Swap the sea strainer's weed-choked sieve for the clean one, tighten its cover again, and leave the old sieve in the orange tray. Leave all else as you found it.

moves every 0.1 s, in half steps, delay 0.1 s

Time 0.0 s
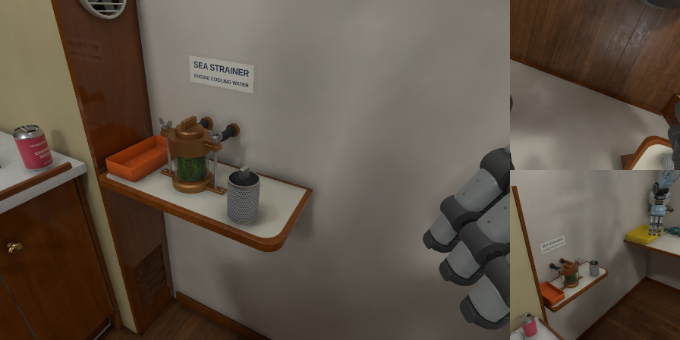C531 R559536281500600500401500511153t500408676i530590678m500590678r470590678e479395238

hold
Ri500503499r500503499
Ri500513494r500513494
Ri500520490r500520490
Ri500527483r500527483
Ri500521485r500521485
Ri500513490r500513490
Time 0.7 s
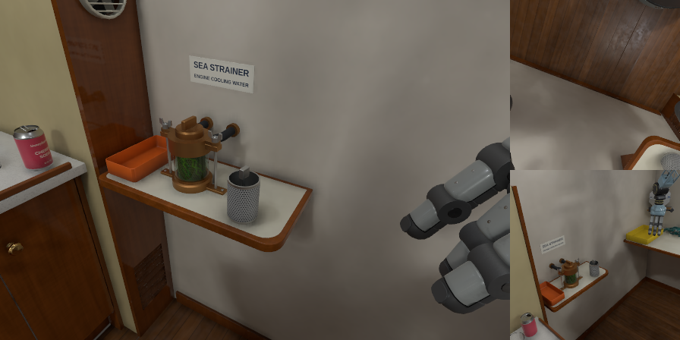C531 R559536281500600500401500511153t500407676i530615665m500590678r470615665e479395238

Ri500507494r500507494
hold
Ri500501499r500501499
R486500514500496500500t500504500m500497500
R467500535500492500500t500507500m500493500
R443500561500486500500t500510500m500490500
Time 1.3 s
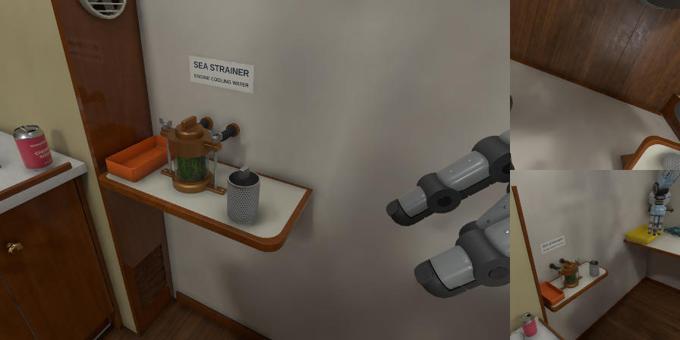C531 R559536282500600500401500511153t500408676i530625657m500589678r470625657e479395238

R428500578500480500500t500510499m500490499
R421502585500478500500t500509499m500490499
R417502587500478500500t500508500m500490500
R417502587500478500500t500507500m500490500
R417500587500478500500t500507500m500490500
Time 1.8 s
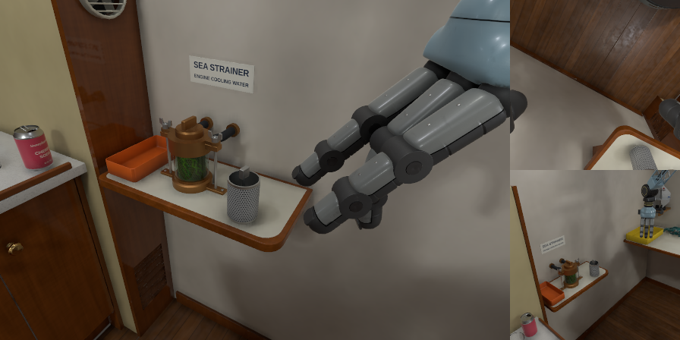C531 R542537300500600500400500495126t500423676i530625657m500572678r470625657e473395242

R417500587500478500500t500507500m500489500
R417500587501478502500t500507500m500489500
R416500585501478502500t500508499m500489500e475508532
R416502585501478502500t500508500m500489500
R417502587500478500500t500509500m500495500
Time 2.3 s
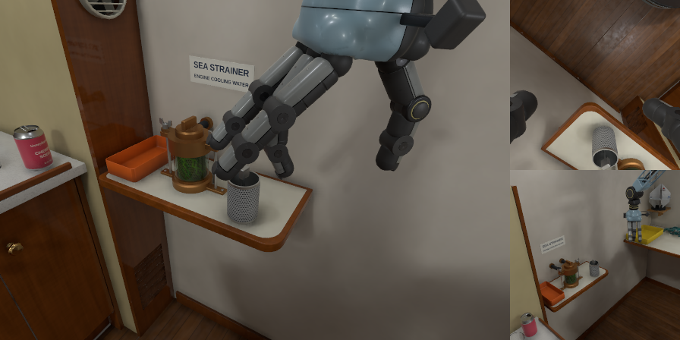C531 R521537322500600500403500476100t500433676i530625657m500556678r470625657e467396249

R417504587500478500500t500509500m500495500
R417504587502478499500t500509500
R417504587503478501500t500509500
R417504587503478501500t500501500m500494500
R419504586501478502500t500509499i500495505m500481497r500495505
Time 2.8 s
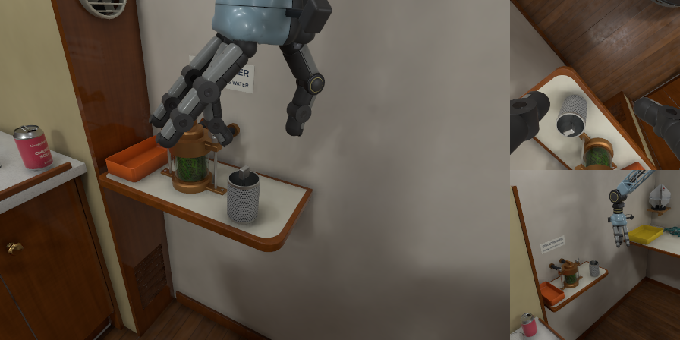C531 R500537344500600500409500458080t500445676i530625657m500548678r470625657e461400259

R419506586500478500500t500502500i500500499m500501500r500500499
R420506588500478500500t500502500i500501499m500502501r500501499e474532552
R418508589502478499500t500501500m500510501e472534553
R417508587503478501500t500501500e474536552
R419508586503478501500
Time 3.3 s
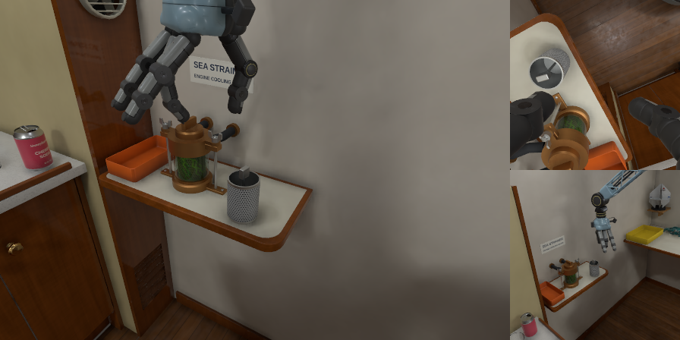C531 R480539365500600499419500441072t500449676i530625657m500544678r470625657e456408271

R421510585500478500500
R420512588500478500500
R420514588502478499500
R419516586503478501500
R418520584503478501500
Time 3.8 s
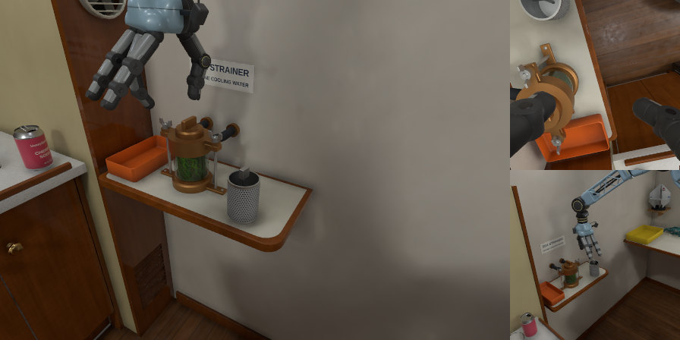C531 R460541387500600499432500427074t500450676i530625657m500547678r470625657e450419285

R430526577500480500500
R446532562502484499500
R468526537503490501500
R486512514503496501500
hold
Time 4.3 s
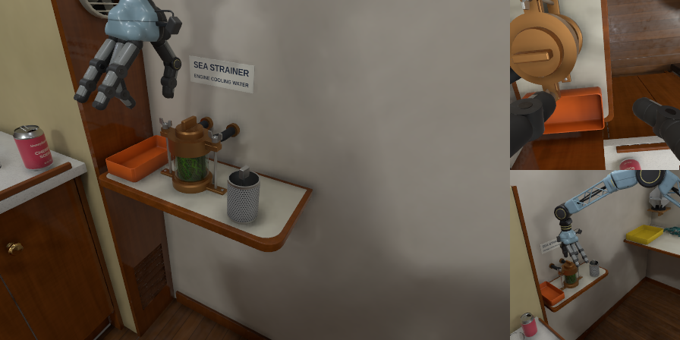C531 R444548404500600499444500417075t500450676i530625657m500547678r470625657e445434298

hold
hold
R490522506
R479548513
R469576519e478546531
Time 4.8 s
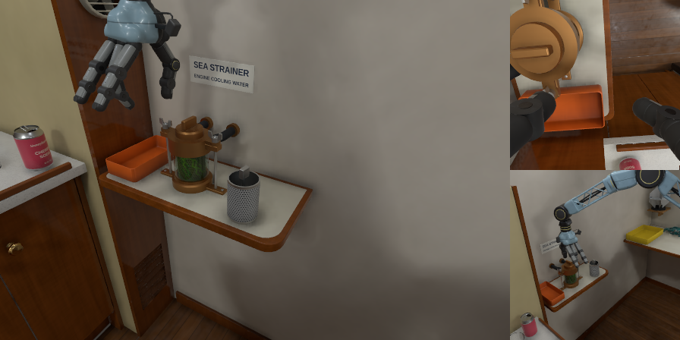C531 R443549405500600500444500417075t500450676i530625657m500547678r470625657e445435298

R470584521
R479578513
R492562506
R511534500
R523512499
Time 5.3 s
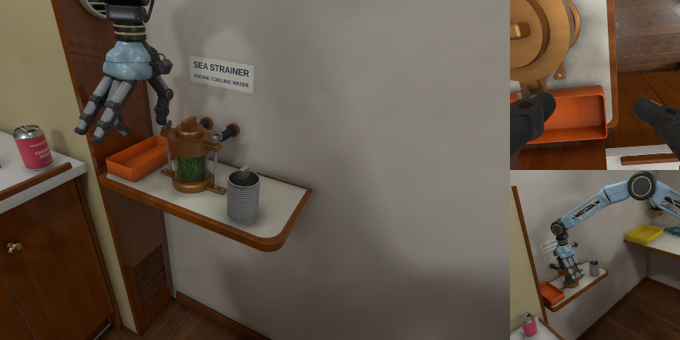C531 R437567409500600499444500417075t500450676i530625657m500547678r470625657e441446306

R531500507
R526500511
R515500511
hold
Rt500498500
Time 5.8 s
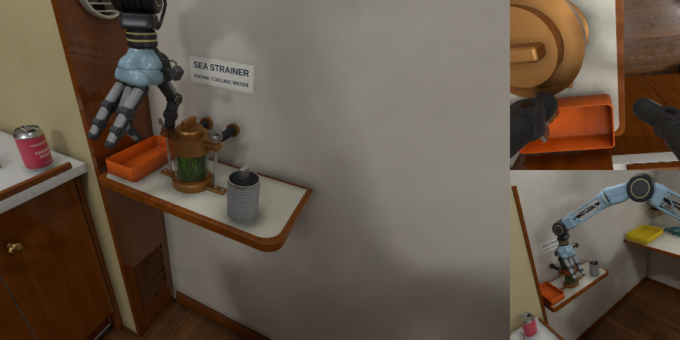C531 R443569410500600500444500417073t500452676i530625657m500547678r470625657e444448306

hold
hold
R508500518t500497500
R510500539
R493500555
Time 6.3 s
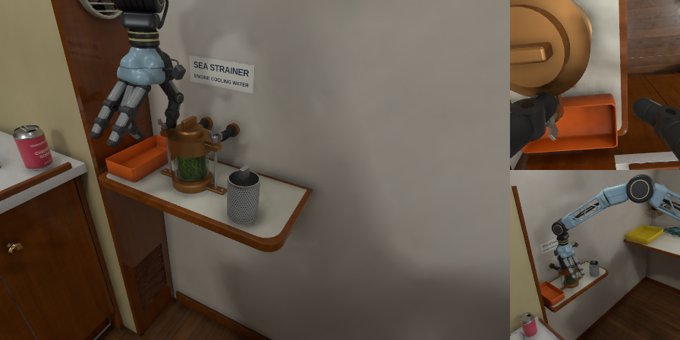C531 R444569412500600500444500417073t500452676i530625657m500547678r470625657e444449307

R466502553t500496500
R439500521
R433500485
R454496448
R491496432t500502500
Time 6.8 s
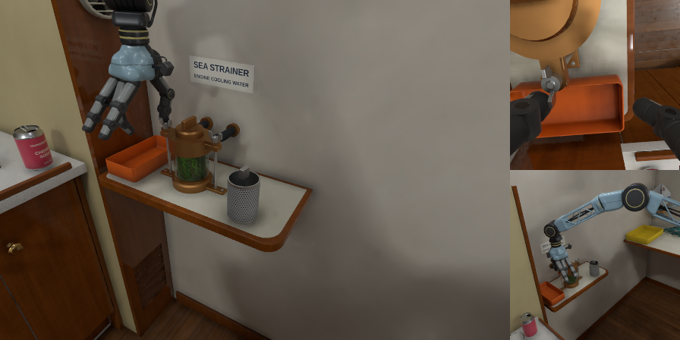C531 R434569417500600500444500417079t500446676i530625657m500547678r470625657e440457311

R535498444t500504500e516442472
R568500471t500505500
R570500516t500505500
R550502551
R502502566
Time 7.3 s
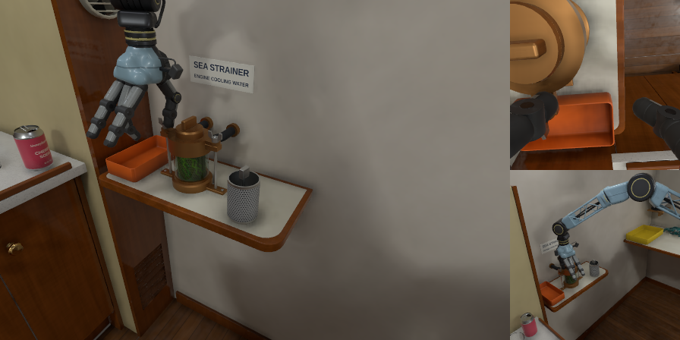C531 R443568411500600500444500417072t500453676i530625657m500547678r470625657e444448306

R463502557t500498500
R435500521t500497500
R433500480
R460498445t500499500
R497496432
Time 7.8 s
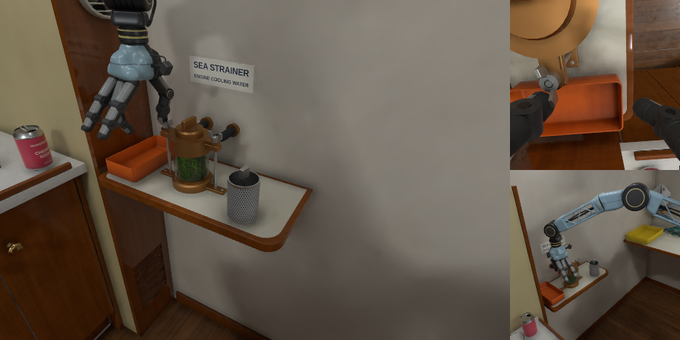C531 R434569417500600500444500417076t500448676i530625657m500547678r470625657e440457311

R541498448
R568498476
R566500522t500502501e526524511
R542500554
R497502566
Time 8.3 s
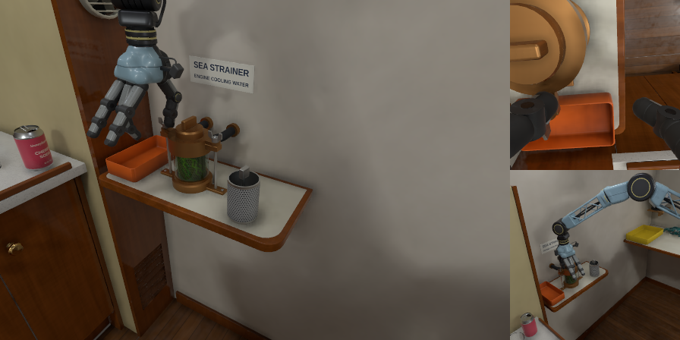C531 R443568412500600500444500417072t500453676i530625657m500547678r470625657e444448306

R460502556t500497500
R435500516t500497500
R432498478t500497500
R463496444
R502498432
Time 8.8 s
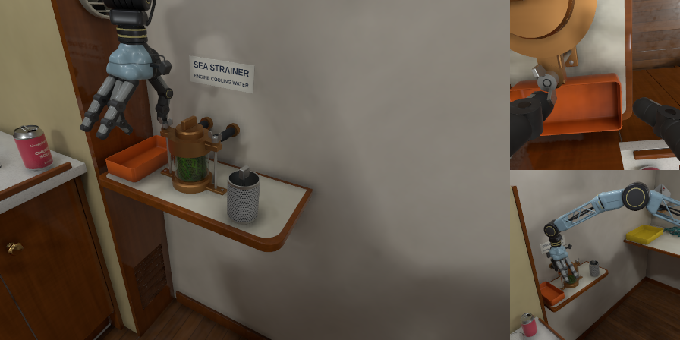C531 R433568417500600500444500417077t500447676i530625657m500547678r470625657e440456310

R544498449t500503499
R571500479t500504499
R565500527
R542502558
R494502568
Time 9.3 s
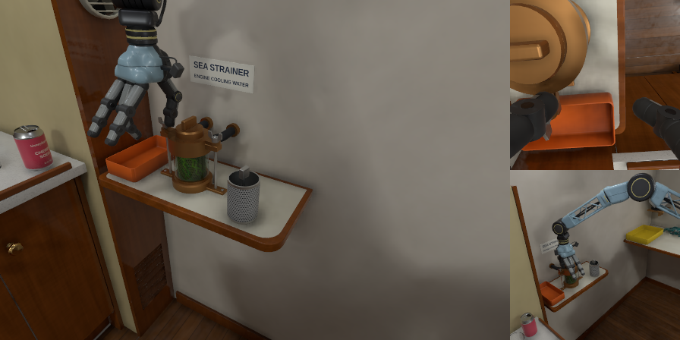C531 R443568412500600500444500417072t500453675i530625657m500547678r470625657e444448306

R456500551
R433498511t500497500
R435498473t500498500e462466486
R467498442t500499500
R506498432t500502501
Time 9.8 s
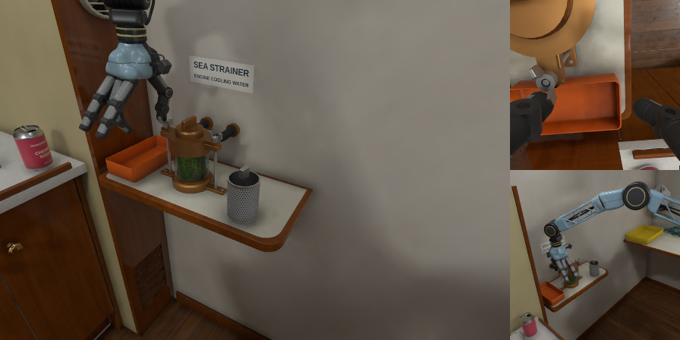C531 R433568416500600500444500417077t500447675i530625657m500547678r470625657e440456310

R548498454
R570498486t500503500
R560500529t500502500
R535502557
R499502559t500499500
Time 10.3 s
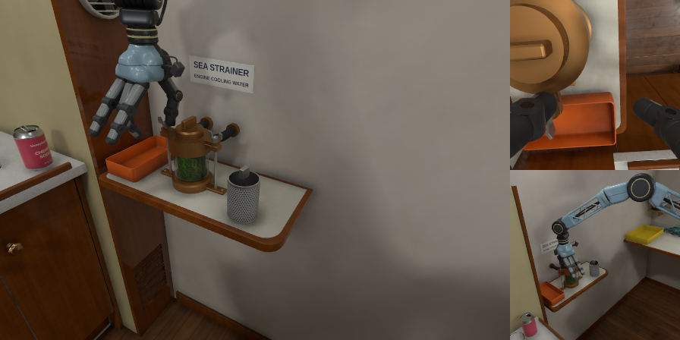C531 R443567412500600500444500417073t500452676i530625657m500547678r470625657e444448306

R475502543
R466500523
R472500510t500499500
hold
R496498500
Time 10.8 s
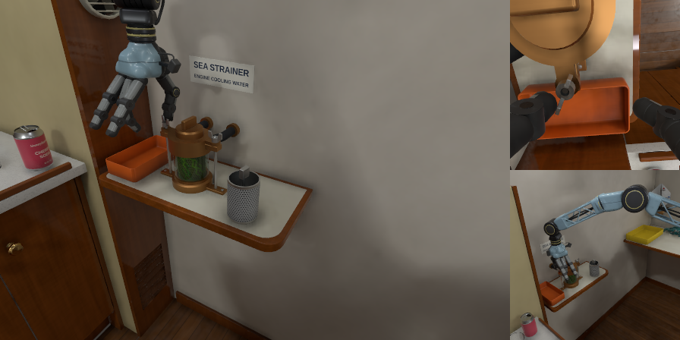C531 R438568420500600500444500417074t500451676i530625657m500547678r470625657e442459312

hold
hold
hold
R511476495
R525456487
R548448465
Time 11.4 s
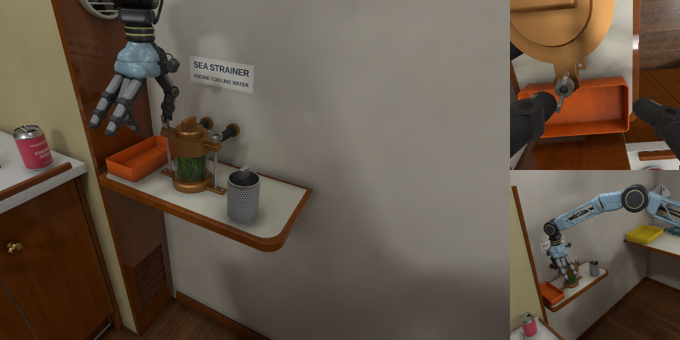C531 R438567420500600500444500417074t500451676i530625657m500547678r470625657e442458311

R563464443
R574476432e534422457
R575486432
R577498431
R577508431
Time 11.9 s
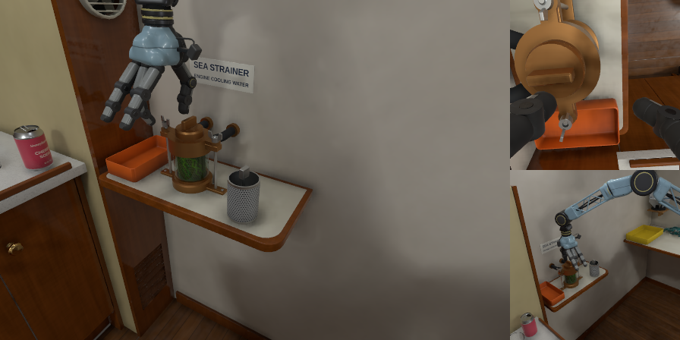C531 R454558407500600501444500417074t500451676i530625657m500547678r470625657e449441302

R576520433
R567530442
R542546461
R521552483
R514540496
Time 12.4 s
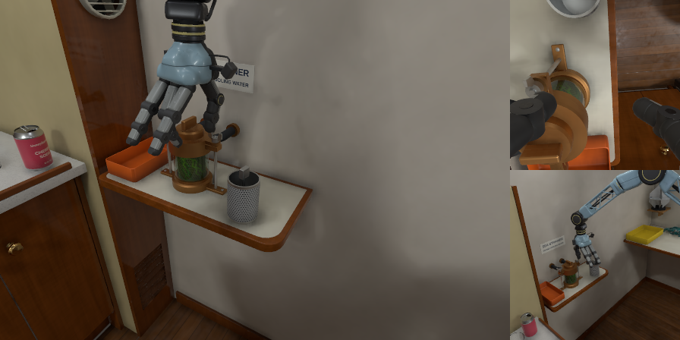C531 R470564392500600501444500417074t500451676i530625657m500547678r470625657e459433295

R524516501
R530498505
R528498510
hold
R507502506
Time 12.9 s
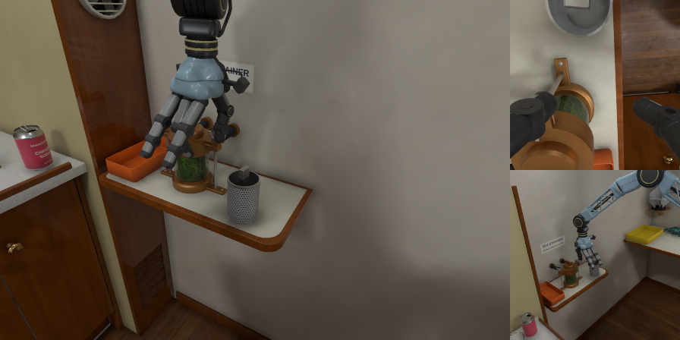C531 R476569393500600500444500417073t500451676i530625657m500547678r470625657e462436297

hold
Rt500498500
hold
R504500509
R510500528t500497500
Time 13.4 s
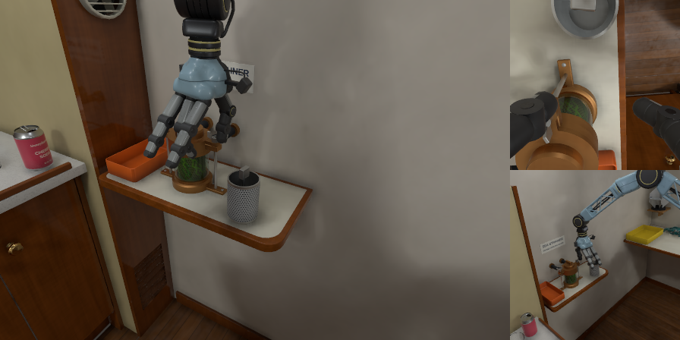C531 R477569393500600500444500417073t500452676i530625657m500547678r470625657e463437297

R502500547e493536525
R481500558
R452500542t500497500
R431500507t500497500
R443498468
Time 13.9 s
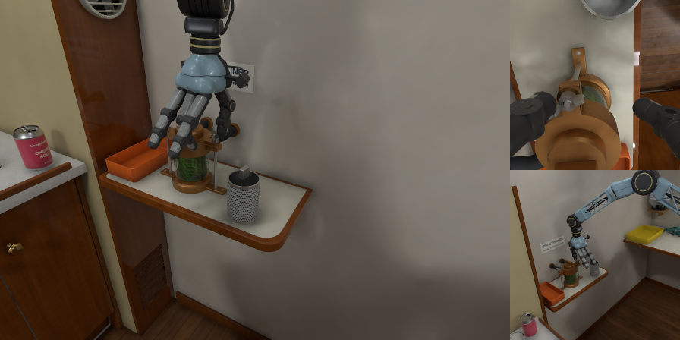C531 R474569403500600499444499417075t500449676i530625657m500547678r470625657e460444302

R469496437
R514498436t500503500
R552498454
R570500492t500505500
R562500535
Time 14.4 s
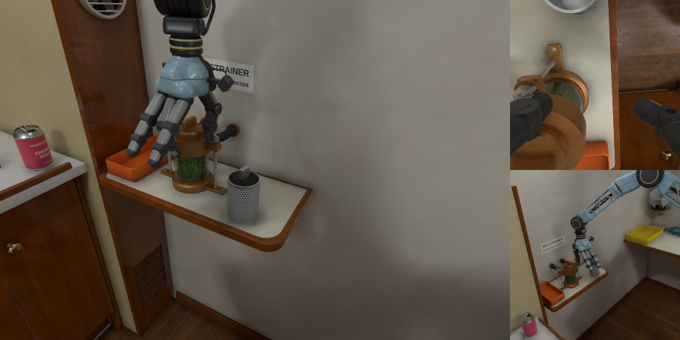C531 R470568393500600500445501417076t500449676i530625657m500547678r470625657e459435297

R527502560
R482502566e482552536
R448500541
R428498504t500497500
R443498463
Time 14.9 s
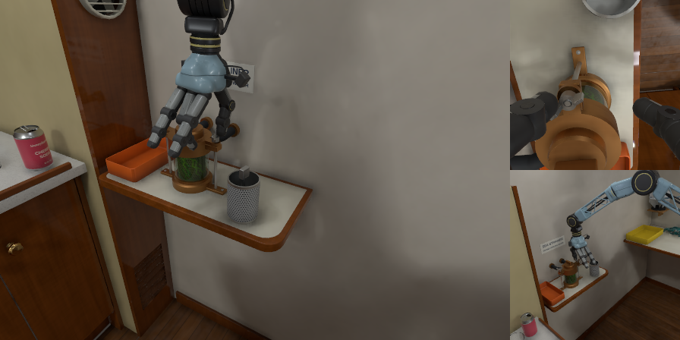C531 R474569403500600499444499417073t500451676i530625657m500547678r470625657e460444302

R475498435
R520498435
R557498459t500503500
R571500498
R557500539t500501500
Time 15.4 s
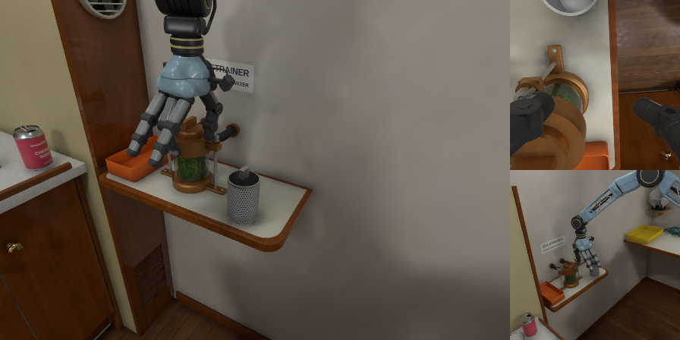C531 R471568392500600500444500417075t500450676i530625657m500547678r470625657e459435297

R522500562
R477500564
R444500537t500498501e464524522
R428500498t500497501e455486501
R446498460
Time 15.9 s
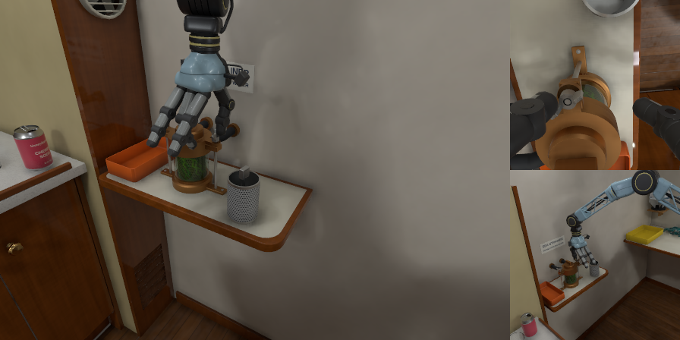C531 R473568403500600499444499417073t500451676i530625657m500547678r470625657e460444302

R481498434
R526498437
R558498463t500503499
R569498504t500503499
R555500544
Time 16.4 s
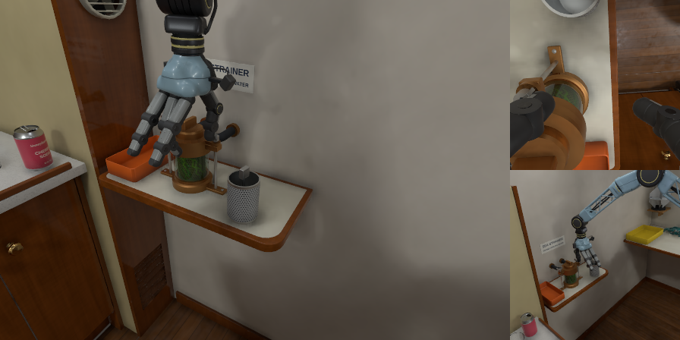C531 R471568392500600500444500417075t500450676i530625657m500547678r470625657e459435296

R517502562
R474502561
R442500533t500497500
R429498495
R449498456t500498500e469456478
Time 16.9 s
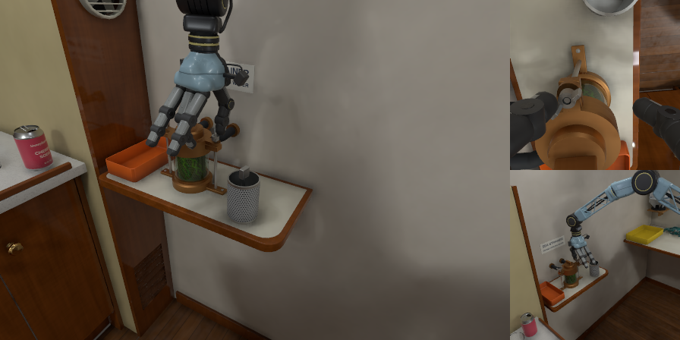C531 R473568403500600499444499417074t500451676i530625657m500547678r470625657e460444302

R485496433
R528498438t500502500
R562498467t500504500
R568500508
R551500548
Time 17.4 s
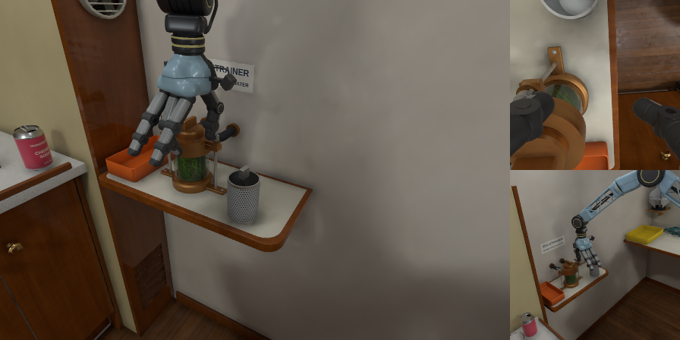C531 R471568392500600500444500417075t500450676i530625657m500547678r470625657e459435296

R515502561
R483502553
R467500531t500499500
R467498514
R478498505
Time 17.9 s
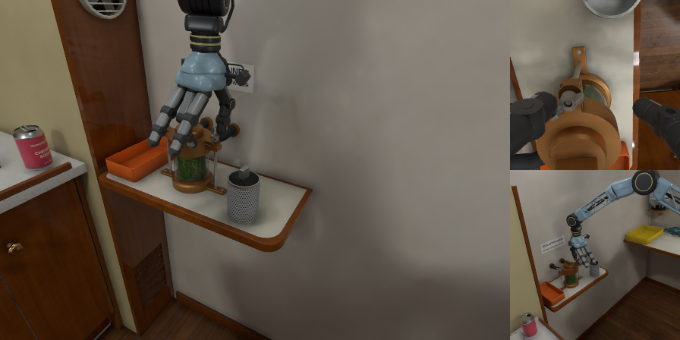C531 R474568403500600499444499417073t500451676i530625657m500547678r470625657e461444302

hold
hold
hold
R512504508500502500500t500504495m500495495
R525508513500504500500t500506493m500494493
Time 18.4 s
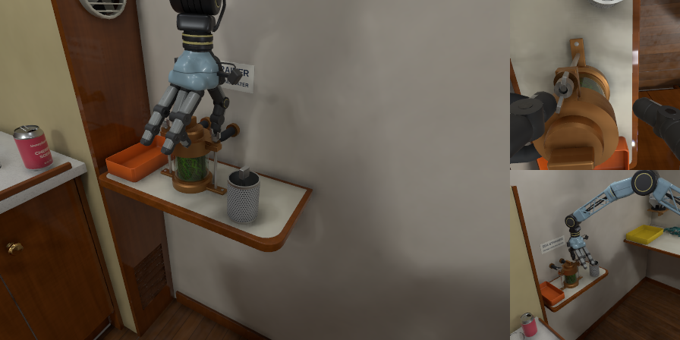C531 R472568404500600500444500417074t500451676i530625657m500547678r470625657e460444302

R534514518500506500500t500505493m500495493
R533518517500506500500t500505492m500496492
R522524512t500504493m500496493
R511528506m500496493
R503520501500502500500t500502496m500496494
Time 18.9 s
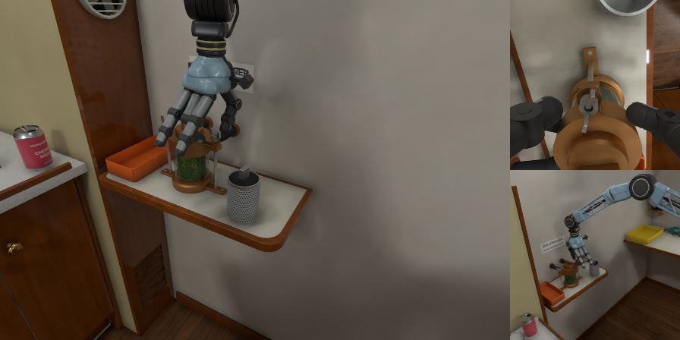C531 R478571407500600500441500419056t500459665i530625657m500538666r470625657e463451305

R501506502t500501497m500496496
Rt500501497m500496498
Rt500502497m500496499
Rt500503499m500495500
Rt500504500m500495500
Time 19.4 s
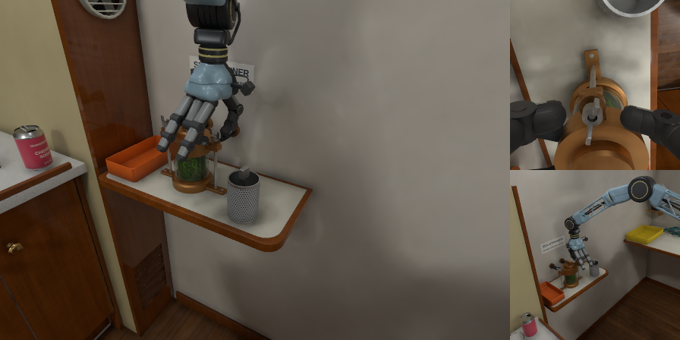C531 R479574408500600500440500420046t500463658i530625657m500532660r470625657e463453306

Rm500495500
Rt500503500m500495500
Rt500504500m500495500
Rt500506500m500495500
Rm500495500
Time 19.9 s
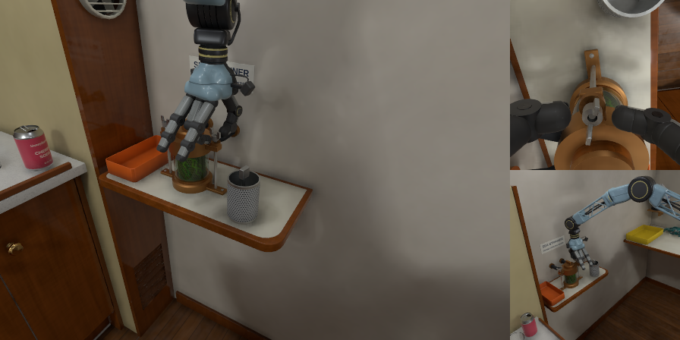C531 R479574408500600500440500420034t500468658i530625657m500524660r470625657e463452306

Rt500505500m500495500
Rt500504500m500495500
Rt500504500m500495500
Rt500505499m500495500
Rt500505499m500495500
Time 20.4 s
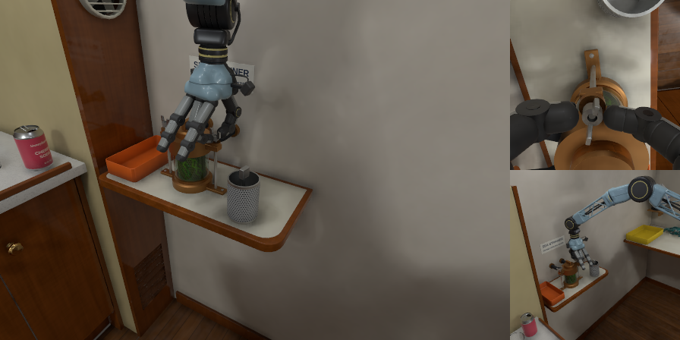C531 R479574408500600500440500420019t500474658i530625657m500517660r470625657e463452306

Rt500505500m500500499
Rt500500499m500498499
Rt500502498i500496503m500495497r500496503
Rt500503497i500493506m500491495r500493506
Rt500504498i500492506m500491496r500492506
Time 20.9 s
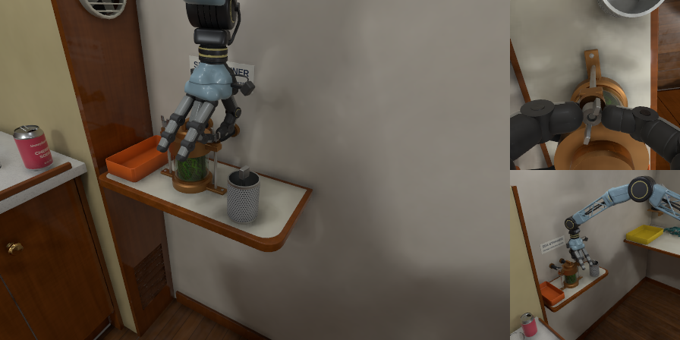C531 R479574408500600500440500420014t500477658i530624658m500515660r470624658e463452306

Rt500505498i500492506m500491496r500492506
R500494500i500492506r500492506
R500488500i500492505r500492505
R500482500i500492505r500492505
R500478500i500492505r500492505
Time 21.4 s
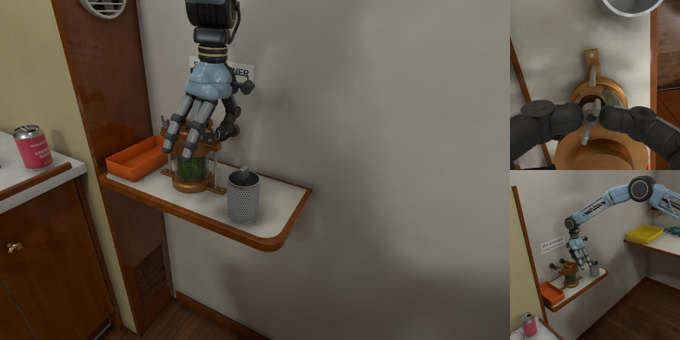C531 R479573408500600500440500420012t500478657i530611667m500513659r470611667e463452306

R500484500i500492505r500492505
Ri500492505r500492505
Ri500491504r500491504
hold
hold
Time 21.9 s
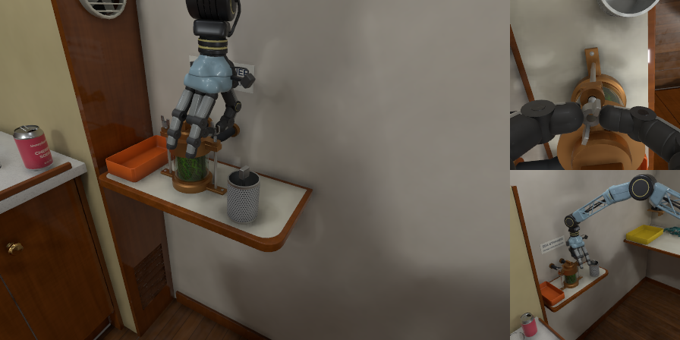C531 R479570408500600500440500420012t500478657i530599675m500513659r470599675e463451305

R502496469500506500500e493466483
R505500439500514500500e492442471
R500528422502520499500e493446473
R494568429500522500500e495478487
R485602443498522501500e490510506
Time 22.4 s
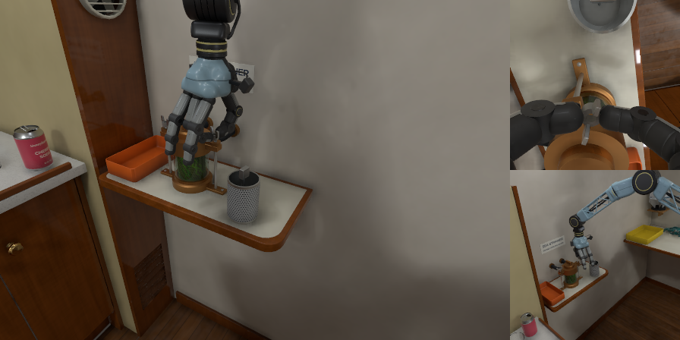C531 R479571398500600501434501425012t500478657i530595676m500513659r470595676e462442301

R480610458498524501500
R471612473500524500500
R469610487500522500500
R472600496500518500500
R483582501500512500500
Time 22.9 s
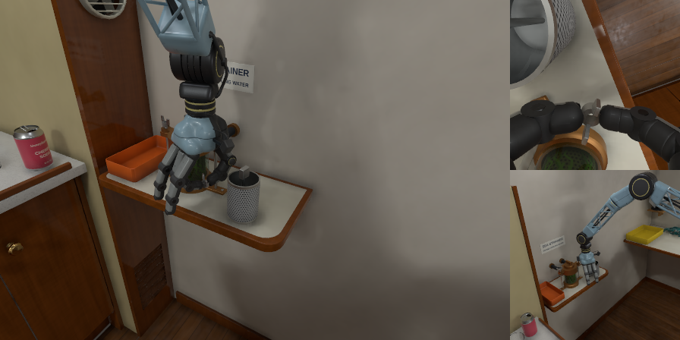C531 R473598389500600500420500440012t500478657i530595676m500513659r470595676e459450306

R492552501500506500500
R498526501
R500506500
hold
hold
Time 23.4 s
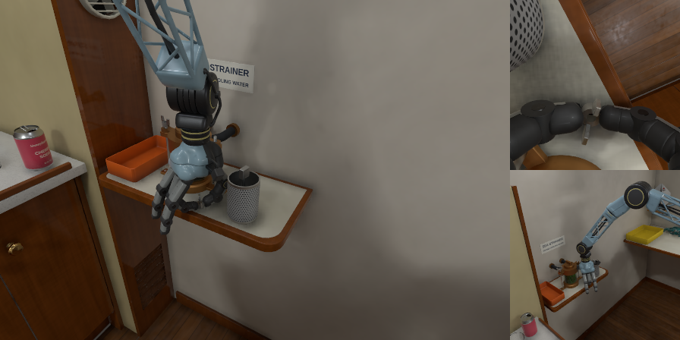C531 R471610389500600499417500445012t500478657i530595676m500513659r470595676e458458310

R500500500
hold
Rt500503499m500496498
R500502500t500499500m500499500
Rm500501500
R500502500t500499500
Rt500499500m500501500
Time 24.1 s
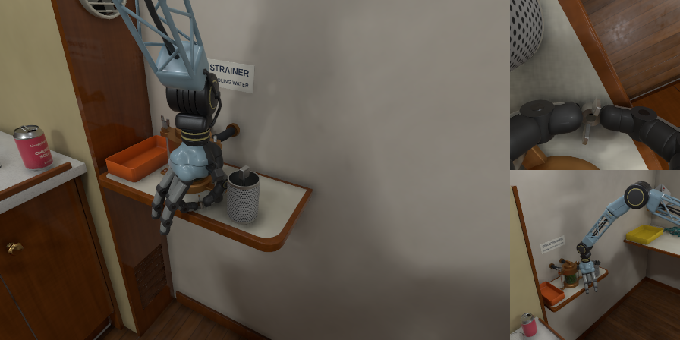C531 R471611389500600500417500444014t500477658i530595676m500514660r470595676e458459310

R500500500t500499500i500502499m500502500r500502499
R500496500t500494500i500504498m500506499r500504498
R500488500t500490502i500516492m500513500r500516492
R500478500t500490500i500520489m500513500r500520489
R500470500t500495500i500516490m500508500r500516490e489480494
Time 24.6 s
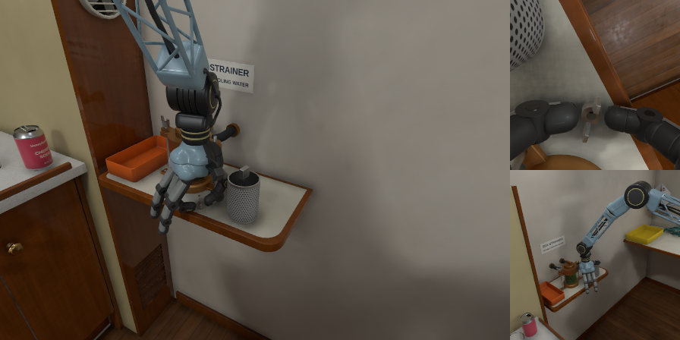C531 R471610389500600500417500444026t500472658i530601673m500521659r470601673e458458309

R498456496500498500500t500500499i500513490m500503500r500513490e488466488
R492438490500494500500t500502500i500510492r500510492
R486418486500490500500
R479406487500486500500
R476400499500486500500
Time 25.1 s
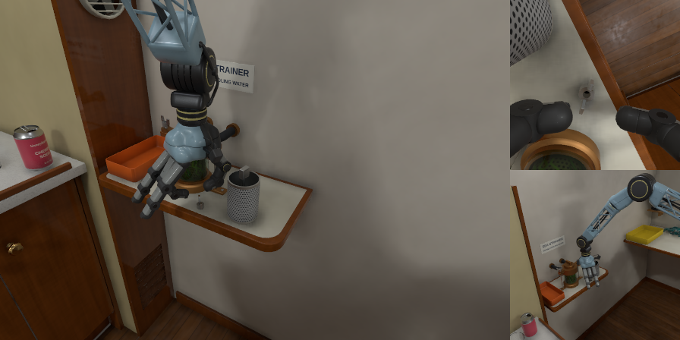C531 R470597388500600500419500441037t500469657i530623658m500528660r470623658e456448305

R473398513500486500500i500501499r500501499
R471404529498486501500
R468410544498484501500
R465420560500484500500e477500503
R462430570500484500500
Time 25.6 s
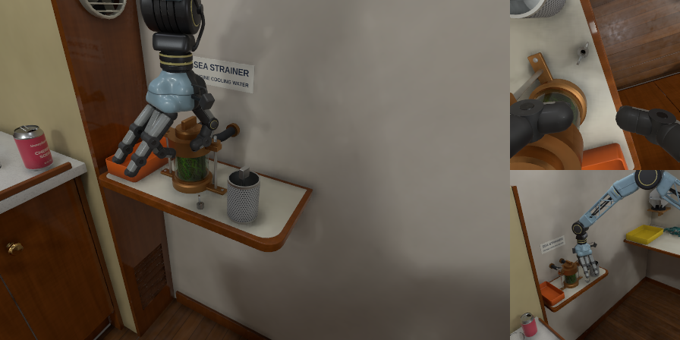C531 R463573392500600500427500432036t500469658i530625657m500528660r470625657e453436298

R458446581500486500500
R459462589500486500500
R454482593500486500500
R450504593500484500500
R453524578500486500500
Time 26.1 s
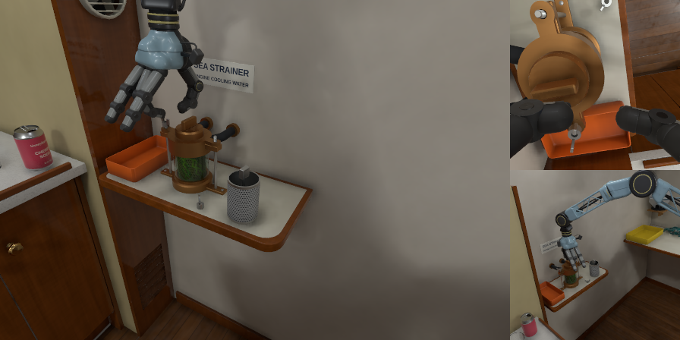C531 R453560412500600500437499423036t500469658i530625657m500528660r470625657e448446305

R465540556502488499500
R478536531
R490520513
hold
hold
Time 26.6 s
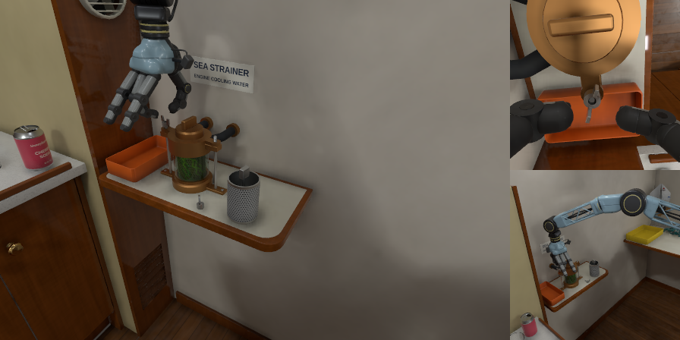C531 R445566424500600500443500418036t500469658i530625657m500528660r470625657e444464313

hold
R502514499500502500500t500502500m500499500
R502524499500504500500t500505500m500496500
R502534499500506500500
R500530500t500504500m500496501
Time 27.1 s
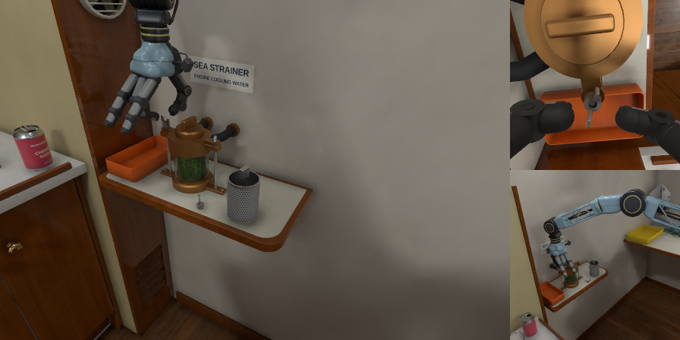C531 R445569424500600500442500419034t500471658i530625657m500527660r470625657e444465314

R499524498500502500500t500503500m500496501
R500514500t500503500m500495500
R500508500t500503500m500495500
Rt500503500m500495500
Rt500504500m500495500
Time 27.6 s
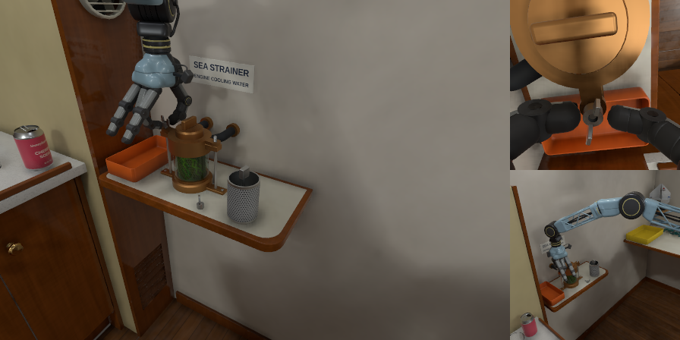C531 R445574424500600500440500420022t500476658i530625657m500520660r470625657e444468315

Rt500504500m500495500
Rt500504500m500495500
Rt500500499m500499499
Rt500502498i500497503m500496497r500497503
Rt500504497i500493506m500493496r500493506
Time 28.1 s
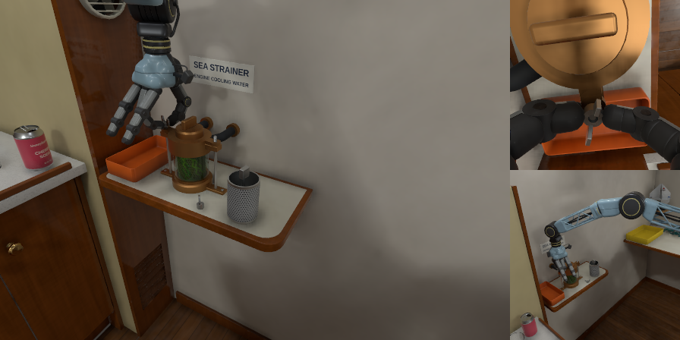C531 R445574424500600500440500420014t500478659i530625657m500516661r470625657e444468315

R502494499t500505497i500493506m500492496r500493506
R502488499t500505497i500492506m500491496r500492506
R500480500t500505498i500492506r500492506
R496478495500502500500i500492506r500492506
R483472479500512500500i500492505r500492505
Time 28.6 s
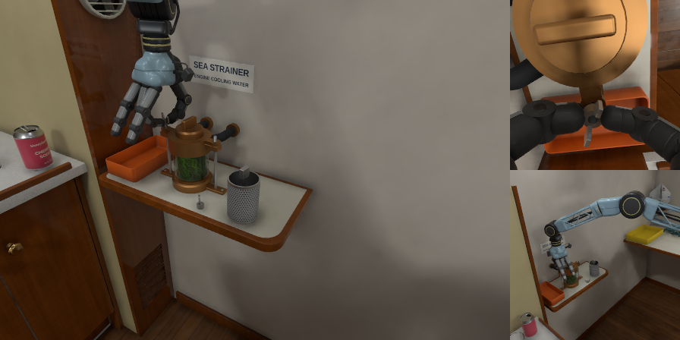C531 R445572424500600500440500420012t500479657i530615665m500514659r470615665e444467314

R466476460500524500500i500492505r500492505
R448500444500532500500i500492505r500492505
R442534440500536500500i500492504r500492504e454448478
R449568446498538501500
R458582457500538500500
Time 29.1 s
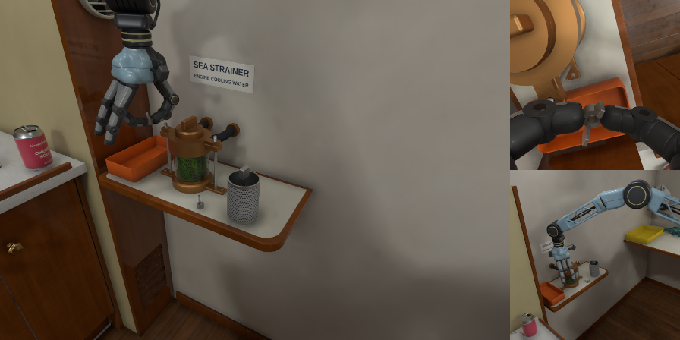C531 R436571414500600500426500433012t500479657i530602673m500514659r470602673e439453309

R472594469500538500500i500495502r500495502
R483598479500538500500
R490604487498536501500
R493602494500536500500
R498590496500530500500
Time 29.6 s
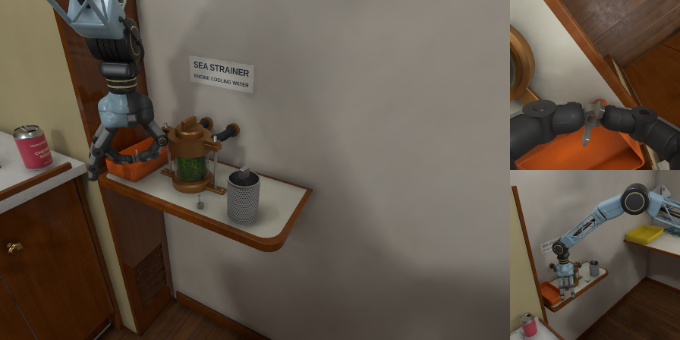C531 R429594407500600500408500461012t500479657i530595676m500514659r470595676e431460312

R499572498502520499500
R499546498500510500500
R500524500
R501506502
hold
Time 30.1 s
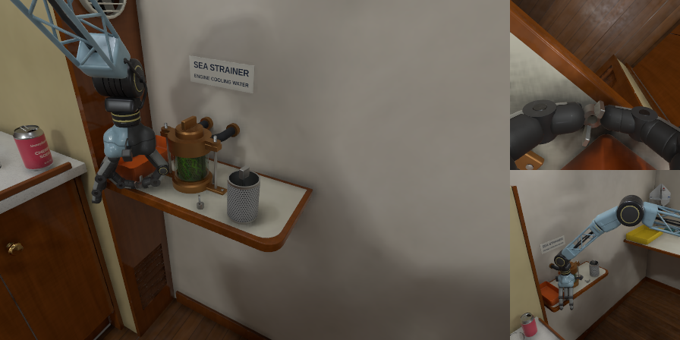C531 R429610406500600499403500477012t500479657i530595676m500514659r470595676e430470315

hold
R500502500t500504498m500494497
R500504500t500501499m500498499
Rt500499500m500501500
hold
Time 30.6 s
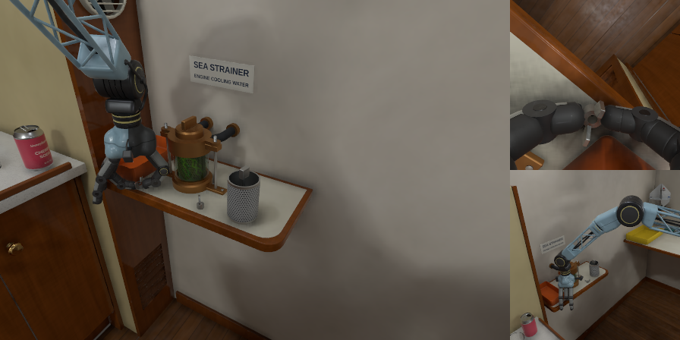C531 R429611407500600500403500476013t500479657i530595676m500515659r470595676e430471315

R499500498t500499500m500501500
R499498498t500498500m500501500
R500492500t500496500m500503500
R500484500t500492501i500510495m500509500r500510495e494488496
R500474500t500493500i500519489m500510500r500519489e493482494
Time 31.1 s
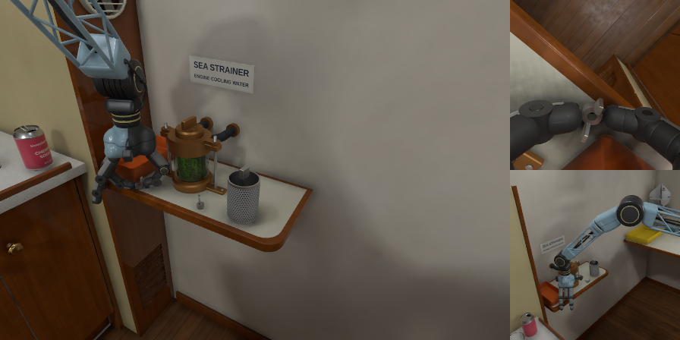C531 R429610407500600500403500476019t500476657i530595676m500518660r470595676e430470315

R499464498500502500500t500497500i500520488m500507500r500520488e494474492
R498446496500510500500i500518488r500518488e494460485
R497428493500518500500i500511492r500511492
R499408492500526500500i500507494r500507494
R508400492500530500500
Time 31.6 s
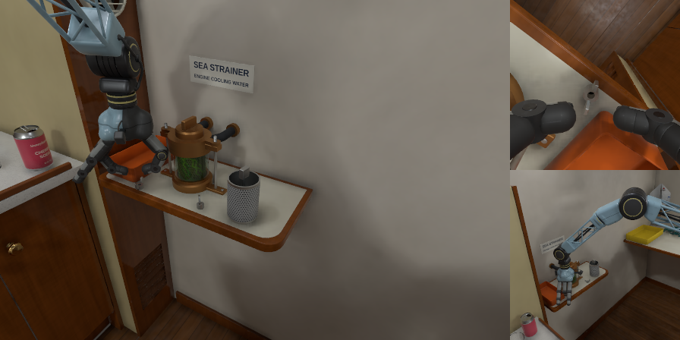C531 R428597406500600500401500484032t500471657i530621660m500526660r470621660e428462312

R523398499500532500500
R536402502498532501500
R550410511498532501500i500501499r500501499
R562416519498532501500e515478489
R574428526500532500500e521492498
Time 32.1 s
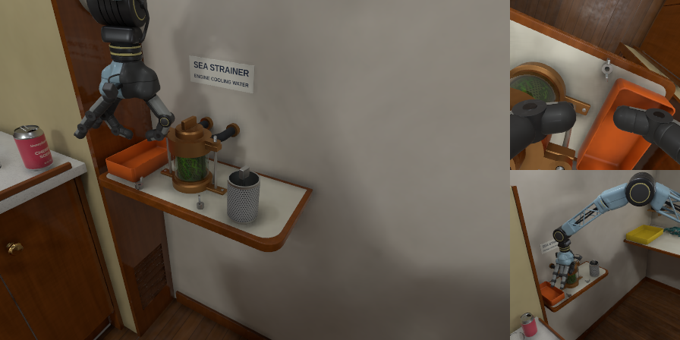C531 R436573406500600500401500512032t500471657i530624657m500526660r470624657e429447306

R580438530499530498500
R587456533499530498500
R588470535498530501500
R575496529500526500500
R553514523500520500500
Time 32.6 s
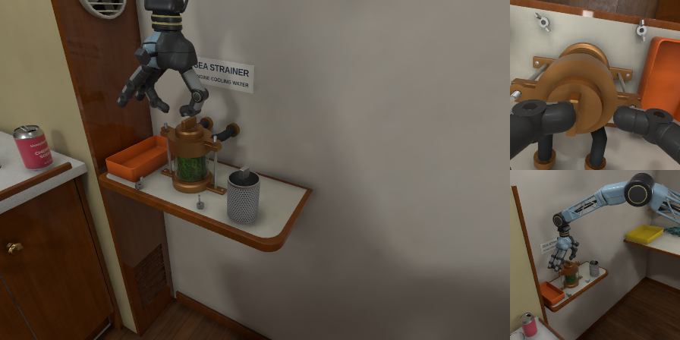C531 R457561414500600500408500538032t500471657i530625657m500526660r470625657e437449307

R524518511500512500500
hold
R502500499
hold
hold
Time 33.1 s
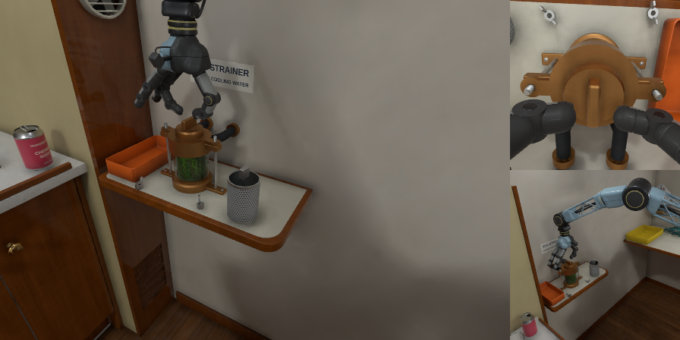C531 R462563416500600500411500545032t500471657i530625657m500526660r470625657e441455310

hold
R498510501t500502500m500499500
R498520501t500505500m500496500
R498530501
R500528500m500496500
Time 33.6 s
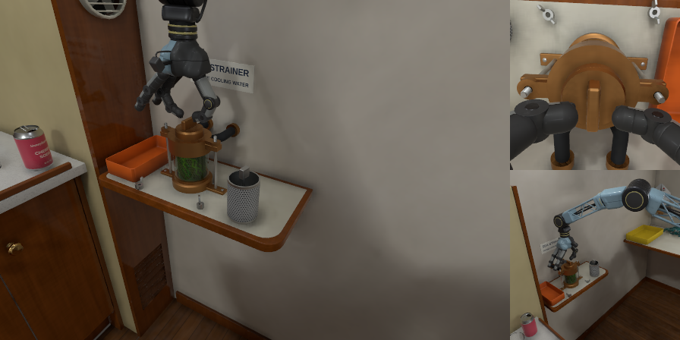C531 R462566417500600500411500545027t500474657i530625657m500524660r470625657e441456310

R500522500t500503500m500496500
R500514500m500496500
Rt500503500m500496500
Rt500503500m500496500
Rt500504500m500496500
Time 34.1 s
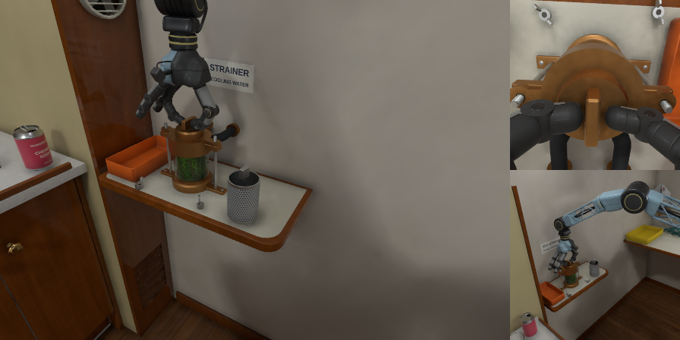C531 R462570417500600500411500545017t500478658i530625657m500518660r470625657e441458311

Rt500504500m500496500
Rt500504500m500496501
Rt500499500m500496501
Rm500495500
Rt500505497i500497503m500493495r500497502
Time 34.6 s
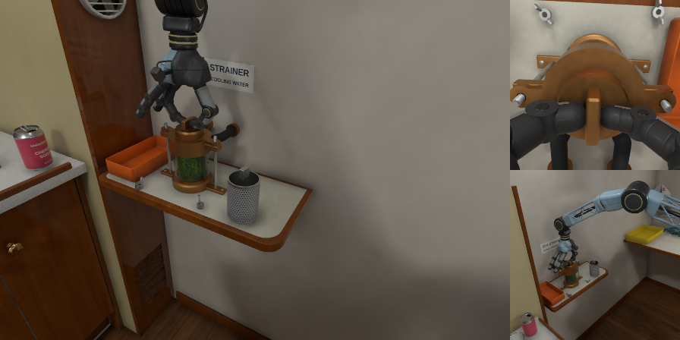C531 R462570417500600500411500545010t500480658i530625657m500513661r470625657e441458311

Rt500512494i500494505m500486490r500494505
Rt500516491i500493506m500480486r500492506
R500492500t500514492i500492506r500492506
R500486500t500515492i500492506m500479487r500492506
R500474500i500492506r500492505
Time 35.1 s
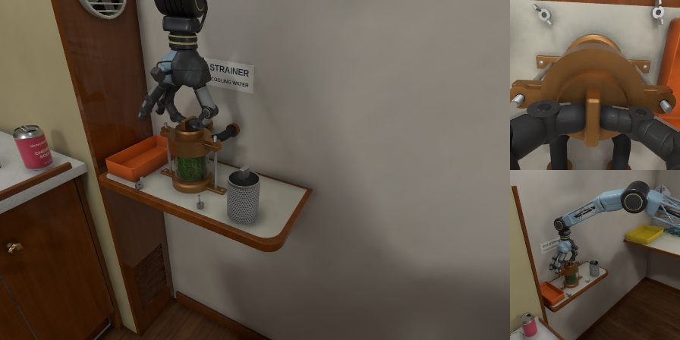C531 R461570417500600500411500545006t500483657i530616664m500512659r470615664e441458311

R502466499t500514492i500492505r500492505
R500462500i500492505m500478486r500492505
R504458498i500492505r500493504
R526454500i500492505r500493504
R556450498i500492504r500494504
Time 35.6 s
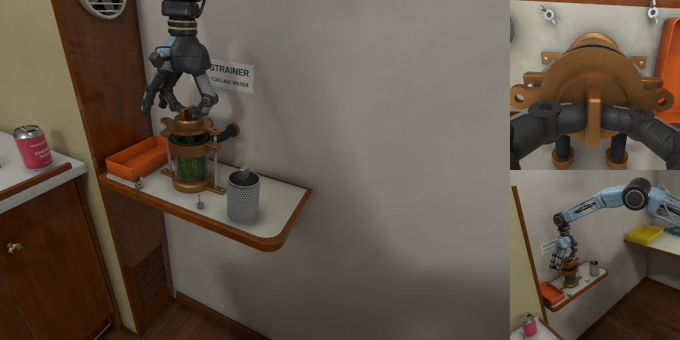C531 R462562417500600500410500545006t500483657i530604672m500512660r470603671e441455310

R588468493
R604492489i500496502r500494503e548506500
R610514484i500497501
R607528481
R604538478
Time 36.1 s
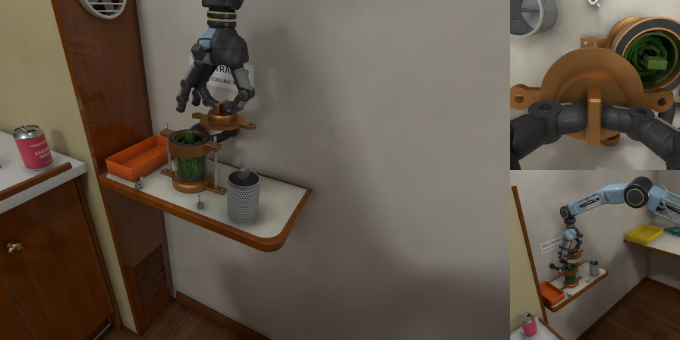C531 R485559415500600500411500545006t500483657i530595676m500512660r470596676e451454309

R602544479
R597550479
R592556481
R578570485
R560586492
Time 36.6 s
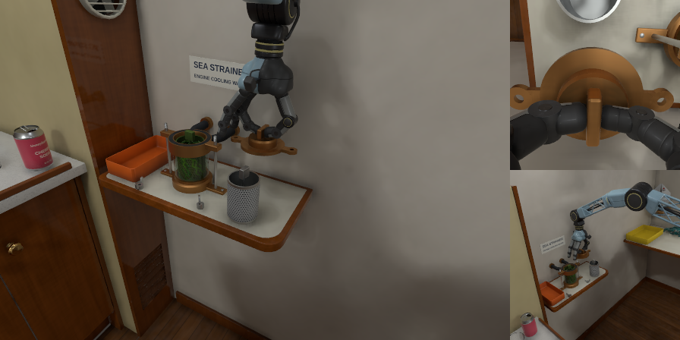C531 R509572410499600500411500545006t500483657i530595676m500512660r470595676e466462309

R534602499
R516604502e508574518
R503592503e499562513
R498570501
R500536500
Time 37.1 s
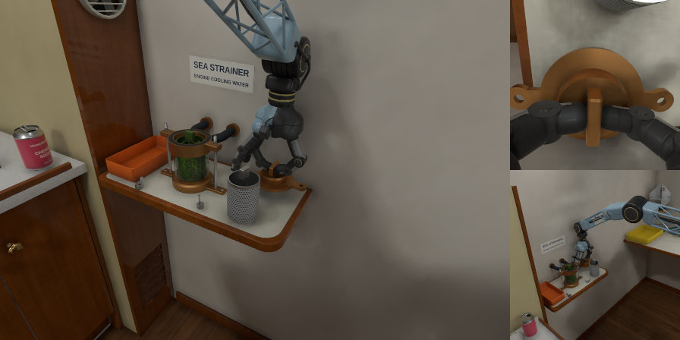C531 R516596409499600499411500545006t500483657i530595676m500512660r470595676e472480313

R502510499
hold
R497496499
hold
hold
R499506498
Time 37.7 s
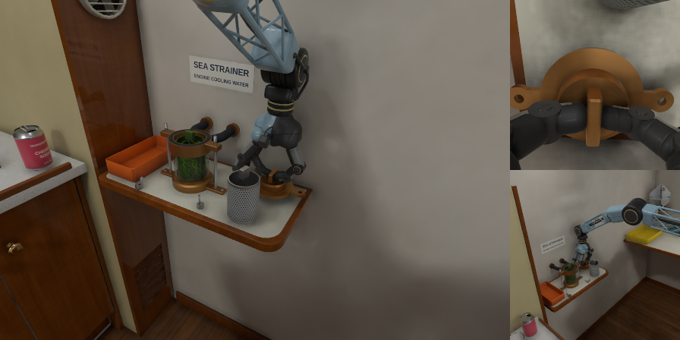C531 R516600409500600500411500545006t500483657i530595676m500512660r470595676e472483313

R499516498
R499518498
R500510500
hold
hold
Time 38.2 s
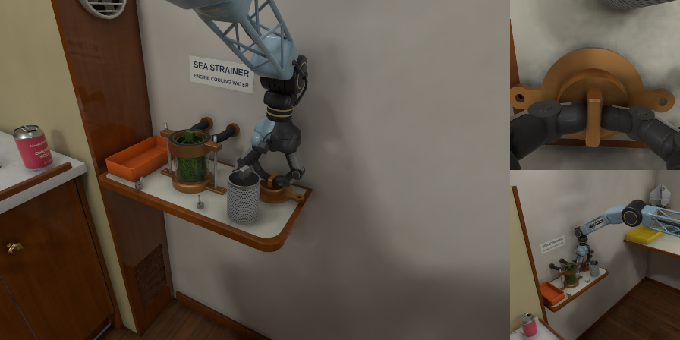C531 R516603409500600500411500545006t500483657i530595676m500512660r470595676e473485314

hold
R500502500t500507496m500488493
R500504500t500500499m500499500
Rt500499500m500500501
Rm500501500
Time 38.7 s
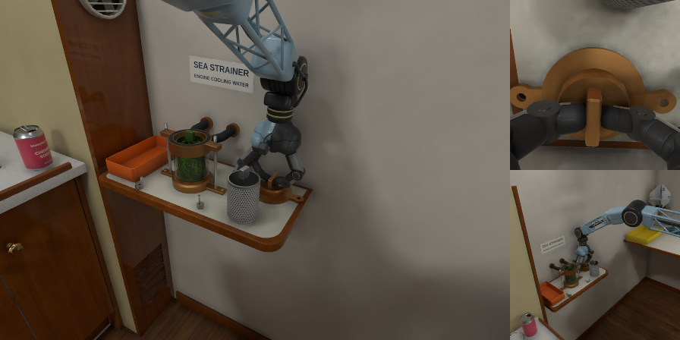C531 R516604409500600500411500545008t500482658i530595676m500513660r470595676e473486314

R499500498t500500499
R499498498t500499499m500501499
R500492500t500495499i500502499m500505499r500502499
R500482500t500491501i500515492m500510499r500514492
R500472500t500489501i500517491m500512500r500520489
R502464499500496500500t500494501i500516490m500508501r500518489
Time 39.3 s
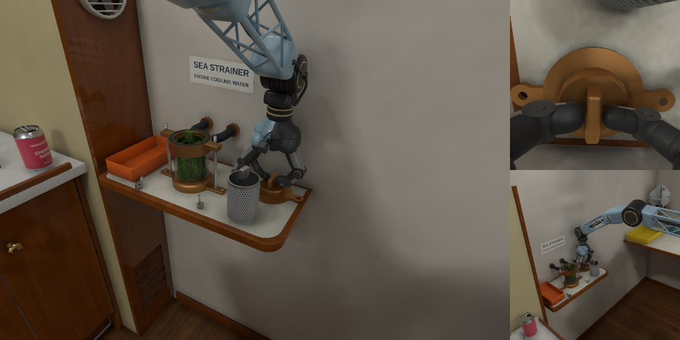C531 R516602409500600500411500545018t500477657i530599674m500519659r470599674e473484314

R510450498500486500500t500498500i500515490r500513491
R519438499500474500500i500512491r500510492
R525424498500466500500i500508493r500508494
R523422499500462500500i500503497
R512418502500462500500i500503497
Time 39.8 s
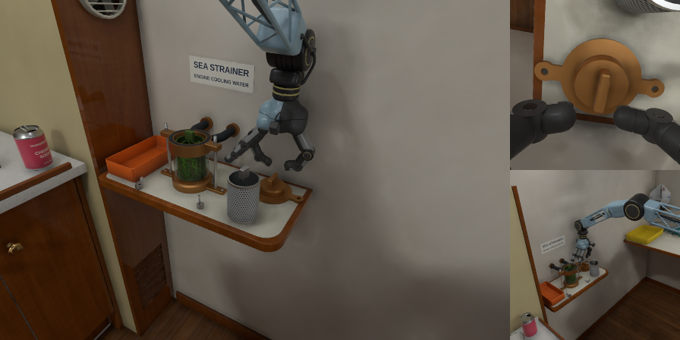C531 R519589409500600500405500530032t500472658i530620661m500526660r470623659e474476311

R491422504500462500500i500503497
R464428508500462500500
R447440507498462501500i500503497
R432450509498462501500i500503497
R428458509499462498500i500503497
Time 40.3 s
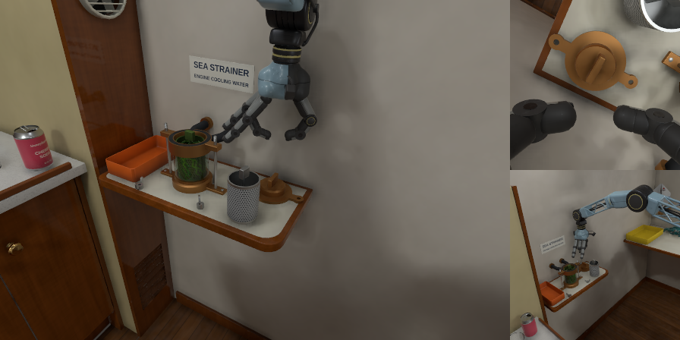C531 R515571410500600501400500497032t500472658i530618663m500526660r470624657e474465308

R421468509500462500500
R420474510500462500500i500505496e459472500
R420482510498462501500
R418484511500462500500i500506495
R417490509500462500500i500505496
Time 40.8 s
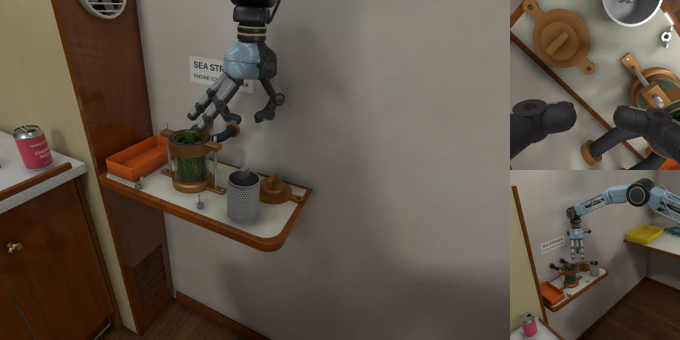C531 R496563413500600500407500464032t500472658i530619662m500526660r470624657e464457307

R417494509500462500500i500504496
R415500510498462501500i500503497
R415508510498462501500
R419518508500462500500
R424528506500464500500
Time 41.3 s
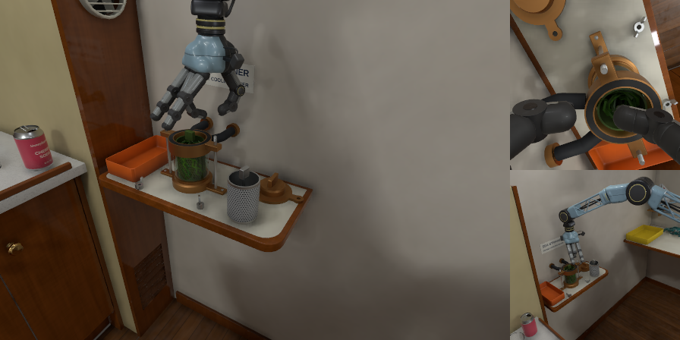C531 R475562415500600500424500436032t500472658i530624657m500526660r470624657e456454308

R441540503500466500500
R460546504501472502500
R483532501501482502500
hold
hold
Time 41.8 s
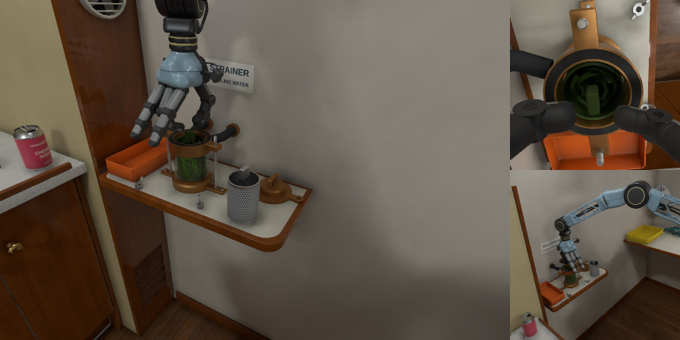C531 R462571416500600500443500418032t500472658i530624657m500526660r470624657e452457310

hold
hold
R503512501500496500500t500504500m500496500
R503522501500490500500t500505500m500495500e496512506
R502530499500490500500m500495500
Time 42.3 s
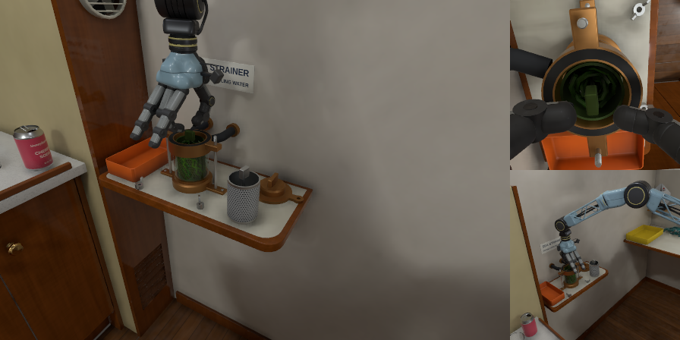C531 R462571416500600500444500417030t500472658i530624657m500526660r470624657e452457310

R500526500500492500500t500503500m500495500
R499520498t500503500m500495500
R500514500t500503500m500495500
Rt500504500m500495500
Rt500504500m500495500
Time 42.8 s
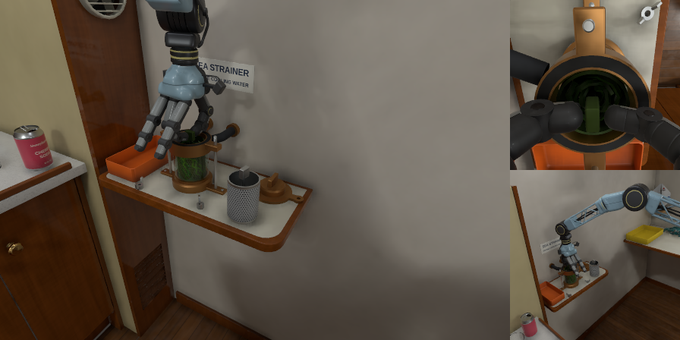C531 R462577416500600500449500414017t500478658i530624657m500518660r470624657e452460311

Rt500504500m500495500
Rt500504500m500495500
Rt500501498m500497498
Rt500505496i500495504m500490494r500497502
Rt500510493i500493506m500484489r500493506
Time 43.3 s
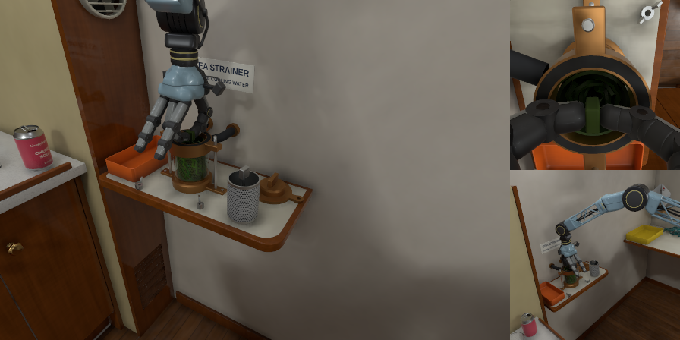C531 R462577416500600500449500414009t500481659i530624657m500513661r470624657e452460311

Rt500511493i500492506m500483489r500493506
Rt500512494i500492506m500482490r500492506
Ri500492506r500492506
R500490500t500511495i500492505r500492506
R500480500i500492505r500492505
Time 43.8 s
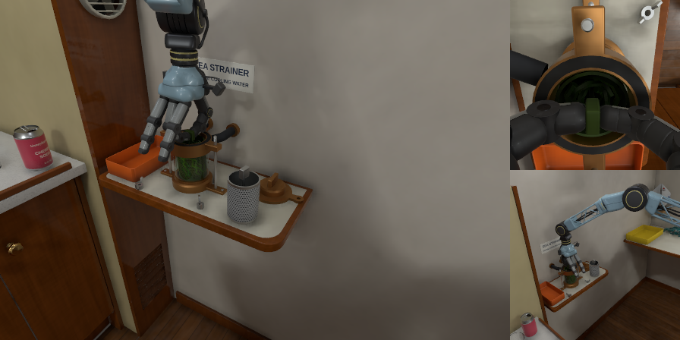C531 R462578416500600500449500414006t500482657i530613666m500511659r470614666e452460311

R500460500i500492505m500482489r500493504
R502440499i500492505
R502414499i500492504r500494503
R500398500i500493504r500493503
R500388500i500494503r500494503
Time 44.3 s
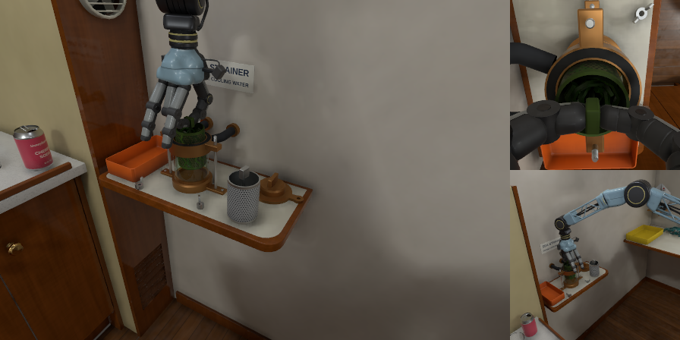C531 R462567416500600500449500414006t500482657i530601673m500511660r470604672e452454309

R495390498r500494503
R470410491
R437440483
R409480480
R399506486e445482493
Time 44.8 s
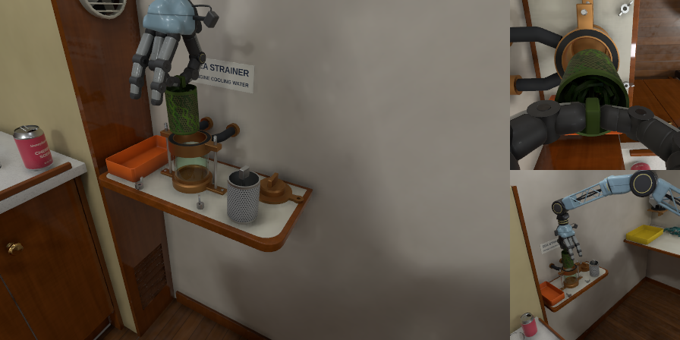C531 R456543414500600500449500414006t500482657i530595676m500511660r470595676e449443303

R402528500e445508508
R406540518
R415552536
R424560547
R434562556
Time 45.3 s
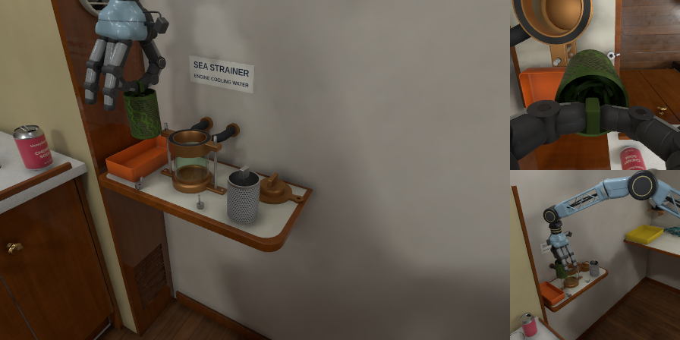C531 R433550416500600500449500414006t500482657i530595676m500511660r470595676e437446306

R439562556
R457560546
R472552531
R488530514
hold
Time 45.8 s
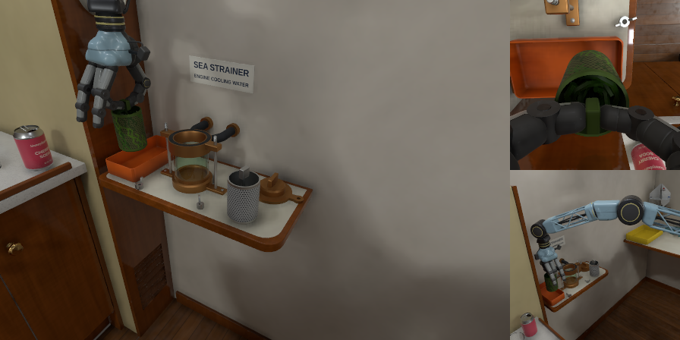C531 R419565428500600499449499414006t500482657i530595676m500511660r470595676e430471316

R500498500
hold
hold
R497516499
R494532496
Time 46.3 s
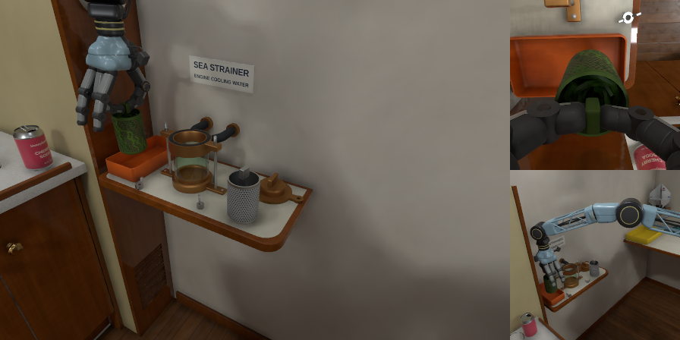C531 R419567428500600500449500414006t500482657i530595676m500511660r470595676e430472316

R494552496
R497556499
R502550499
R502540499
R500524500
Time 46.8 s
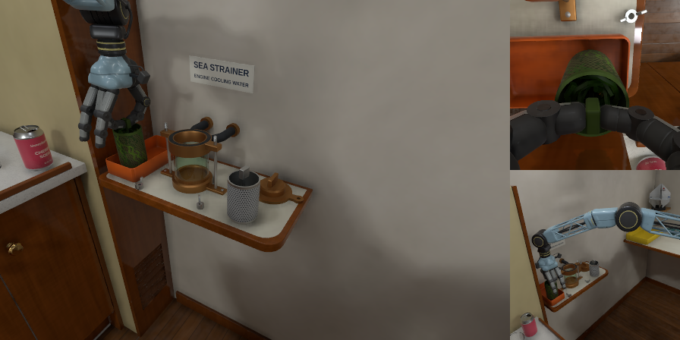C531 R418578428500600499449500414006t500482657i530595676m500511660r470595676e429478317

R500514500
R500506500
hold
hold
R500502500t500508496m500486492
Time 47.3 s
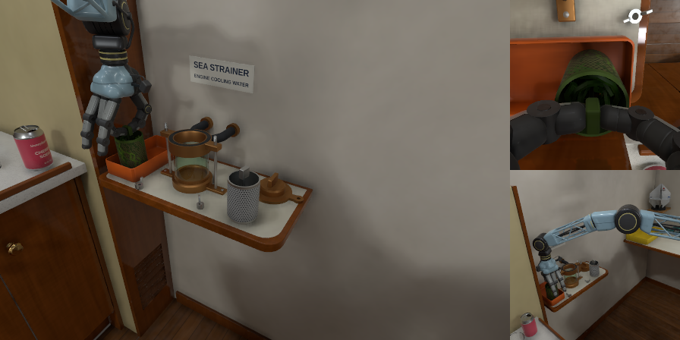C531 R418582428500600500449500414006t500482657i530595676m500511660r470595676e429480318

Rt500503499m500495498
Rt500499500m500499500
Rm500501500
Rt500499500
R499500498m500501500
R499492498t500497500m500503500
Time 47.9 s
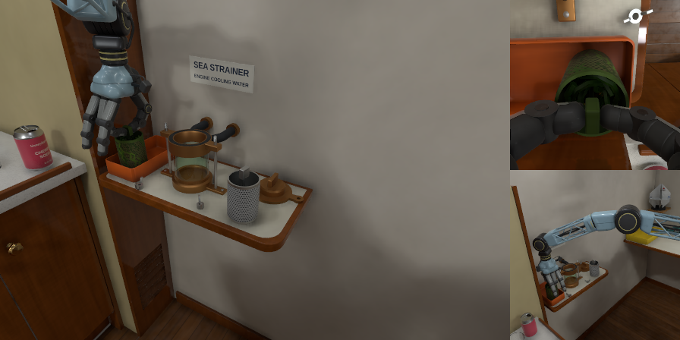C531 R418582428500600500449500414010t500480658i530595676m500513660r470595676e429480318

R500484500t500493500i500510495m500509499r500510495
R500474500t500489500i500517491m500512500r500517491
R506468498t500488500i500522486m500512500r500522486
R528466484t500488501m500511500r500517487
R559466469t500493500i500512491m500508500r500511491
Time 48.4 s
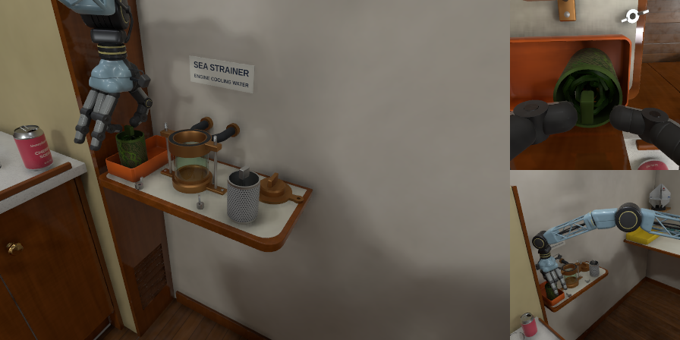C531 R418578428500600500449500414031t500471658i530611668m500525660r470611668e429477317

R583466454t500497500i500508494r500507494e539408473
R591466449500502500500t500501500r500504497
R592466446t500501500i500502498r500503498
R594468445
R597470446
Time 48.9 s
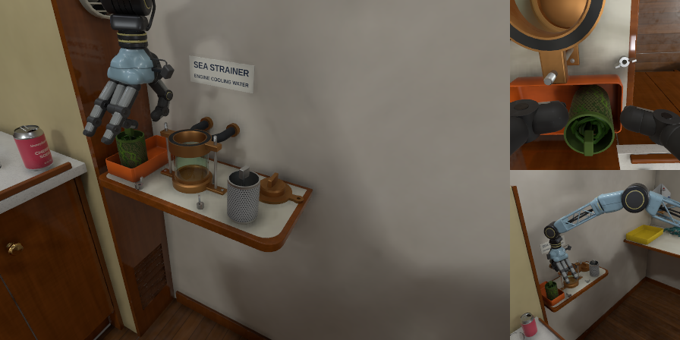C531 R437570417500600501448500414044t500465658i530623659m500532660r470624657e439456310

R597476446498502501500i500503497
R597482446
R599492446
R598504444i500504496e543466473
R596516445499502498500
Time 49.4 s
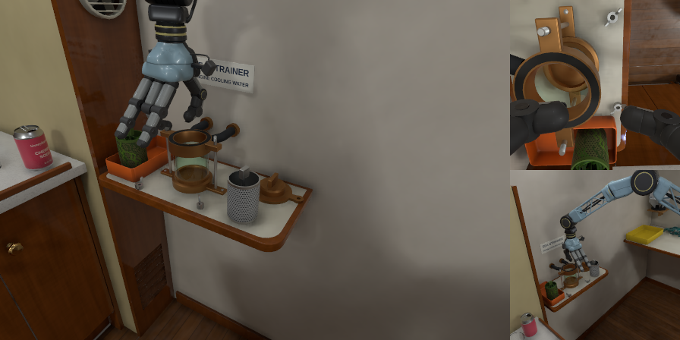C531 R461565404500600500448500415044t500465658i530622659m500532660r470625657e452441302

R595524447
R595530447
R597534446
R591536449498502501500
R575532458e562504483
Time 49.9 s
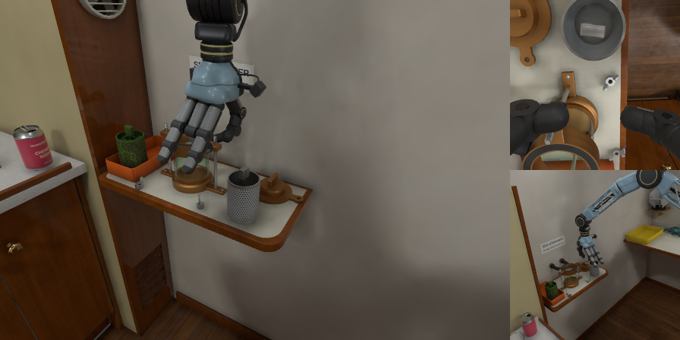C531 R485571390500600500447500415044t500465658i530622659m500533660r470625657e464437296

R558526467e553506486
R533514480
R511506491
hold
hold
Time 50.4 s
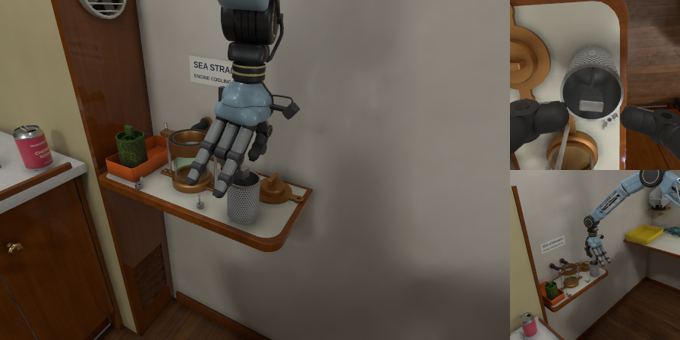C531 R497576383500600500446500416044t500465658i530622659m500533660r470625657e474437294

hold
R501510502500504500500t500505500i500503498m500497500
R501522502500506500500t500506500m500495500
R501530502t500506500m500495500
R500528500500504500500t500504500m500495500
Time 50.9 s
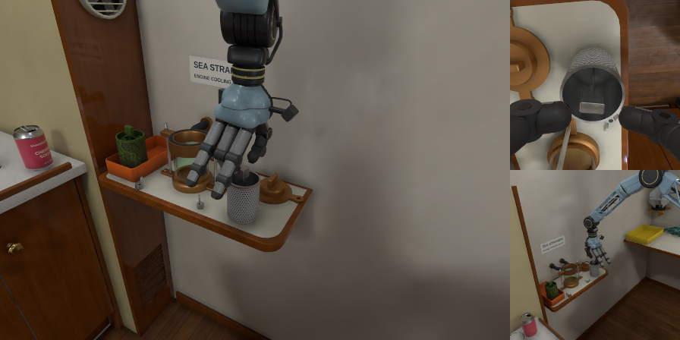C531 R497578383500600500444500417039t500469658i530624658m500530660r470625657e474439295

R500520500t500503500m500495500
R500514500m500495500
Rt500503500m500495500
Rt500503500m500495500
Rt500504500m500495500
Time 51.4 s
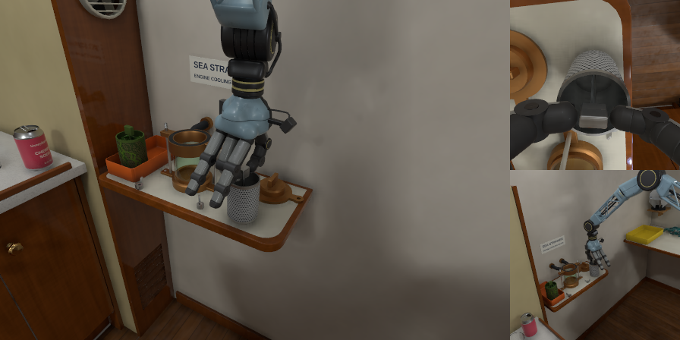C531 R497583384500600500443500418027t500473658i530625657m500523660r470625657e475442296

Rt500504500m500495500
Rt500501499m500497499
Rt500505497i500495505m500490495r500497503
Rt500509494i500493506m500484490r500493506
Rt500510494i500493506m500483490r500491508
Rt500512495i500490508m500482491r500492506
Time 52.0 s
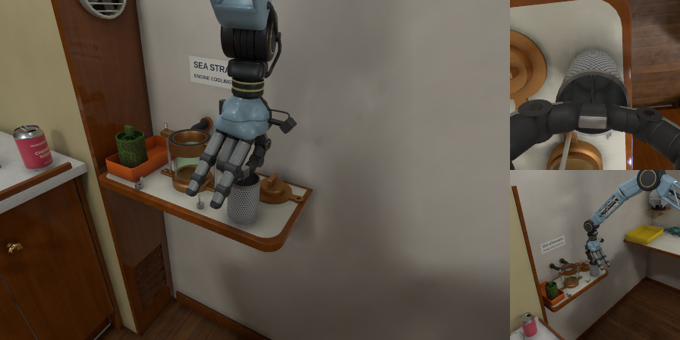C531 R497583384500600500443500418019t500476657i530621660m500518659r470622660e475442296

Ri500494505m500482491r500492506
R500492500i500495503r500494504
R498480501i500497502r500498501
R487456505502504499500i500496502m500481490
R472434512502510499500i500495503r500503498
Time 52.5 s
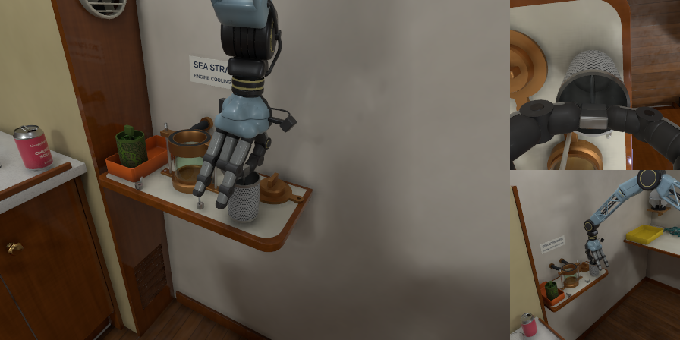C531 R497582384500600500443500418018t500477657i530609669m500518660r470605672e475441296

R456418519500514500500
R445414523498514501500i500495503r500504497
R437414524498514501500
R435414525500516500500e448468489
R433416530500516500500
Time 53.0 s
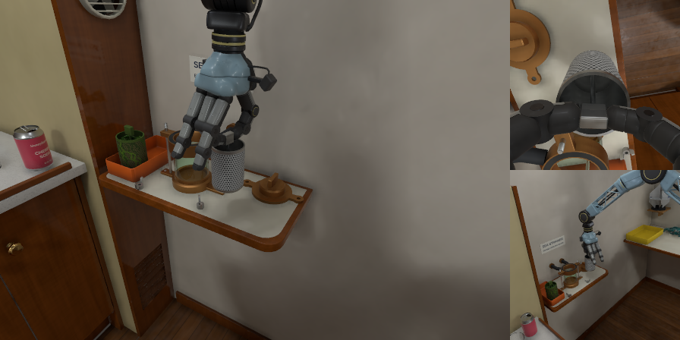C531 R486563388500600500435500424018t500477657i530602673m500518660r470603673e467432292

R433422541500516500500
R436434555500514500500
R439446567500514500500
R443464580500514500500
R449486586500516500500
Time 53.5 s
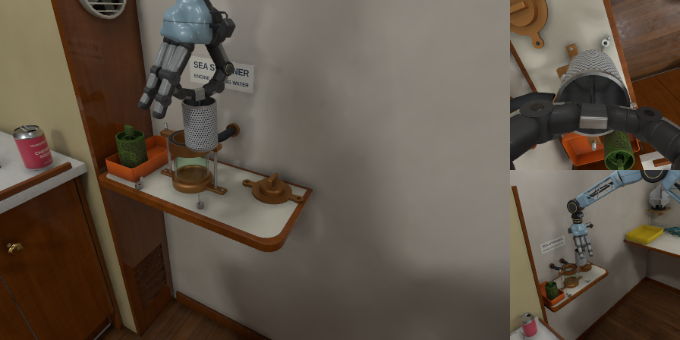C531 R470545400500600500425500434018t500477657i530601674m500518660r470602674e455430294

R463508576500514500500
R476524556500510500500
R490520528
hold
hold
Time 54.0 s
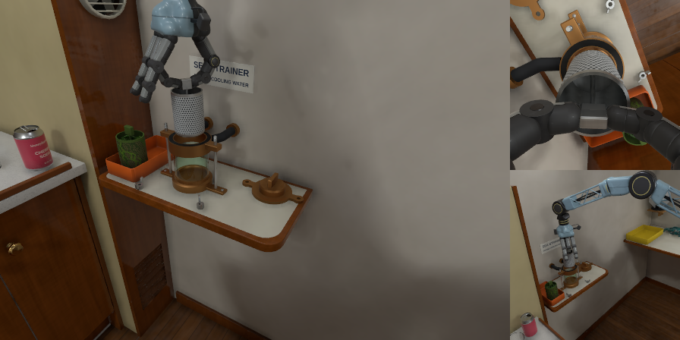C531 R462546416500600499419500442018t500477657i530601674m500518660r470602674e451446305

hold
hold
R497510503
R496520506
R496534506
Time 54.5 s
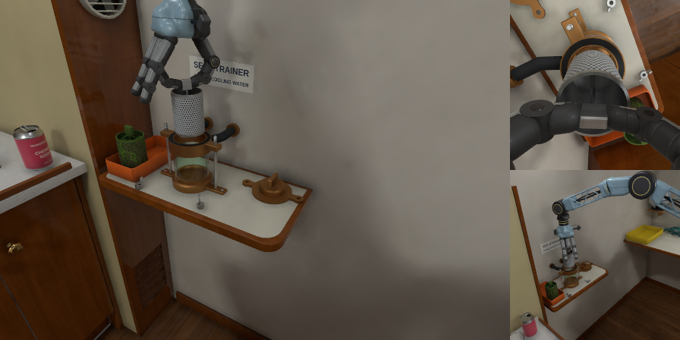C531 R462546416500600500419500441018t500477657i530601674m500518660r470602674e451446305

R499544503
R502558499
R503574497
R502586499
R502582499e496534517
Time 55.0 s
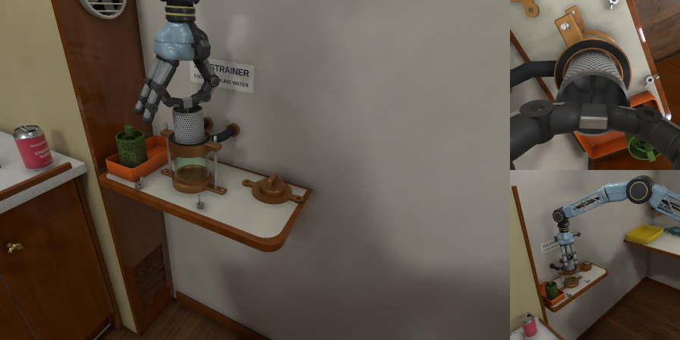C531 R461559416500600500419500441018t500477657i530601674m500518660r470602674e451452308

R502570499
R500556500
R499540498
R500524500
hold
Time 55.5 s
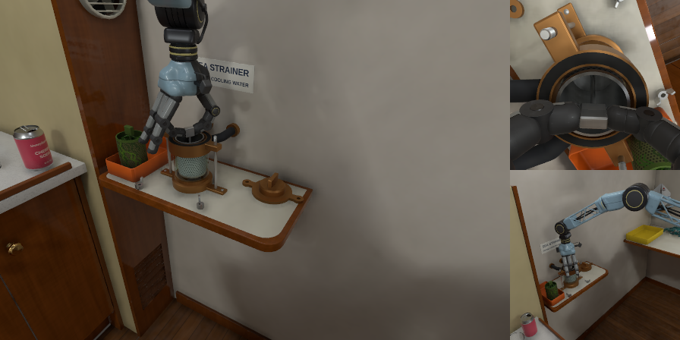C531 R462576416500600500419500441018t500477657i530601674m500518660r470602674e451460311

hold
hold
hold
R500502500t500505498m500490495r500503498
R500504500t500499500m500499500r500501500
Rm500501500
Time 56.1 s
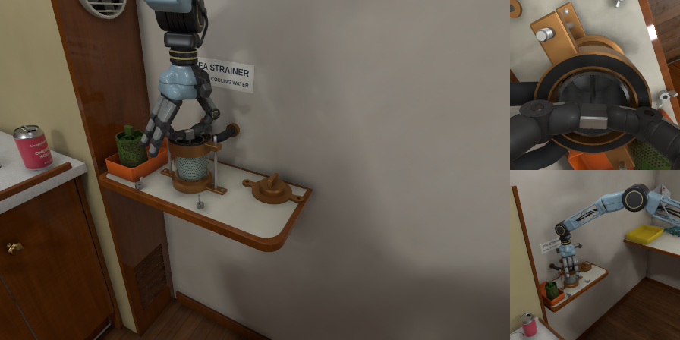C531 R462577416500600500419500441018t500477657i530601674m500518660r470601674e451460311

Rr500501499
Rt500500499
R500500500t500499500i500502499m500501500
R500492500t500495500i500505497m500506500r500506497
R500482500t500494501i500513492m500508500r500514491
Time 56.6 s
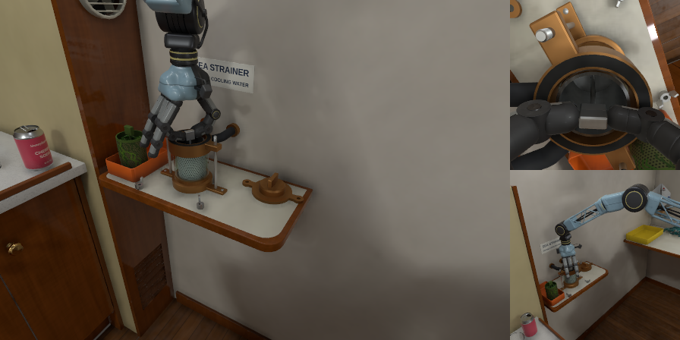C531 R462578416500600500419500441022t500475657i530602674m500520660r470601674e451461311

R499472498i500517488m500505500r500517488
R505466496500502500500t500499500i500515489r500513490
R522460491500512500500t500501500i500509492r500509492
R547458483500524500500t500502500i500505496r500508493
R572466476500532500500i500504496r500508493
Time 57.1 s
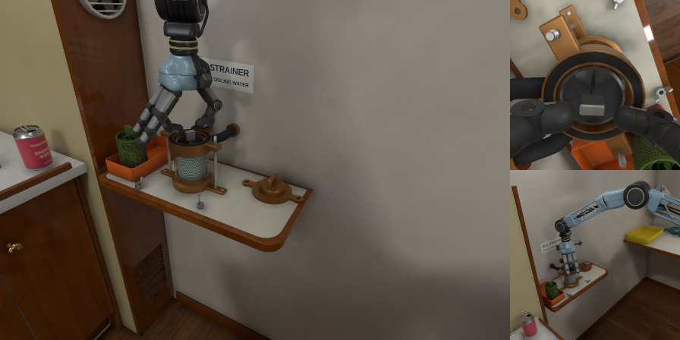C531 R463571416500600500417500444033t500470658i530620661m500526660r470617663e452456310

R588476478500536500500r500504497
R598488481498536501500i500502498r500504496
R600496486500536500500r500502498
R601502488500536500500
R601508488500538500500e538520502
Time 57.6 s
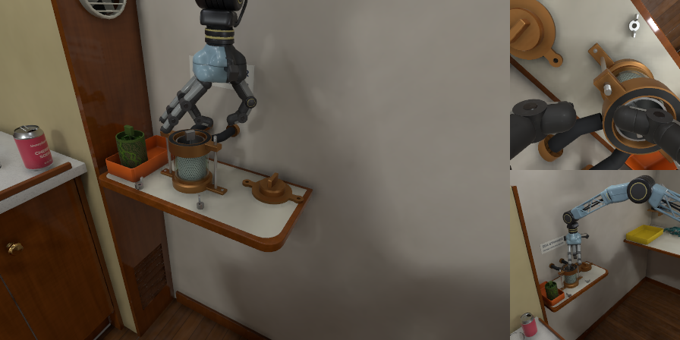C531 R484566411500600500404500470032t500472658i530624657m500526660r470624658e460452306

R600514491500538500500e536528504
R599520493500536500500
R595530495500536500500
R592542496500536500500
R575560499499536498500
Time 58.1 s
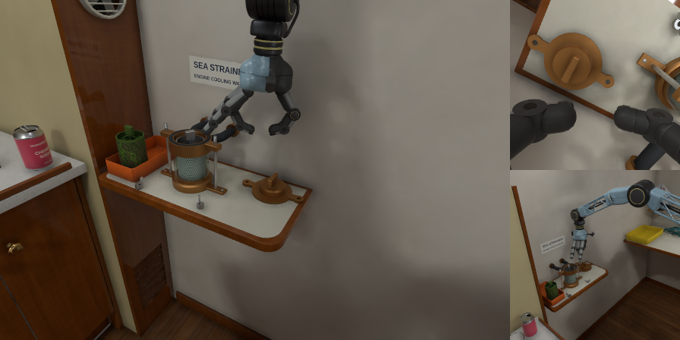C531 R509570409499600500400499502032t500472658i530624657m500526660r470624657e471460307

R553574502501536497500
R517588504502536499500
R489590505502536499500
R475580502500530500500
R477564501499524498500
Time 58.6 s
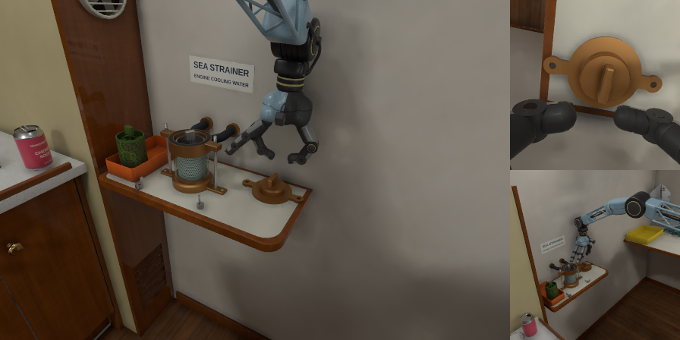C531 R519588409499600500406500534032t500472658i530624657m500526660r470624657e476476311

R489536500502514499500
hold
R500498500
hold
hold
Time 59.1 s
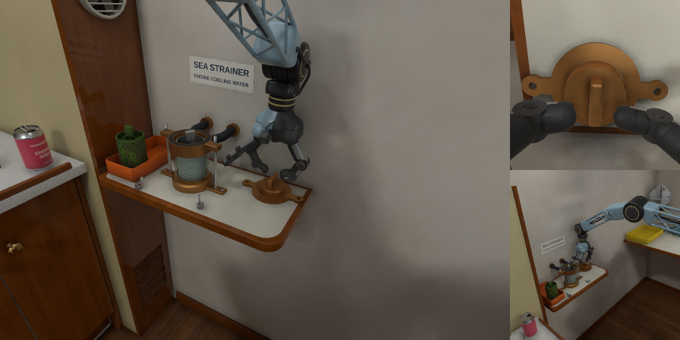C531 R516597409500600500410500544032t500472658i530624657m500526660r470624657e475480312

hold
R500510500t500502500m500498500
R498520501t500505500m500495500
R496530502m500495500
R499526503t500504500m500495500
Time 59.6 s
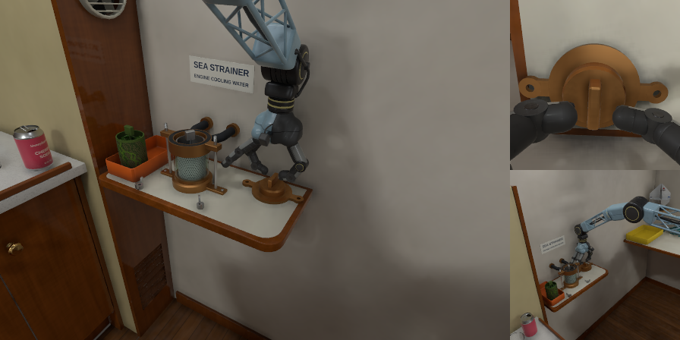C531 R516599409500600500410500544028t500473658i530624657m500525660r470624657e475481312

R498520501t500503500m500495500
R500514500t500503500m500495500
Rt500503500m500495500
Rt500504500m500495500
Rt500504500m500495500
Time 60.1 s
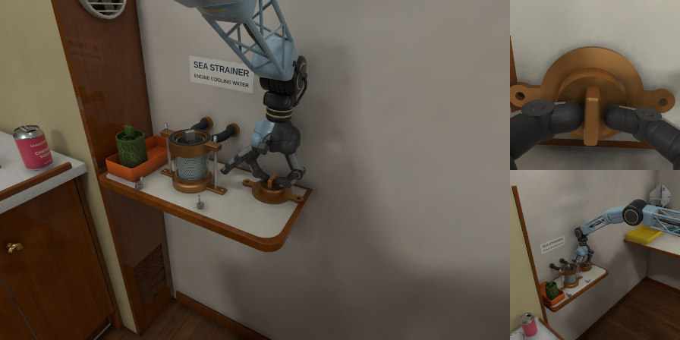C531 R516604410500600500410500544016t500478658i530624657m500517660r470624657e475485313

Rt500504500m500495500
Rt500499499m500495500
Rt500502498i500499501m500496497r500499501
Rt500508495i500494505m500488492r500494505
Rt500514492i500493506m500481487r500493506
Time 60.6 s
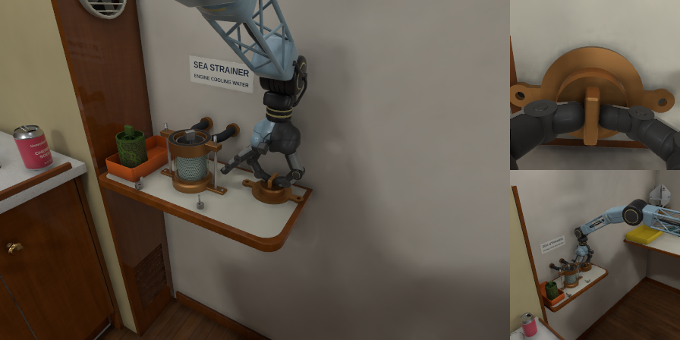C531 R515603410500600500410500544008t500480658i530624657m500512660r470624658e475485313

Rt500514492i500492506m500480487r500492506
Rt500515492i500492506m500479487r500492506
R500490500i500492506r500492506
R500478500i500492505r500492505
R500448500i500492505m500478486r500492505
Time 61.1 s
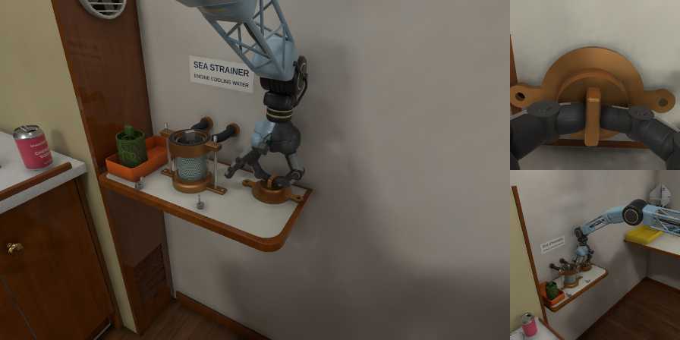C531 R516603410500600500410499544006t500483657i530612667m500512660r470611667e475485313

R499420498t500513492i500492505r500492505e486446493
R498392496i500492505r500492505
R491384495i500492504r500493504
R473386498
R450398504i500495502
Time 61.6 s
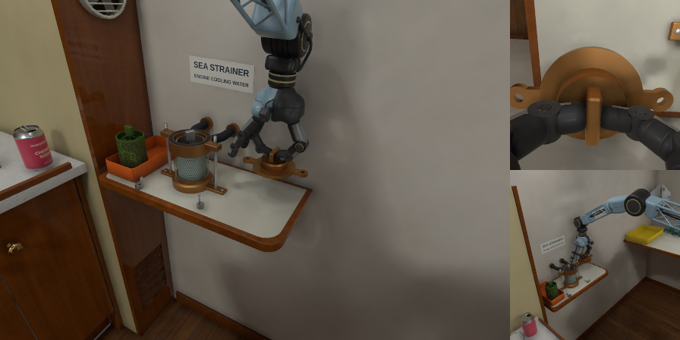C531 R515582409500600501410499544006t500483658i530599674m500511660r470600674e472471310

R423412513
R410426518i500497501r500498501
R400440520
R397450519
R391456520
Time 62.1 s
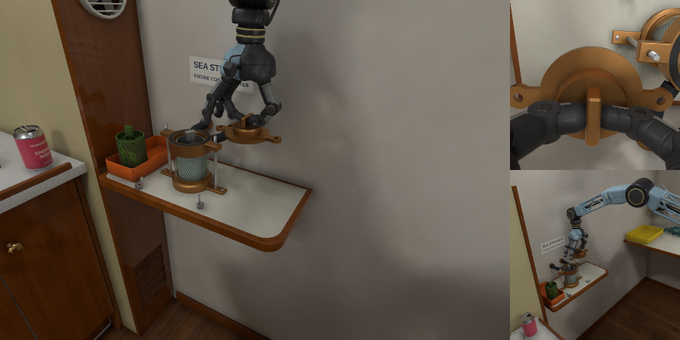C531 R495563412500600501410500544006t500483658i530594676m500511660r470597676e462457308

R390464518
R388476517e434490504
R392492513
R410512507
R438524502
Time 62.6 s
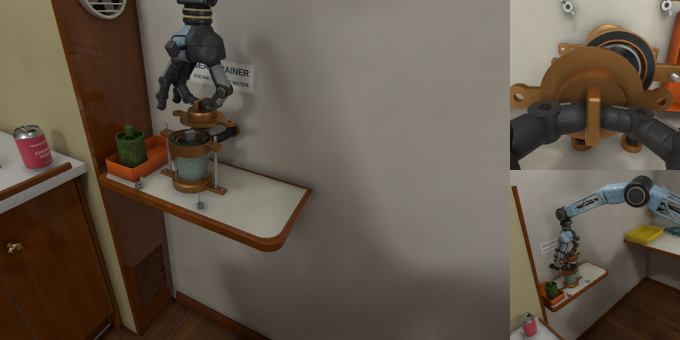C531 R467558417500600500410500544006t500483658i530594676m500511660r470597676e446453308

R470522500
hold
R500496500500500500500
hold
hold
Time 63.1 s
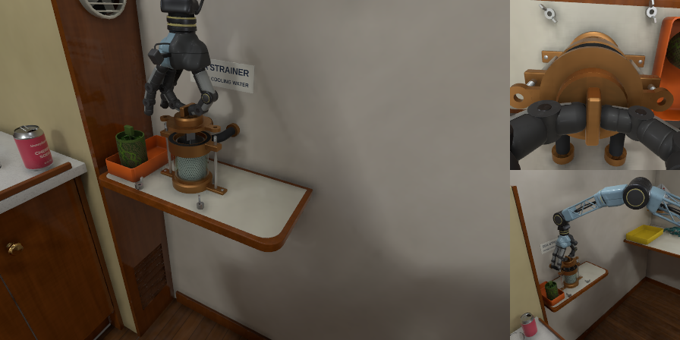C531 R462561417500600500410500544006t500483658i530594676m500511660r470597676e442454309

hold
R498504501
R498512501
R498516501
R500514500
R499516498
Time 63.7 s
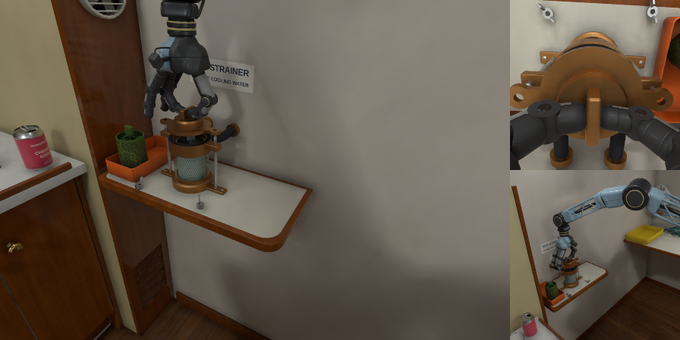C531 R461564417500600500410500544006t500483658i530594676m500511660r470597676e442455310

R499520498
R500520500
R500514500t500513493m500477485r500499500
R502506499
R499500498
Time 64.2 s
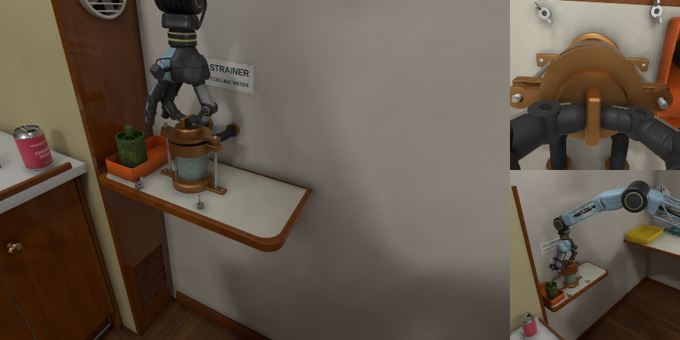C531 R461569417500600500410500544006t500483658i530594676m500511660r470597676e442458311

Rr500498500
hold
hold
R500502500t500507496m500488493r500501500
R500504500t500501500m500499500
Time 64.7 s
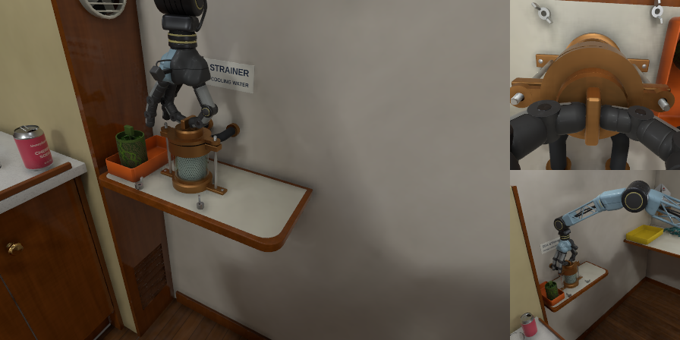C531 R461569417500600500410500544006t500483658i530594676m500511660r470594676e443457311

Rt500499500m500501500
hold
Rt500500499
R500498500t500499499i500502499m500501499r500502499
R500492500t500496500i500504498m500506500r500504498
R500482500t500491501i500517491m500511500r500515492
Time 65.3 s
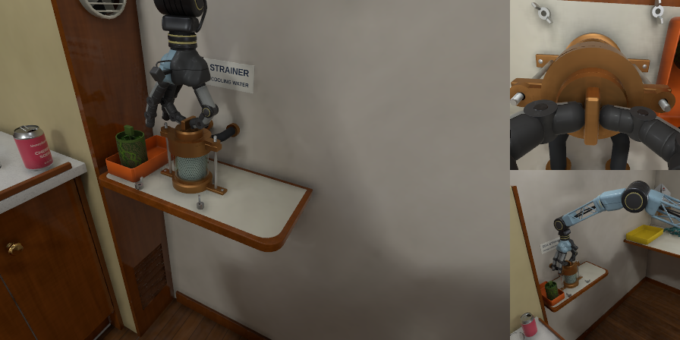C531 R461570417500600500410500544011t500479658i530595676m500514660r470596676e443458311

R500474500t500489499i500520489m500512500r500520489
R497468497500498500500t500490500i500516490m500510500r500519488
R478464488500490500500t500495500i500513491r500513490
R456462477500480500500t500499500i500510492r500508493
R428480467500472500500i500507494r500505496
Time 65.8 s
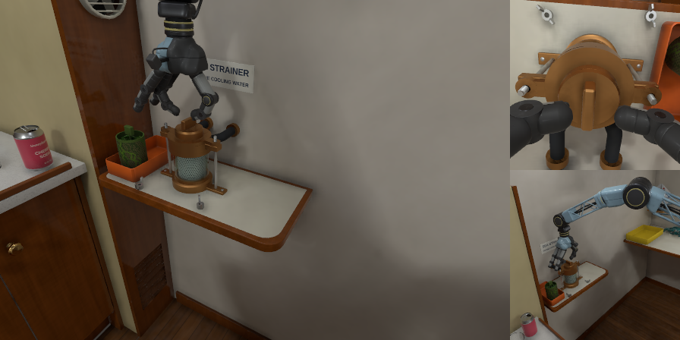C531 R459562416500600500409500540036t500468658i530620661m500528660r470619662e442454309

R414508465500470500500t500501500
R408538467497468499500i500502498r500505496
R415552473497468499500e458498498
R425570477500466500500e466512506
R436582481500468500500e474522511
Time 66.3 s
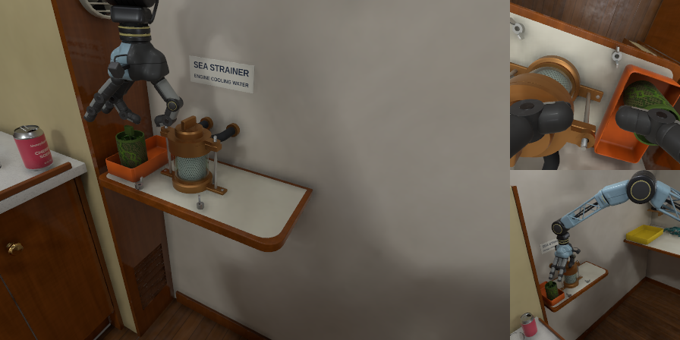C531 R438568408500600500401501514036t500469658i530624657m500528660r470623658e433446305

R451592486500468500500r500502498e484538520
R463596494500468500500e492548523
R480604498501466502500e503558527
R492602501501468502500
R504586505501474502500r500503497
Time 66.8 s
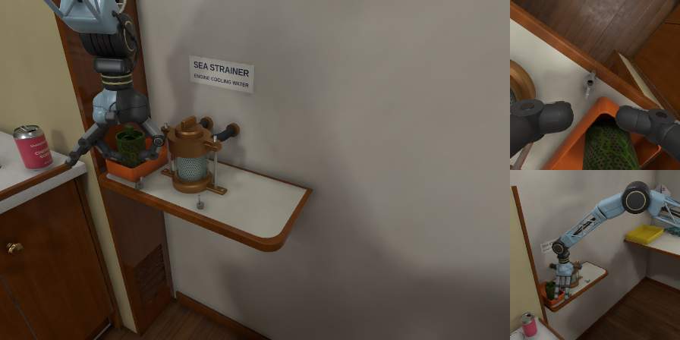C531 R428592406500600500401500485036t500469658i530624657m500528660r470623659e429456310

R507566506500480500500
R506536504502488499500
hold
hold
hold
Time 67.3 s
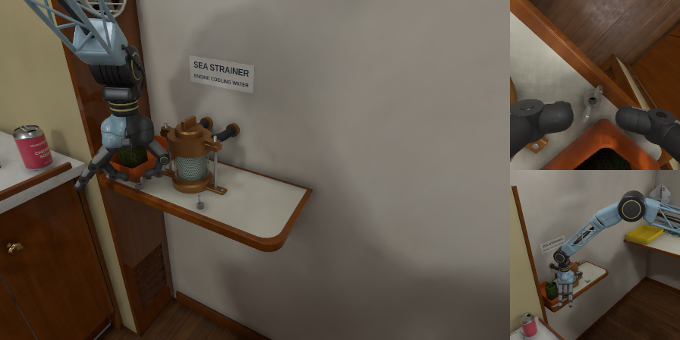C531 R429604407501600500404501473036t500469658i530624657m500528660r470622659e431465314

hold
R502512499500506500500t500504500m500497500r500502498
R502522499500510500500t500505500m500495500
R502532499500510500500t500505500m500495500
R500530500500508500500m500495500
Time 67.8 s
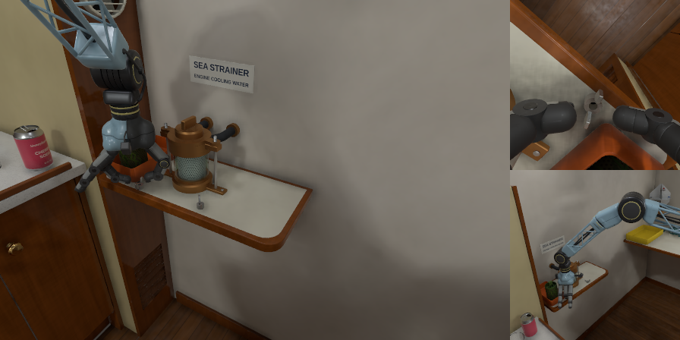C531 R429606407500600500403500478029t500472658i530624657m500525660r470622660e431467314

R501524497t500503500m500495500
R500516500t500503500m500495500
Rt500503500m500495500
Rt500504500m500495500
Rt500504500m500495500
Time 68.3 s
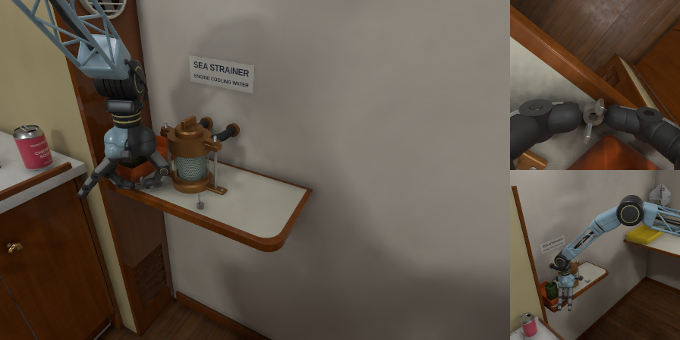C531 R429611407501600500402501480018t500476658i530624657m500518660r470621660e431470315

Rt500504500m500495500
Rt500500499m500499499
Rt500501498i500497503m500496497r500501499
Rt500503497i500493506m500493496r500497502
Rt500504497i500493506r500493505
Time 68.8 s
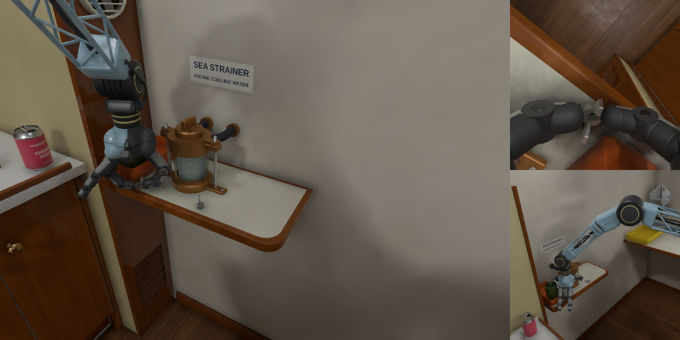C531 R429611407501600500402501480013t500478657i530623658m500515659r470620661e431470315

R500494500t500505498i500492506m500492497r500493505
R500484500i500492506r500496503
R499458498501494502500t500505499i500492506r500499501
R499432498501486502500i500492505
R501406502500480500500i500492505r500501499
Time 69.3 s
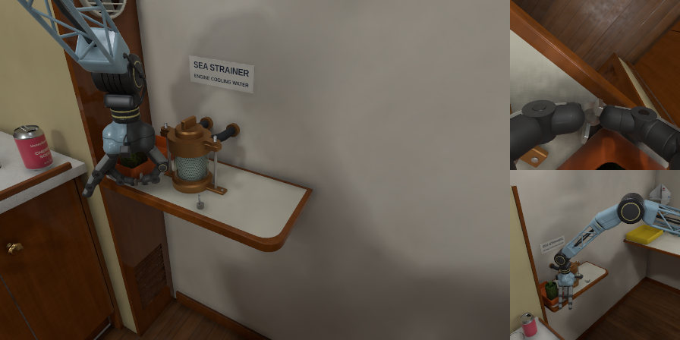C531 R429606407500600500403500478012t500479657i530611668m500514660r470608670e431468315

R502396506500478500500i500492505m500492496e505442481
R508394514498476501500i500492505
R516396524498476501500i500493504r500497502
R530402535499476498500i500496502r500495503
R538410545500476500500
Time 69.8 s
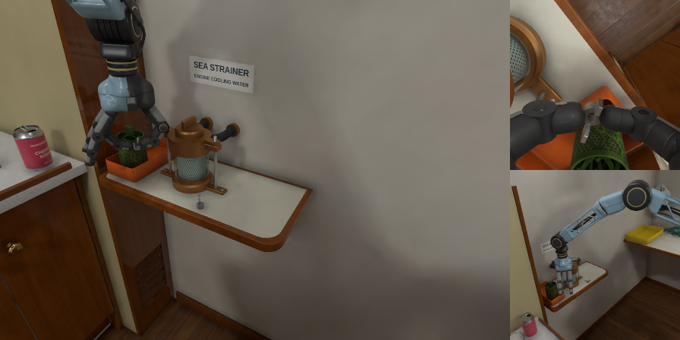C531 R431580410500600500409500459012t500479658i530599675m500514660r470607671e434454310

R549428555498476501500
R559450562498478501500i500499500r500498501
R553486554500482500500
R538512538500486500500i500498501r500498501
R520518517500492500500
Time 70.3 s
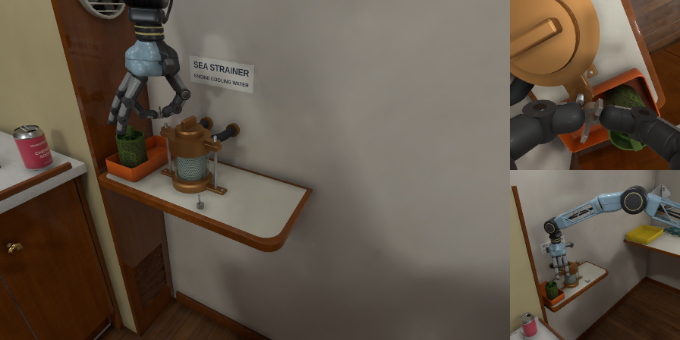C531 R443568423500600500418499442012t500479658i530597675m500514660r470602673e442461312

R508510510502496499500
Ri500498500r500498501
hold
hold
R498506501
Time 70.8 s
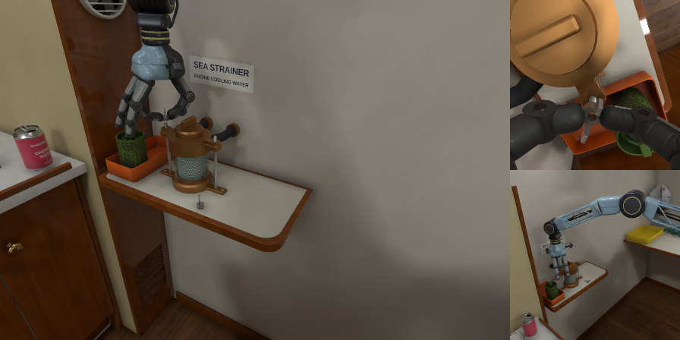C531 R445570424500600500420500440012t500479658i530594676m500514660r470600674e444466314

R496510502
R496514502
R498514501
R500512500
R502512499
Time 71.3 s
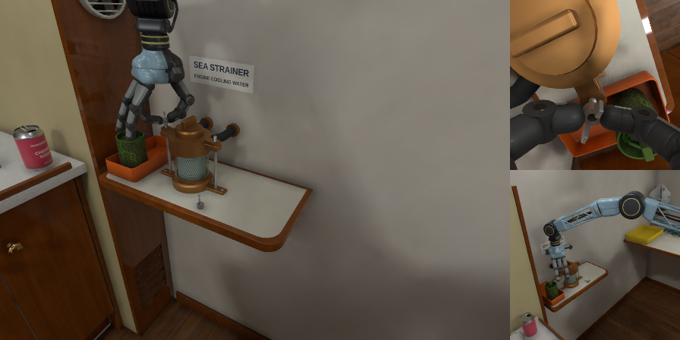C531 R444572425500600500420500440012t500479658i530594676m500514659r470600674e443467314

R502512499
hold
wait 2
R498502501t500504498m500494497r500499500
Rt500501499m500498499
R498502501t500499500m500501500r500501500
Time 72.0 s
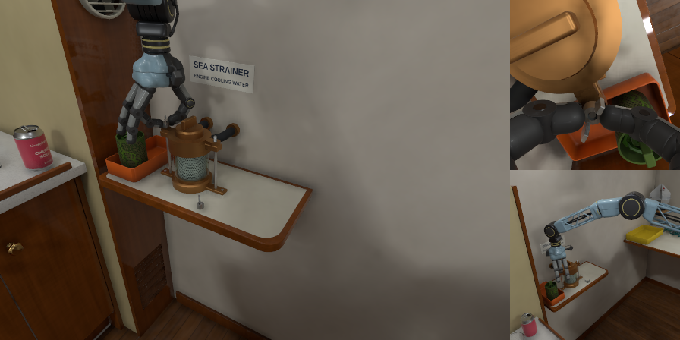C531 R445574425500600500420500440012t500479658i530594676m500514660r470599675e444468315

hold
Rt500499500
R500498500t500499500m500501500
R500490500t500497500i500502499m500503500r500501499
R500482500t500492501i500511494m500510500r500509494
R500474500t500490501i500517491m500511500r500512492
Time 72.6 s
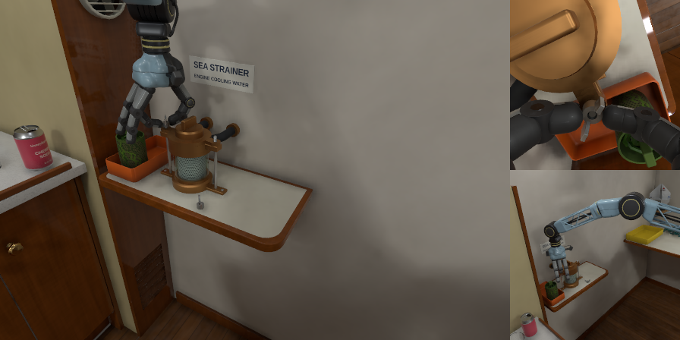C531 R444573425500600500420500440017t500477658i530594676m500517660r470601674e444468315

R502466495t500493500i500521487m500509500r500514490
R509454475500502500500t500497500r500514489
R518446449i500510493r500512491
R528458421500504500500t500501500i500507495r500508494e510390450
R535478407t500501500i500505496r500504497e512394447
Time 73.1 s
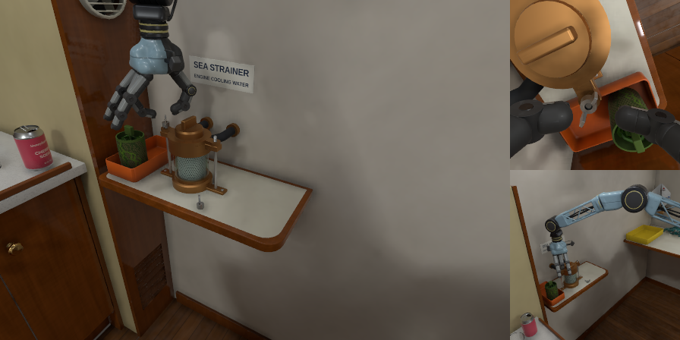C531 R446564420500600500419500441036t500468658i530618662m500528660r470621660e445457311

R539510401498504501500i500504497
R542532404498504501500
R546560413498504501500
R547578426497504499500
R548592445497504499500
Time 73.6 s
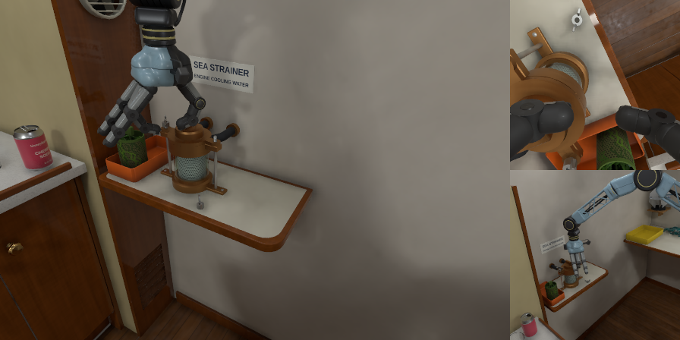C531 R456568397500600501417500444036t500469658i530625657m500528660r470624657e449437299

R548600460498504501500
R550604479500504500500e527550528
R546606491500504500500e523562534
R538596502500504500500
R528580505500504500500
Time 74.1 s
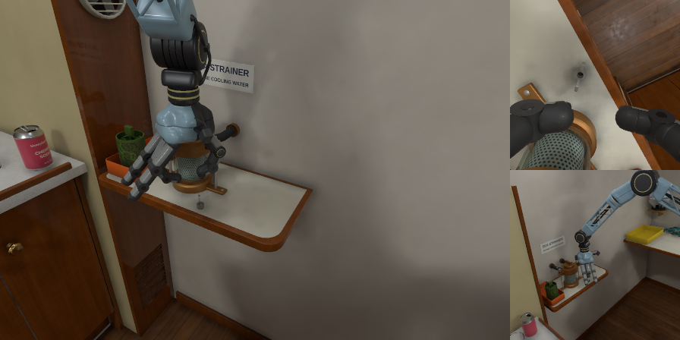C531 R468592388500600500416500446036t500469658i530625657m500528660r470624657e456445304

R516548506
hold
hold
R499498498
hold
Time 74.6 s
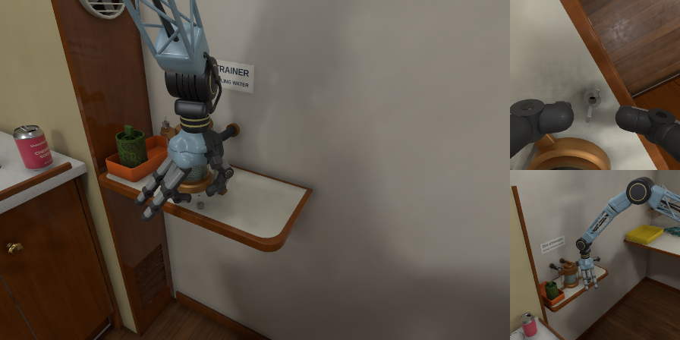C531 R471603389500600500415500448036t500469658i530625657m500528660r470624657e459454307

R500504500500502500500t500503500m500497500
R502514499500508500500t500505500m500495500
R502526499500510500500m500495500
R500532500500510500500t500504500m500495500
R501528502t500503500m500495500
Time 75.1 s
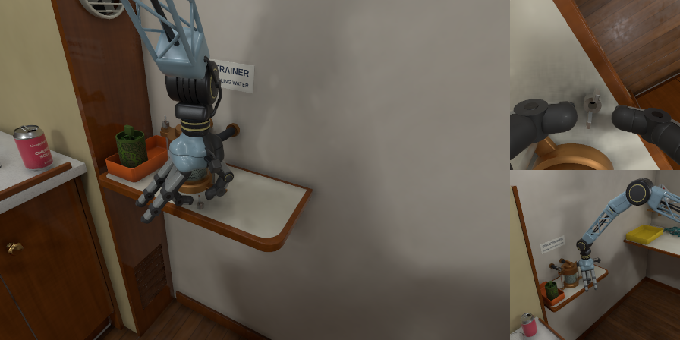C531 R471606389500600500413500451028t500473658i530625657m500524660r470624657e459455308

R500522500t500503500m500495500
R500514500t500503500m500495500
Rt500504500m500495500
Rt500504500m500495500
R499502498500502500500t500504500m500495500
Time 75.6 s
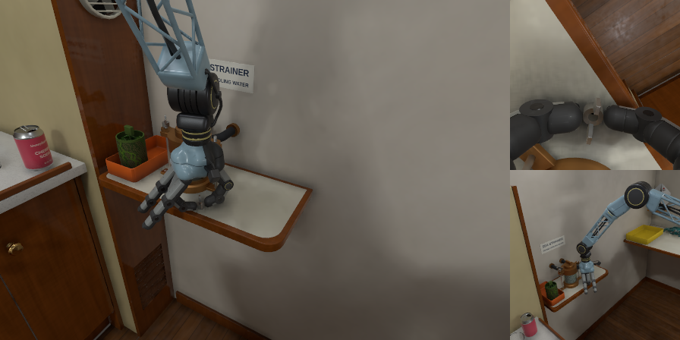C531 R472611389500600500411500454017t500477658i530625657m500517660r470624657e459459310

Rt500500499m500498499
R499502498500500500500t500502498i500497503m500495497r500497502
Rt500504497i500492506m500492495r500493506
Ri500492507m500493496r500493506
R500498500t500505498i500492506m500492497r500492506
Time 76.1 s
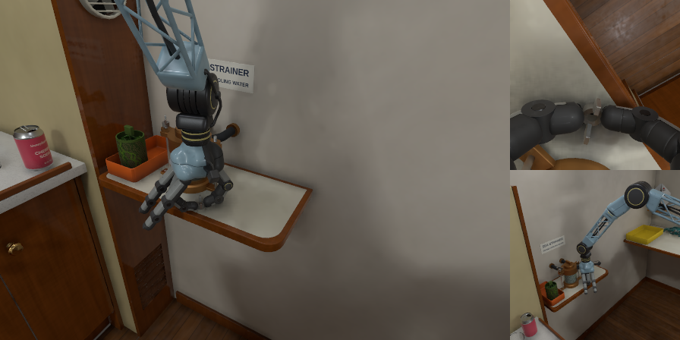C531 R472611389500600500411500454013t500478657i530621660m500514659r470621660e459459310

R500492500i500492506r500492506
R500478500i500492506r500492506
R500454500500496500500t500505498i500492505r500492505
R503430501500492500500
R508412503500490500500e500446474
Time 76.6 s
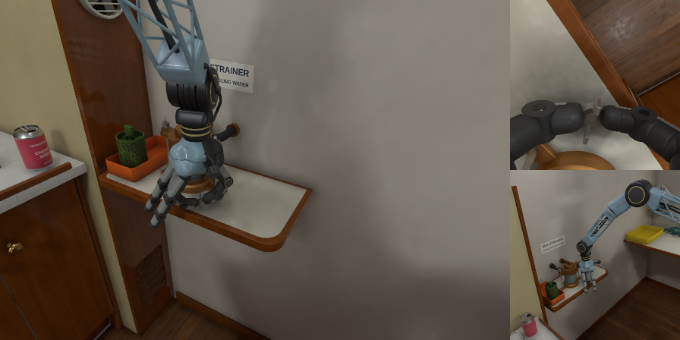C531 R471607389500600500412500453012t500479657i530609670m500514660r470609669e459456308

R514402507500488500500i500495503m500492496r500495503e501446471
R519400514498488501500i500494503r500494503
R520402522498488501500
R520406533498490501500i500496502r500496502
R513412547500488500500i500496502r500496502
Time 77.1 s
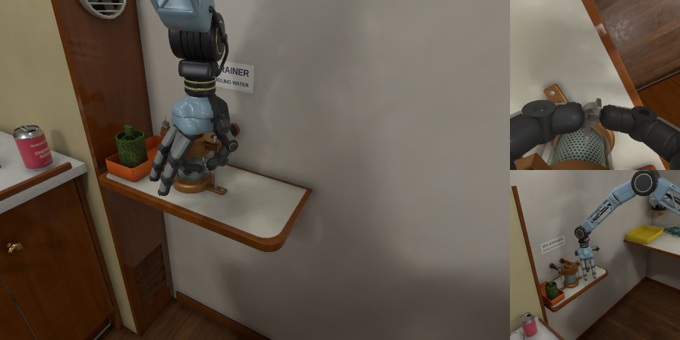C531 R475583392500600500417500445012t500479657i530600674m500514660r470600674e460443302

R510426561500488500500
R510450565500490500500
R511486556500492500500
R508510540500494500500
R504514520
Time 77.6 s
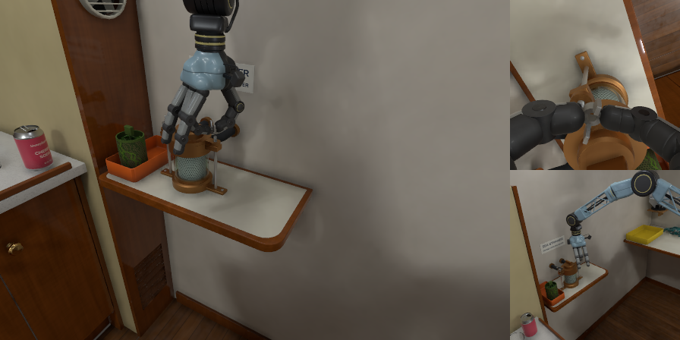C531 R478568405500600500422500437012t500479657i530596676m500514660r470596676e462447303

hold
hold
R500504500
R502510499
R502514499
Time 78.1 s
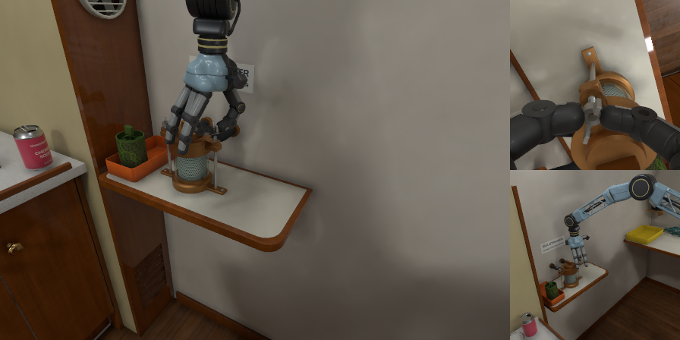C531 R478570408500600500423500436012t500479657i530596676m500514660r470596676e462450305

R500512500
R500512500
R500512500
hold
R500502500
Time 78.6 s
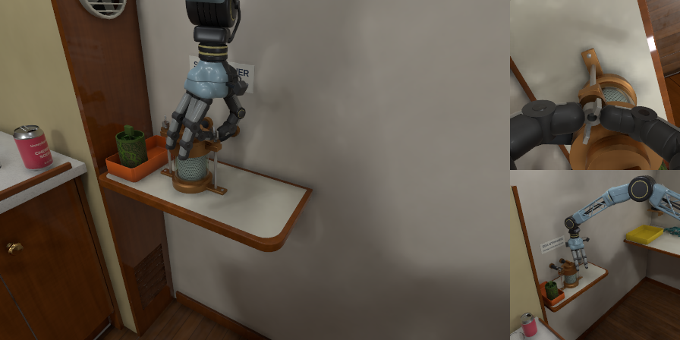C531 R479573408500600500423500436012t500479657i530596676m500514660r470596676e463452306

hold
hold
R500502500t500503499m500496498
R500504500t500501500m500499500
Rt500499500m500501500
hold
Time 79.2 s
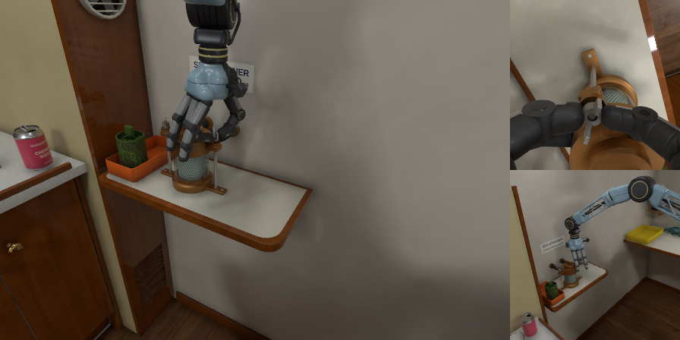C531 R479574408500600500423500436014t500478658i530596676m500516660r470596676e463452306

Rt500498500m500501500
R500500500
R500496500t500494500i500502499m500505500r500502499
R500492500t500491500i500515492m500512500r500515492
R500490500t500490500i500520488m500513500r500520488
R500490500t500490501i500519487m500512500r500520487
R501488497500498500500t500489507i500514489m500511503r500514489
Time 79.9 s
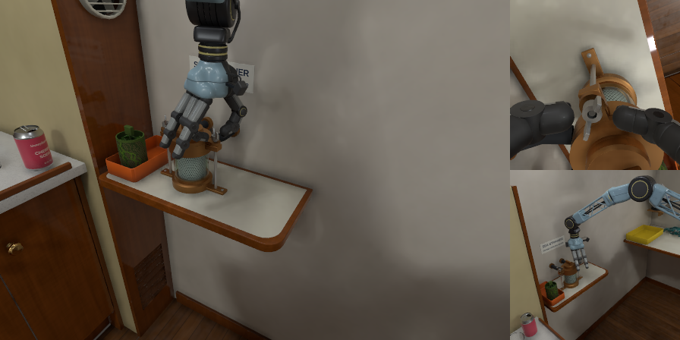C531 R478573408500600500423500436036t500468657i530612667m500528660r470612667e463452306

R500486496500496500500t500489512m500511508
R501486493500492500500t500490515i500505495m500508511r500505496
R501488491500488500500t500490512i500503497m500510514
R501492487500484500500m500508510r500502498e497484493
R500492485500480500500t500497502e499482492
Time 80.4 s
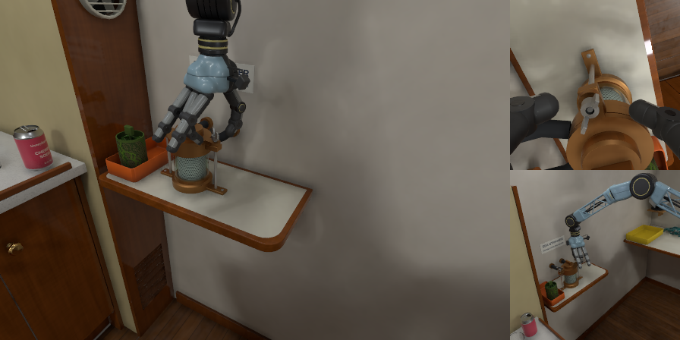C531 R479570407500600500427500431070t500452674i530624657m500545675r470624658e463449304

R499492483500476500500t500501500
R500492480500474500500
R501494478500472500500
R501494478500472500500t500500499
R502496480500474500500t500499500
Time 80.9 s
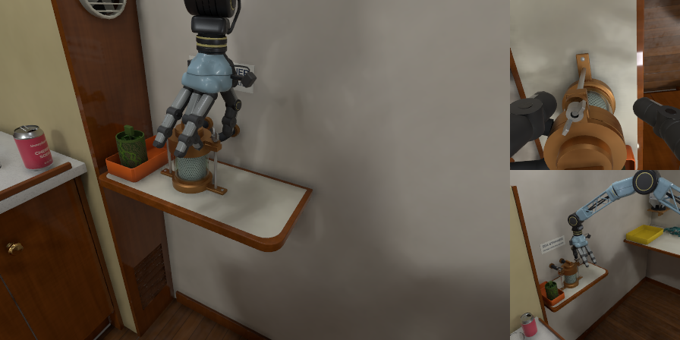C531 R479568402500600500444500417074t500451676i530624657m500548678r470625657e465444301

R501500482498478501500t500499500
R500500489498486501500
R500500496500494500500
hold
hold
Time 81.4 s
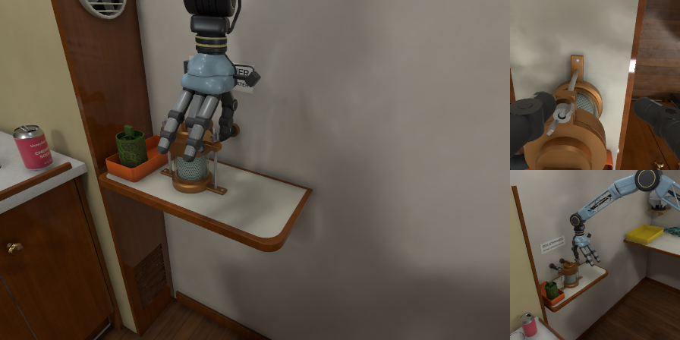C531 R479568399500600500456500410075t500450676i530624657m500548678r470625657e467441299

hold
R502500484
R499500466
R481498456
R460498461
R440500491
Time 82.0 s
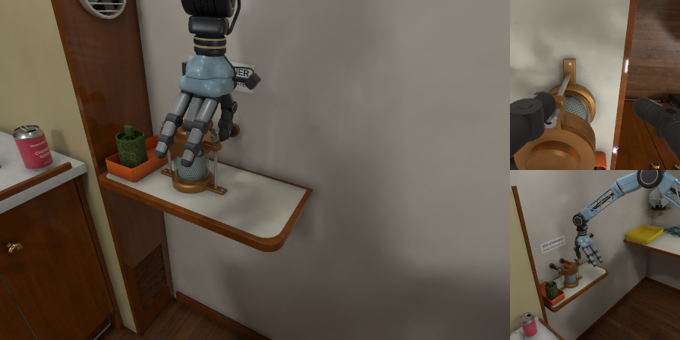C531 R478568394500600500455500410075t500450676i530624657m500548678r470625657e467437296

R436502523
R463500557t500502500
R499502570t500501501
R546502552
R569502519
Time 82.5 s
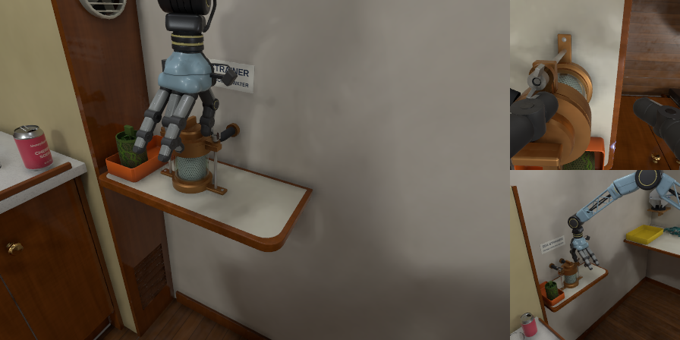C531 R469568400500600500455500411072t500453676i530624657m500548678r470625657e462440300

R565500473t500497500e527488487
R538500441t500497500
R492500434
R455498449
R435500490
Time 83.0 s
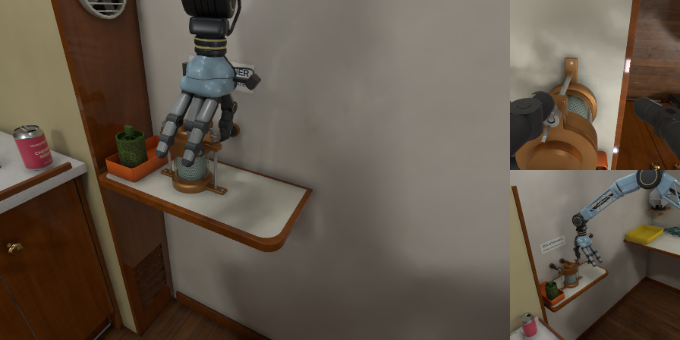C531 R478568394500600501456500410077t500448676i530624657m500548678r470625657e467437296

R436502529t500503500
R469502561
R510502570
R552502546
R569502510t500498500
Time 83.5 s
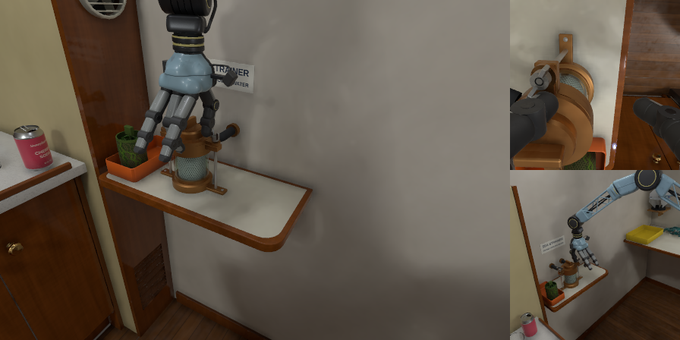C531 R469568400500600500455500411072t500453676i530624657m500548678r470625657e462441300

R560500466t500497499
R530498437
R484498435
R448498454t500501500e468458481
R433500500t500503500
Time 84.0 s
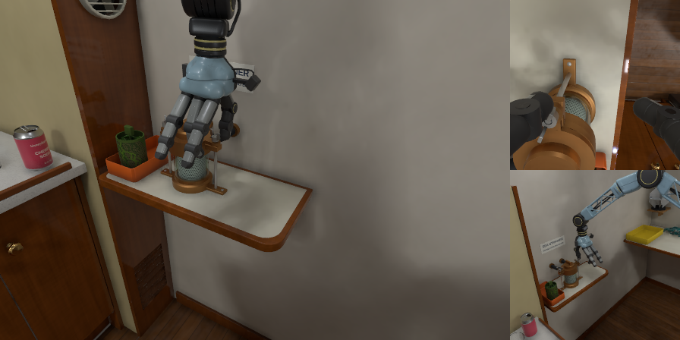C531 R478568393500600501456501410077t500447675i530624657m500548678r470625657e467437296

R440502538
R478502566t500503500
R520502568
R557500539
R572500500t500498501
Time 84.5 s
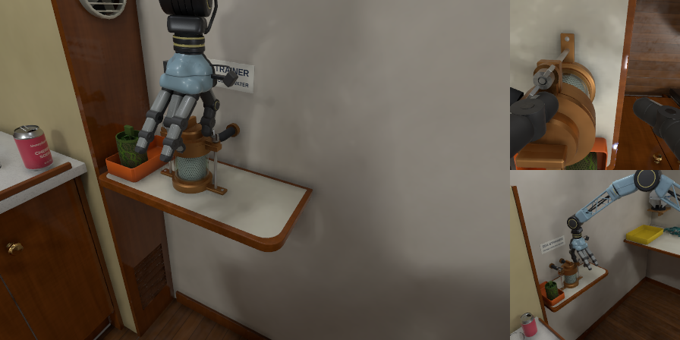C531 R469568401500600500455500410072t500453675i530624657m500548678r470625657e462442301

R556500457t500497501
R524500433
R476500438
R443498463
R430500510
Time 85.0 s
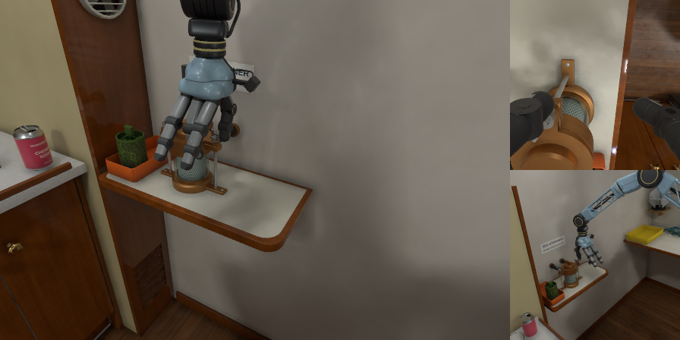C531 R478569393500600501456501410077t500448676i530624657m500548678r470625657e467437296

R445500545t500503500
R485502567
R529502564
R561502531t500498500e522536517
R570500492
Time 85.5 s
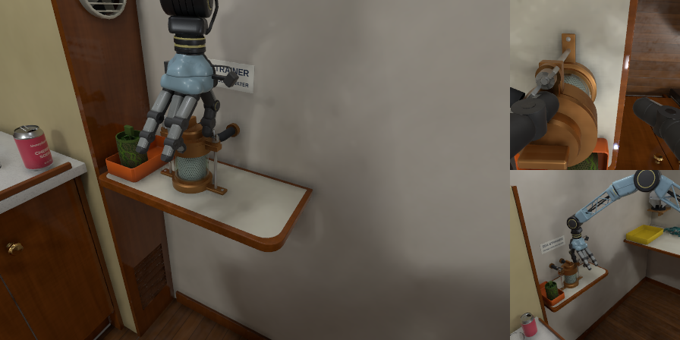C531 R470569401500600500455500411072t500453676i530624657m500548678r470625657e463443301

R550500459t500497499
R524498444t500498499
R496500450
R480498463
R474500479t500503500
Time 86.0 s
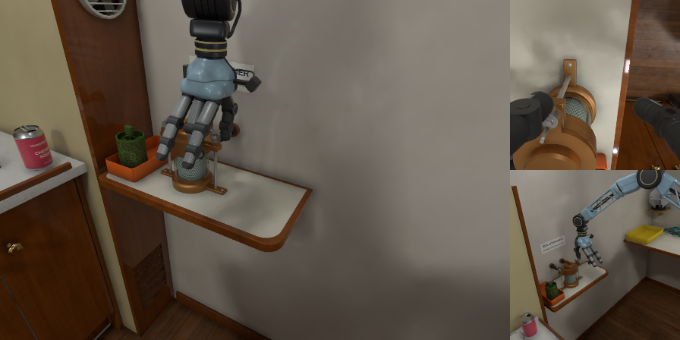C531 R479569394500600501456501410077t500447676i530624657m500548678r470625657e467438296

R473500487
R475500493t500507500
R477500497t500509500
R481500497t500512500
R482500499t500513500
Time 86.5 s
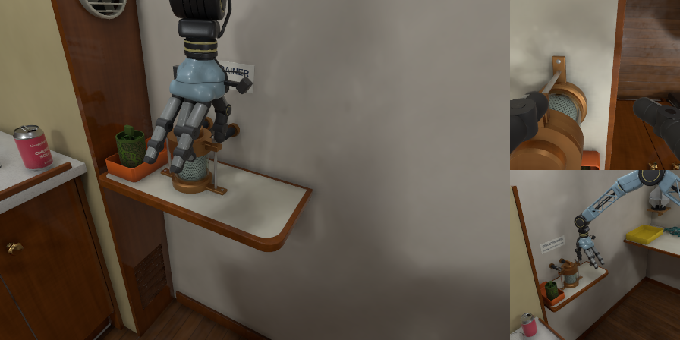C531 R475569391500600501454501411082t500443676i530624657m500548678r470625657e465435295

Rt500514500
Rt500516500
Rt500517500
R487500499t500518499
R497500499t500518499
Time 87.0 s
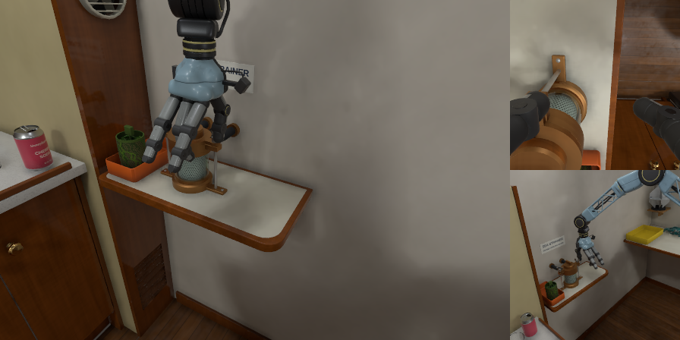C531 R475569391500600501453501412080t500444676i530624657m500548678r470625657e465435295

R504502500t500519499
R510500502t500518498
R510494509
R502472514t500501500
R484454520t500490501
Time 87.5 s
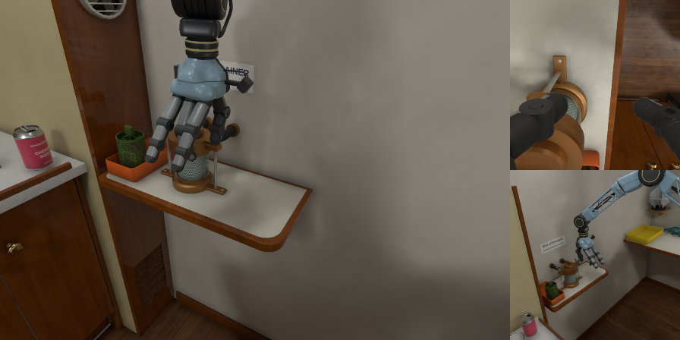C531 R476569392500600500455500411062t500463675i530624657m500548678r470625657e466436295

R450448532t500487501
R416458544t500487501
R397474550t500493500e441516525
R395486549t500497500e436524529
R397496550
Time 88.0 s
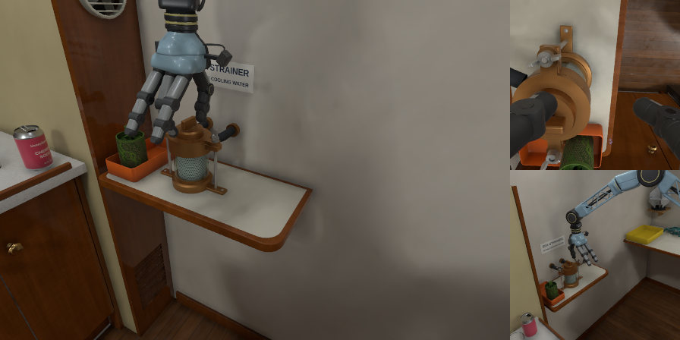C531 R463559400500600500456500410074t500451676i530624657m500548678r470625657e459436297

R399506549
R401514548
R407524543
R438542528
R473552513
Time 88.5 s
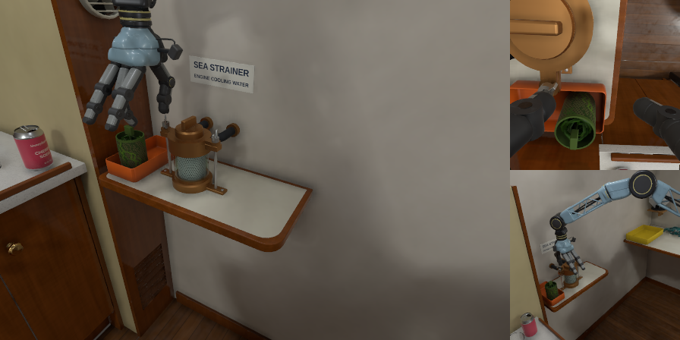C531 R438561412500600500455500410075t500450676i530624657m500548678r470625657e445447305

R497538503
hold
hold
hold
R502500499
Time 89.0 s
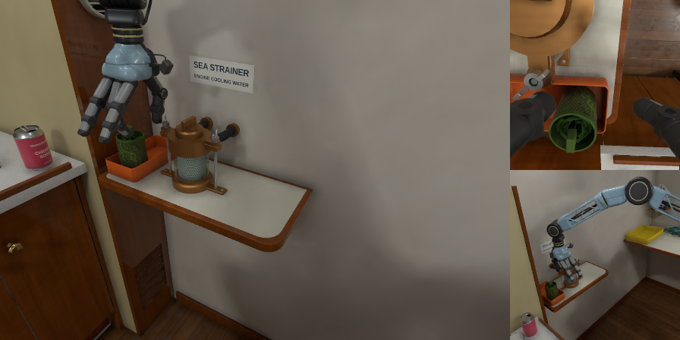C531 R434568414500600500456500410075t500450676i530624657m500548678r470625657e443452308

hold
R501500502
R504500516
R512500530
R532502534
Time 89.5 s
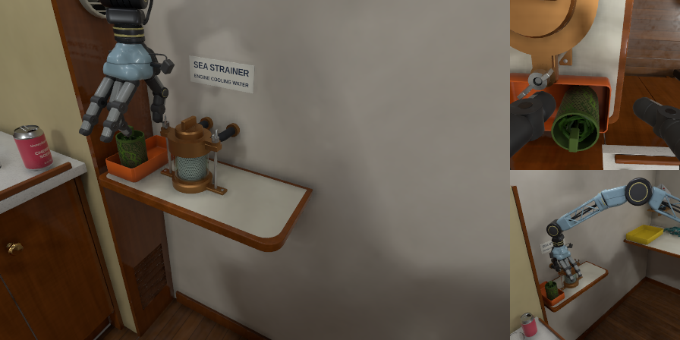C531 R435568415500600500456500410075t500450676i530624657m500548678r470625657e443452309

R551502522
R563502489t500499500
R553500456
R516498435
R476498437
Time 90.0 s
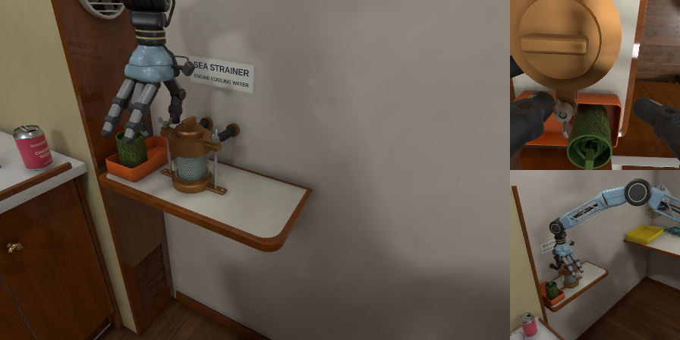C531 R446568414500600500456500410076t500449676i530624657m500548678r470625657e449454309

R440500466t500502500
R431500505t500503500e457506507
R449502545e461546527
R482502566t500502500
R530502561
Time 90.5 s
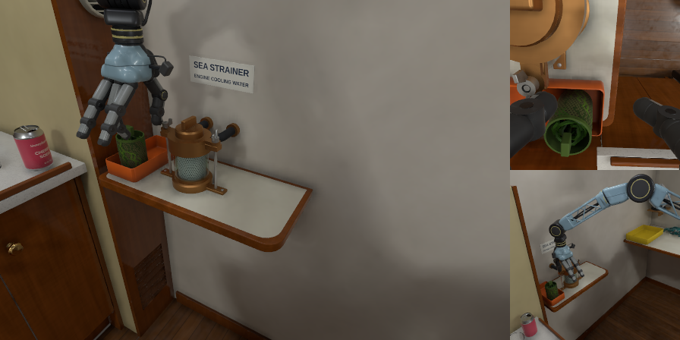C531 R434568413500600500455500411073t500452676i530624657m500548678r470625657e443449307

R562502535
R570500490
R554500453t500497500
R511498433
R472498438t500499500
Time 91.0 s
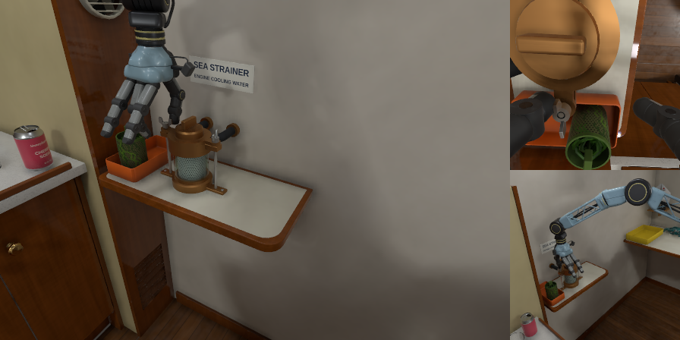C531 R446569414500600500456500410075t500449676i530624657m500548678r470625657e448454309

R436500472
R432500513t500502500
R456502551t500503500
R492502568
R537502558
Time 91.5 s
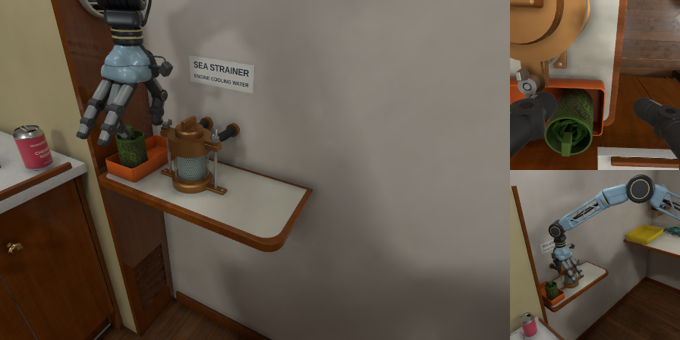C531 R434568413500600500455500411073t500452676i530624657m500548678r470625657e444450307

R566502529
R569500484
R548498449t500497501
R504498433
R465498443e480442474
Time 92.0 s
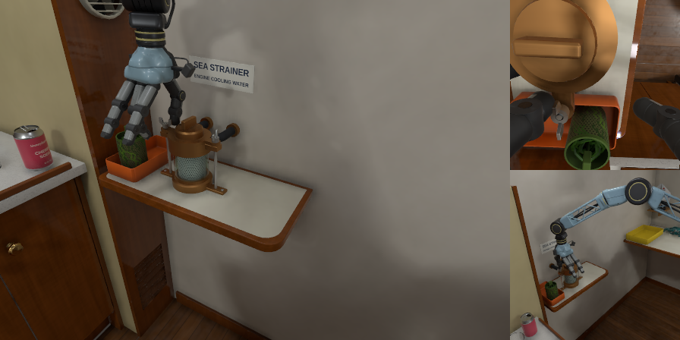C531 R446569413500600500456500410076t500448676i530624657m500548678r470625657e449453308

R437500479t500502500
R434500519
R462502555t500504499
R499502570
R543502556
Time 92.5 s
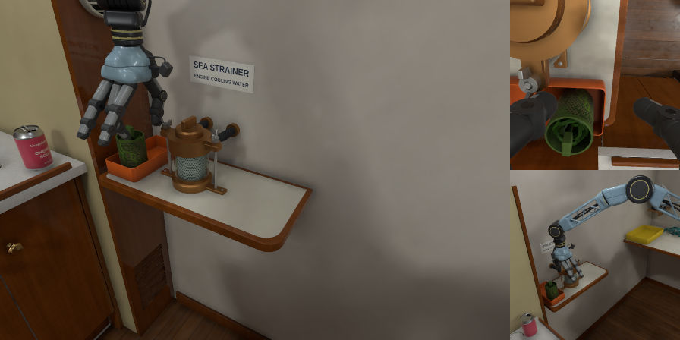C531 R434569414500600500455500411072t500452676i530624657m500548678r470625657e443450308

R568502522t500498500
R568500476t500497500
R544498445t500497500
R499498435t500498500
R459498448
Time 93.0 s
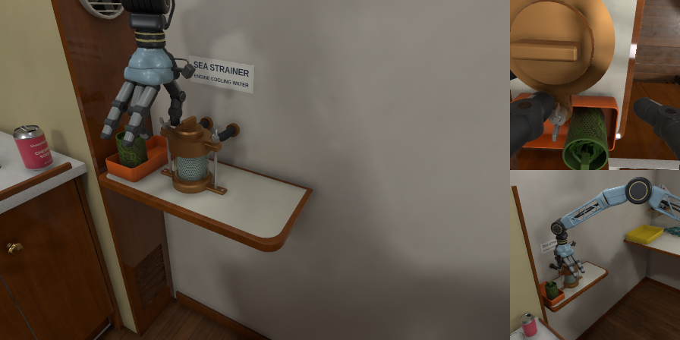C531 R446569412500600500456500410076t500449676i530624657m500548678r470625657e449452308

R434500488
R437500524t500503500
R463502552
R494502557t500501500
R520502548
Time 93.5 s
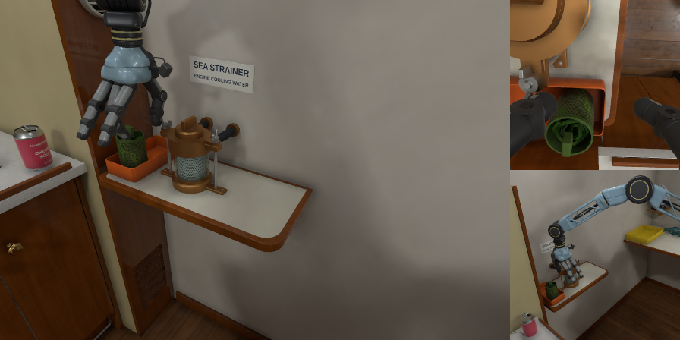C531 R434569414500600500455500411073t500452676i530624657m500548678r470625657e444450308

R531500533
R532500519
R530500509t500497501
R525500503
R520498500t500496501
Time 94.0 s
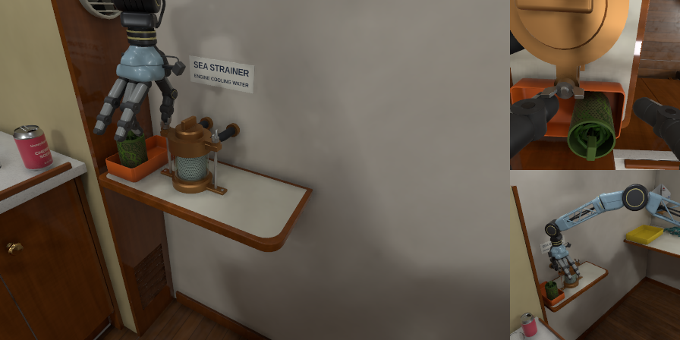C531 R439569420500600500456500410072t500453676i530624657m500548678r470625657e446459311

R515498500t500495500
Rt500494500
R513500499
Rt500494500
hold
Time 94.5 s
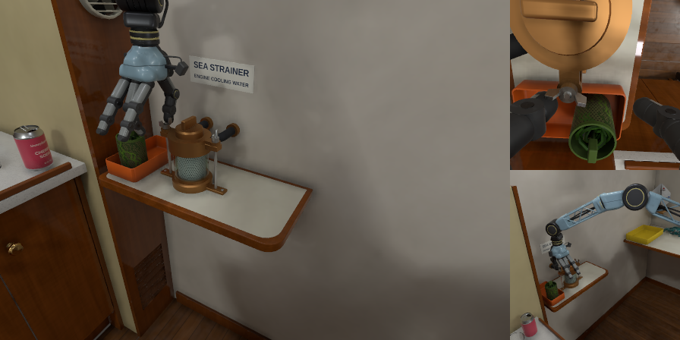C531 R440569419500600500457500410073t500452676i530624657m500548678r470625657e447459311

R509498501
R503498501t500495500
R491498499
R479494496
R475484493t500501500
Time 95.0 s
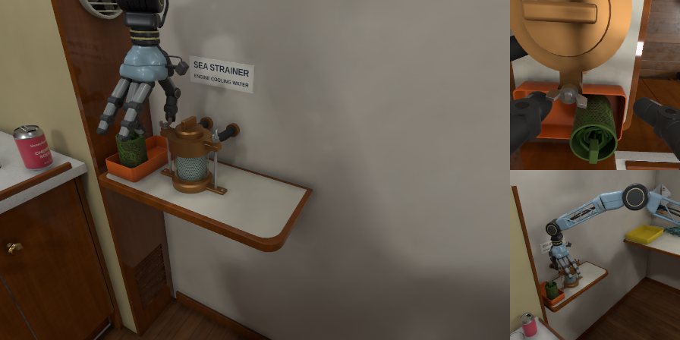C531 R440569419500600500456500410079t500446676i530624657m500548678r470625657e446459311

R481462491t500503500e482470488
R488440486t500504500
R483432464
R480438437
R473452416
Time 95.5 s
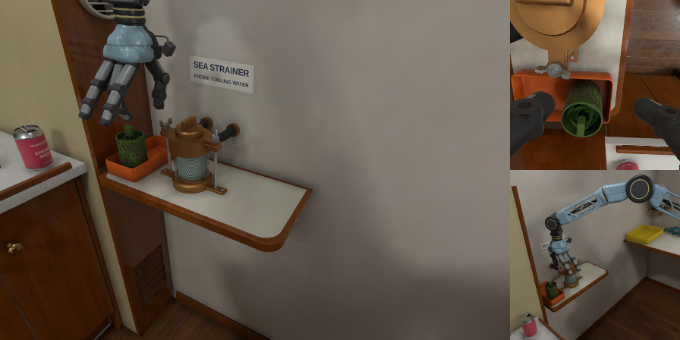C531 R435558414500600501455500410076t500449676i530624657m500548678r470625657e443449307

R468458409
R465464406
R465464406
R466464408
R467466410
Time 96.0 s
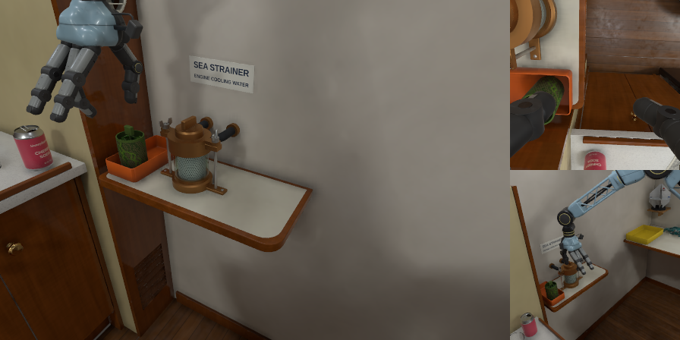C531 R427548391500600501455501410075t500450676i530624657m500548678r470625657e441425291

R472472423
R479476439
R488486466e488478477
hold
hold
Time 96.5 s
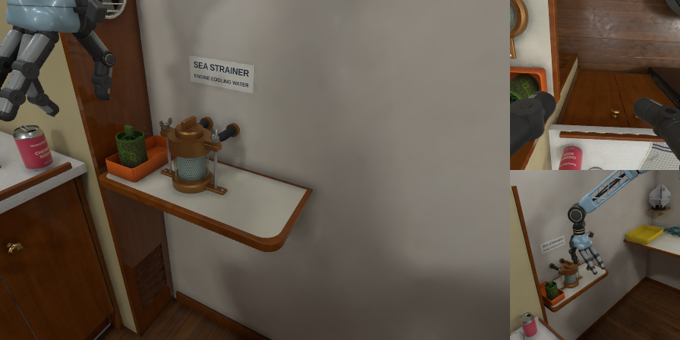C531 R422542376500600501456501410075t500450676i530624657m500548678r470625657e439412279

hold
hold
hold
hold
hold
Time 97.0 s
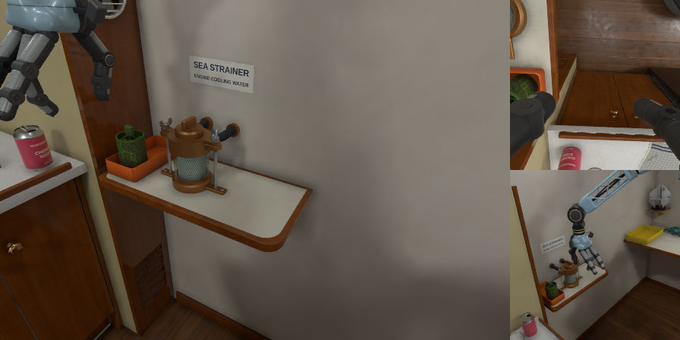C531 R422542376500600500456500410075t500450676i530624657m500548678r470625657e438412279

hold
hold
hold
hold
hold
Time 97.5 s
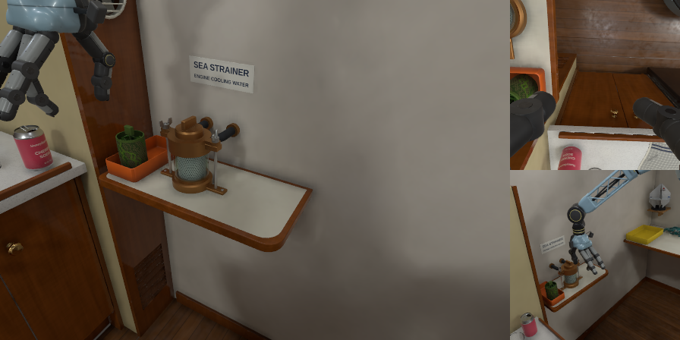C531 R422542377500600500456500410075t500450676i530624657m500548678r470625657e438412279

done
